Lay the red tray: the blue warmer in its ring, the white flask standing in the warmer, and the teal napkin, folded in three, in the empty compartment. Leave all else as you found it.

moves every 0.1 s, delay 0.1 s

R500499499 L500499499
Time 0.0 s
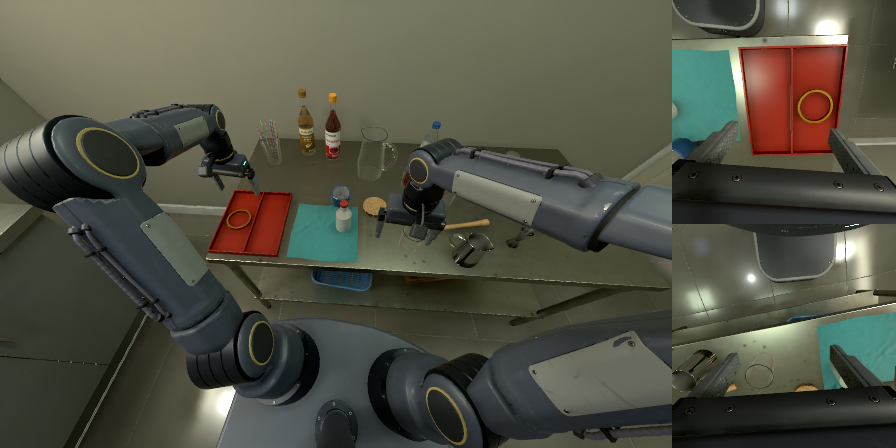C556 R537621321500600500402500518110e572534256 L420632371500600500402500518110e421545298

B502504501
B507513505
B514526510
R498500501 B520539514
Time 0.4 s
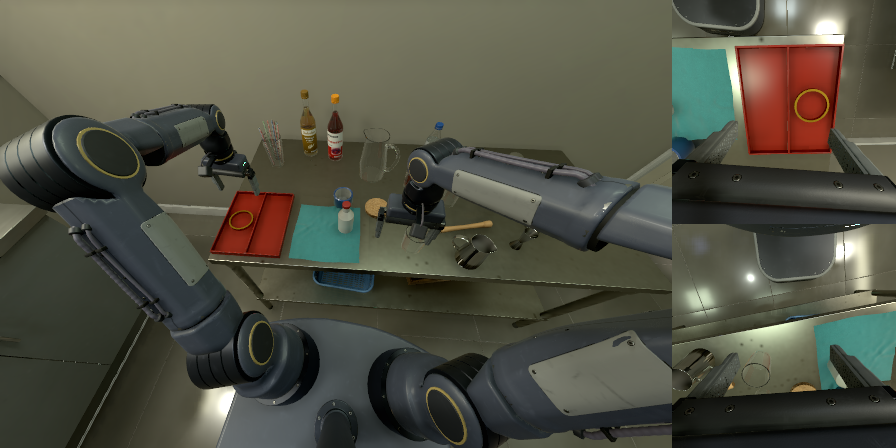C555 R537621321500600500402500518110e572535256 L419631372500600500402500518110e422545298

B524548517
B527553520
B527554520
B526551519
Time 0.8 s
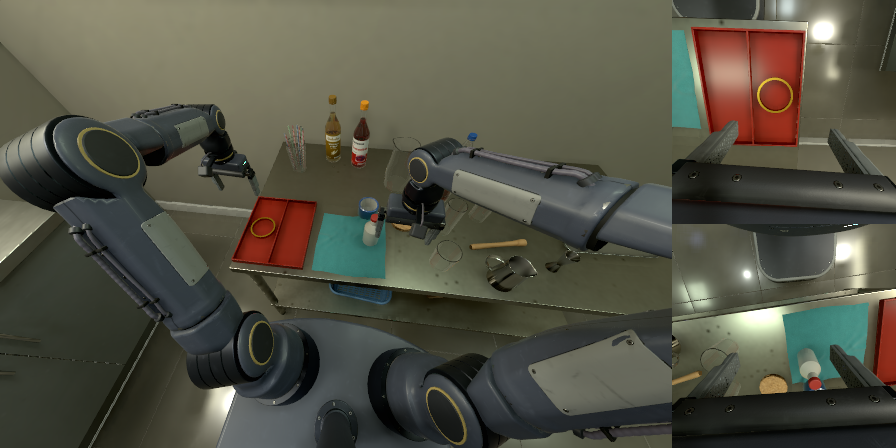C556 R537621321500600500402500518110e572535256 L420632371500600500402500518110e421545298

L501499498 B522543516
B517534513
B510521507
hold
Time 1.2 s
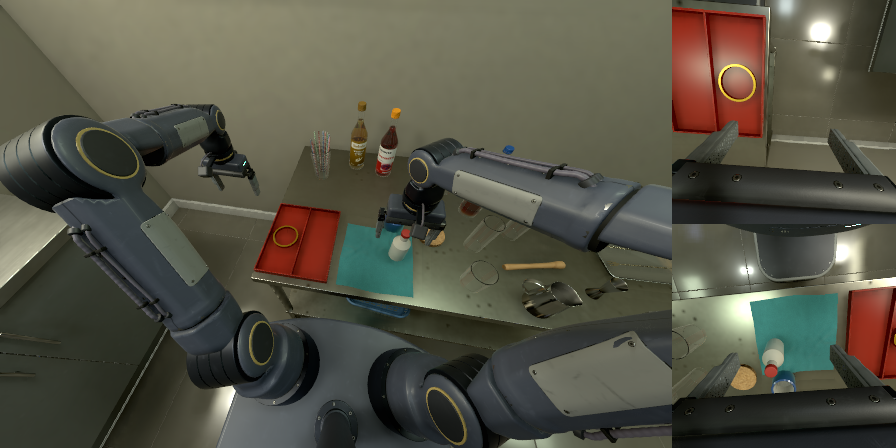C556 R538621320500600500402500518110e573534255 L420632371500600500402500518110e423545297

hold
hold
hold
hold
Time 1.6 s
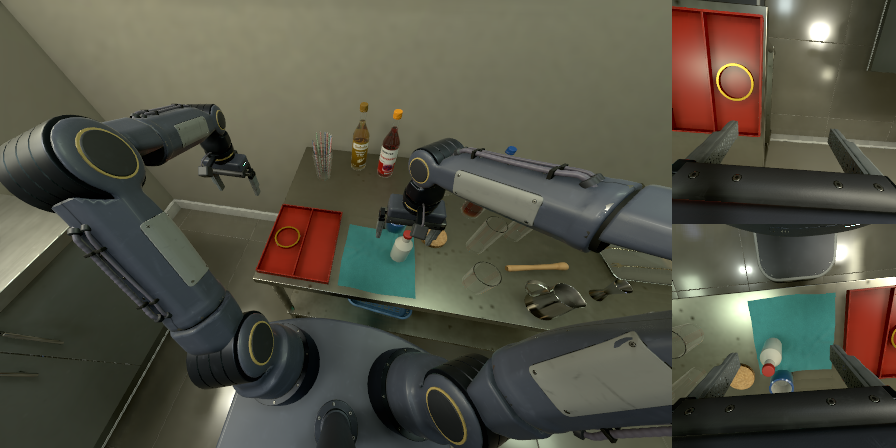C556 R537621321500600500402500518110e572534256 L420631371500600500402500518110e421545298

hold
hold
R502502503500501500500 L508502496500501500500
R503505507500502500500 L517505494501503500460
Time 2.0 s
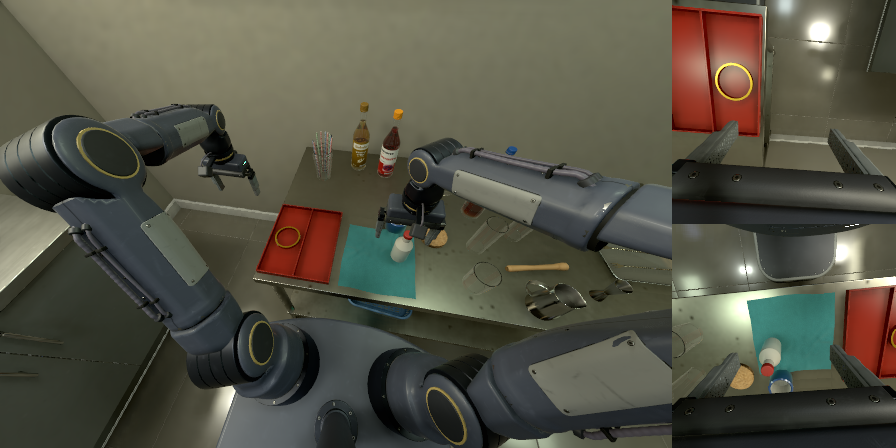C556 R537621321500600500402500518110e572534256 L420632371500600500402500518110e421545298

R506510514500503500500 L531510490502506500460
R508514520500504500460 L542513485502509500460
R509516523500505500460 L548516483502510499500
R508516524501505500460 L550516483502510499460
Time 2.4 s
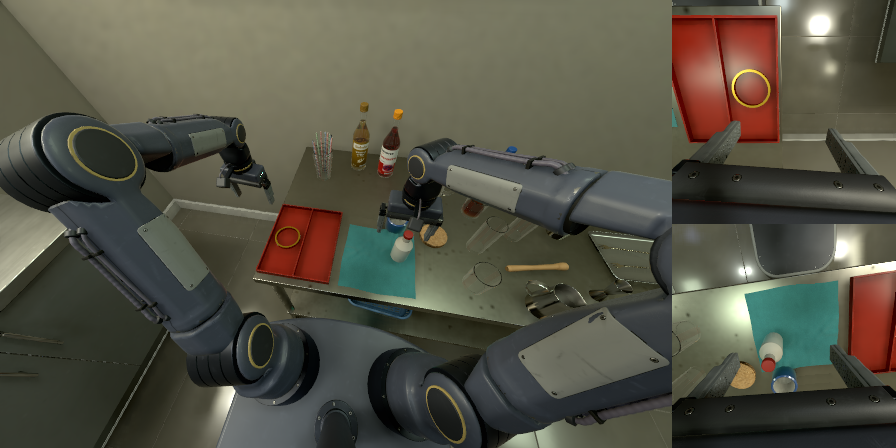C556 R540627329500600499403500524110e570536265 L437638366501600502405500530090e424543296

R508516524501505500500 L551517483502510499460
R508516524501505500500 L551517483502510499460
R509516525500505500460 L551517482502510499467
R509517525500505500460 L552517482502511498500
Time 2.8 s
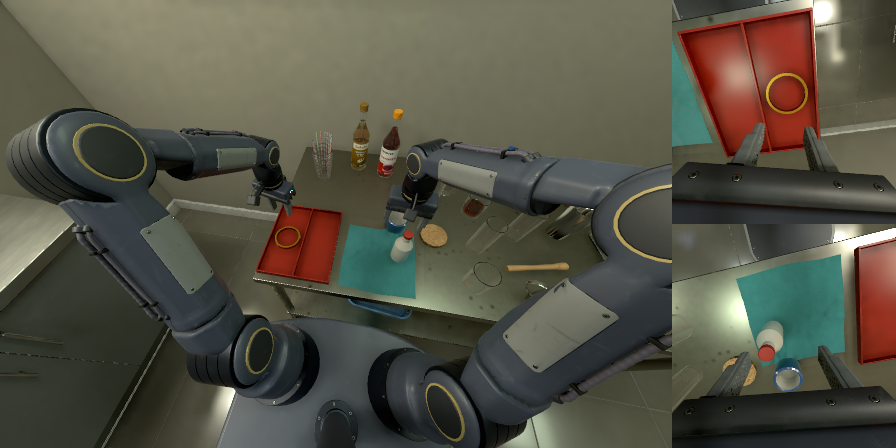C556 R544634340500600499405500531070e568540275 L458645359502600505410500544032e429542297

R509516524501505500460 L550516483502510498500
R508516525501505500460 L550517482502510499500
R508516525501505500460 L550517482502510499500
R509517524501505500464 L551517482502511498500
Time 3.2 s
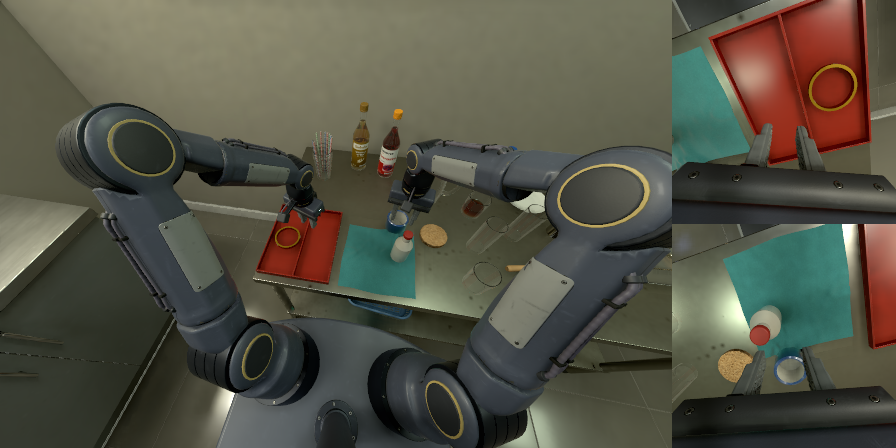C556 R547641351500600500408500538030e567545285 L480653352505600508418500557028e437543303

R509517524501505500500 L551517483502510498500
R507517523500505500500 L550517483502510498500
R507518523500505500500 L550517482502510498500
R508519523501505500500 L550517482502510498500
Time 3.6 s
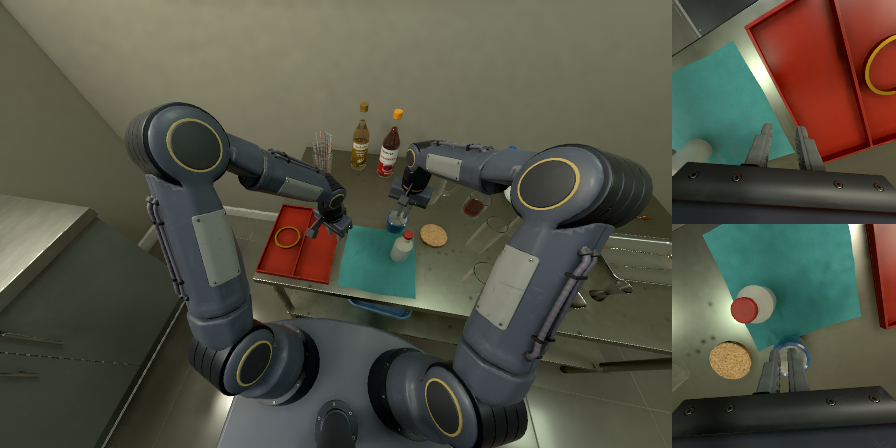C556 R550649361500600499411500545007e566552295 L501661344508599509427500568028e450546309

R508519522501505500500 L551517482502510498500
R507520521501505500500 L550517483501510498500
R506521519501505500500 L549516483501510498500
R505522515500505500500 L545515484502510498500
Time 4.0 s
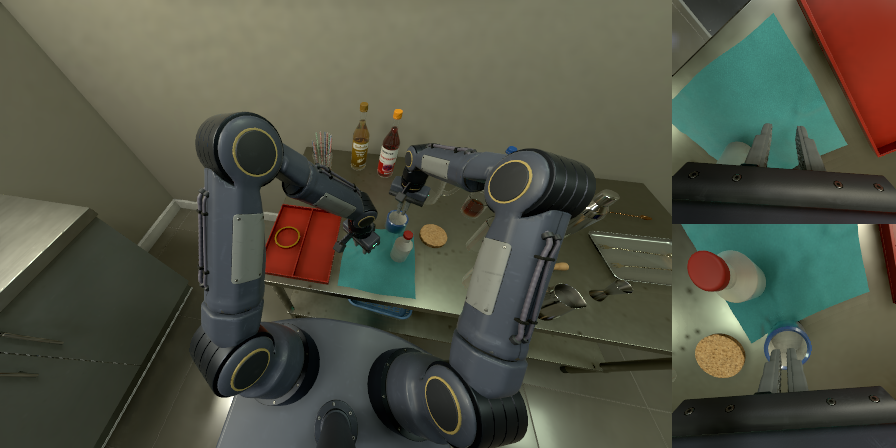C556 R554658371500600500414500552007e565560303 L522668337512599510438500579028e467551313

R503518509500504500500 L535511487502507498500e526513505
R501513504 L523508491501505498500e516510505
R499505501501501500500 L510503496
hold
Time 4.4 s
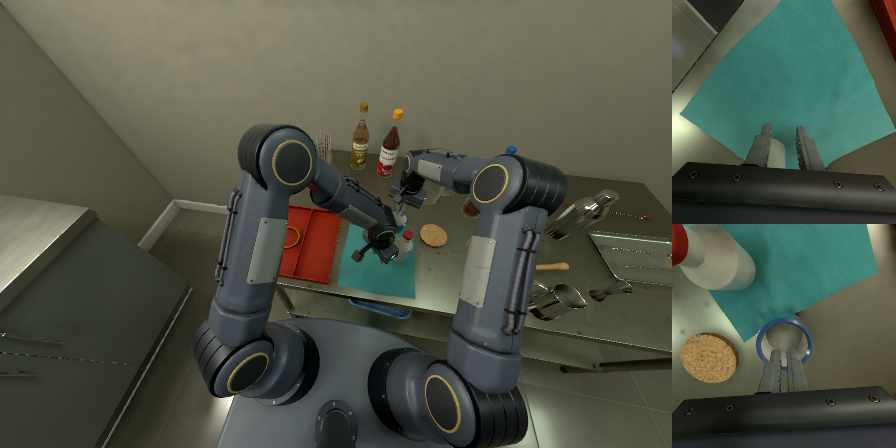C556 R554665373500600500416500555007e564565307 L533672333515598510445500583028e475555314

L500499499500500500500
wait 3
L498499499
R499498499
hold
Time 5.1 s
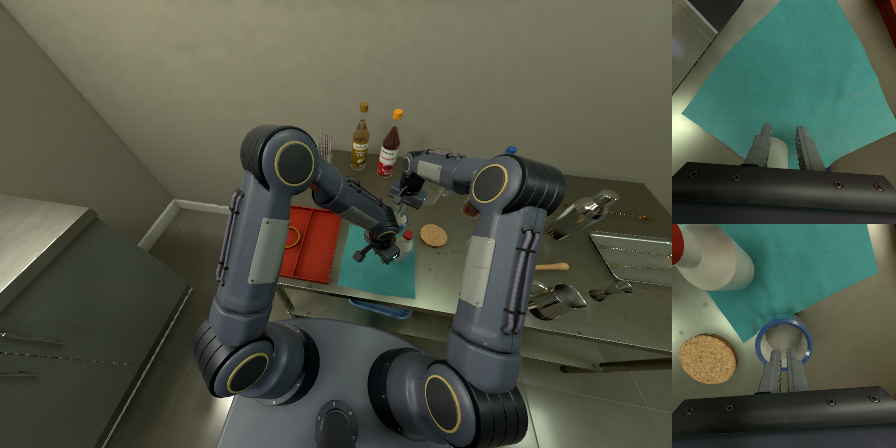C556 R554664373500600500417500555007e564564307 L533672333515598510445500583028e475555314

hold
hold
R499505499500500499500 L500504500
R499512499 L500509500
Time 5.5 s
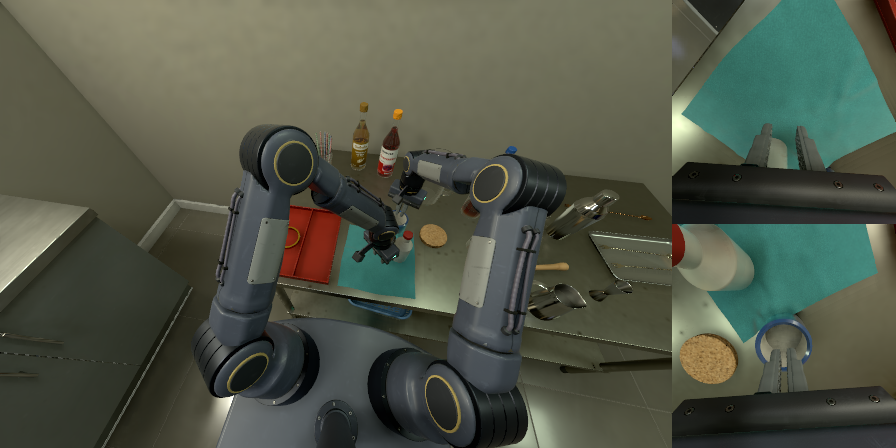C556 R554664373500600500417500555007e564564307 L533672333515598510445500583028e475555314

R499519499 L499514500
R500522499 L499516499
R500523499 L500517499
R500522499500500500500 L499517499
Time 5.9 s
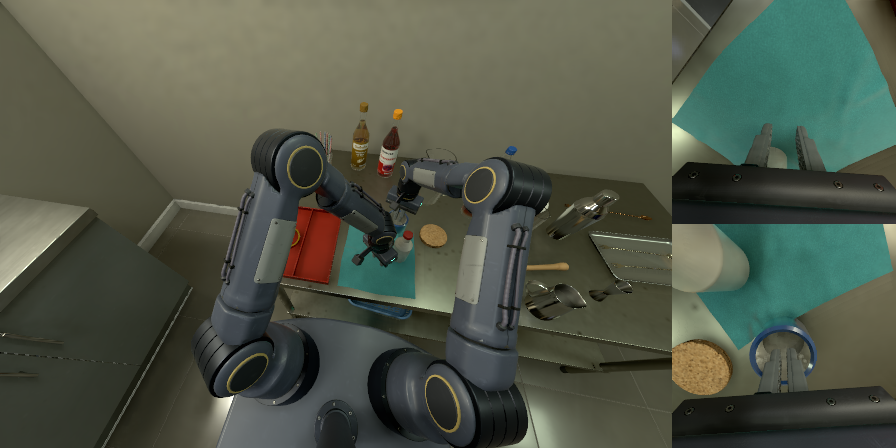C556 R554674373500600500417500555007e563569310 L533679334515598510445500583028e479559316

R500518499 L499514499
R500513499 L499510499
R499509499 L500507499
R499508499 L500506499500500500493
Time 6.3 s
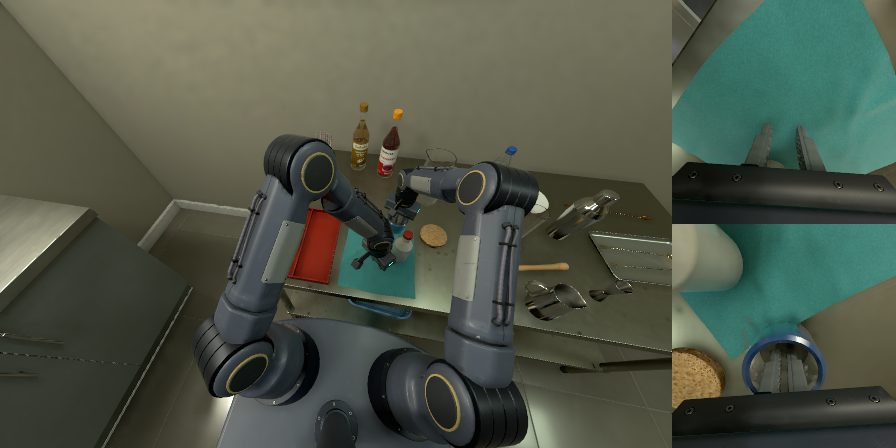C556 R554681373500600500417500555007e563573313 L533684334515598510445500583028e482561316

L500504500
L500504501500500500490
L500504502500500500490
L500504502500500500491
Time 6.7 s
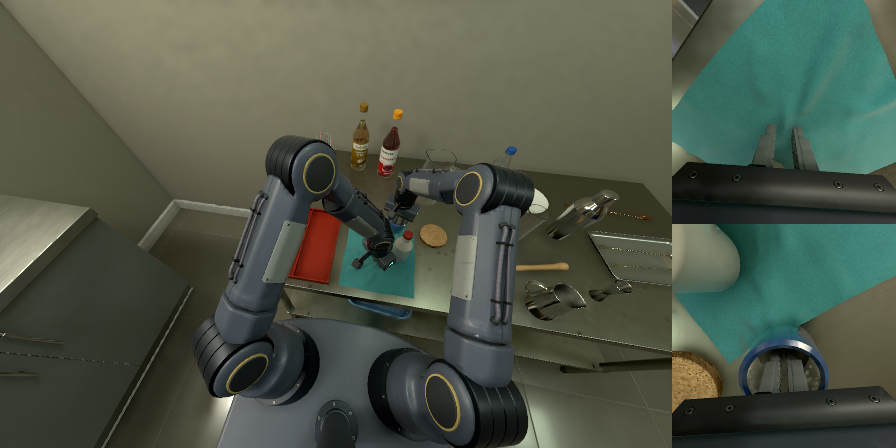C556 R554682373500600500417500555007e563573313 L534684334515598510445500583012e482562317

L500504502500500500495
L500504502
L500504501500500500495
L500504501
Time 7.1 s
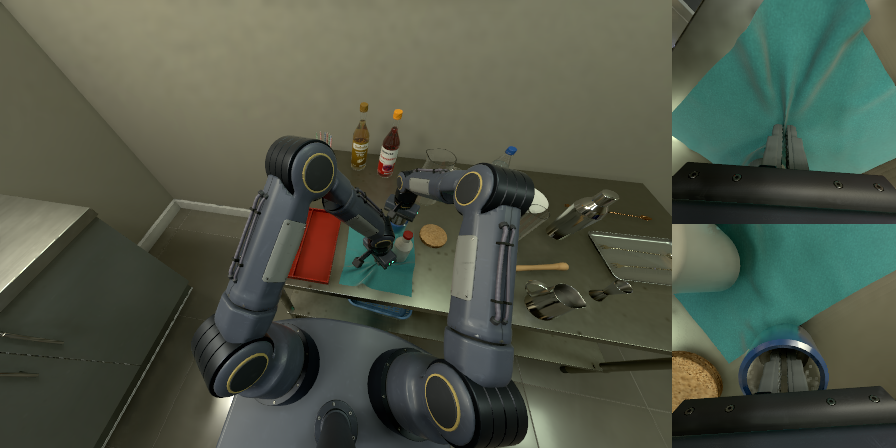C556 R554682373500600500417500555007e563573313 L534684335515598510445500583002e482562318

R500500499
hold
L499504500
hold
R500499500
R502499504
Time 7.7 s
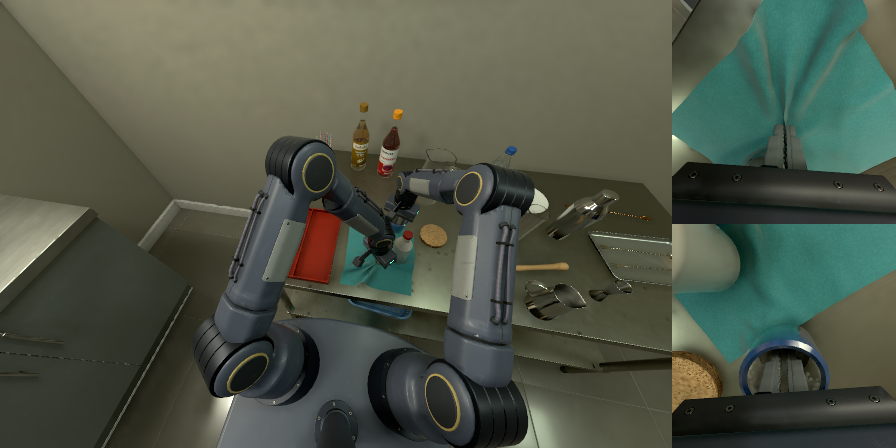C556 R554682373500600500417500555007e563574313 L534684336515598510445500583002e482563318

R504499508
R505499511
R506499512
R507500513
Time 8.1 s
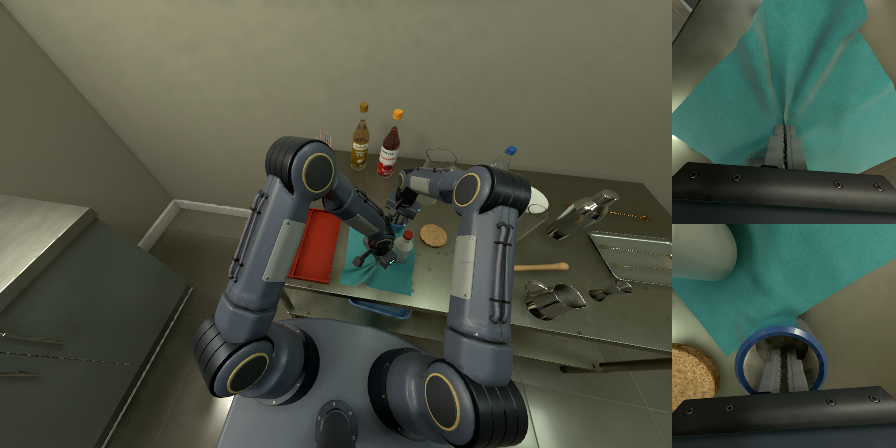C556 R556682377500600500416500555007e564577315 L534684336515598510445500583002e482563318

R508499514
R507499513
R507499513
R508500514
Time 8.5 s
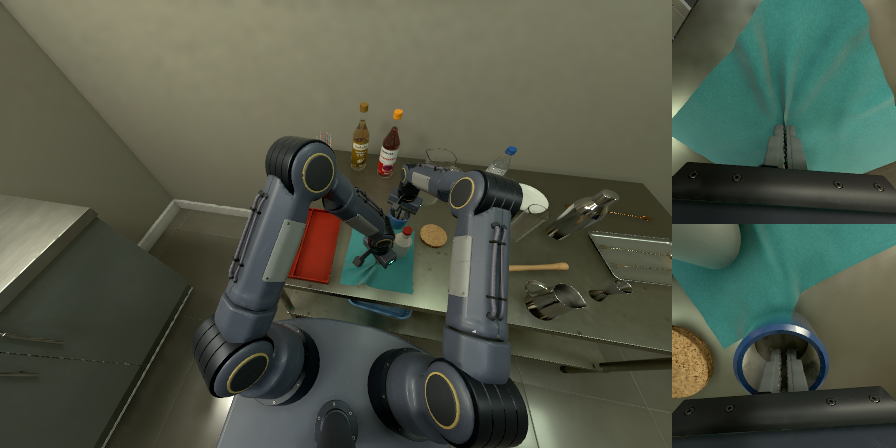C556 R559682382500600500416500555007e564581317 L535684336515598510445500583002e482563318

R508500515
R509500516
R509500517
R510500517
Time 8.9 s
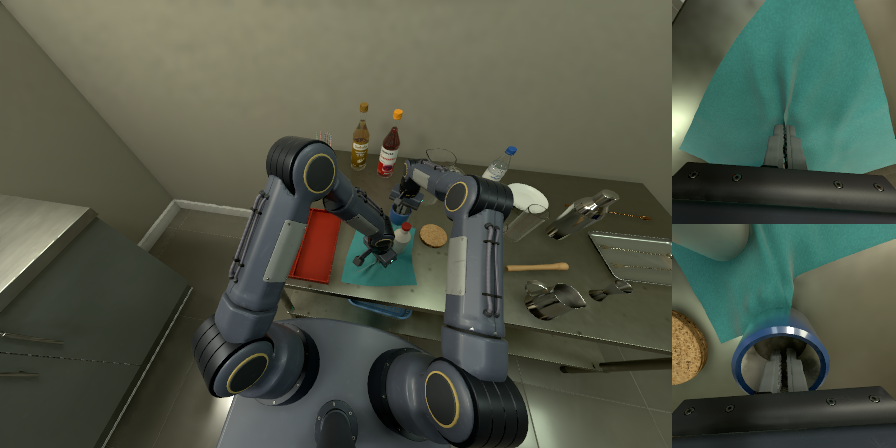C556 R561682387500600498416501554006e565587319 L535684338516598512444499583002e482563318

R510500516
R509500513
hold
hold
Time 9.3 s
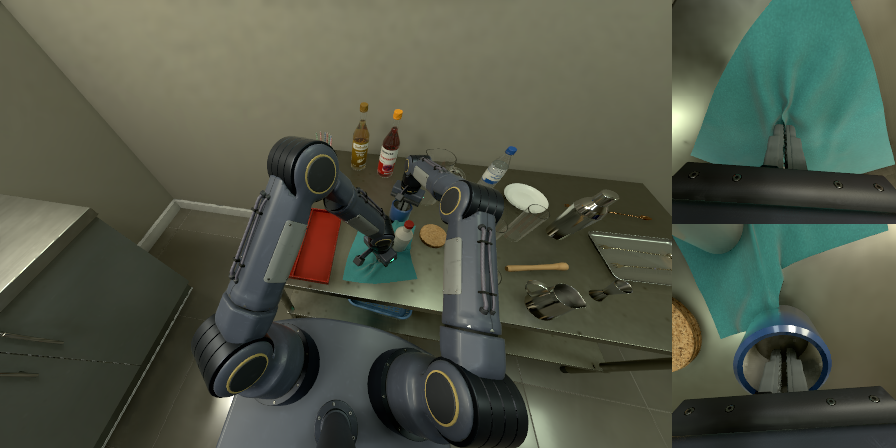C556 R563682390499600498416500555006e565590320 L536684338517598513444499583002e483563317

hold
L493504487
L491504484
L490504482
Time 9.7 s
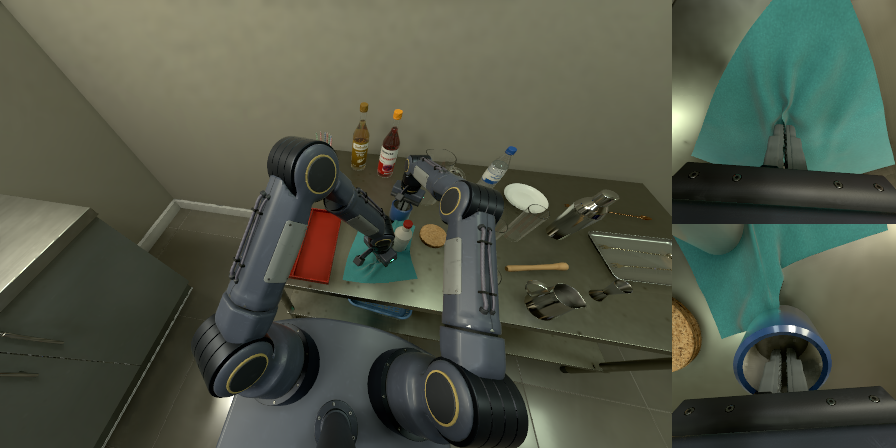C556 R563682390499600498416500555006e565590320 L535684338517598513444499583002e483562317

L490504480
L490504481
L489503481
hold
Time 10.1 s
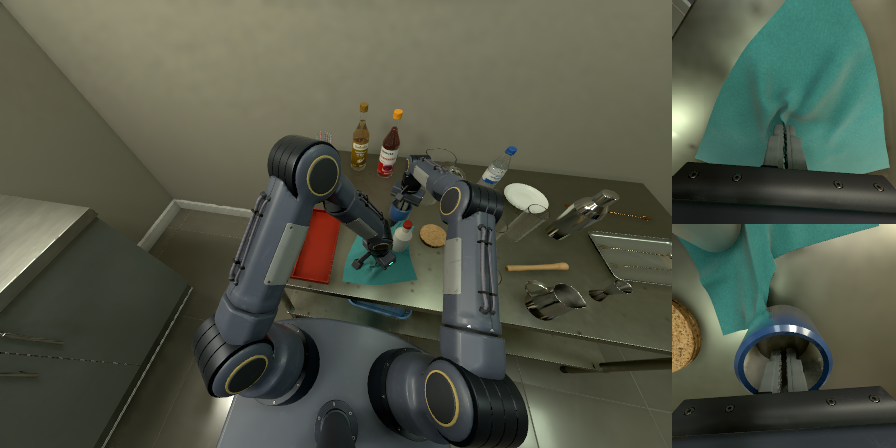C556 R562682390499600498417500555006e564590320 L534684335518597514444499583002e484560315

L491504485
hold
hold
hold
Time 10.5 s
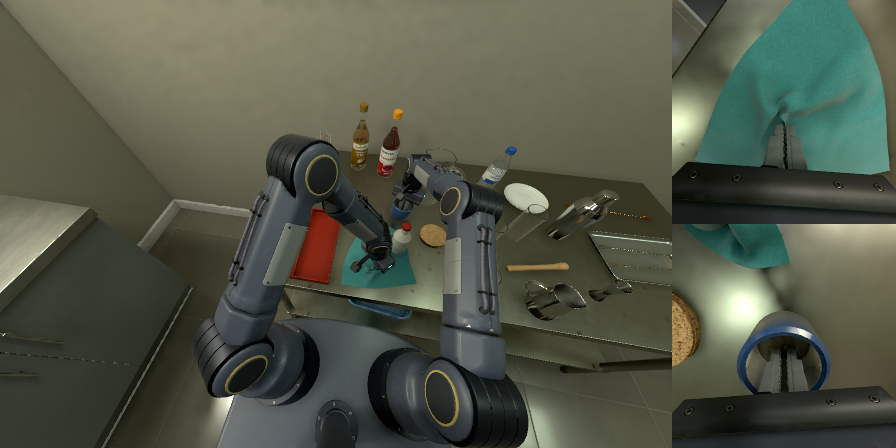C556 R564682392500600500417500556007e565591320 L532684332516598511445500583002e483560315

hold
hold
hold
hold
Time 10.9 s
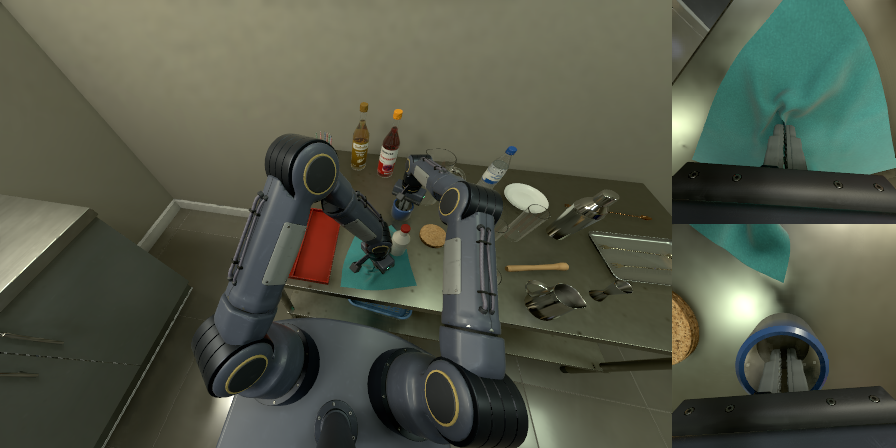C556 R564682392500600500417500555007e564591320 L532684331515598510445500583002e483560315

R498499496 L498501498500500500532
R496498493 L498499498
R497492494 L499494498
R498484496 L499488499
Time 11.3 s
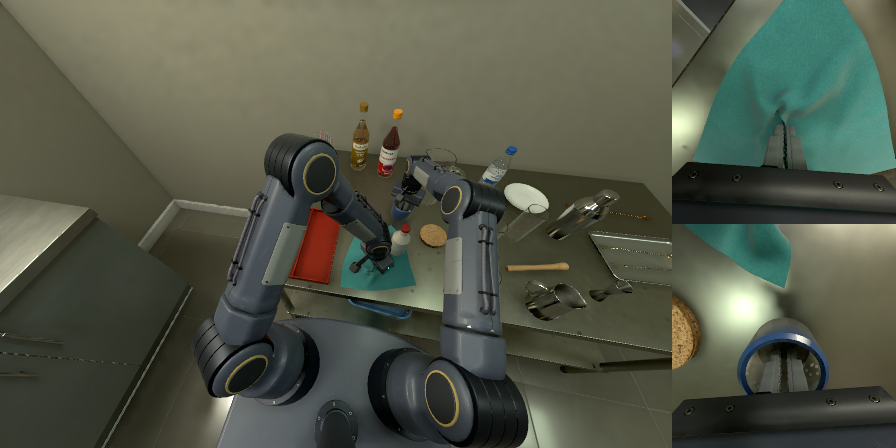C556 R563681390500600500417500555007e564588319 L532683331515598510445500583004e482559314

R499473497 L499481499
R498466497 L499476500
R498468497 L500477499
R498479497 L498484499
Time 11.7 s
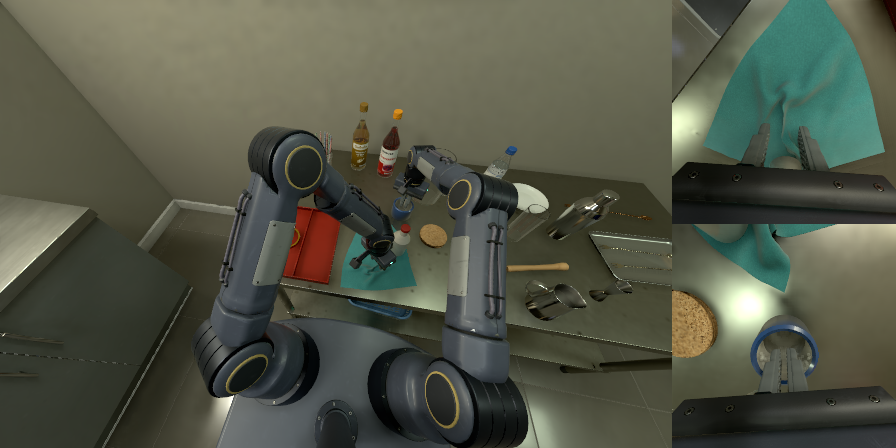C556 R563669390500600500416500555007e564581317 L532675331515598510445500583034e476555313

R500489499 L493489498499499501500
R500494500500499500500 L484489498499497501494
R499494499500498500500 L470484496499495501500
R499492499500497500500 L459478495499494502500
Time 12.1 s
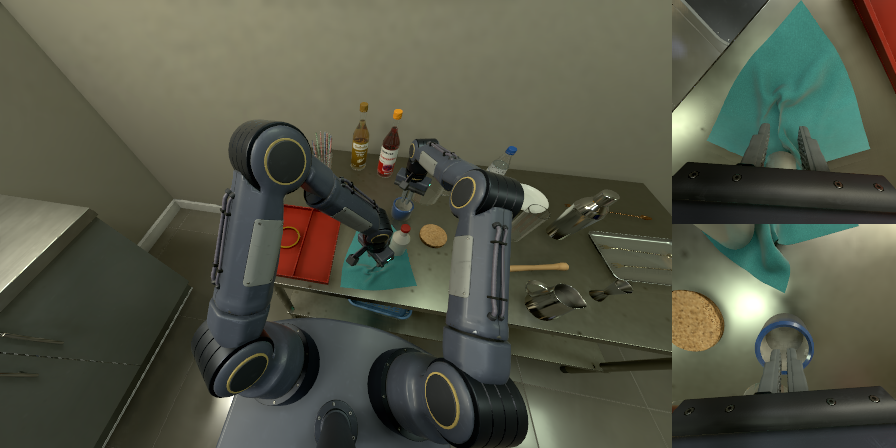C556 R563665389500600500416500554007e564579316 L525669330514599510442500581034e469550310

R499491499500497500500 L452475494499494502504
R500492499500498500500 L450475493498493502500
R500492499500497500500 L449474493498493502500
R499491499500497500500 L450474493498493503515
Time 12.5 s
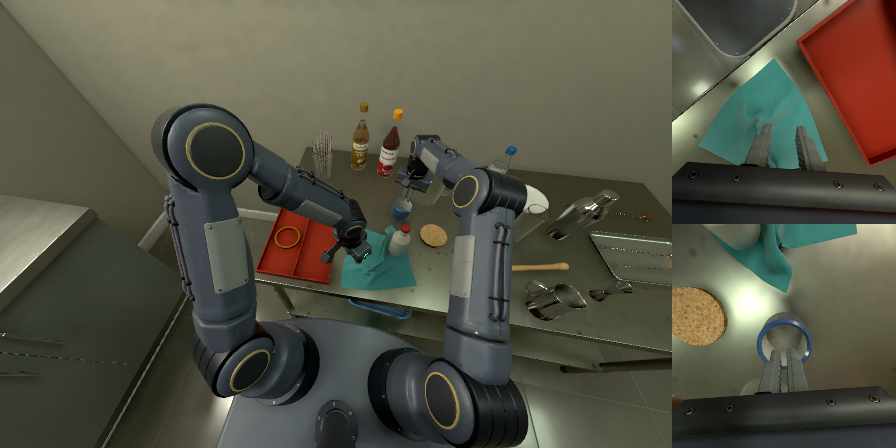C556 R563662389500600500414500550007e565578315 L505659328511599509434500575028e451542302

R499491500500497500500 L450473493498493503500
R500491500500497500500 L452474493498493502486
R500491499500497500500 L451474494498493502500
R500492499500498500540 L450474494498493502500
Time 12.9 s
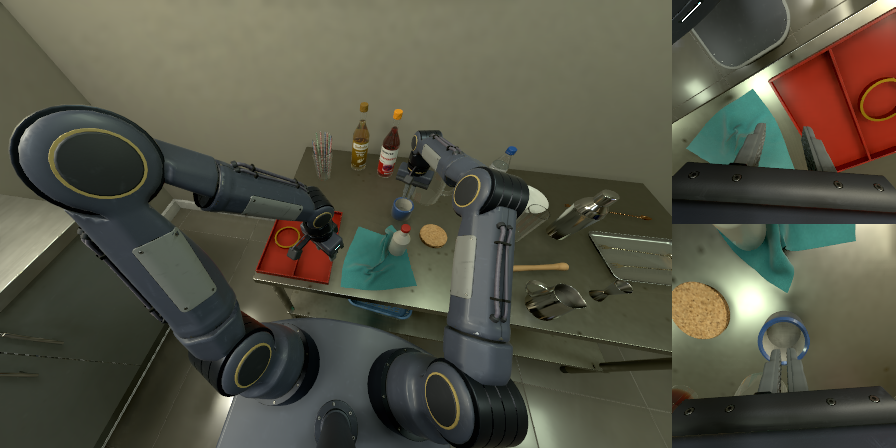C556 R563658390500600500411500547007e565577315 L484648325507599507427500568036e433536286

R500496499500497500540 L450473493498493502500
R500501500500497500540 L451474493498493502500
R500505500500497500540 L450473493497493503500
R500507499500497500540 L450473493497493503500
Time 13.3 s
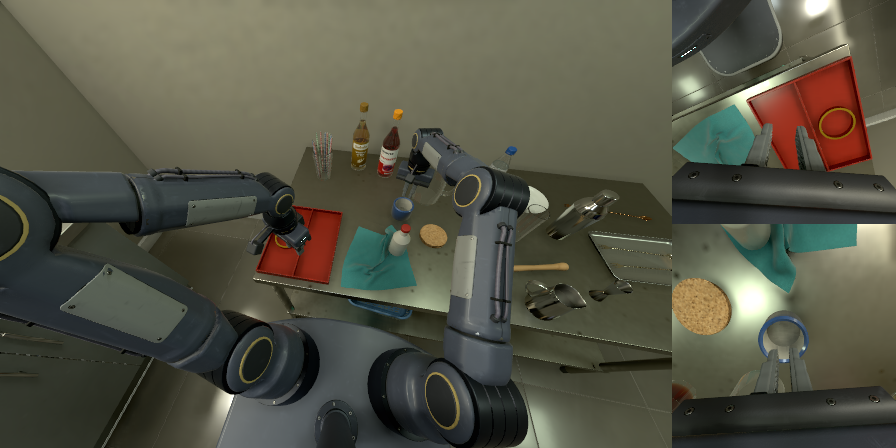C556 R563658390500600499410500543019e565577315 L465638323505600505421500561028e424535271

R501507499501498500540 L451474494498493502500
R500507499501498500540 L452474494498493502500
R500507499500497500540 L451473494498493502500
R500508499500497500536 L454475494498493502500
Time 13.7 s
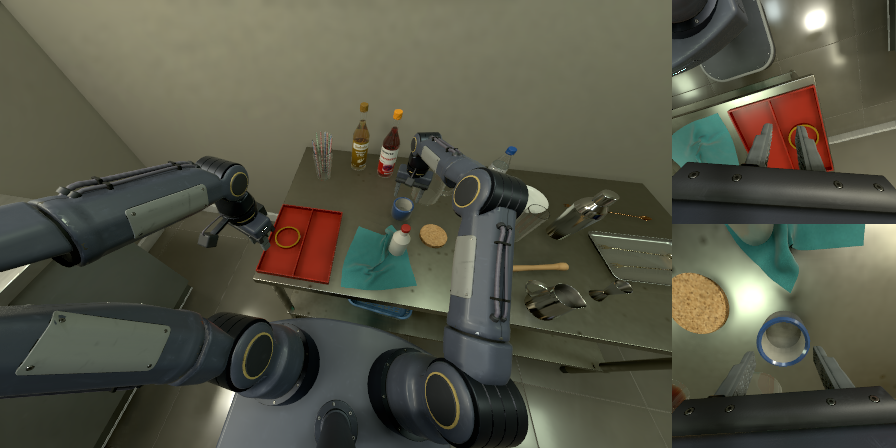C556 R563662390500600500408500539084e565578316 L442626320502600502414500551028e419536250

R501506499500498500500 L464481495498495502500
R500503499 L477487497498497501500
L489493499499498501500
R500500499
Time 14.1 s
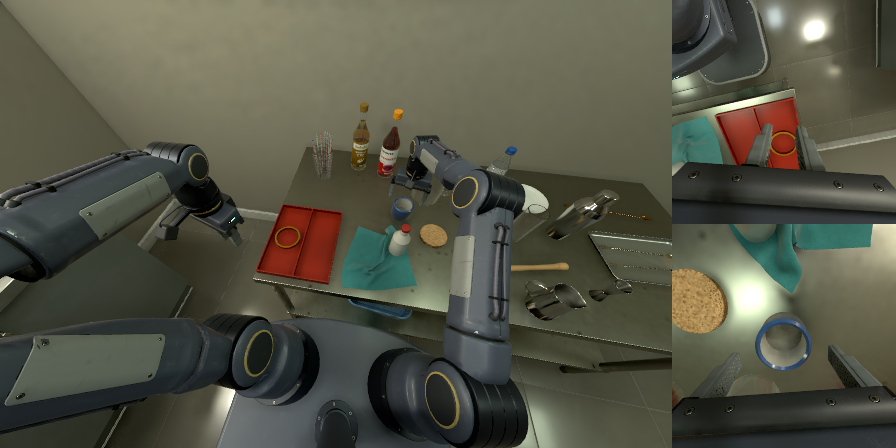C556 R563664390500600500407500538106e565579316 L431620319501600500411501546028e420537245

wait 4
R501499499 L501500499
hold
hold
hold
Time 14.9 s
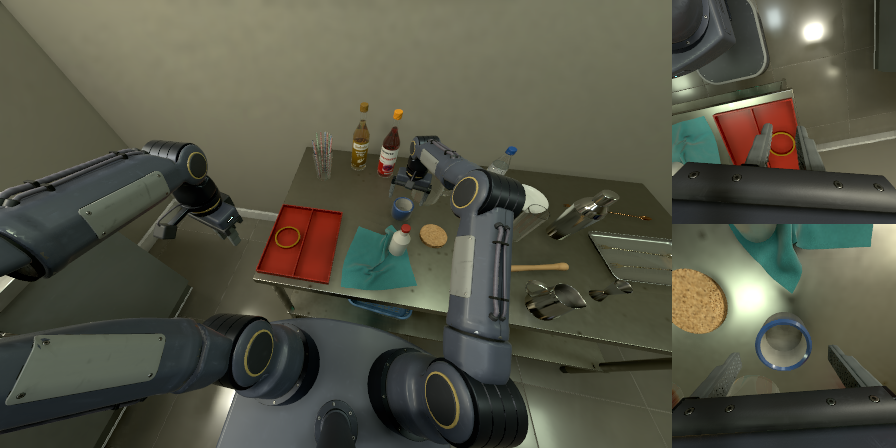C556 R563664390500600500407500538106e565579316 L431620319500600500411500546028e420537246

R501506499
R501514499
R501524499
R500530499
R500527499
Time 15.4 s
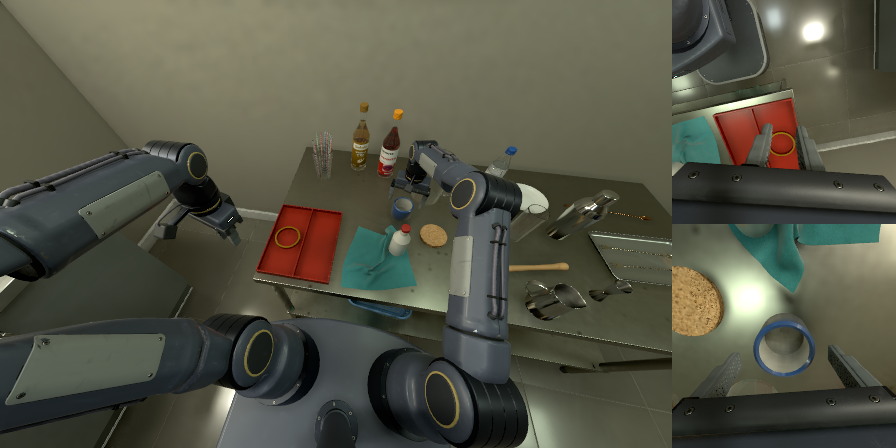C556 R563671390500600500407500538106e566584318 L431620319500600500411500546028e420537246

R500519499501499500500
R500509499 L501499498
hold
hold
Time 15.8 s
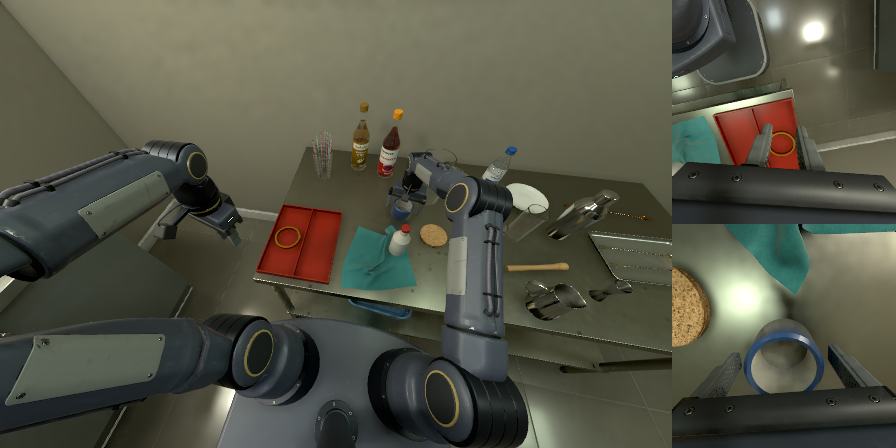C556 R563678390500600500407500537106e566586319 L432620319500600500411500546028e420537245

R501499499500500500460
R501499499500500500460
R500499499500500500460
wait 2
R500499499500500500467
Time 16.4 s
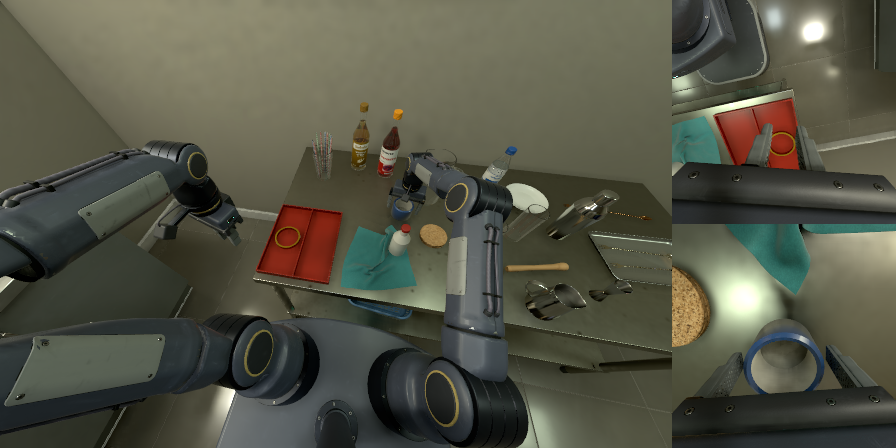C556 R563678390500600500407500537086e566586319 L432620319500600500411500546028e420537245

hold
hold
hold
R501494499
R501487499
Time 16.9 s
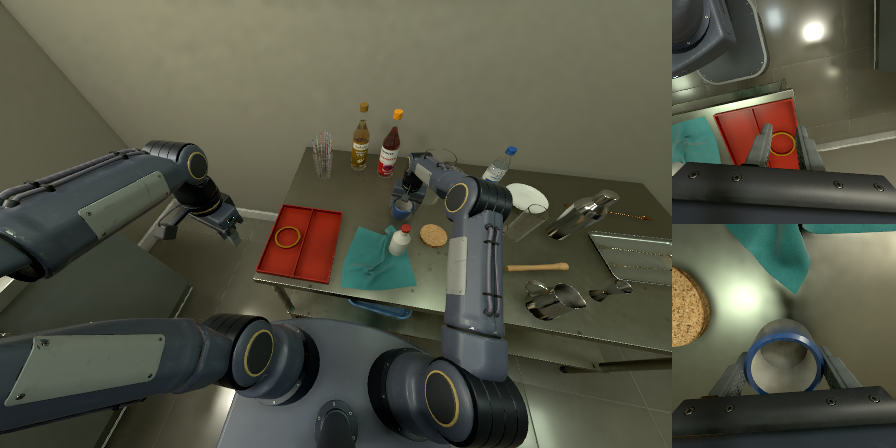C556 R563678390500600500407500537079e566586319 L432620319500600500411500546028e420537245

R500476499
R500468499
R500471499
R500481499
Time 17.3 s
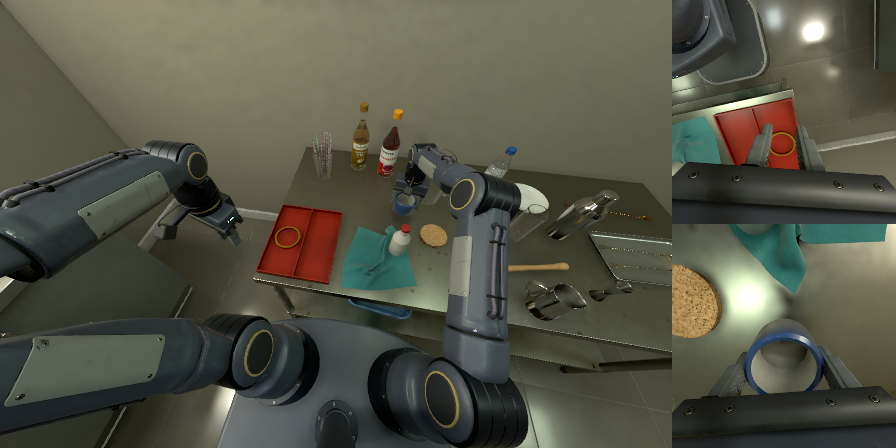C556 R563667390500600500407500537079e566580316 L432620319500600500411500546028e420537245

R499491499
hold
hold
R501498499
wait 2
R493498497
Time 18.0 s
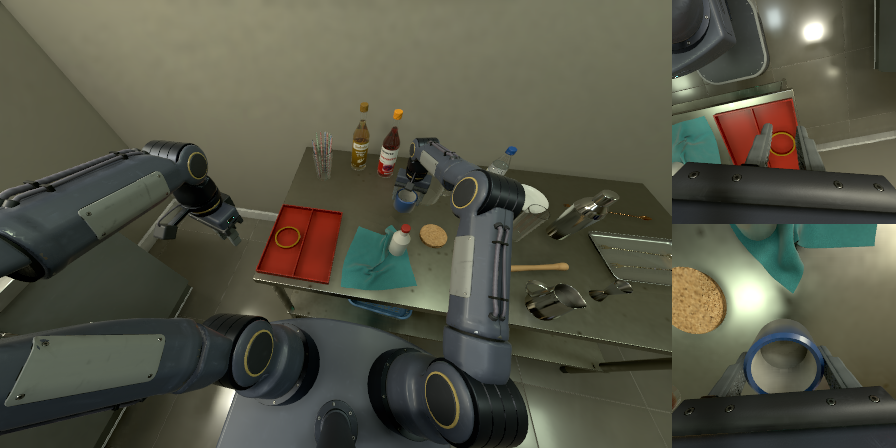C556 R563665390500600500407500537079e565580316 L432620319500600500411500546028e420537245

R484498495e497496498
R469497491
R459497488
R450497485
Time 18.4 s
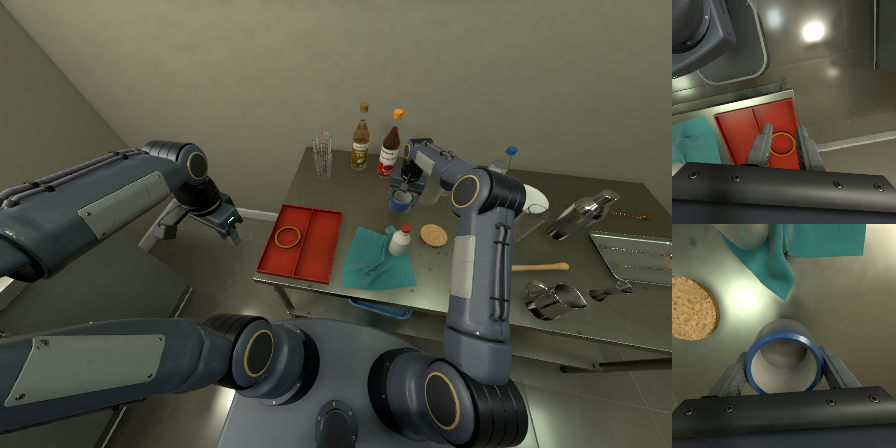C556 R557665388500600500407500537079e564577315 L432620319500600500411500546028e419537245

R450497485
R448497485
R449497486
R449497485
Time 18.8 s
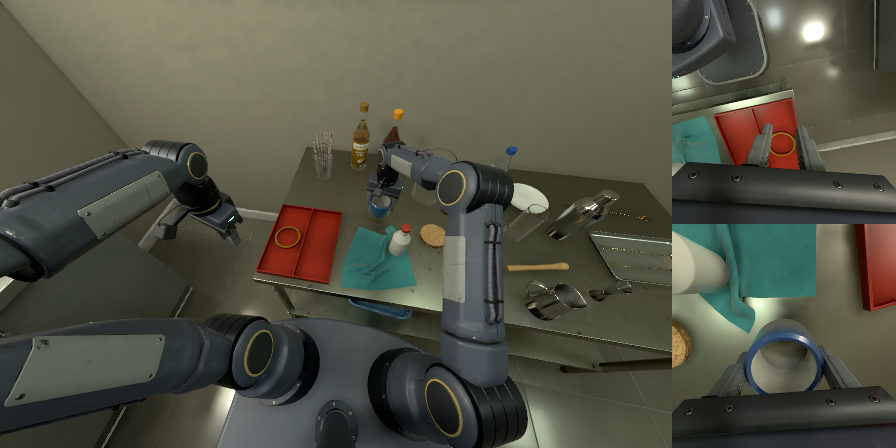C556 R533664382501600500407500537079e551571313 L432620319500600500411500546028e420537245

R449497485
R449497485500501501500
R450497485
R450497485
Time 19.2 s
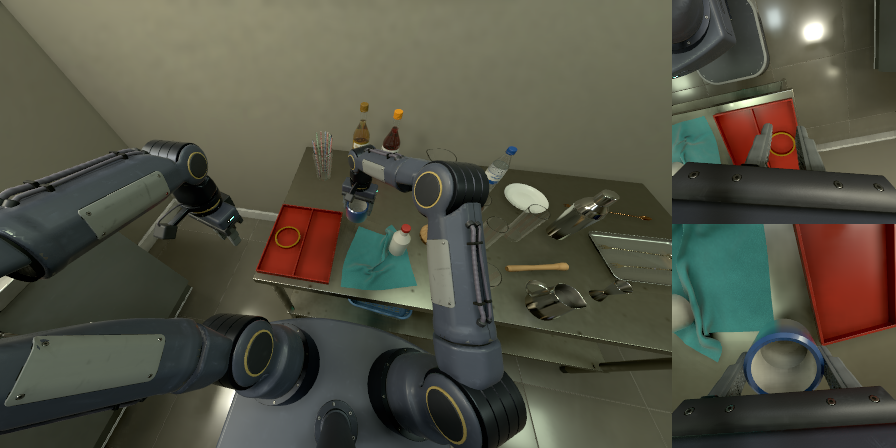C556 R511664376500600500407500538079e539570312 L432620319500600500411500546028e420537245

R448497485
R449497485
R451497485
R449497485
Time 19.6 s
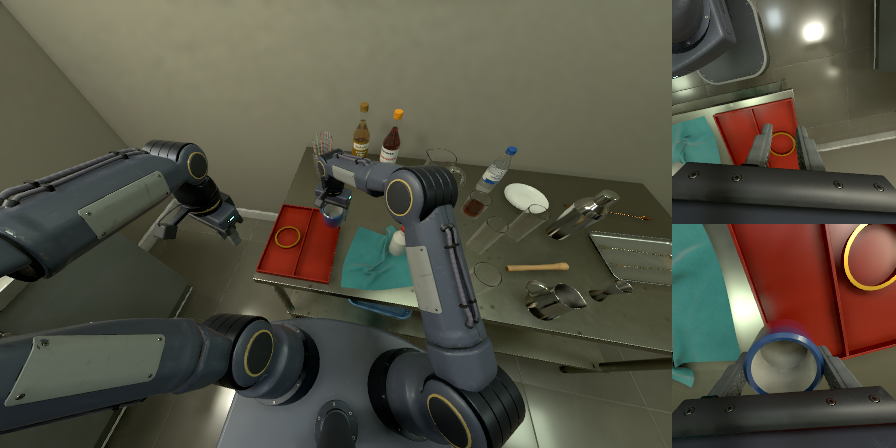C556 R489663370500600500407500538079e526572310 L432620319500600500411500546028e420537245

R450497486
R448499485
R449501485
R453506486
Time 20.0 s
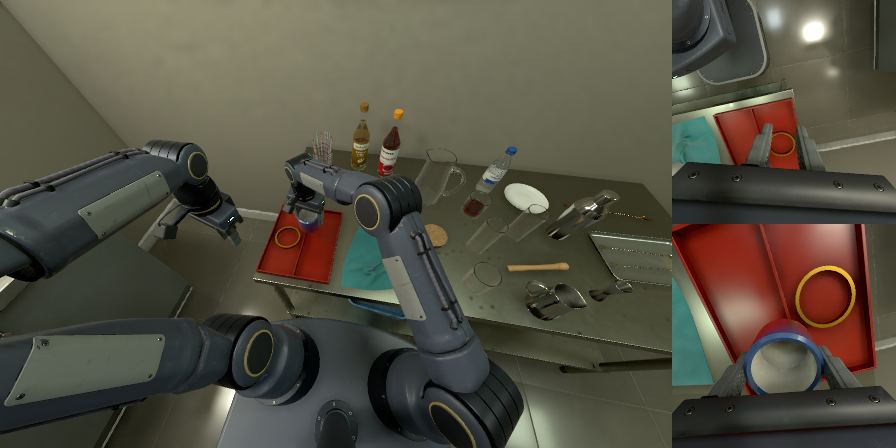C556 R467663364500600500407500538079e513578307 L432620319500600500411500546028e420537245

R458510487
R470513491
R485512495
R496507498 L501499499
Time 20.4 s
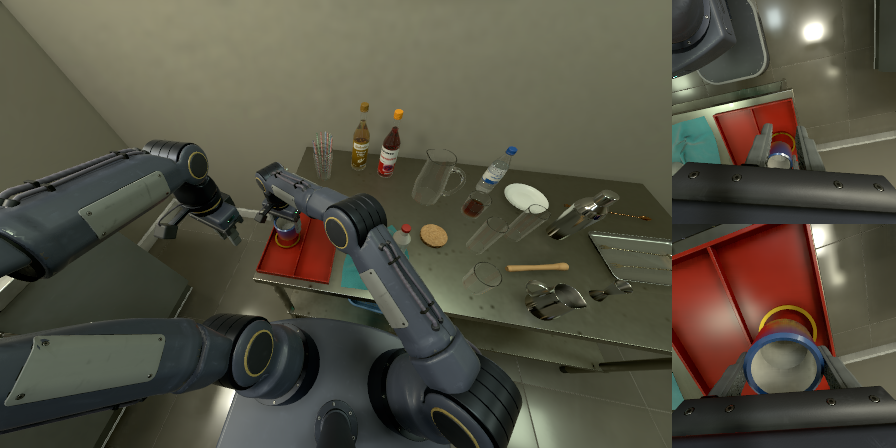C556 R452668360500600500407500538079e504587306 L432620319500600500411500546028e420537246

R500501499
hold
hold
R501502498
R501505498
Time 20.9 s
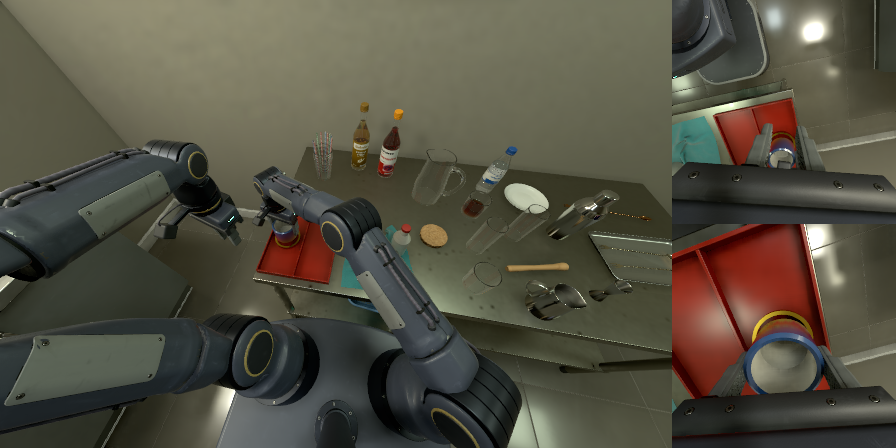C556 R451669360500600500407500538079e503587306 L432620319500600500411500546028e420537246

R502508498
R502508499
R501509499
R500508499
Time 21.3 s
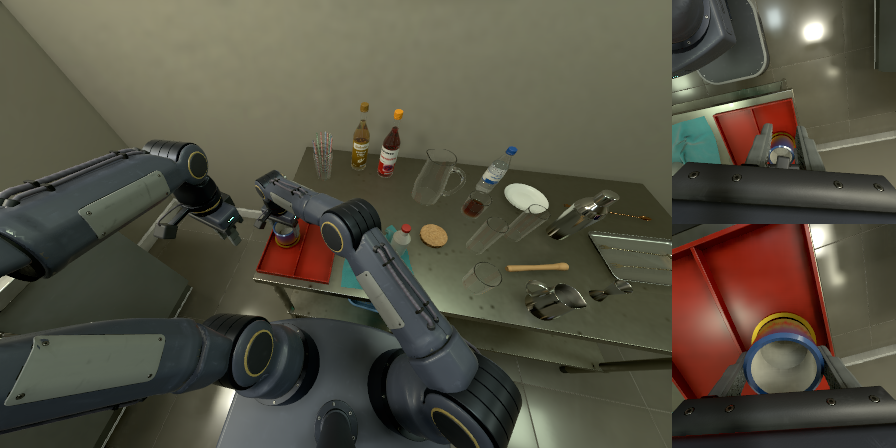C556 R451673360500600500407500538079e503589306 L432620319500600500411500546028e420537246

R501508499
R501506499
R501503499
hold
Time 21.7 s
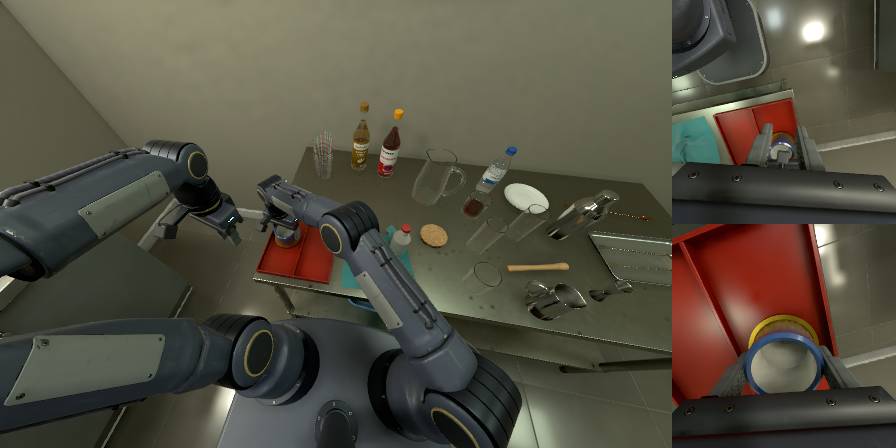C556 R451677360500600500407500538079e502591307 L432620319500600500411500546028e420537246

hold
R500501499500500500525
R501499499
R501493499
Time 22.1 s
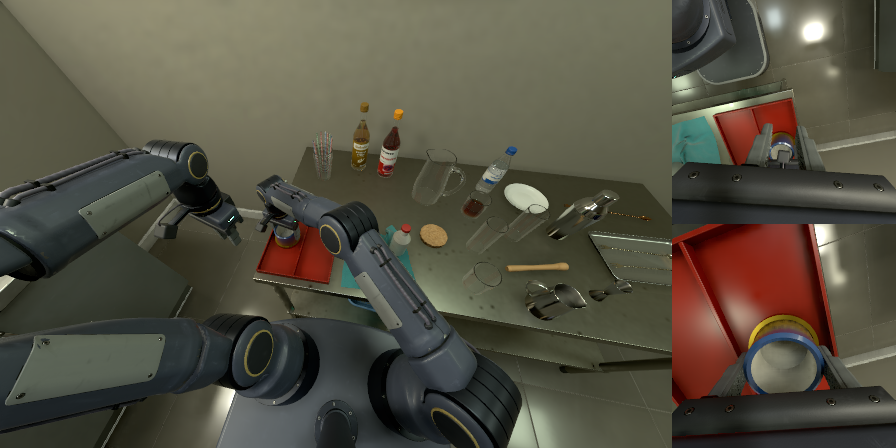C556 R451677360500600500407500538080e502591307 L432620319500600500411500546028e420537246

R502483498
R506468498500498501500
R512457497501495500462
R522454497501493500500
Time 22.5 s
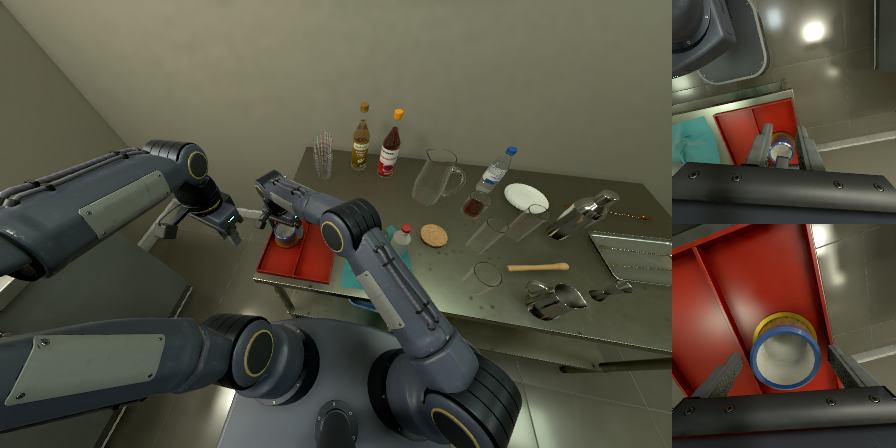C556 R453667360500600500407500536104e506582305 L432620319500600500411500546028e420537246

R530458495500492500500e528462496
R540465495500492500500e536462496
R546475494500492499500
R551483494501492499500
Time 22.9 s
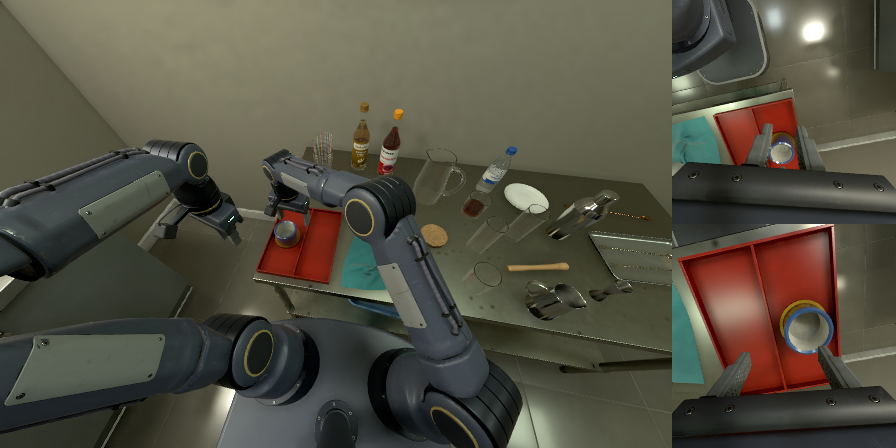C556 R466651358500600501403499525068e520565303 L432620319500600500411500546028e420537246

R553489493501492499500
R554493493501492500500
R553495493500492500500
R553495493500492499500
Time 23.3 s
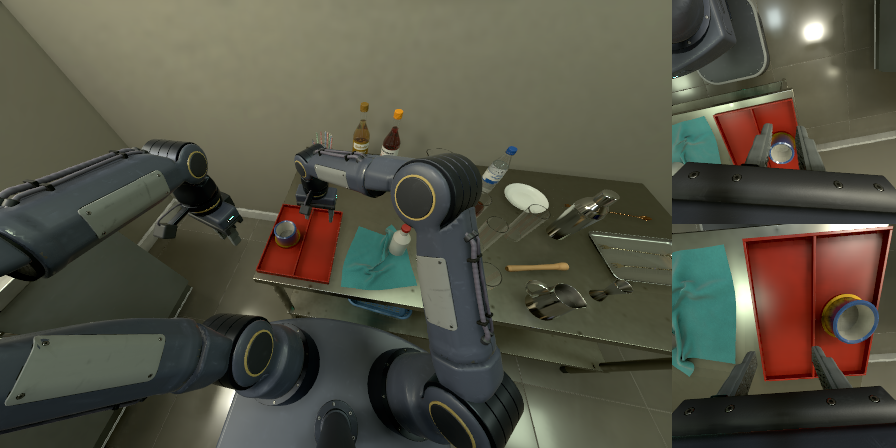C556 R488647355500600503401499513066e536554299 L432620319500600500411500546028e420537246

R553495493501492499500
R553495494501492500500
R554494494500492500500
R553495493500492500500
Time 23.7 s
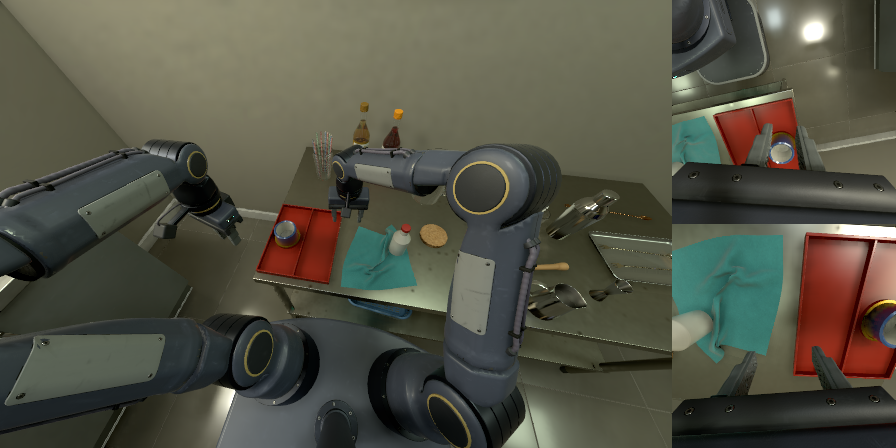C556 R511645353499600504400499501066e551548293 L432620319500600500411500546028e420537246

R554495493501492499500
R554495493501492499500
R553495493501492500500
R552495494501492500500
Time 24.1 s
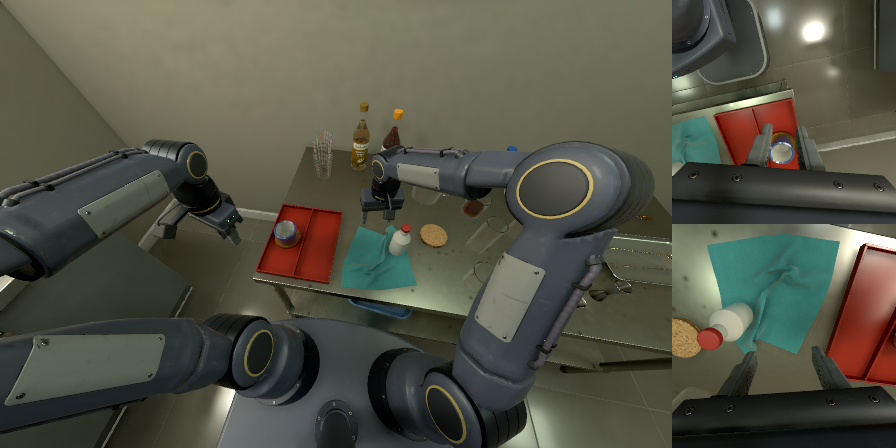C556 R533644350499600505401500489066e565545286 L432620319500600500411500546028e420537246

R547495494501492500500
R537496495500494500500
R523498496500497500500
R511498498
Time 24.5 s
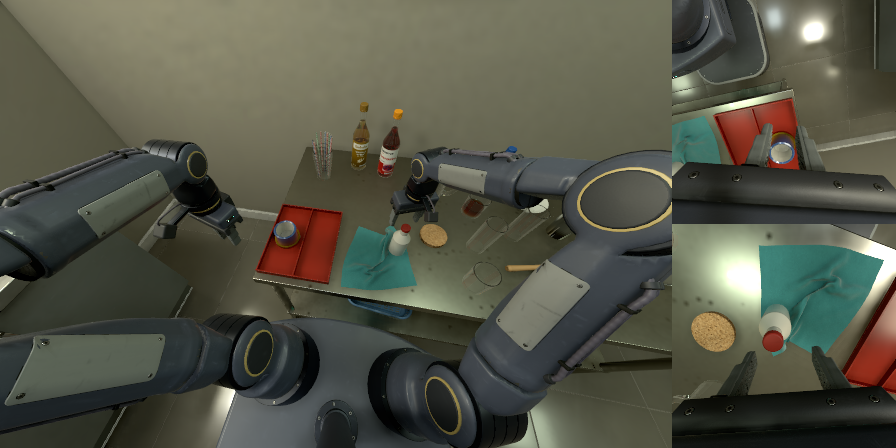C556 R551642349498600506402499479066e573544280 L431619319500600500411500546028e419537246

R503499499500499499500
hold
hold
R500505499500501500500
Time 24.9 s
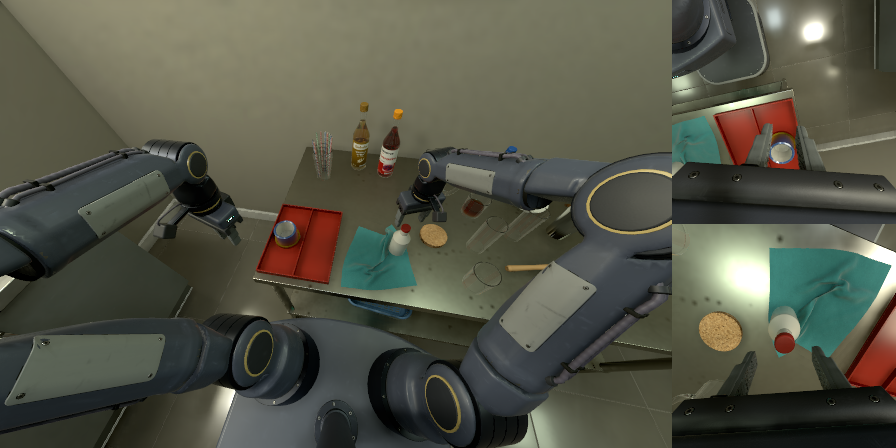C556 R552642348499600506402500478066e573544280 L432620319500600500411500546028e420537246

R499511499
R499520499
R500525499
R501523498
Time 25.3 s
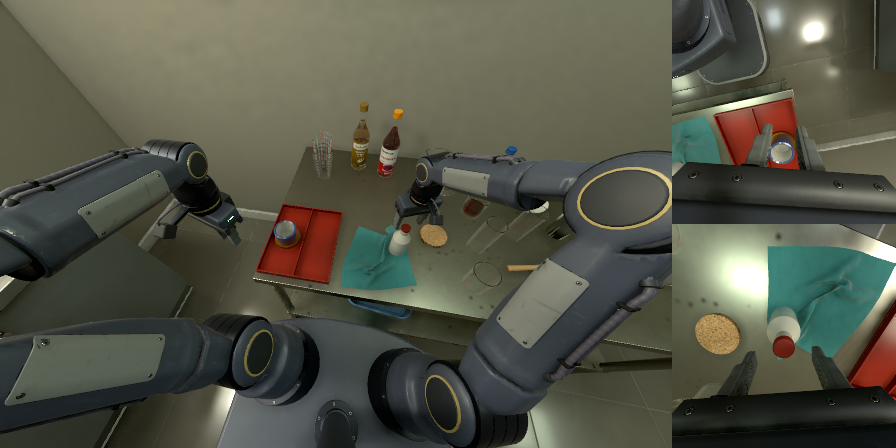C556 R552648348499600506402500479066e573546284 L432620319500600500411500546028e420537246

R501515499
R500507499
hold
hold
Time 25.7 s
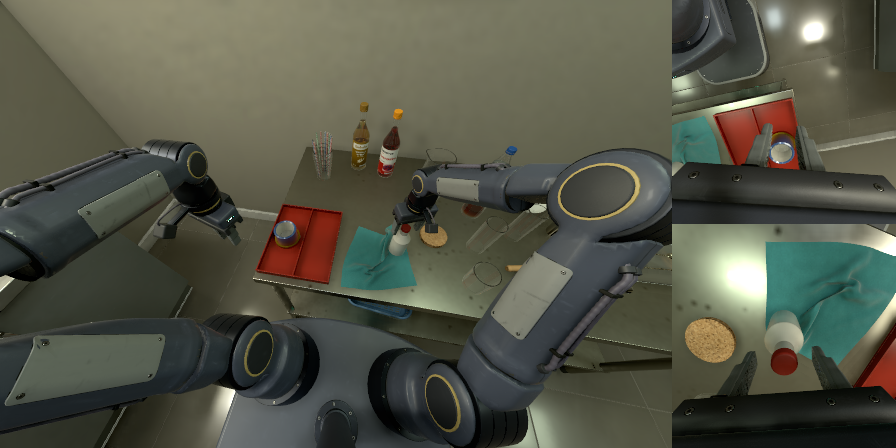C556 R552654348499600506402500479066e572547286 L432620319500600500411500546028e420537246

R500499499500500500460
R500499499500500500460
R500499499500500500460
hold
R500499499500500500460
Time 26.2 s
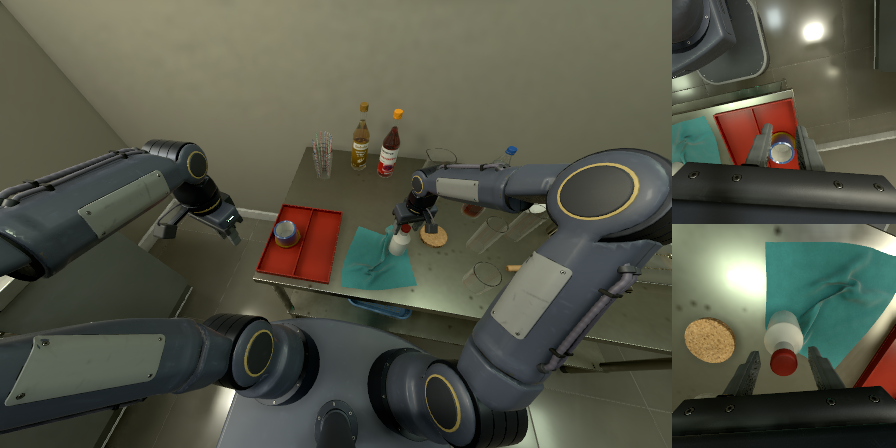C556 R552654348499600506402500479044e572547286 L432620319500600500411500546028e420537246

R500499499500500500469
hold
hold
hold
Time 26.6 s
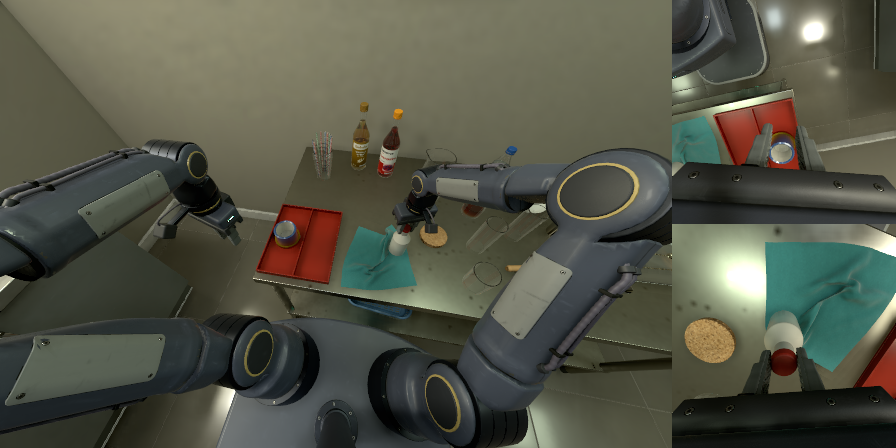C556 R552654348499600506402500479029e572547286 L432620319500600500411500546028e420537246

hold
R500498499
R500492499
R500483500
R500468500
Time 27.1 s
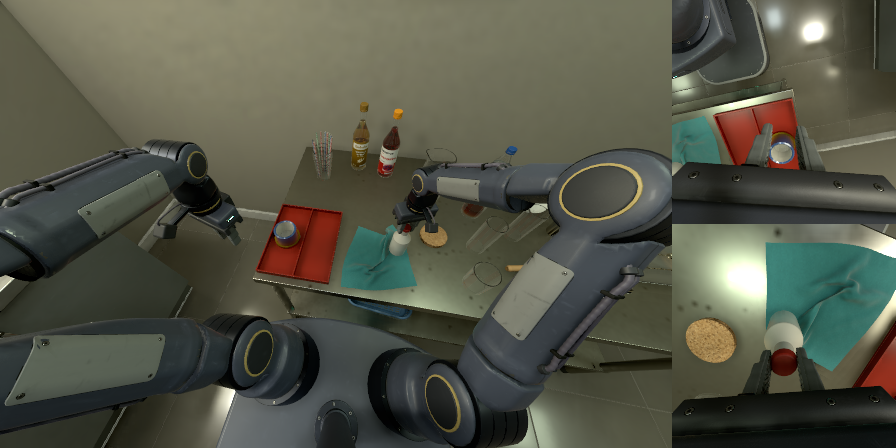C556 R552651348499600506402500479029e572546285 L432620319500600500411500546028e420537246

R500459499
R500463499
R500475499
R500488499
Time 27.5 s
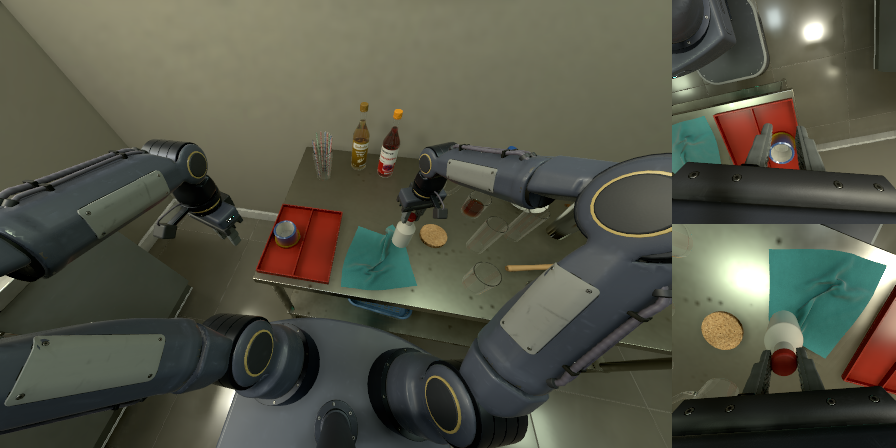C556 R552637348499600506402500479029e573542278 L432620319500600500411500546028e420537246

hold
hold
hold
hold
R492498500
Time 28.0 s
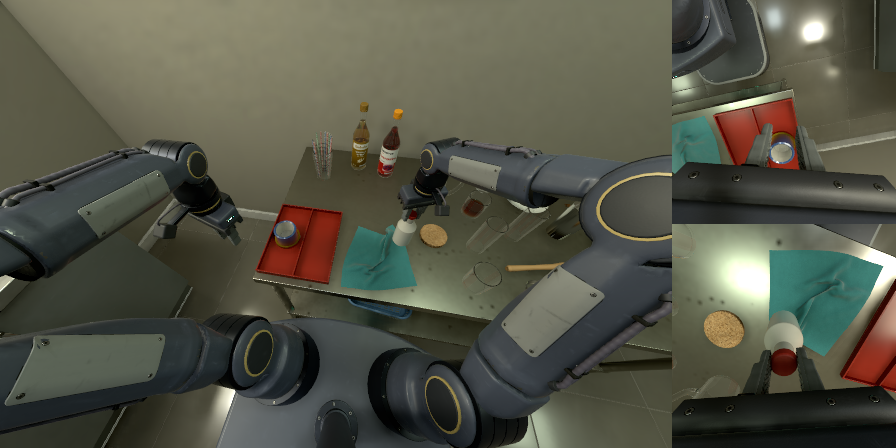C556 R552636348499600506402500479029e573542278 L432620319500600500411500546028e420537246

R481497502
R465495504
R453493505
R445493505
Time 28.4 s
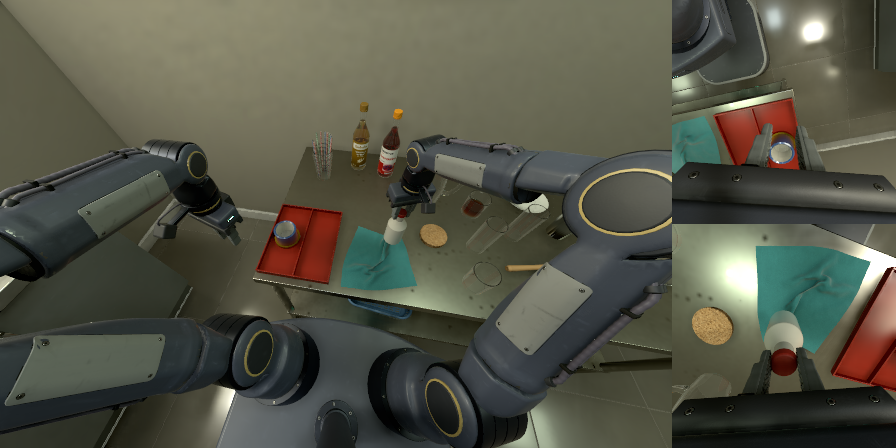C556 R542635350499600506402500479029e570543280 L431619319500600500411500546028e419537246

R443493505
R442493505
R443492506e473508518
R443493506
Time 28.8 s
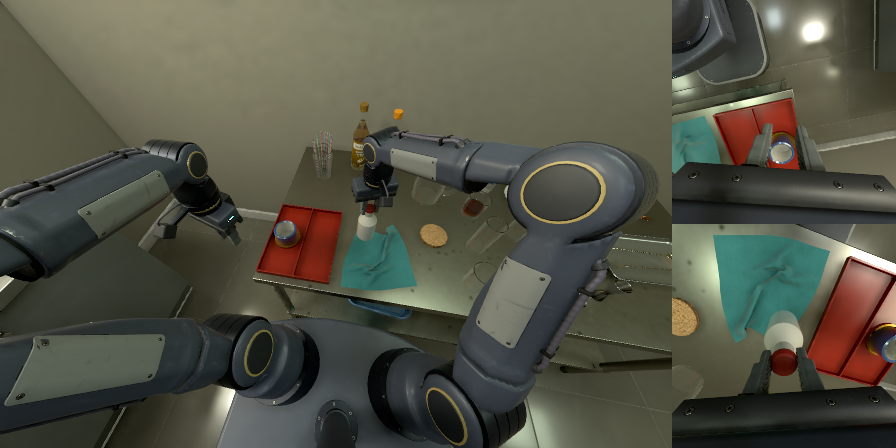C556 R514633353499600505402500479029e555545289 L432620319500600500411500546028e420537246

R446493506
R443493505
R444493505
R445493505
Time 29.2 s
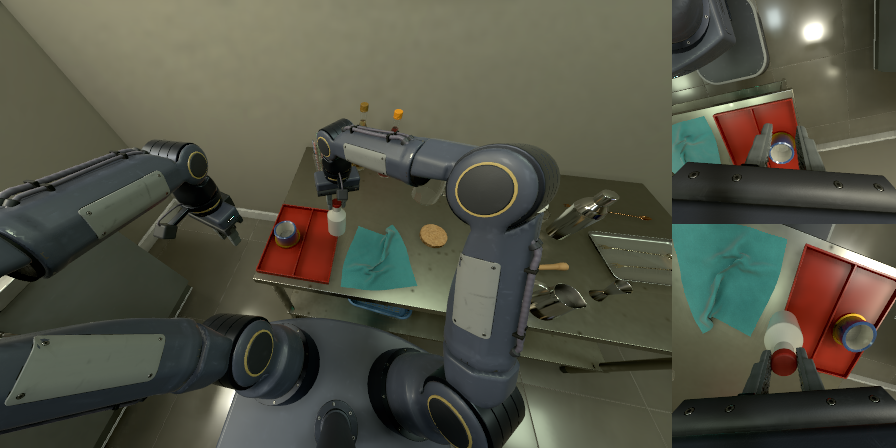C556 R493631355499600505402500479029e545549294 L432620319500600500411500546028e420537246

R445493506501500501500
R444494506
R445496505
R447501505
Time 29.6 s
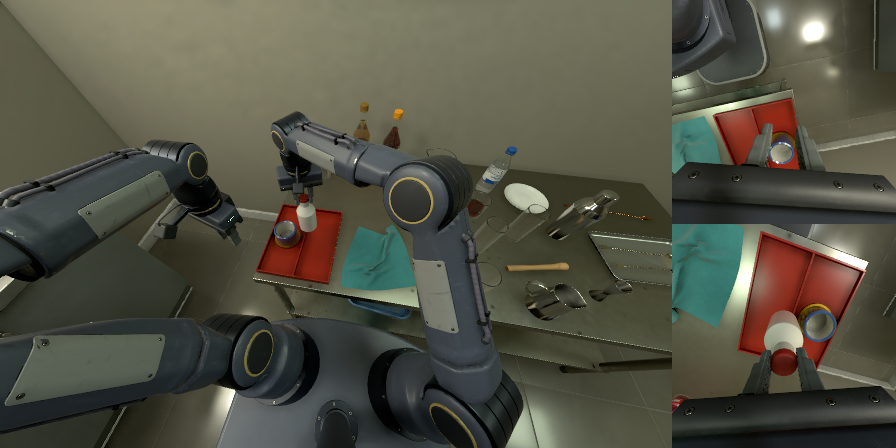C556 R467629358499600506402500479029e522561300 L432620319500600500411500546028e420537246

R450506505
R465511504
R481512502
R495507501
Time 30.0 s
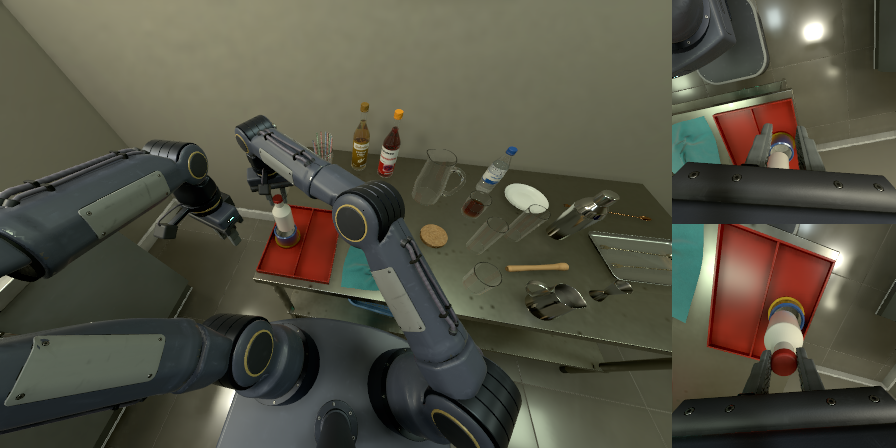C556 R452633360499600506402500479029e510572302 L432620319500600500411500546028e420537245

hold
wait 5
R501498498
hold
hold
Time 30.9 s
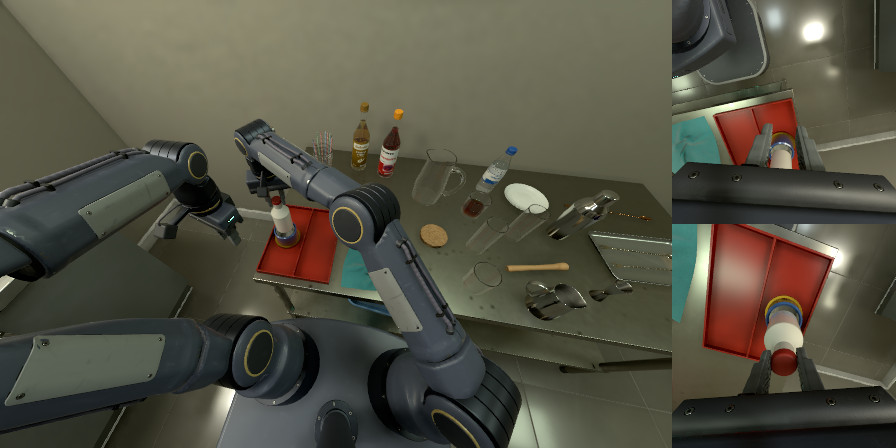C556 R451634360499600506402500479029e508574302 L432620319500600500411500546028e420537246

hold
R501502498
R501508497
R501513497
R501516498
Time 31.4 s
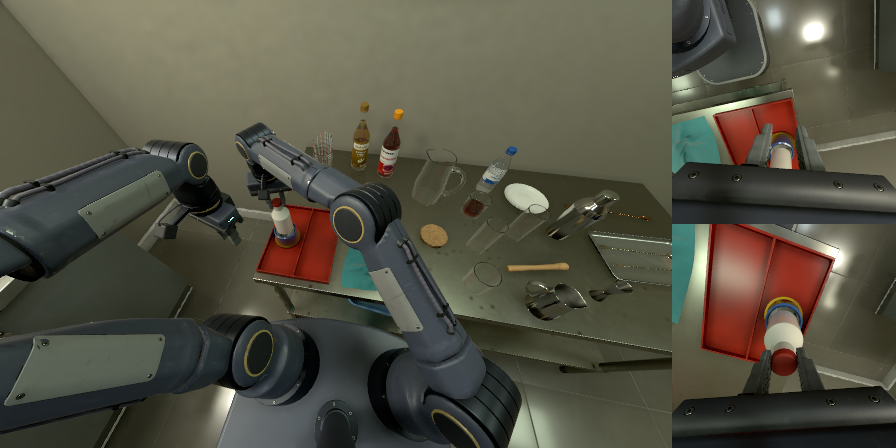C556 R451638360499600506402500479029e509574302 L432620319500600500411500546028e420537246

R501520499
R501522499
R501519498
R501513499
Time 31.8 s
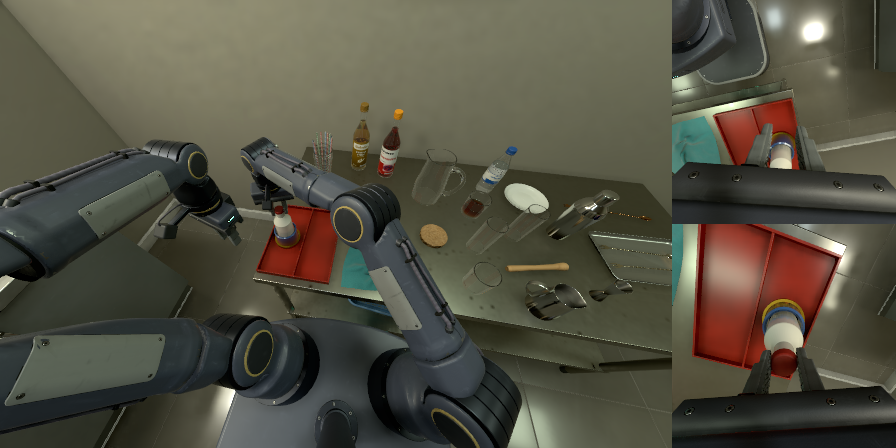C556 R451647360499600506402500479029e509576303 L432620319500600500411500546028e420537246

R501510499
R501508499
R501504498
hold
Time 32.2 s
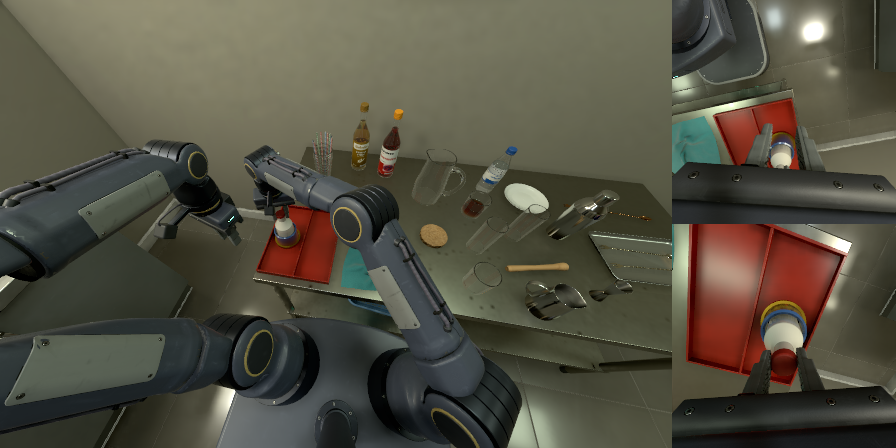C556 R451651360498600506402500479029e508577304 L432620319500600500411500546028e420537246

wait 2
R501500499500500500535
R501498499 L502498499
R501491499 L506495499
R503481500500501500500 L512493498500499500500
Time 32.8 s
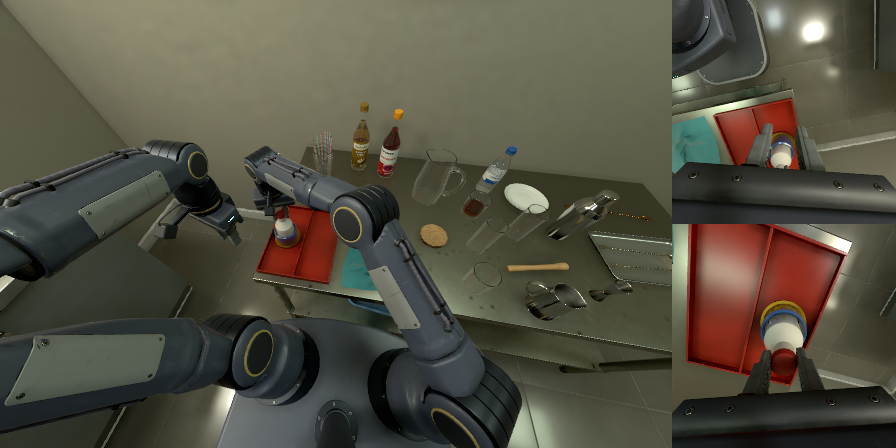C556 R451651360498600506402500479030e508577304 L432620319500600500411500546028e420537246

R509468503499503500500 L526500497501497500500
R518460507499506500469 L540510497500496500500
R531470514499508500500 L547520497500495500500
R542485520499509500500 L548525496500495500500
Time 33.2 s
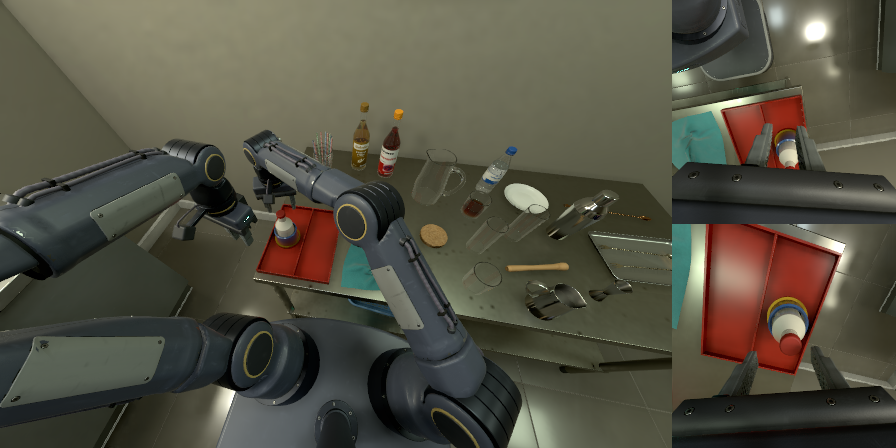C556 R456637362499600505401499485064e513572304 L444621319500600500409500542028e420536251

R548504522499509499500 L547528496500495500500
R547514521500509500500 L546528497500495499500
R547521518499509500500 L545529497501495499500
R548523515499509500500 L545529496501495499500
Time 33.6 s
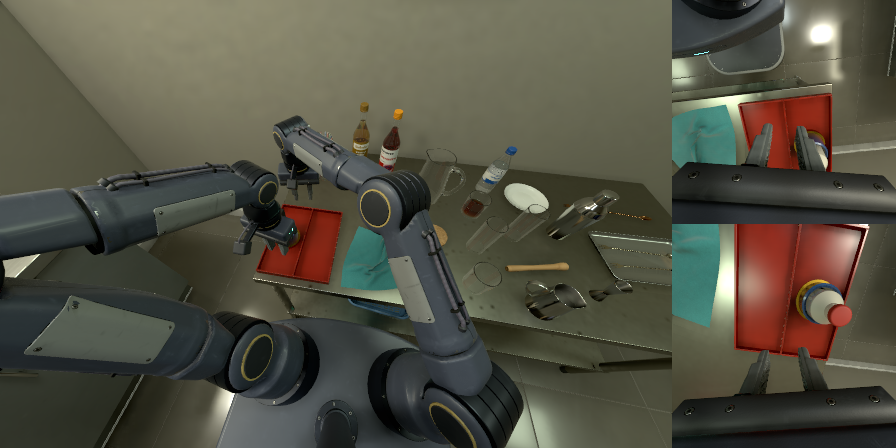C556 R475640372500600504400500498028e524570308 L464633318500600500406500535028e423535267

R549524510499509500500 L546529496500495499500
R549524505500509500500e531496507 L546529497500496500500
R550524500499509500500 L546529497501496500500
R548524495499509500500 L545529497501495499500
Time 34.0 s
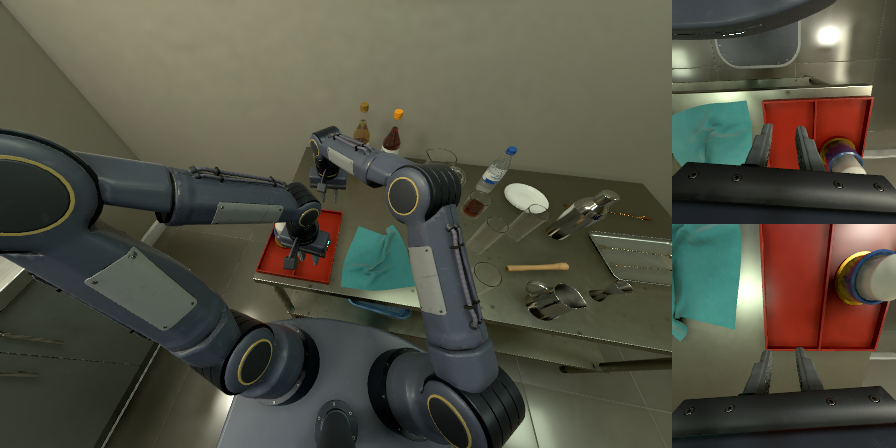C556 R495651376500600503401500511028e536568310 L482646316499600500404499529028e434537287

R549524489499509500500 L546530497500495499500
R547523484499509500500 L545528498500495499500
R546523482500509500500 L544528497501495499500
R547524480499509500500 L544530497501495500500
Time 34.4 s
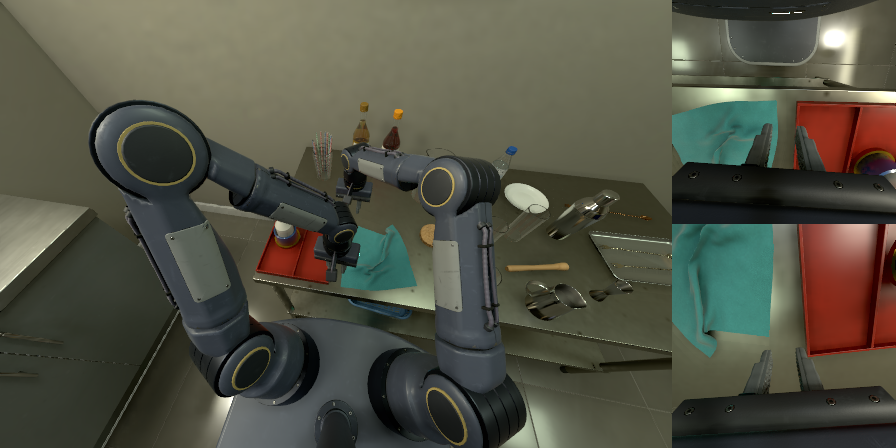C556 R515661371500600501403500525028e548564308 L501659315500600500402500522028e454542302

R545524480499509500500 L543531497500496500500
R541524481499508500500 L539529498500496499500
R528519486500506500500 L528523499501496499500
R517514491500504500500 L517516499
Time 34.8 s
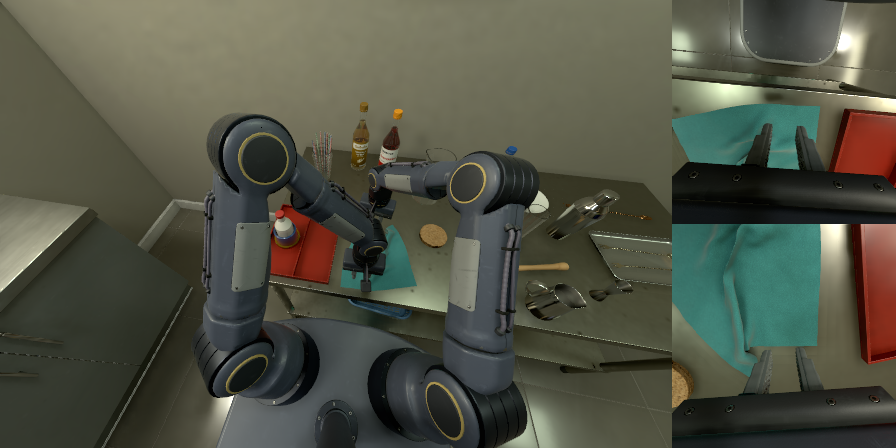C556 R533672363500600500407500536028e556563307 L518671314500600500401500515028e474550308

R507507496 L507508499
hold
R500499499
hold
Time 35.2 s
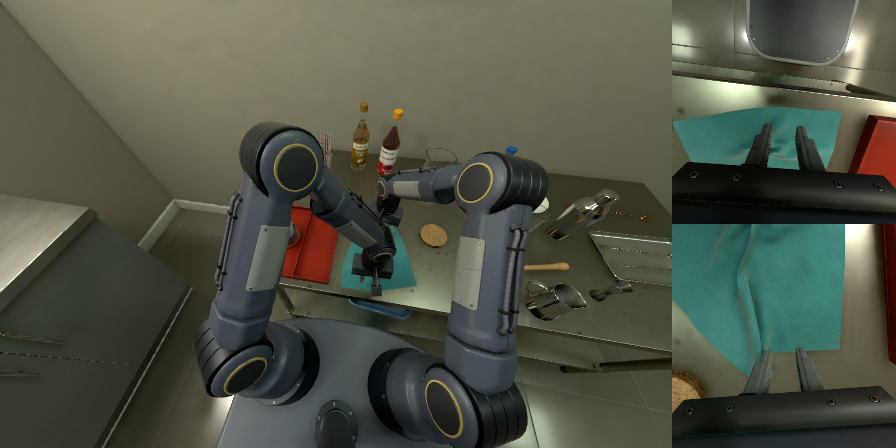C556 R536674362500600500408500539028e557563307 L521675314500600500401500514028e477551308

hold
hold
R498499500
R498499501
L499499500
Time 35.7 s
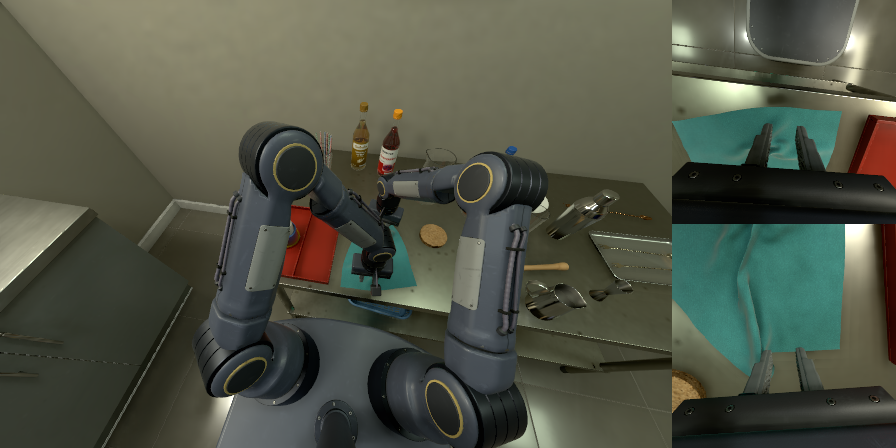C556 R536674362500600500408500538028e557563307 L521675314500600501401500514028e477551308

hold
hold
hold
R498508497499502500500 L500508498
R497516496499504500500 L500516498499499500500
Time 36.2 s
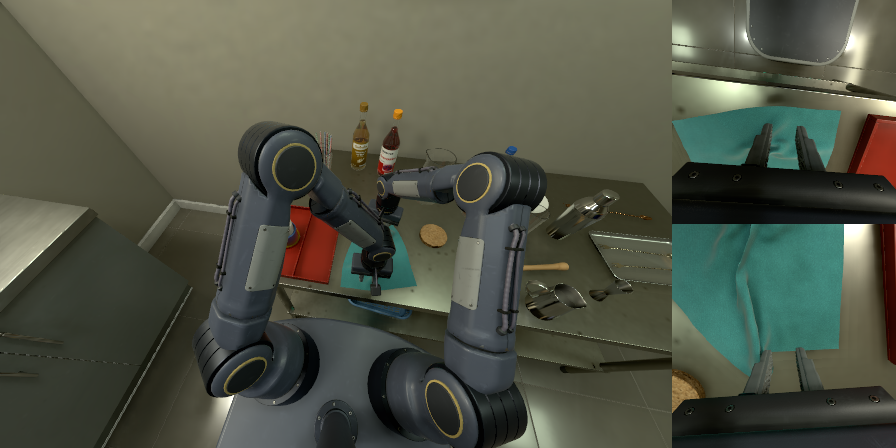C556 R536674362500600500408500538028e557563307 L521674314500600500401500514028e477551308

R497521496 L500521498e512514510
R498520498 L500520499e512513509
R499517499 L500517499e511511506
R500512499501500499493 L500512499501500500493
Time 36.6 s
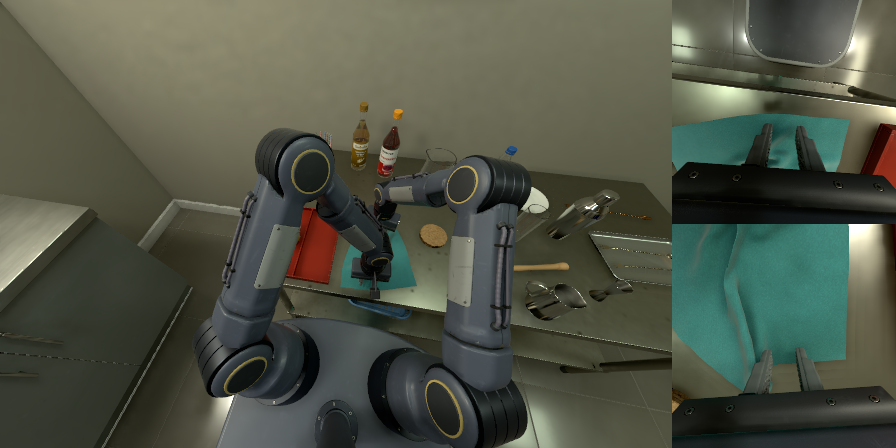C556 R535683361500600499409500542028e555568311 L521683314500600499401500513028e483557312

R502506499 L501506499
R503503498500500500490 L502504498500500500490
R504503497499500500490 L503504498499500500490
R505503497499500500490 L503504498500501500491
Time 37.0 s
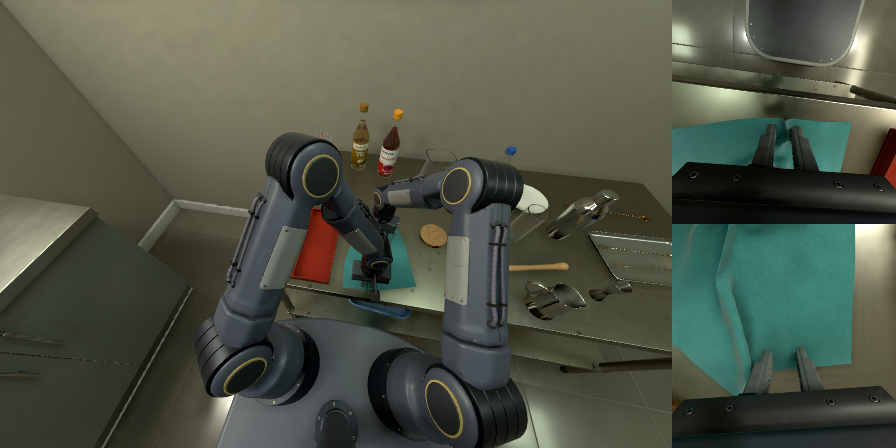C556 R536685362500600500409500542018e555569312 L522685314500600500401500513012e484558312

R505503497499500500491 L503504498500500500496
R505503497500500500491 L503504498500500500500
R503504497500500500491 L502504498500500500495
hold
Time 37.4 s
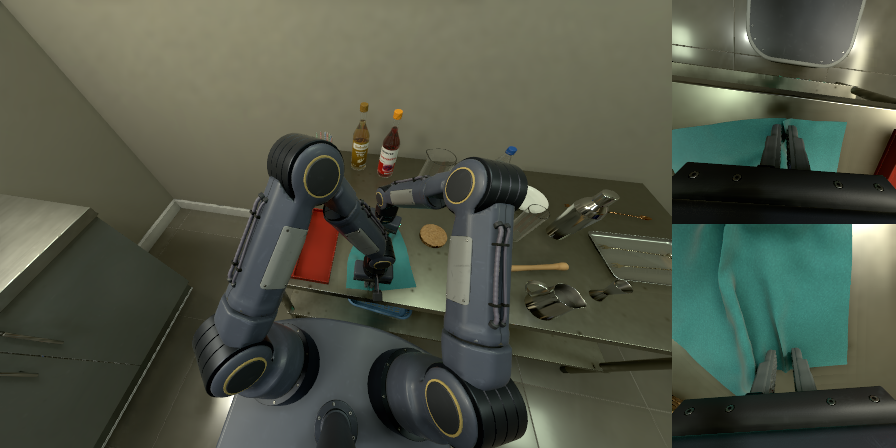C556 R537685361500600500409500542018e556568311 L523685314500600500401500514006e485558312

R501503498499500500495
hold
hold
hold
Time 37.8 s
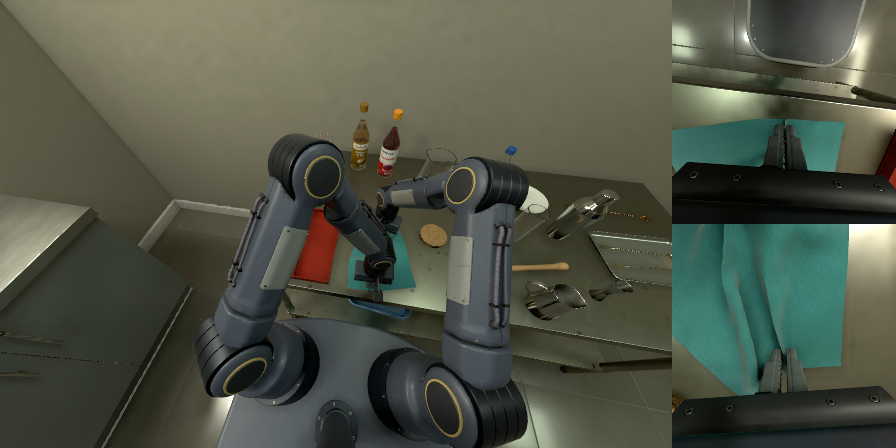C556 R538685361500600500409500542002e556568311 L524685314500600500401500514002e485558312

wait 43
L499503499
R501500499 L499500499500501500500
R501495499500498500500 L499495498500503500500
R501486501500496500500 L499486496500505500500
R501477503500494500500 L498478495500506500500
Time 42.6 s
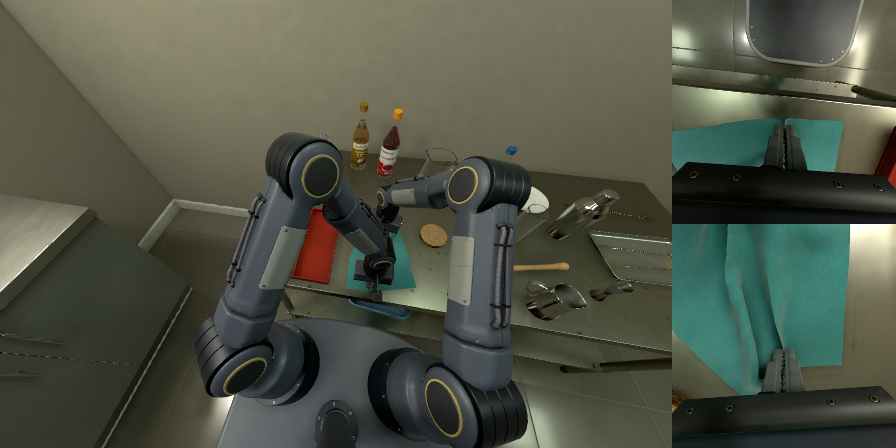C556 R538682361500600500408500539002e557567310 L523682313500600500402500518002e483556311

R501473504500493500500 L498475494500507500500
R501475504500493500500 L498475495500507500500
R501481503500495500500 L499481496500506500500
R500488501500497500500 L499488497500504500500
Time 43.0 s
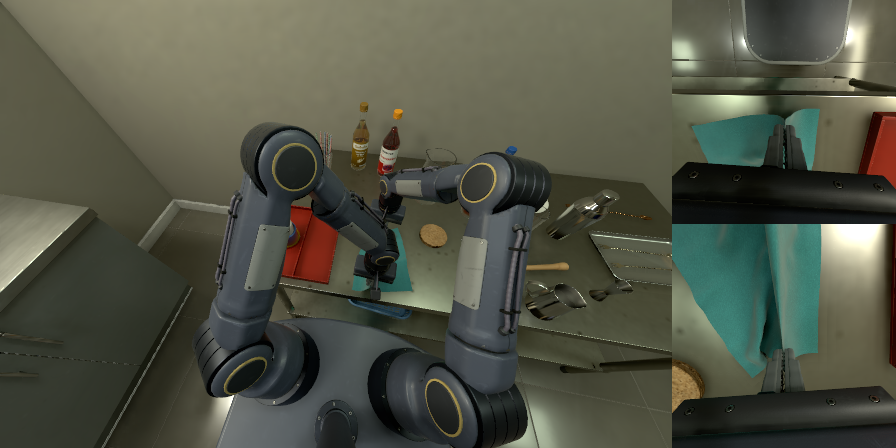C556 R538672363500600500405500530002e559563307 L523672311500600500404500527002e476551308

L499495498
R500498500
hold
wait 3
R498496500 L498496499
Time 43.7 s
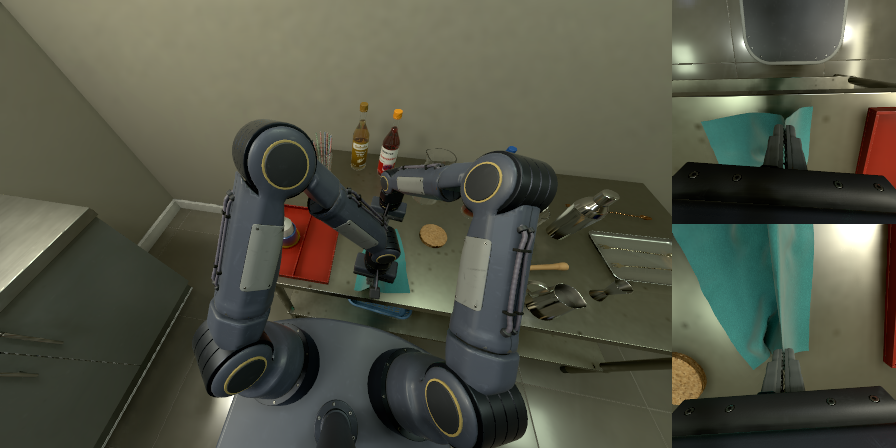C556 R538671363500600500404500530002e559562306 L523671311500600500404500528002e475550308

R495491501500499500500 L495491499
R489483503 L491483500500499500500
R484475504501498499500 L487476501
R478465505501497499500 L483466503500498500500
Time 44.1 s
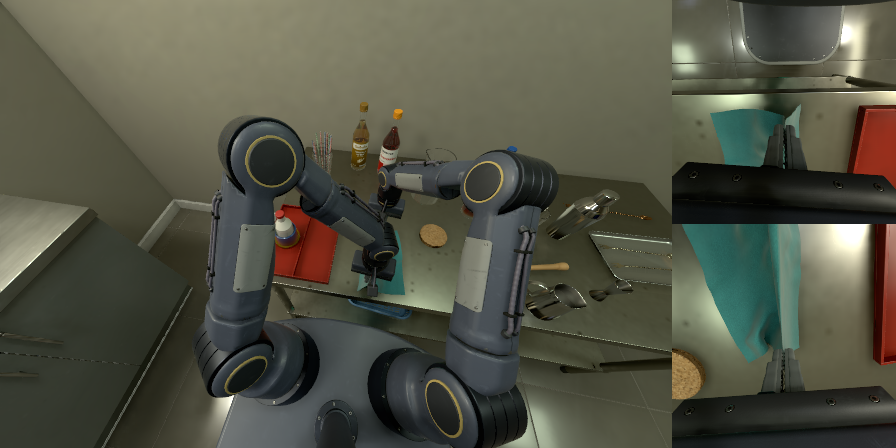C556 R534665364500600499404500528002e557560305 L520664312500600500404500527002e468546306

R474458506501497500500 L479460503500497500500
R470455507500497500500 L475456504500497501500
R467453508500497500500 L472455505499497501500
R464455509501497500500 L469457507
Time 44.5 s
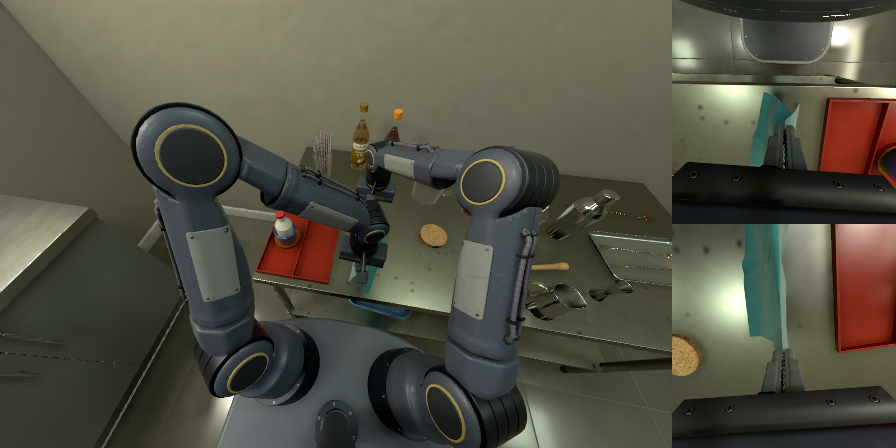C556 R523647367500600499403501524002e552556302 L510646314500600500403500523002e451539297

R460458511501497500500 L466460508500498500500
R455467513500497500500 L462468510500497501500
R451476515500497500500 L457477513
R449488517 L452488516499498501500
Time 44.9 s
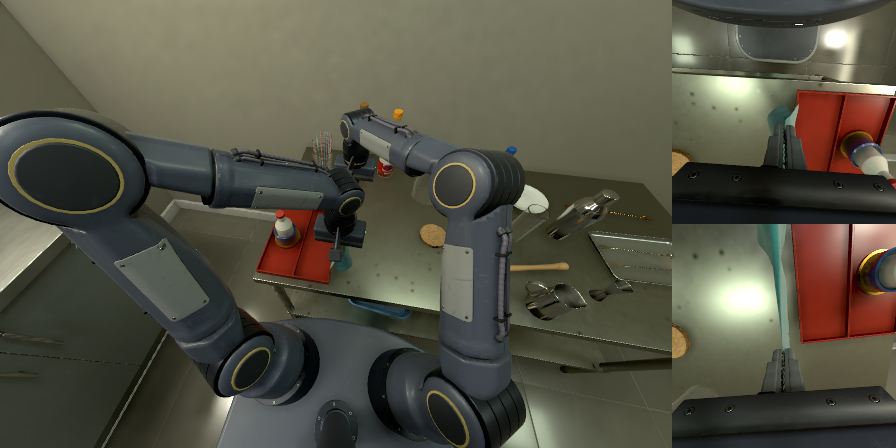C556 R507634371500600499402500520002e544557303 L496633318500600500402500520002e438536287

R446497518501498500500 L449497517
R448503517503499501500 L450504517500499500500
R451506516505499502500 L453506515
R458507513507499504500 L459507512500499501500
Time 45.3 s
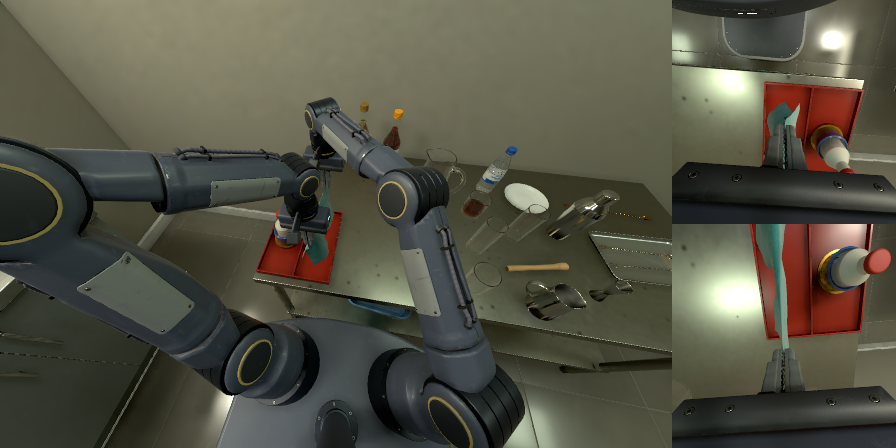C556 R483633380499600502402499518002e523575310 L473633326501600500402501519002e427535276

R467507510508499505500 L469507509
R479503507507500504500 L480505506
R487502504505500503500 L487503503
R495500502 L494502501
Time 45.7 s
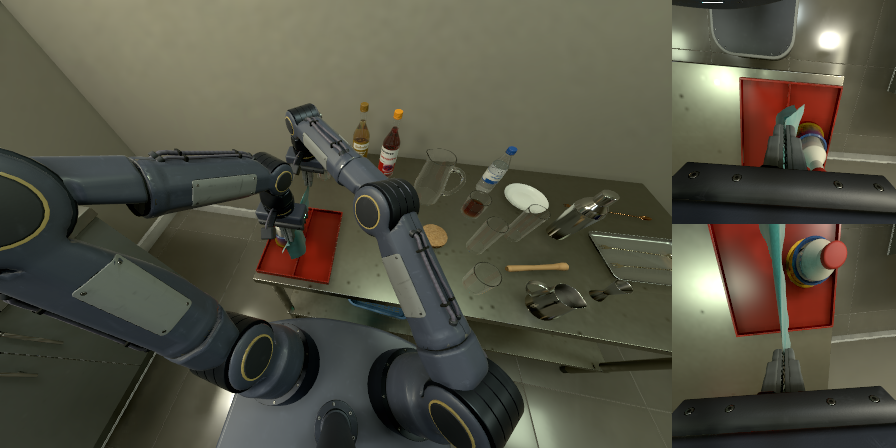C556 R473635383495599510402493517002e518579310 L464635329500600499402500518002e425535274

hold
R501500499501500500500
hold
hold
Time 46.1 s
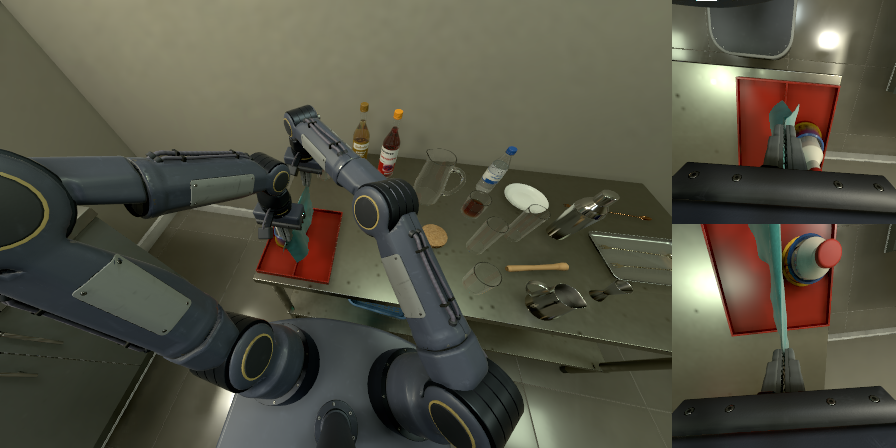C556 R472636383494599512402492517002e518578310 L463635330500600500402500518002e425535274

hold
hold
hold
hold
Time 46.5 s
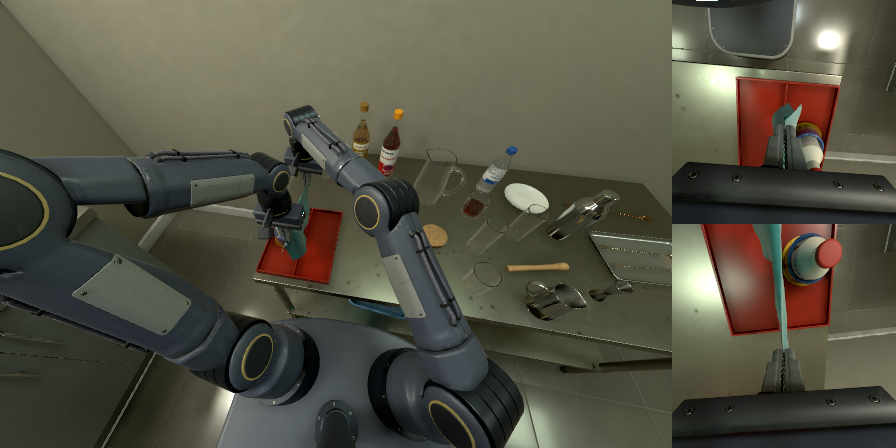C556 R472636383494599512402492517002e518578310 L463635330500600500402500518002e425535274

hold
hold
hold
hold
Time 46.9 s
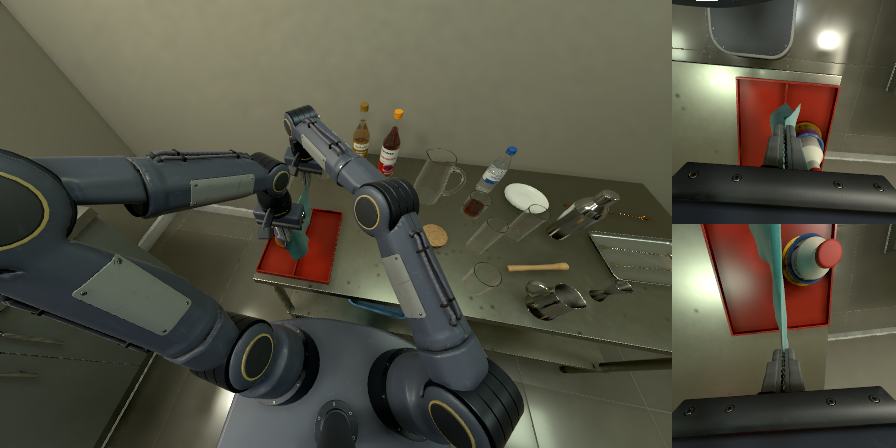C556 R472636383494599512402492517002e518578310 L463635330500600500402500518002e425535274

hold
hold
hold
hold
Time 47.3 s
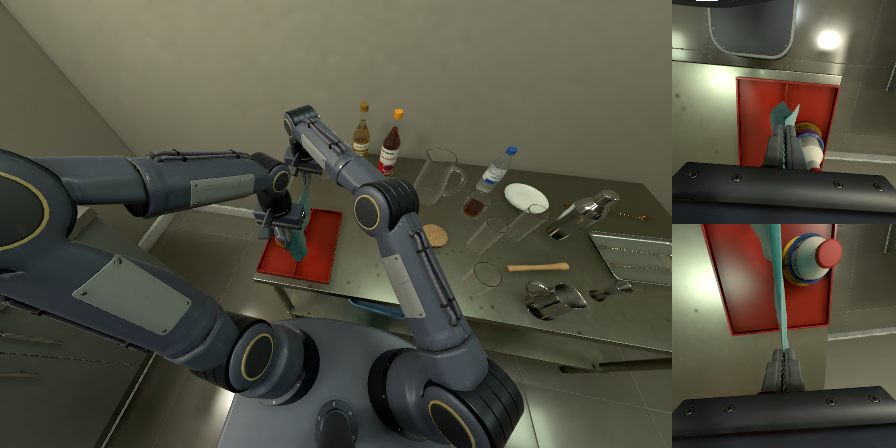C556 R472636383494599512402492517002e518578310 L463635330500600500402500518002e425535274

hold
hold
hold
hold
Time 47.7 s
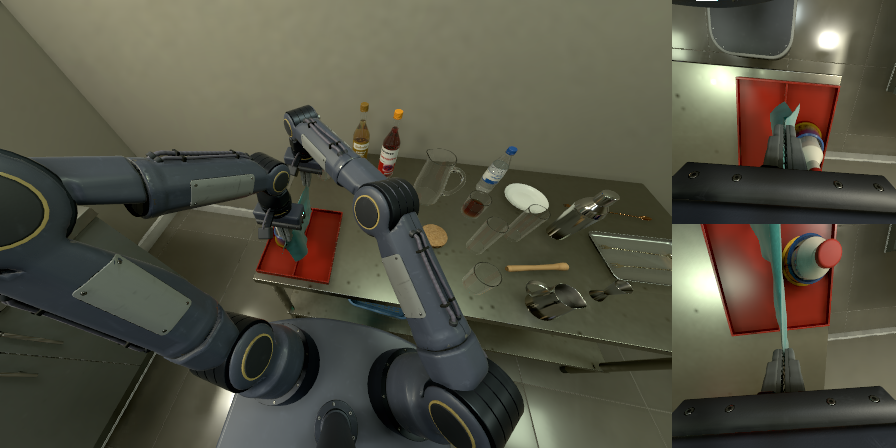C556 R472636383494599512402492517002e518578310 L463635330500600500402500518002e425535274

hold
hold
hold
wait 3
R503503500500500500500 L502504499
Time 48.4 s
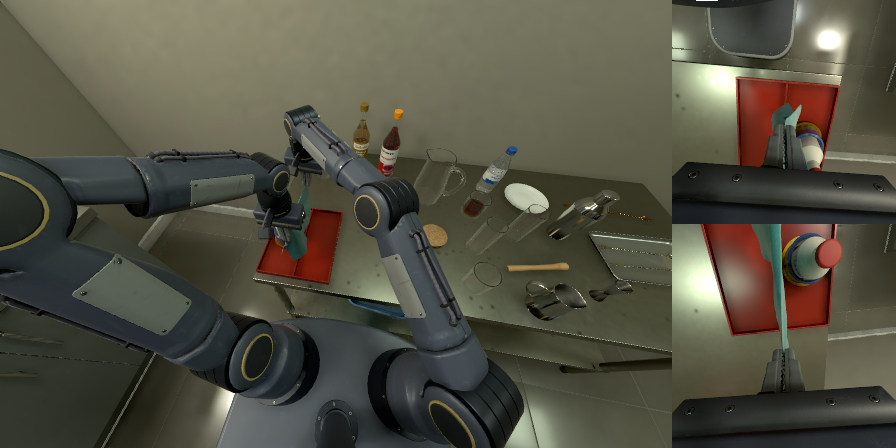C556 R472636383494599512402492517002e518578310 L463635330500600500402500518002e425535274

R505508500499500499500 L503509499
R509512499498500498500 L506513499
R513514498496501498500 L510516498
R518513497495501497500 L517514496
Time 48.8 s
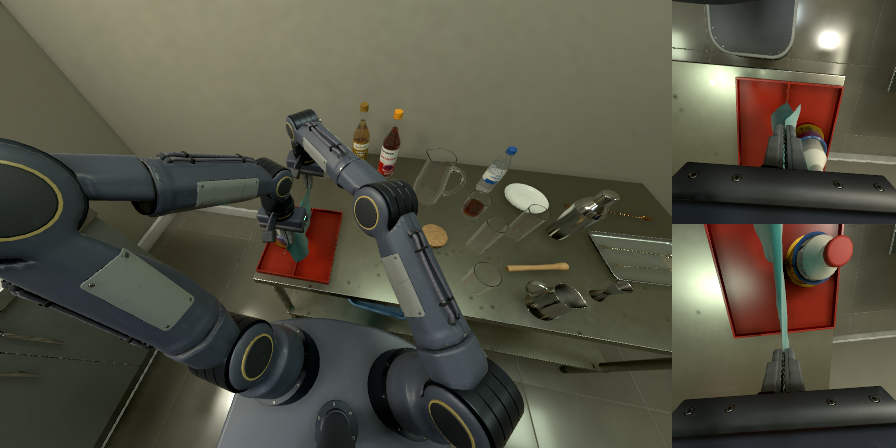C556 R474639383496599509402494517002e518580311 L464639330500600500402500518002e426536277

R522511496494500497500 L522512495
R524511495495500497500 L524512495
R526513495497500498500 L525515495
R525515496 L524518494
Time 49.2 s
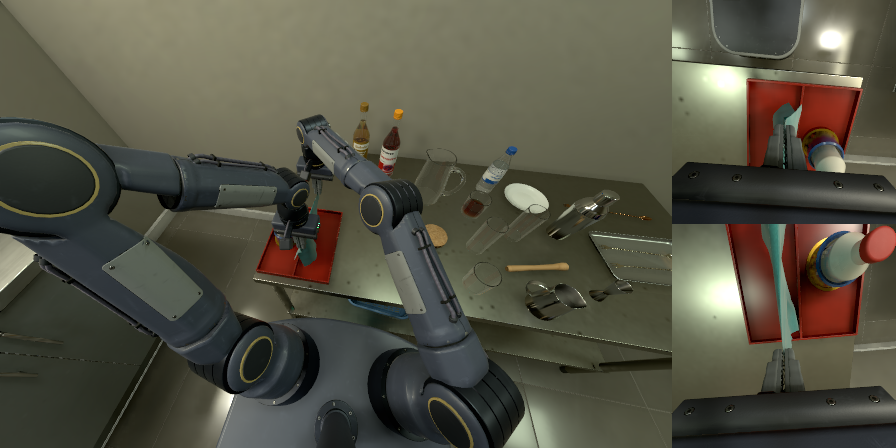C556 R483646381500600501402500517002e523580313 L474645328500600500402500518002e431537286

R524517496e521491503 L523519495
R522519495 L522521495e515507525
R522520496500500500500 L520522495e516508525
R519520497 L517522495501499500500e518508524
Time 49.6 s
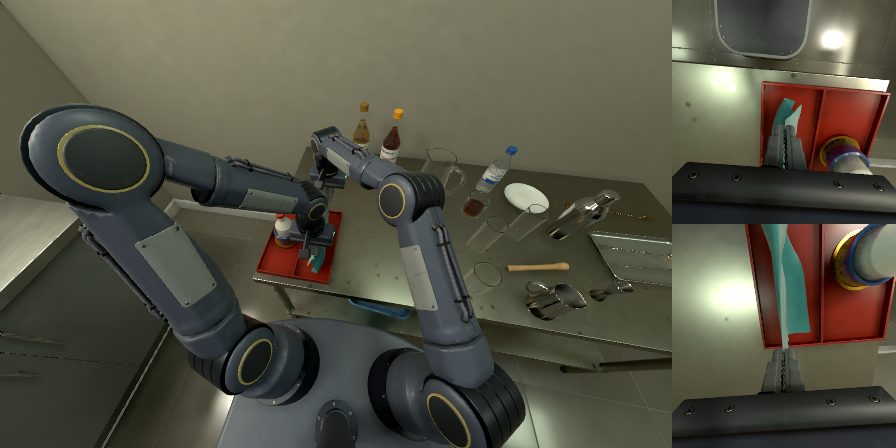C556 R492654380500600500402500517002e531576314 L482654326500600500402500518002e437539295

R516522497 L515523496e519508522
R509520498 L509522497e517508519
R503519500 L502521498
R493517501 L492518500
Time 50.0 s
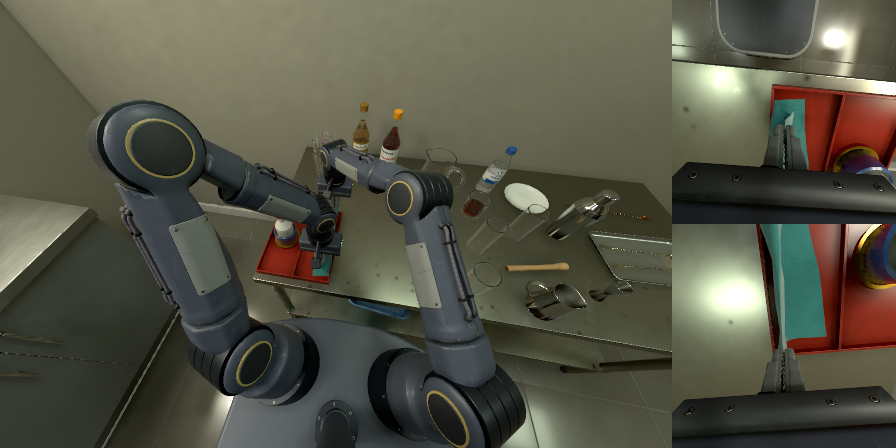C556 R495663379500600500402500517002e533578315 L486663326500600501401500517002e443542302

R485516503 L485517501
R480515503 L480517502
R480517503 L479519502
R481519504 L480520502
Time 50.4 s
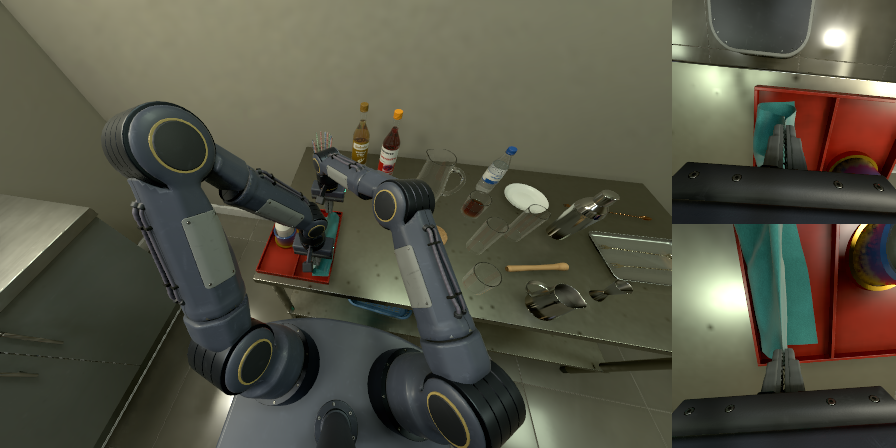C556 R488670381500600500402500517002e526586317 L478670327500600501401500517002e443545306

R482521503 L481522502
R483521503 L482523501
R484520503 L484522501
R488516502 L488517500
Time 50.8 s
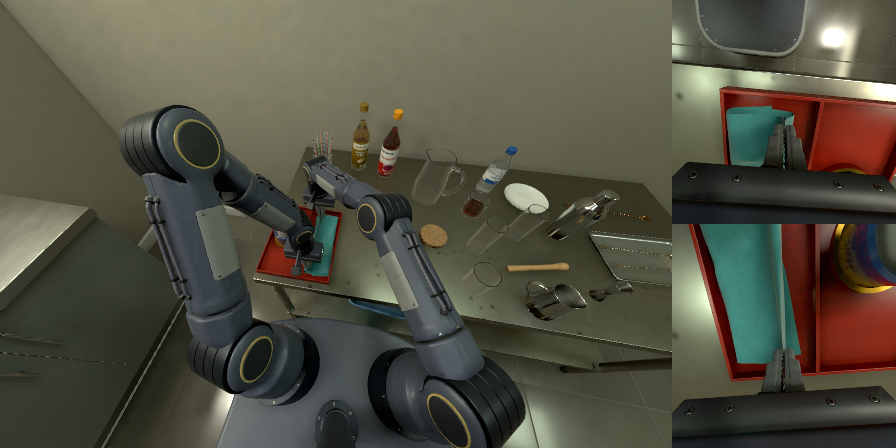C556 R480679382500600500402500517002e519598318 L471679329500600501401500517002e443549312

R493510501 L492511500
R497504500 L496506499
hold
hold
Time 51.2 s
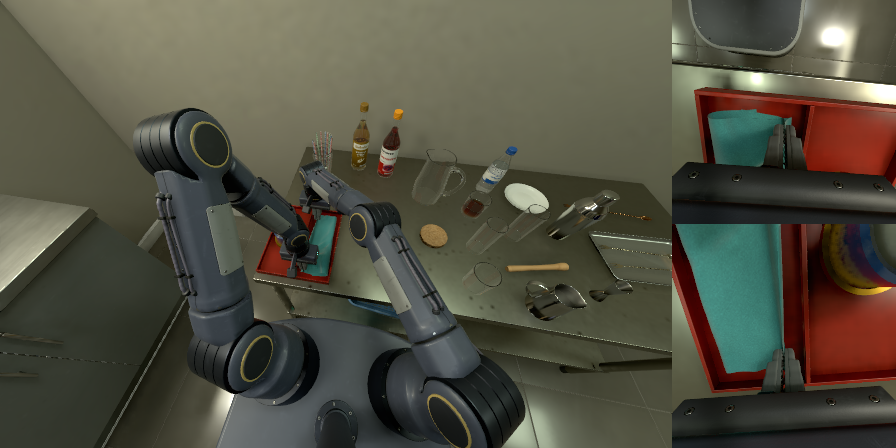C556 R478682382500600500402500518002e517602318 L468682329500600501401500517002e444550314

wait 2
R502495499 L502497498
R504490499 L504491497
R507481498 L507483497499501500500
R509472497 L509475497
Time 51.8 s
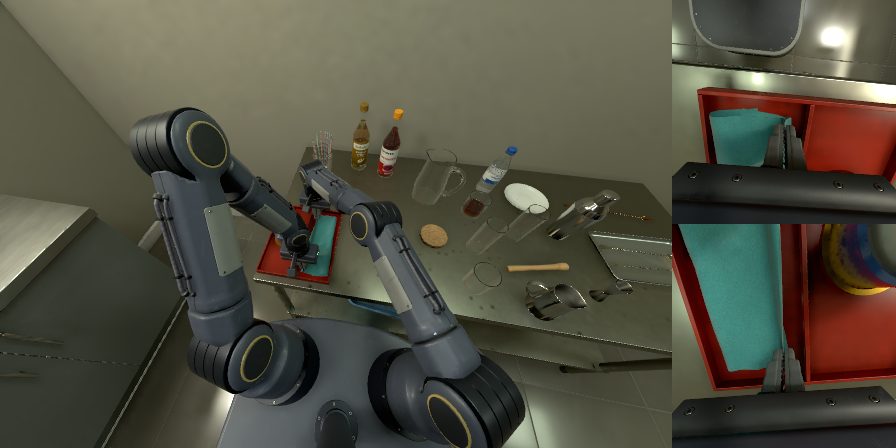C556 R478681382500600500402500517002e518600318 L469680329500600501401500517002e443549312

R511466496 L510469497
R512464495 L511466496
R512463496 L512465497
R512463496 L512465497
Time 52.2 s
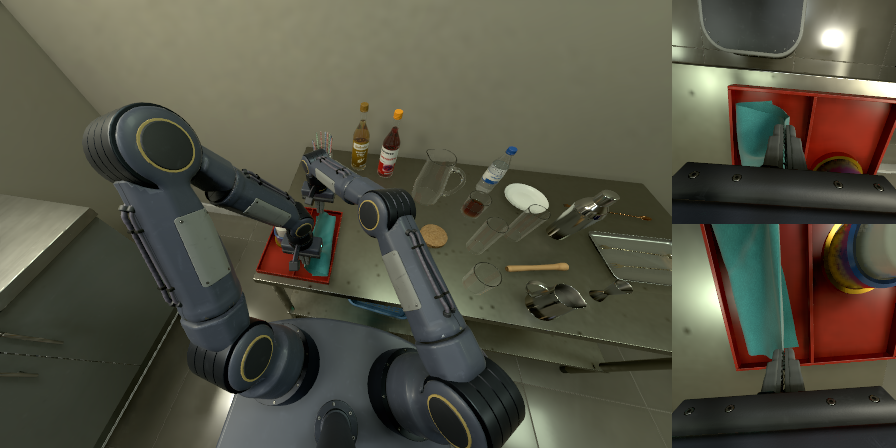C556 R483666381500600501402500517002e523586316 L473666328500600500402500518002e437542301

R510466496 L510468498
R506470497 L505472498
R497472499 L497474500
R489473500 L489474502
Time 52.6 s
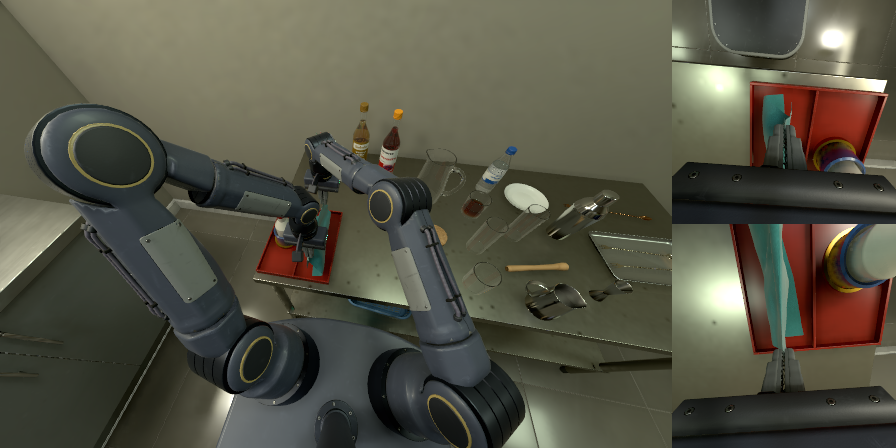C556 R485653380500600501402500517002e525580314 L476653328500600500402500518002e432539291

R482473501502500501500 L482473502
R480472502505500502500 L479473503
R480472502506500503500 L480474503
R482475502507500504500 L482476503
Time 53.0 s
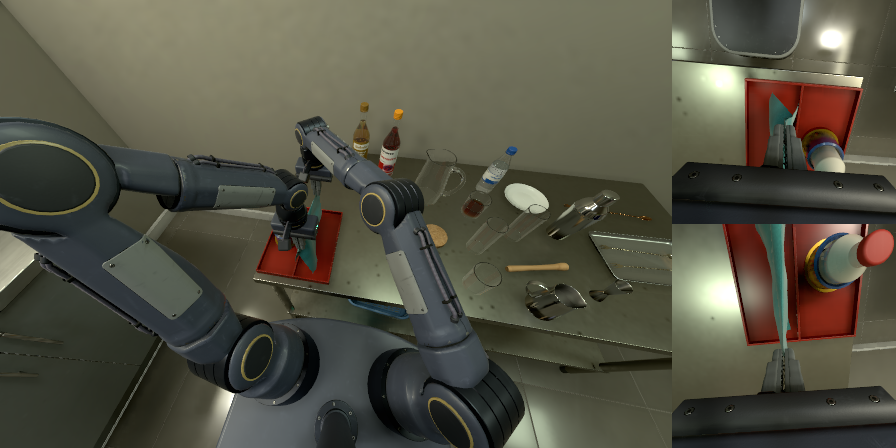C556 R478642381498600505402497517002e520579312 L468642329500600500402500518002e427536280

R488482502505500503500 L487482502
R493489500503500502500 L492489500
R497495500502500501500 L497495499
L500498499
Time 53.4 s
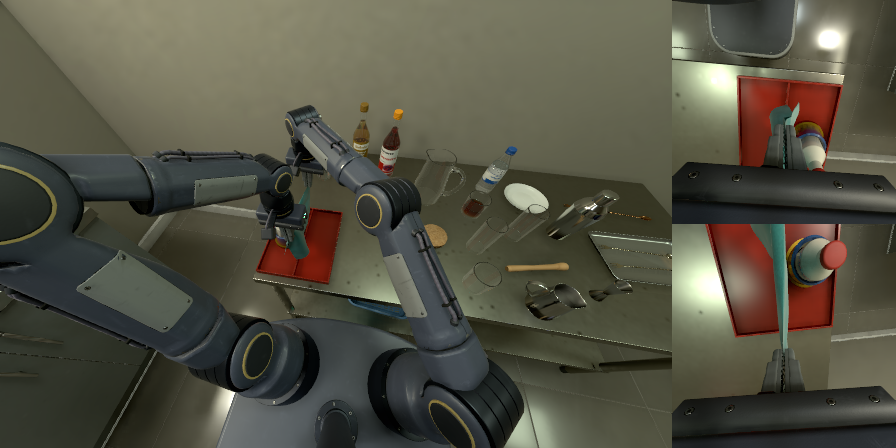C556 R473636382494599511402493517002e519578310 L463636330500600500402500518002e425536276

hold
hold
hold
L501499499
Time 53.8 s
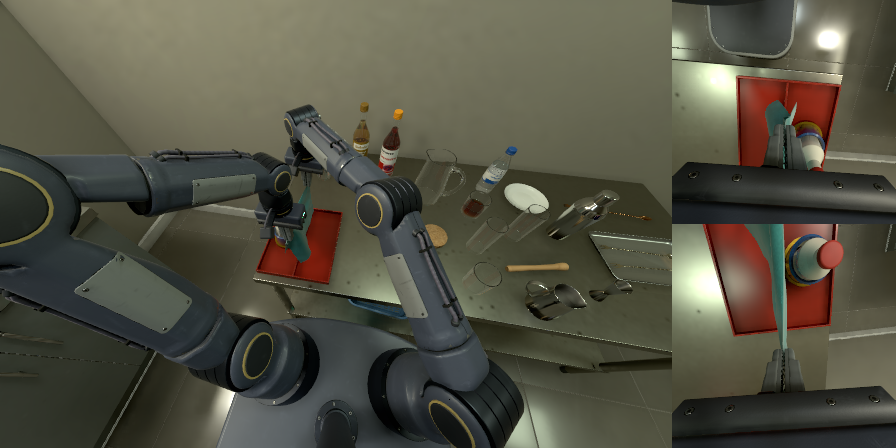C556 R472635383494599512402492517002e519577310 L463636330500600500402500518002e425536275

R502499498
L502499499
R502499498
hold
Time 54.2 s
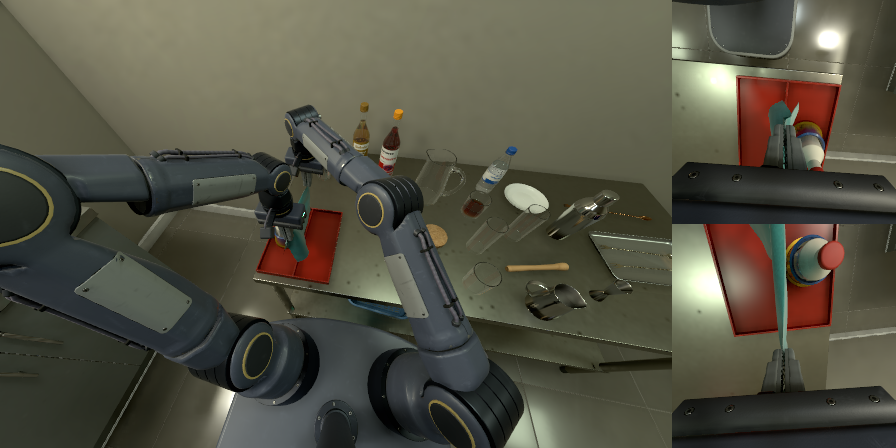C556 R473635382494599512402492517002e519576310 L463635330500600500402500518002e425536276

hold
hold
hold
hold
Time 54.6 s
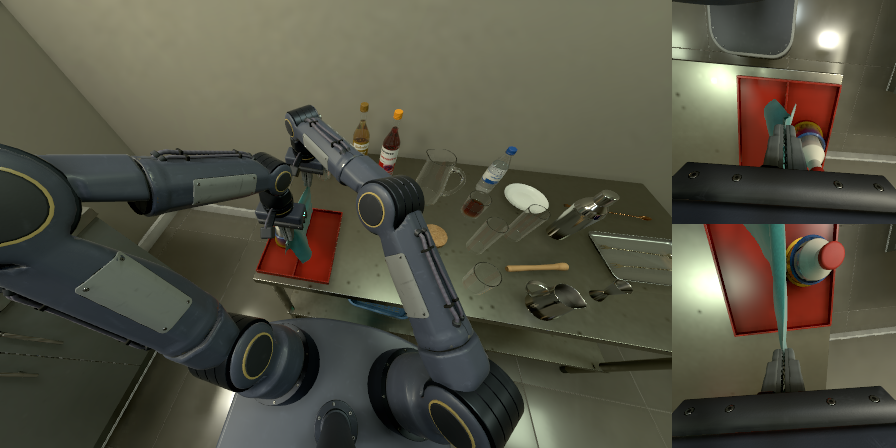C556 R473635382494599512402492517002e519576310 L463635330500600500402500518002e425536276

hold
hold
R501499499
hold
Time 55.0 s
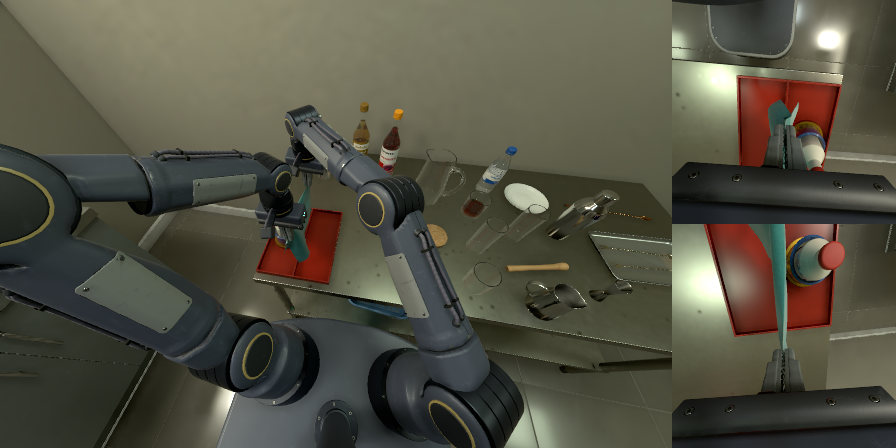C556 R473635382494599512402492517002e519576310 L463635330500600500402500518002e425536276

hold
hold
hold
hold
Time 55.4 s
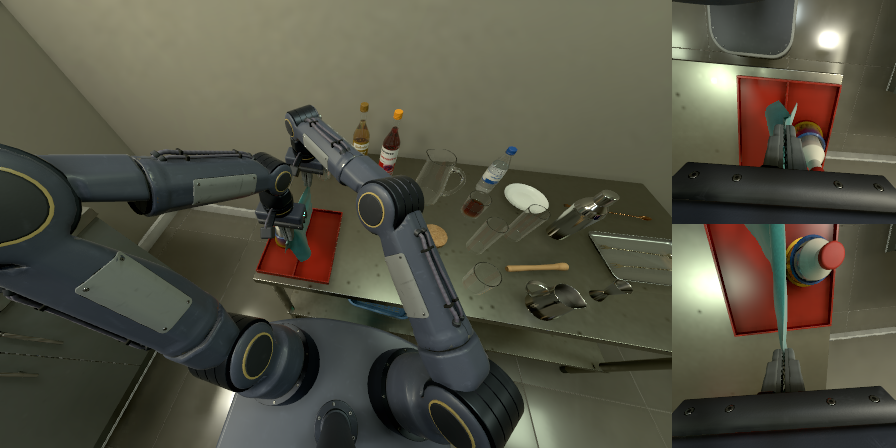C556 R473635382494599512402492517002e519576310 L463635330500600500402500518002e425536276

hold
hold
hold
hold
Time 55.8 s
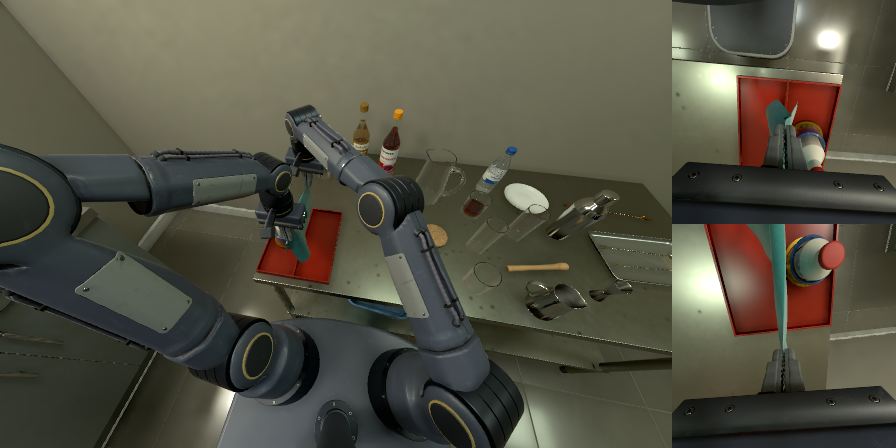C556 R473635382494599512402492517002e519576310 L463635330500600500402500518002e425536276

hold
hold
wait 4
R501500498500501500500 L497501498500502500500
R500502498499503500500 L494504498500504500500
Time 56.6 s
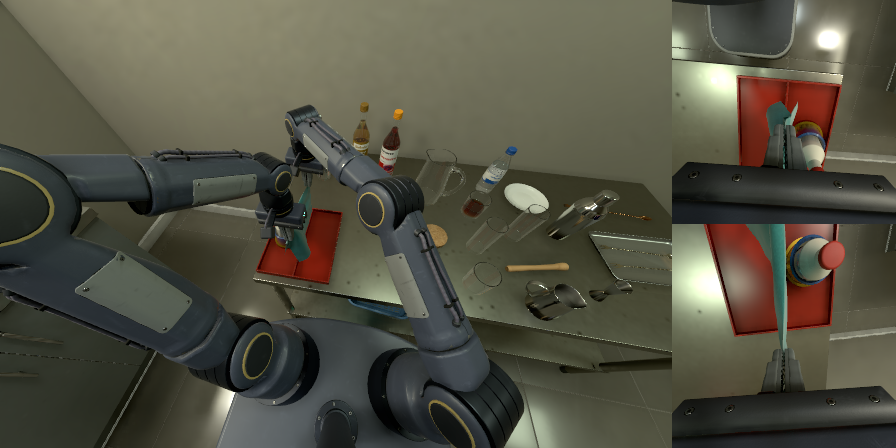C556 R473635382494599511402492518002e519576310 L463636330500600500402500519002e425536275

R499503497499505500500 L490507499500505500500
R499505497499506500500 L488509500500506500500
R500506497498506500500 L488511499500506500500
R500507496498506500500 L490512499500505500500
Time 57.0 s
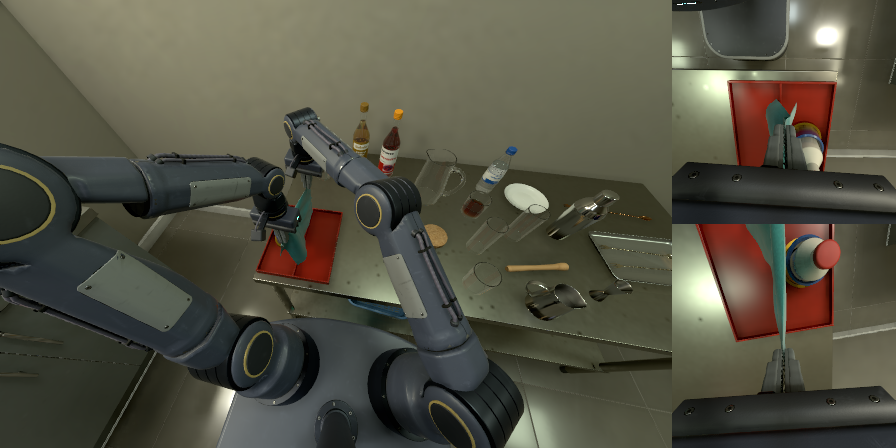C556 R472637382495599510404493525002e518578310 L458640330500600500404500527002e424536276

R501509497498504500500 L494514499500504500500
R503509497498502500500 L499515498
R508509497497501499500 L506513497
R513507496496500498500 L514510496
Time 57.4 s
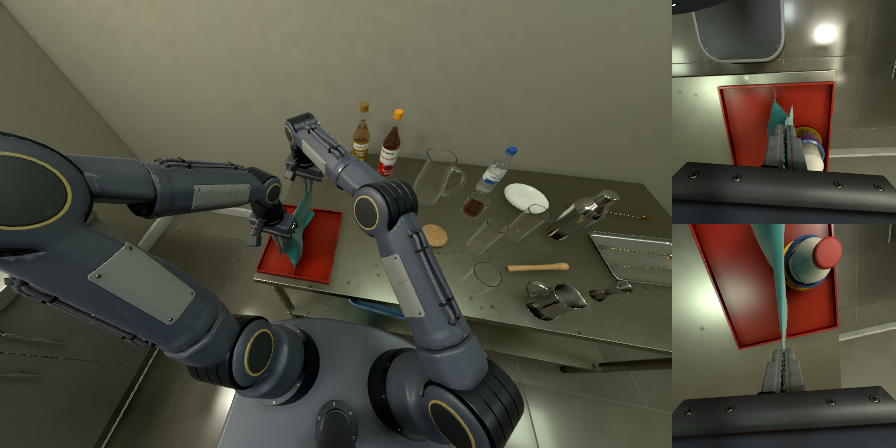C556 R474642381496600506405495530002e518580311 L457646330500600499405501530002e425537280

R519506496496498497500 L522506495501499500500
R523507496496498497500 L527505494501498500500
R524509496497498499500 L529505494500498500500
R524511497499497500500 L528506495500498500500
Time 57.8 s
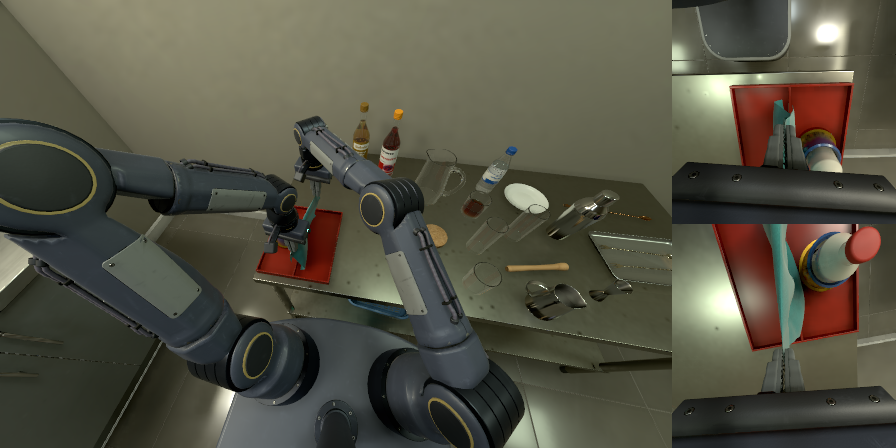C556 R482645379500600500404500528002e523578312 L467649328500600500404500528002e428537285

R522514497500496500500 L528508495500497500500
R520515497500496500500 L527511495500496500500
R518516498500496500500 L525514496500496500500
R517517498500497500500 L523517496500496500500
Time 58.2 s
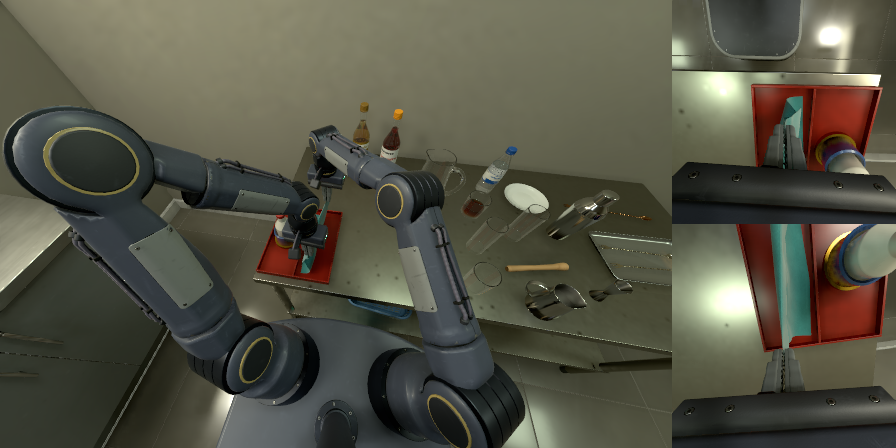C556 R490652379499600500402499522002e529575313 L479654327500600500403500523002e435539294

R514519498500497500500 L520519496500497500500e516509523
R513520498 L517519496500498499500e516509521
R508519498500498500500 L510519498500498499500e514508517
R503519499 L504518498e512507515
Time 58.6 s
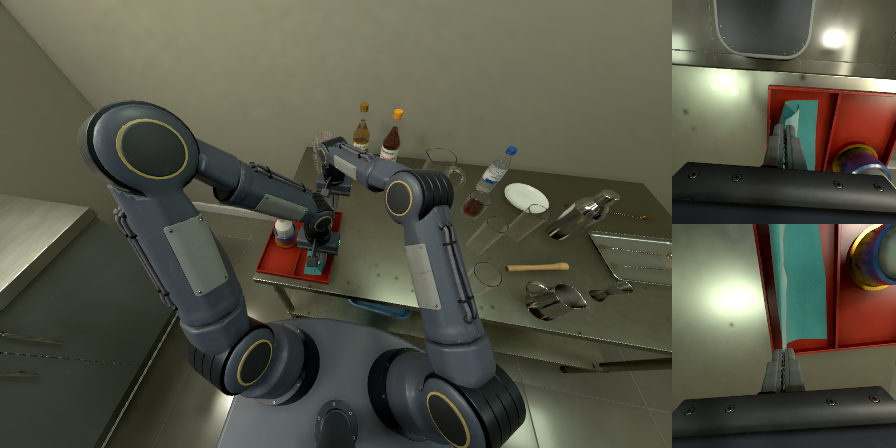C556 R495661378499600500402500519002e532576314 L485662326500600499402500519002e442542302

R493517500 L494516500
R485516501 L486514501
R480516502 L481514502500499500500
R479517503501499500500 L480516502
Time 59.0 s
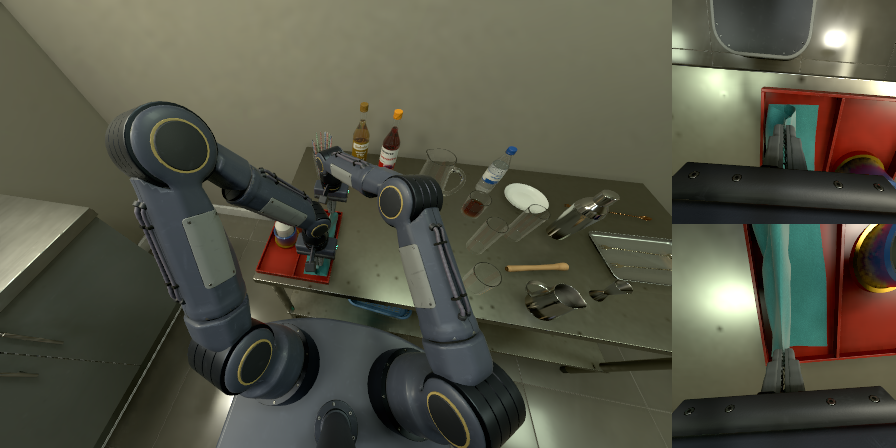C556 R490668379500600500402500518002e528582316 L481669326500600499402501518002e443545306

R479519503 L481518502
R480521503 L481519502
R483521502 L483519502
R484520502 L484519502
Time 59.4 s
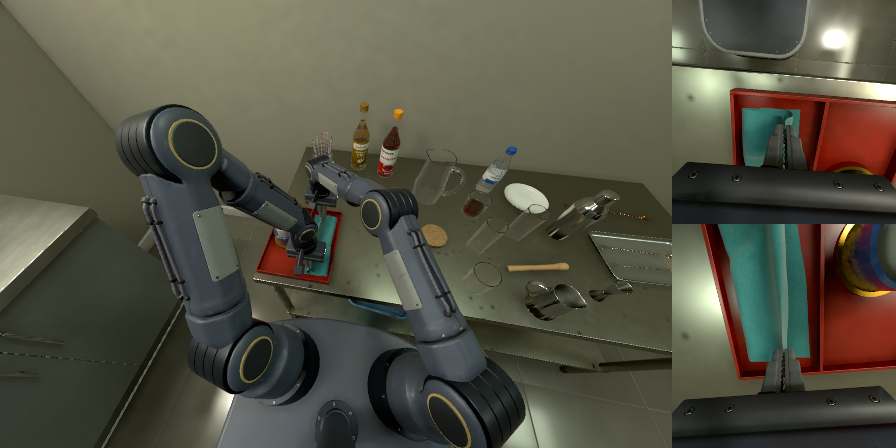C556 R482677380500600500402500517002e521593317 L473677328501600499402501518002e443548311

R487516501 L488515501
R492511500 L492510501501499500500
R497504500
L499501499
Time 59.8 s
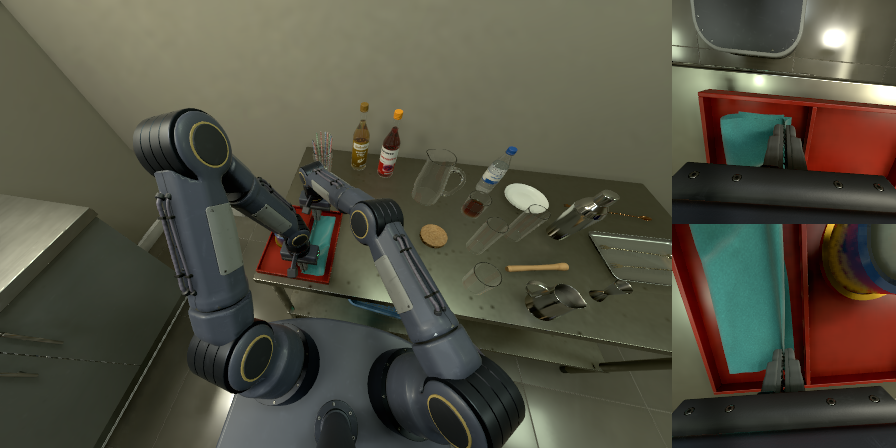C556 R478682381500600500402500517002e518600317 L469682329501600500401501517002e444551314

hold
R501499499
hold
R501499499500499500515 L501499499500500500515
L501498499
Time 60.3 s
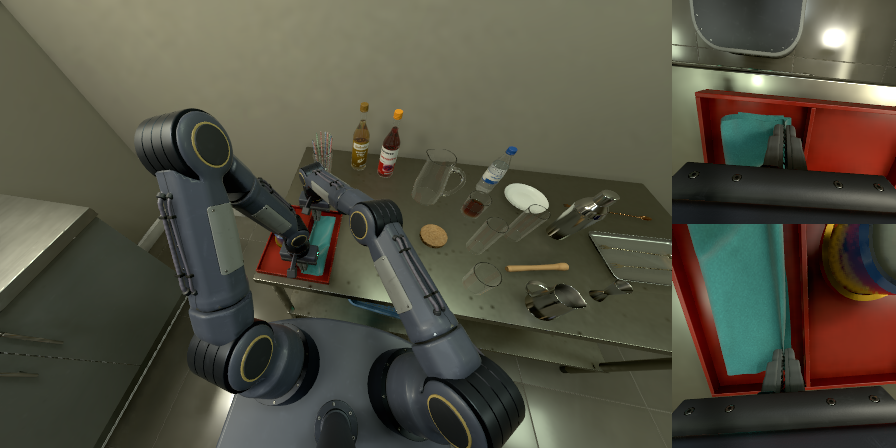C556 R478682381500600500401500517002e517600317 L468682329501600500401501517002e444551314

R501497499500500500500 L501497499
R501491499 L500492499
R502484499 L498484499
R508472497 L493472500
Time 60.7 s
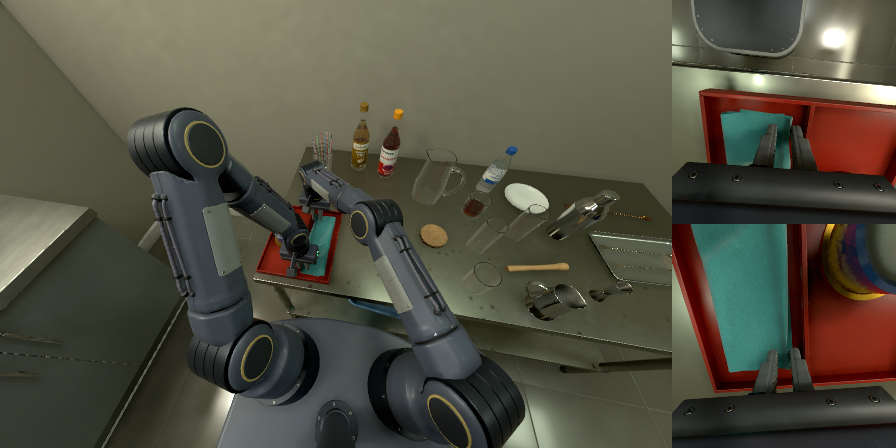C556 R478679381500600500401500517017e518598317 L468679329501600500401501517017e441549311

R515462496500500500523 L487462502500500501523
R522458495e521465497 L480459503
R528457494e525464496 L474458505
R532460493e526465494 L470461505
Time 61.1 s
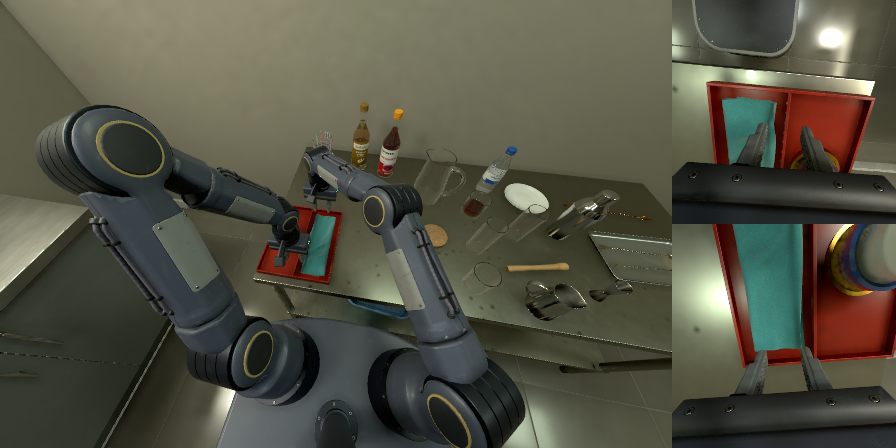C556 R486663380500600500401500517040e526583315 L460663330500600500401500517040e429541295

R535462493e527466491 L467462506
R535467493e525472491 L467466505
R534469494500500499500e524476490 L468469506
R525477494 L476478504
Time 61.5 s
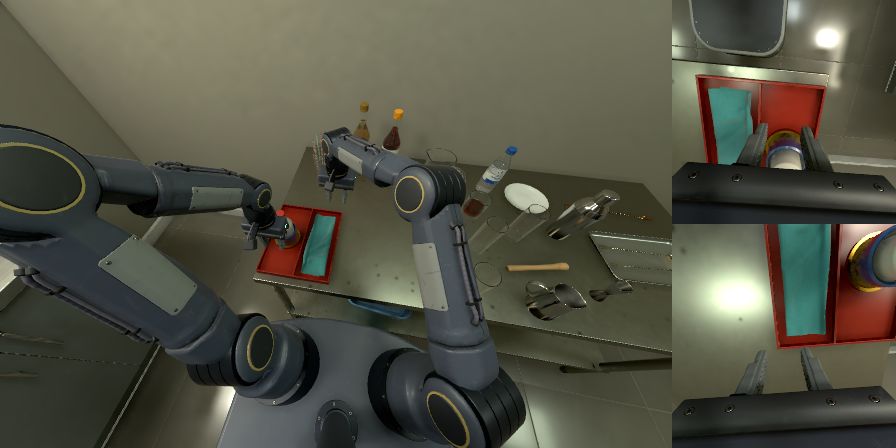C556 R500648378500600500401500517040e537569311 L446648333500600500401500517040e423537279

R517485496 L484486502
R508493497 L493493500
hold
hold
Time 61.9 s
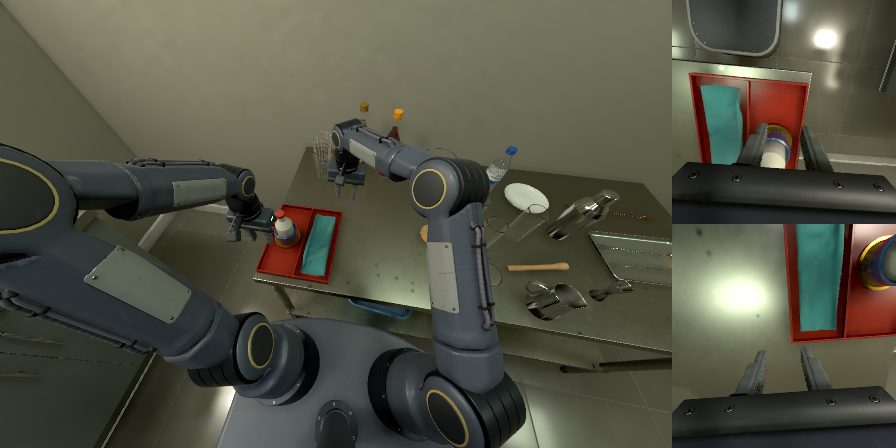C556 R505644376500600500401500517040e540566309 L442644334500600500401500517040e422537275

hold
hold
hold
hold
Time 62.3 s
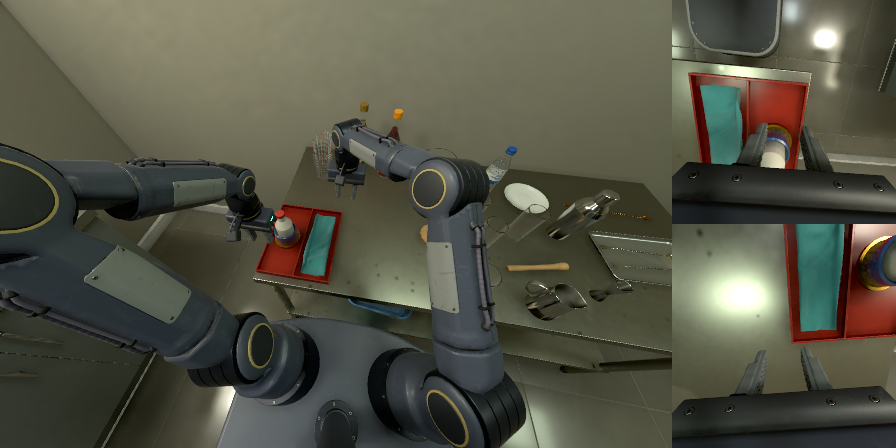C556 R505644376501600500401500517040e540566309 L442644334500600500401500517040e422537275

hold
hold
hold
hold
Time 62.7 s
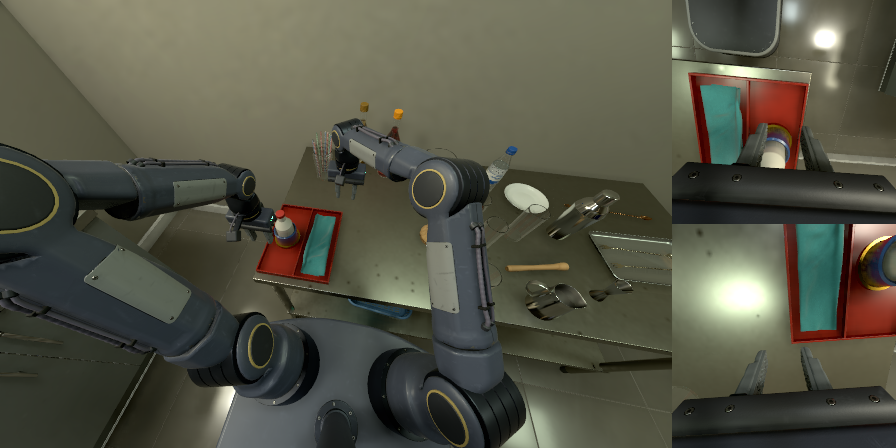C556 R505644376501600500401500517040e540566309 L442644334500600500401500517040e422537275

done
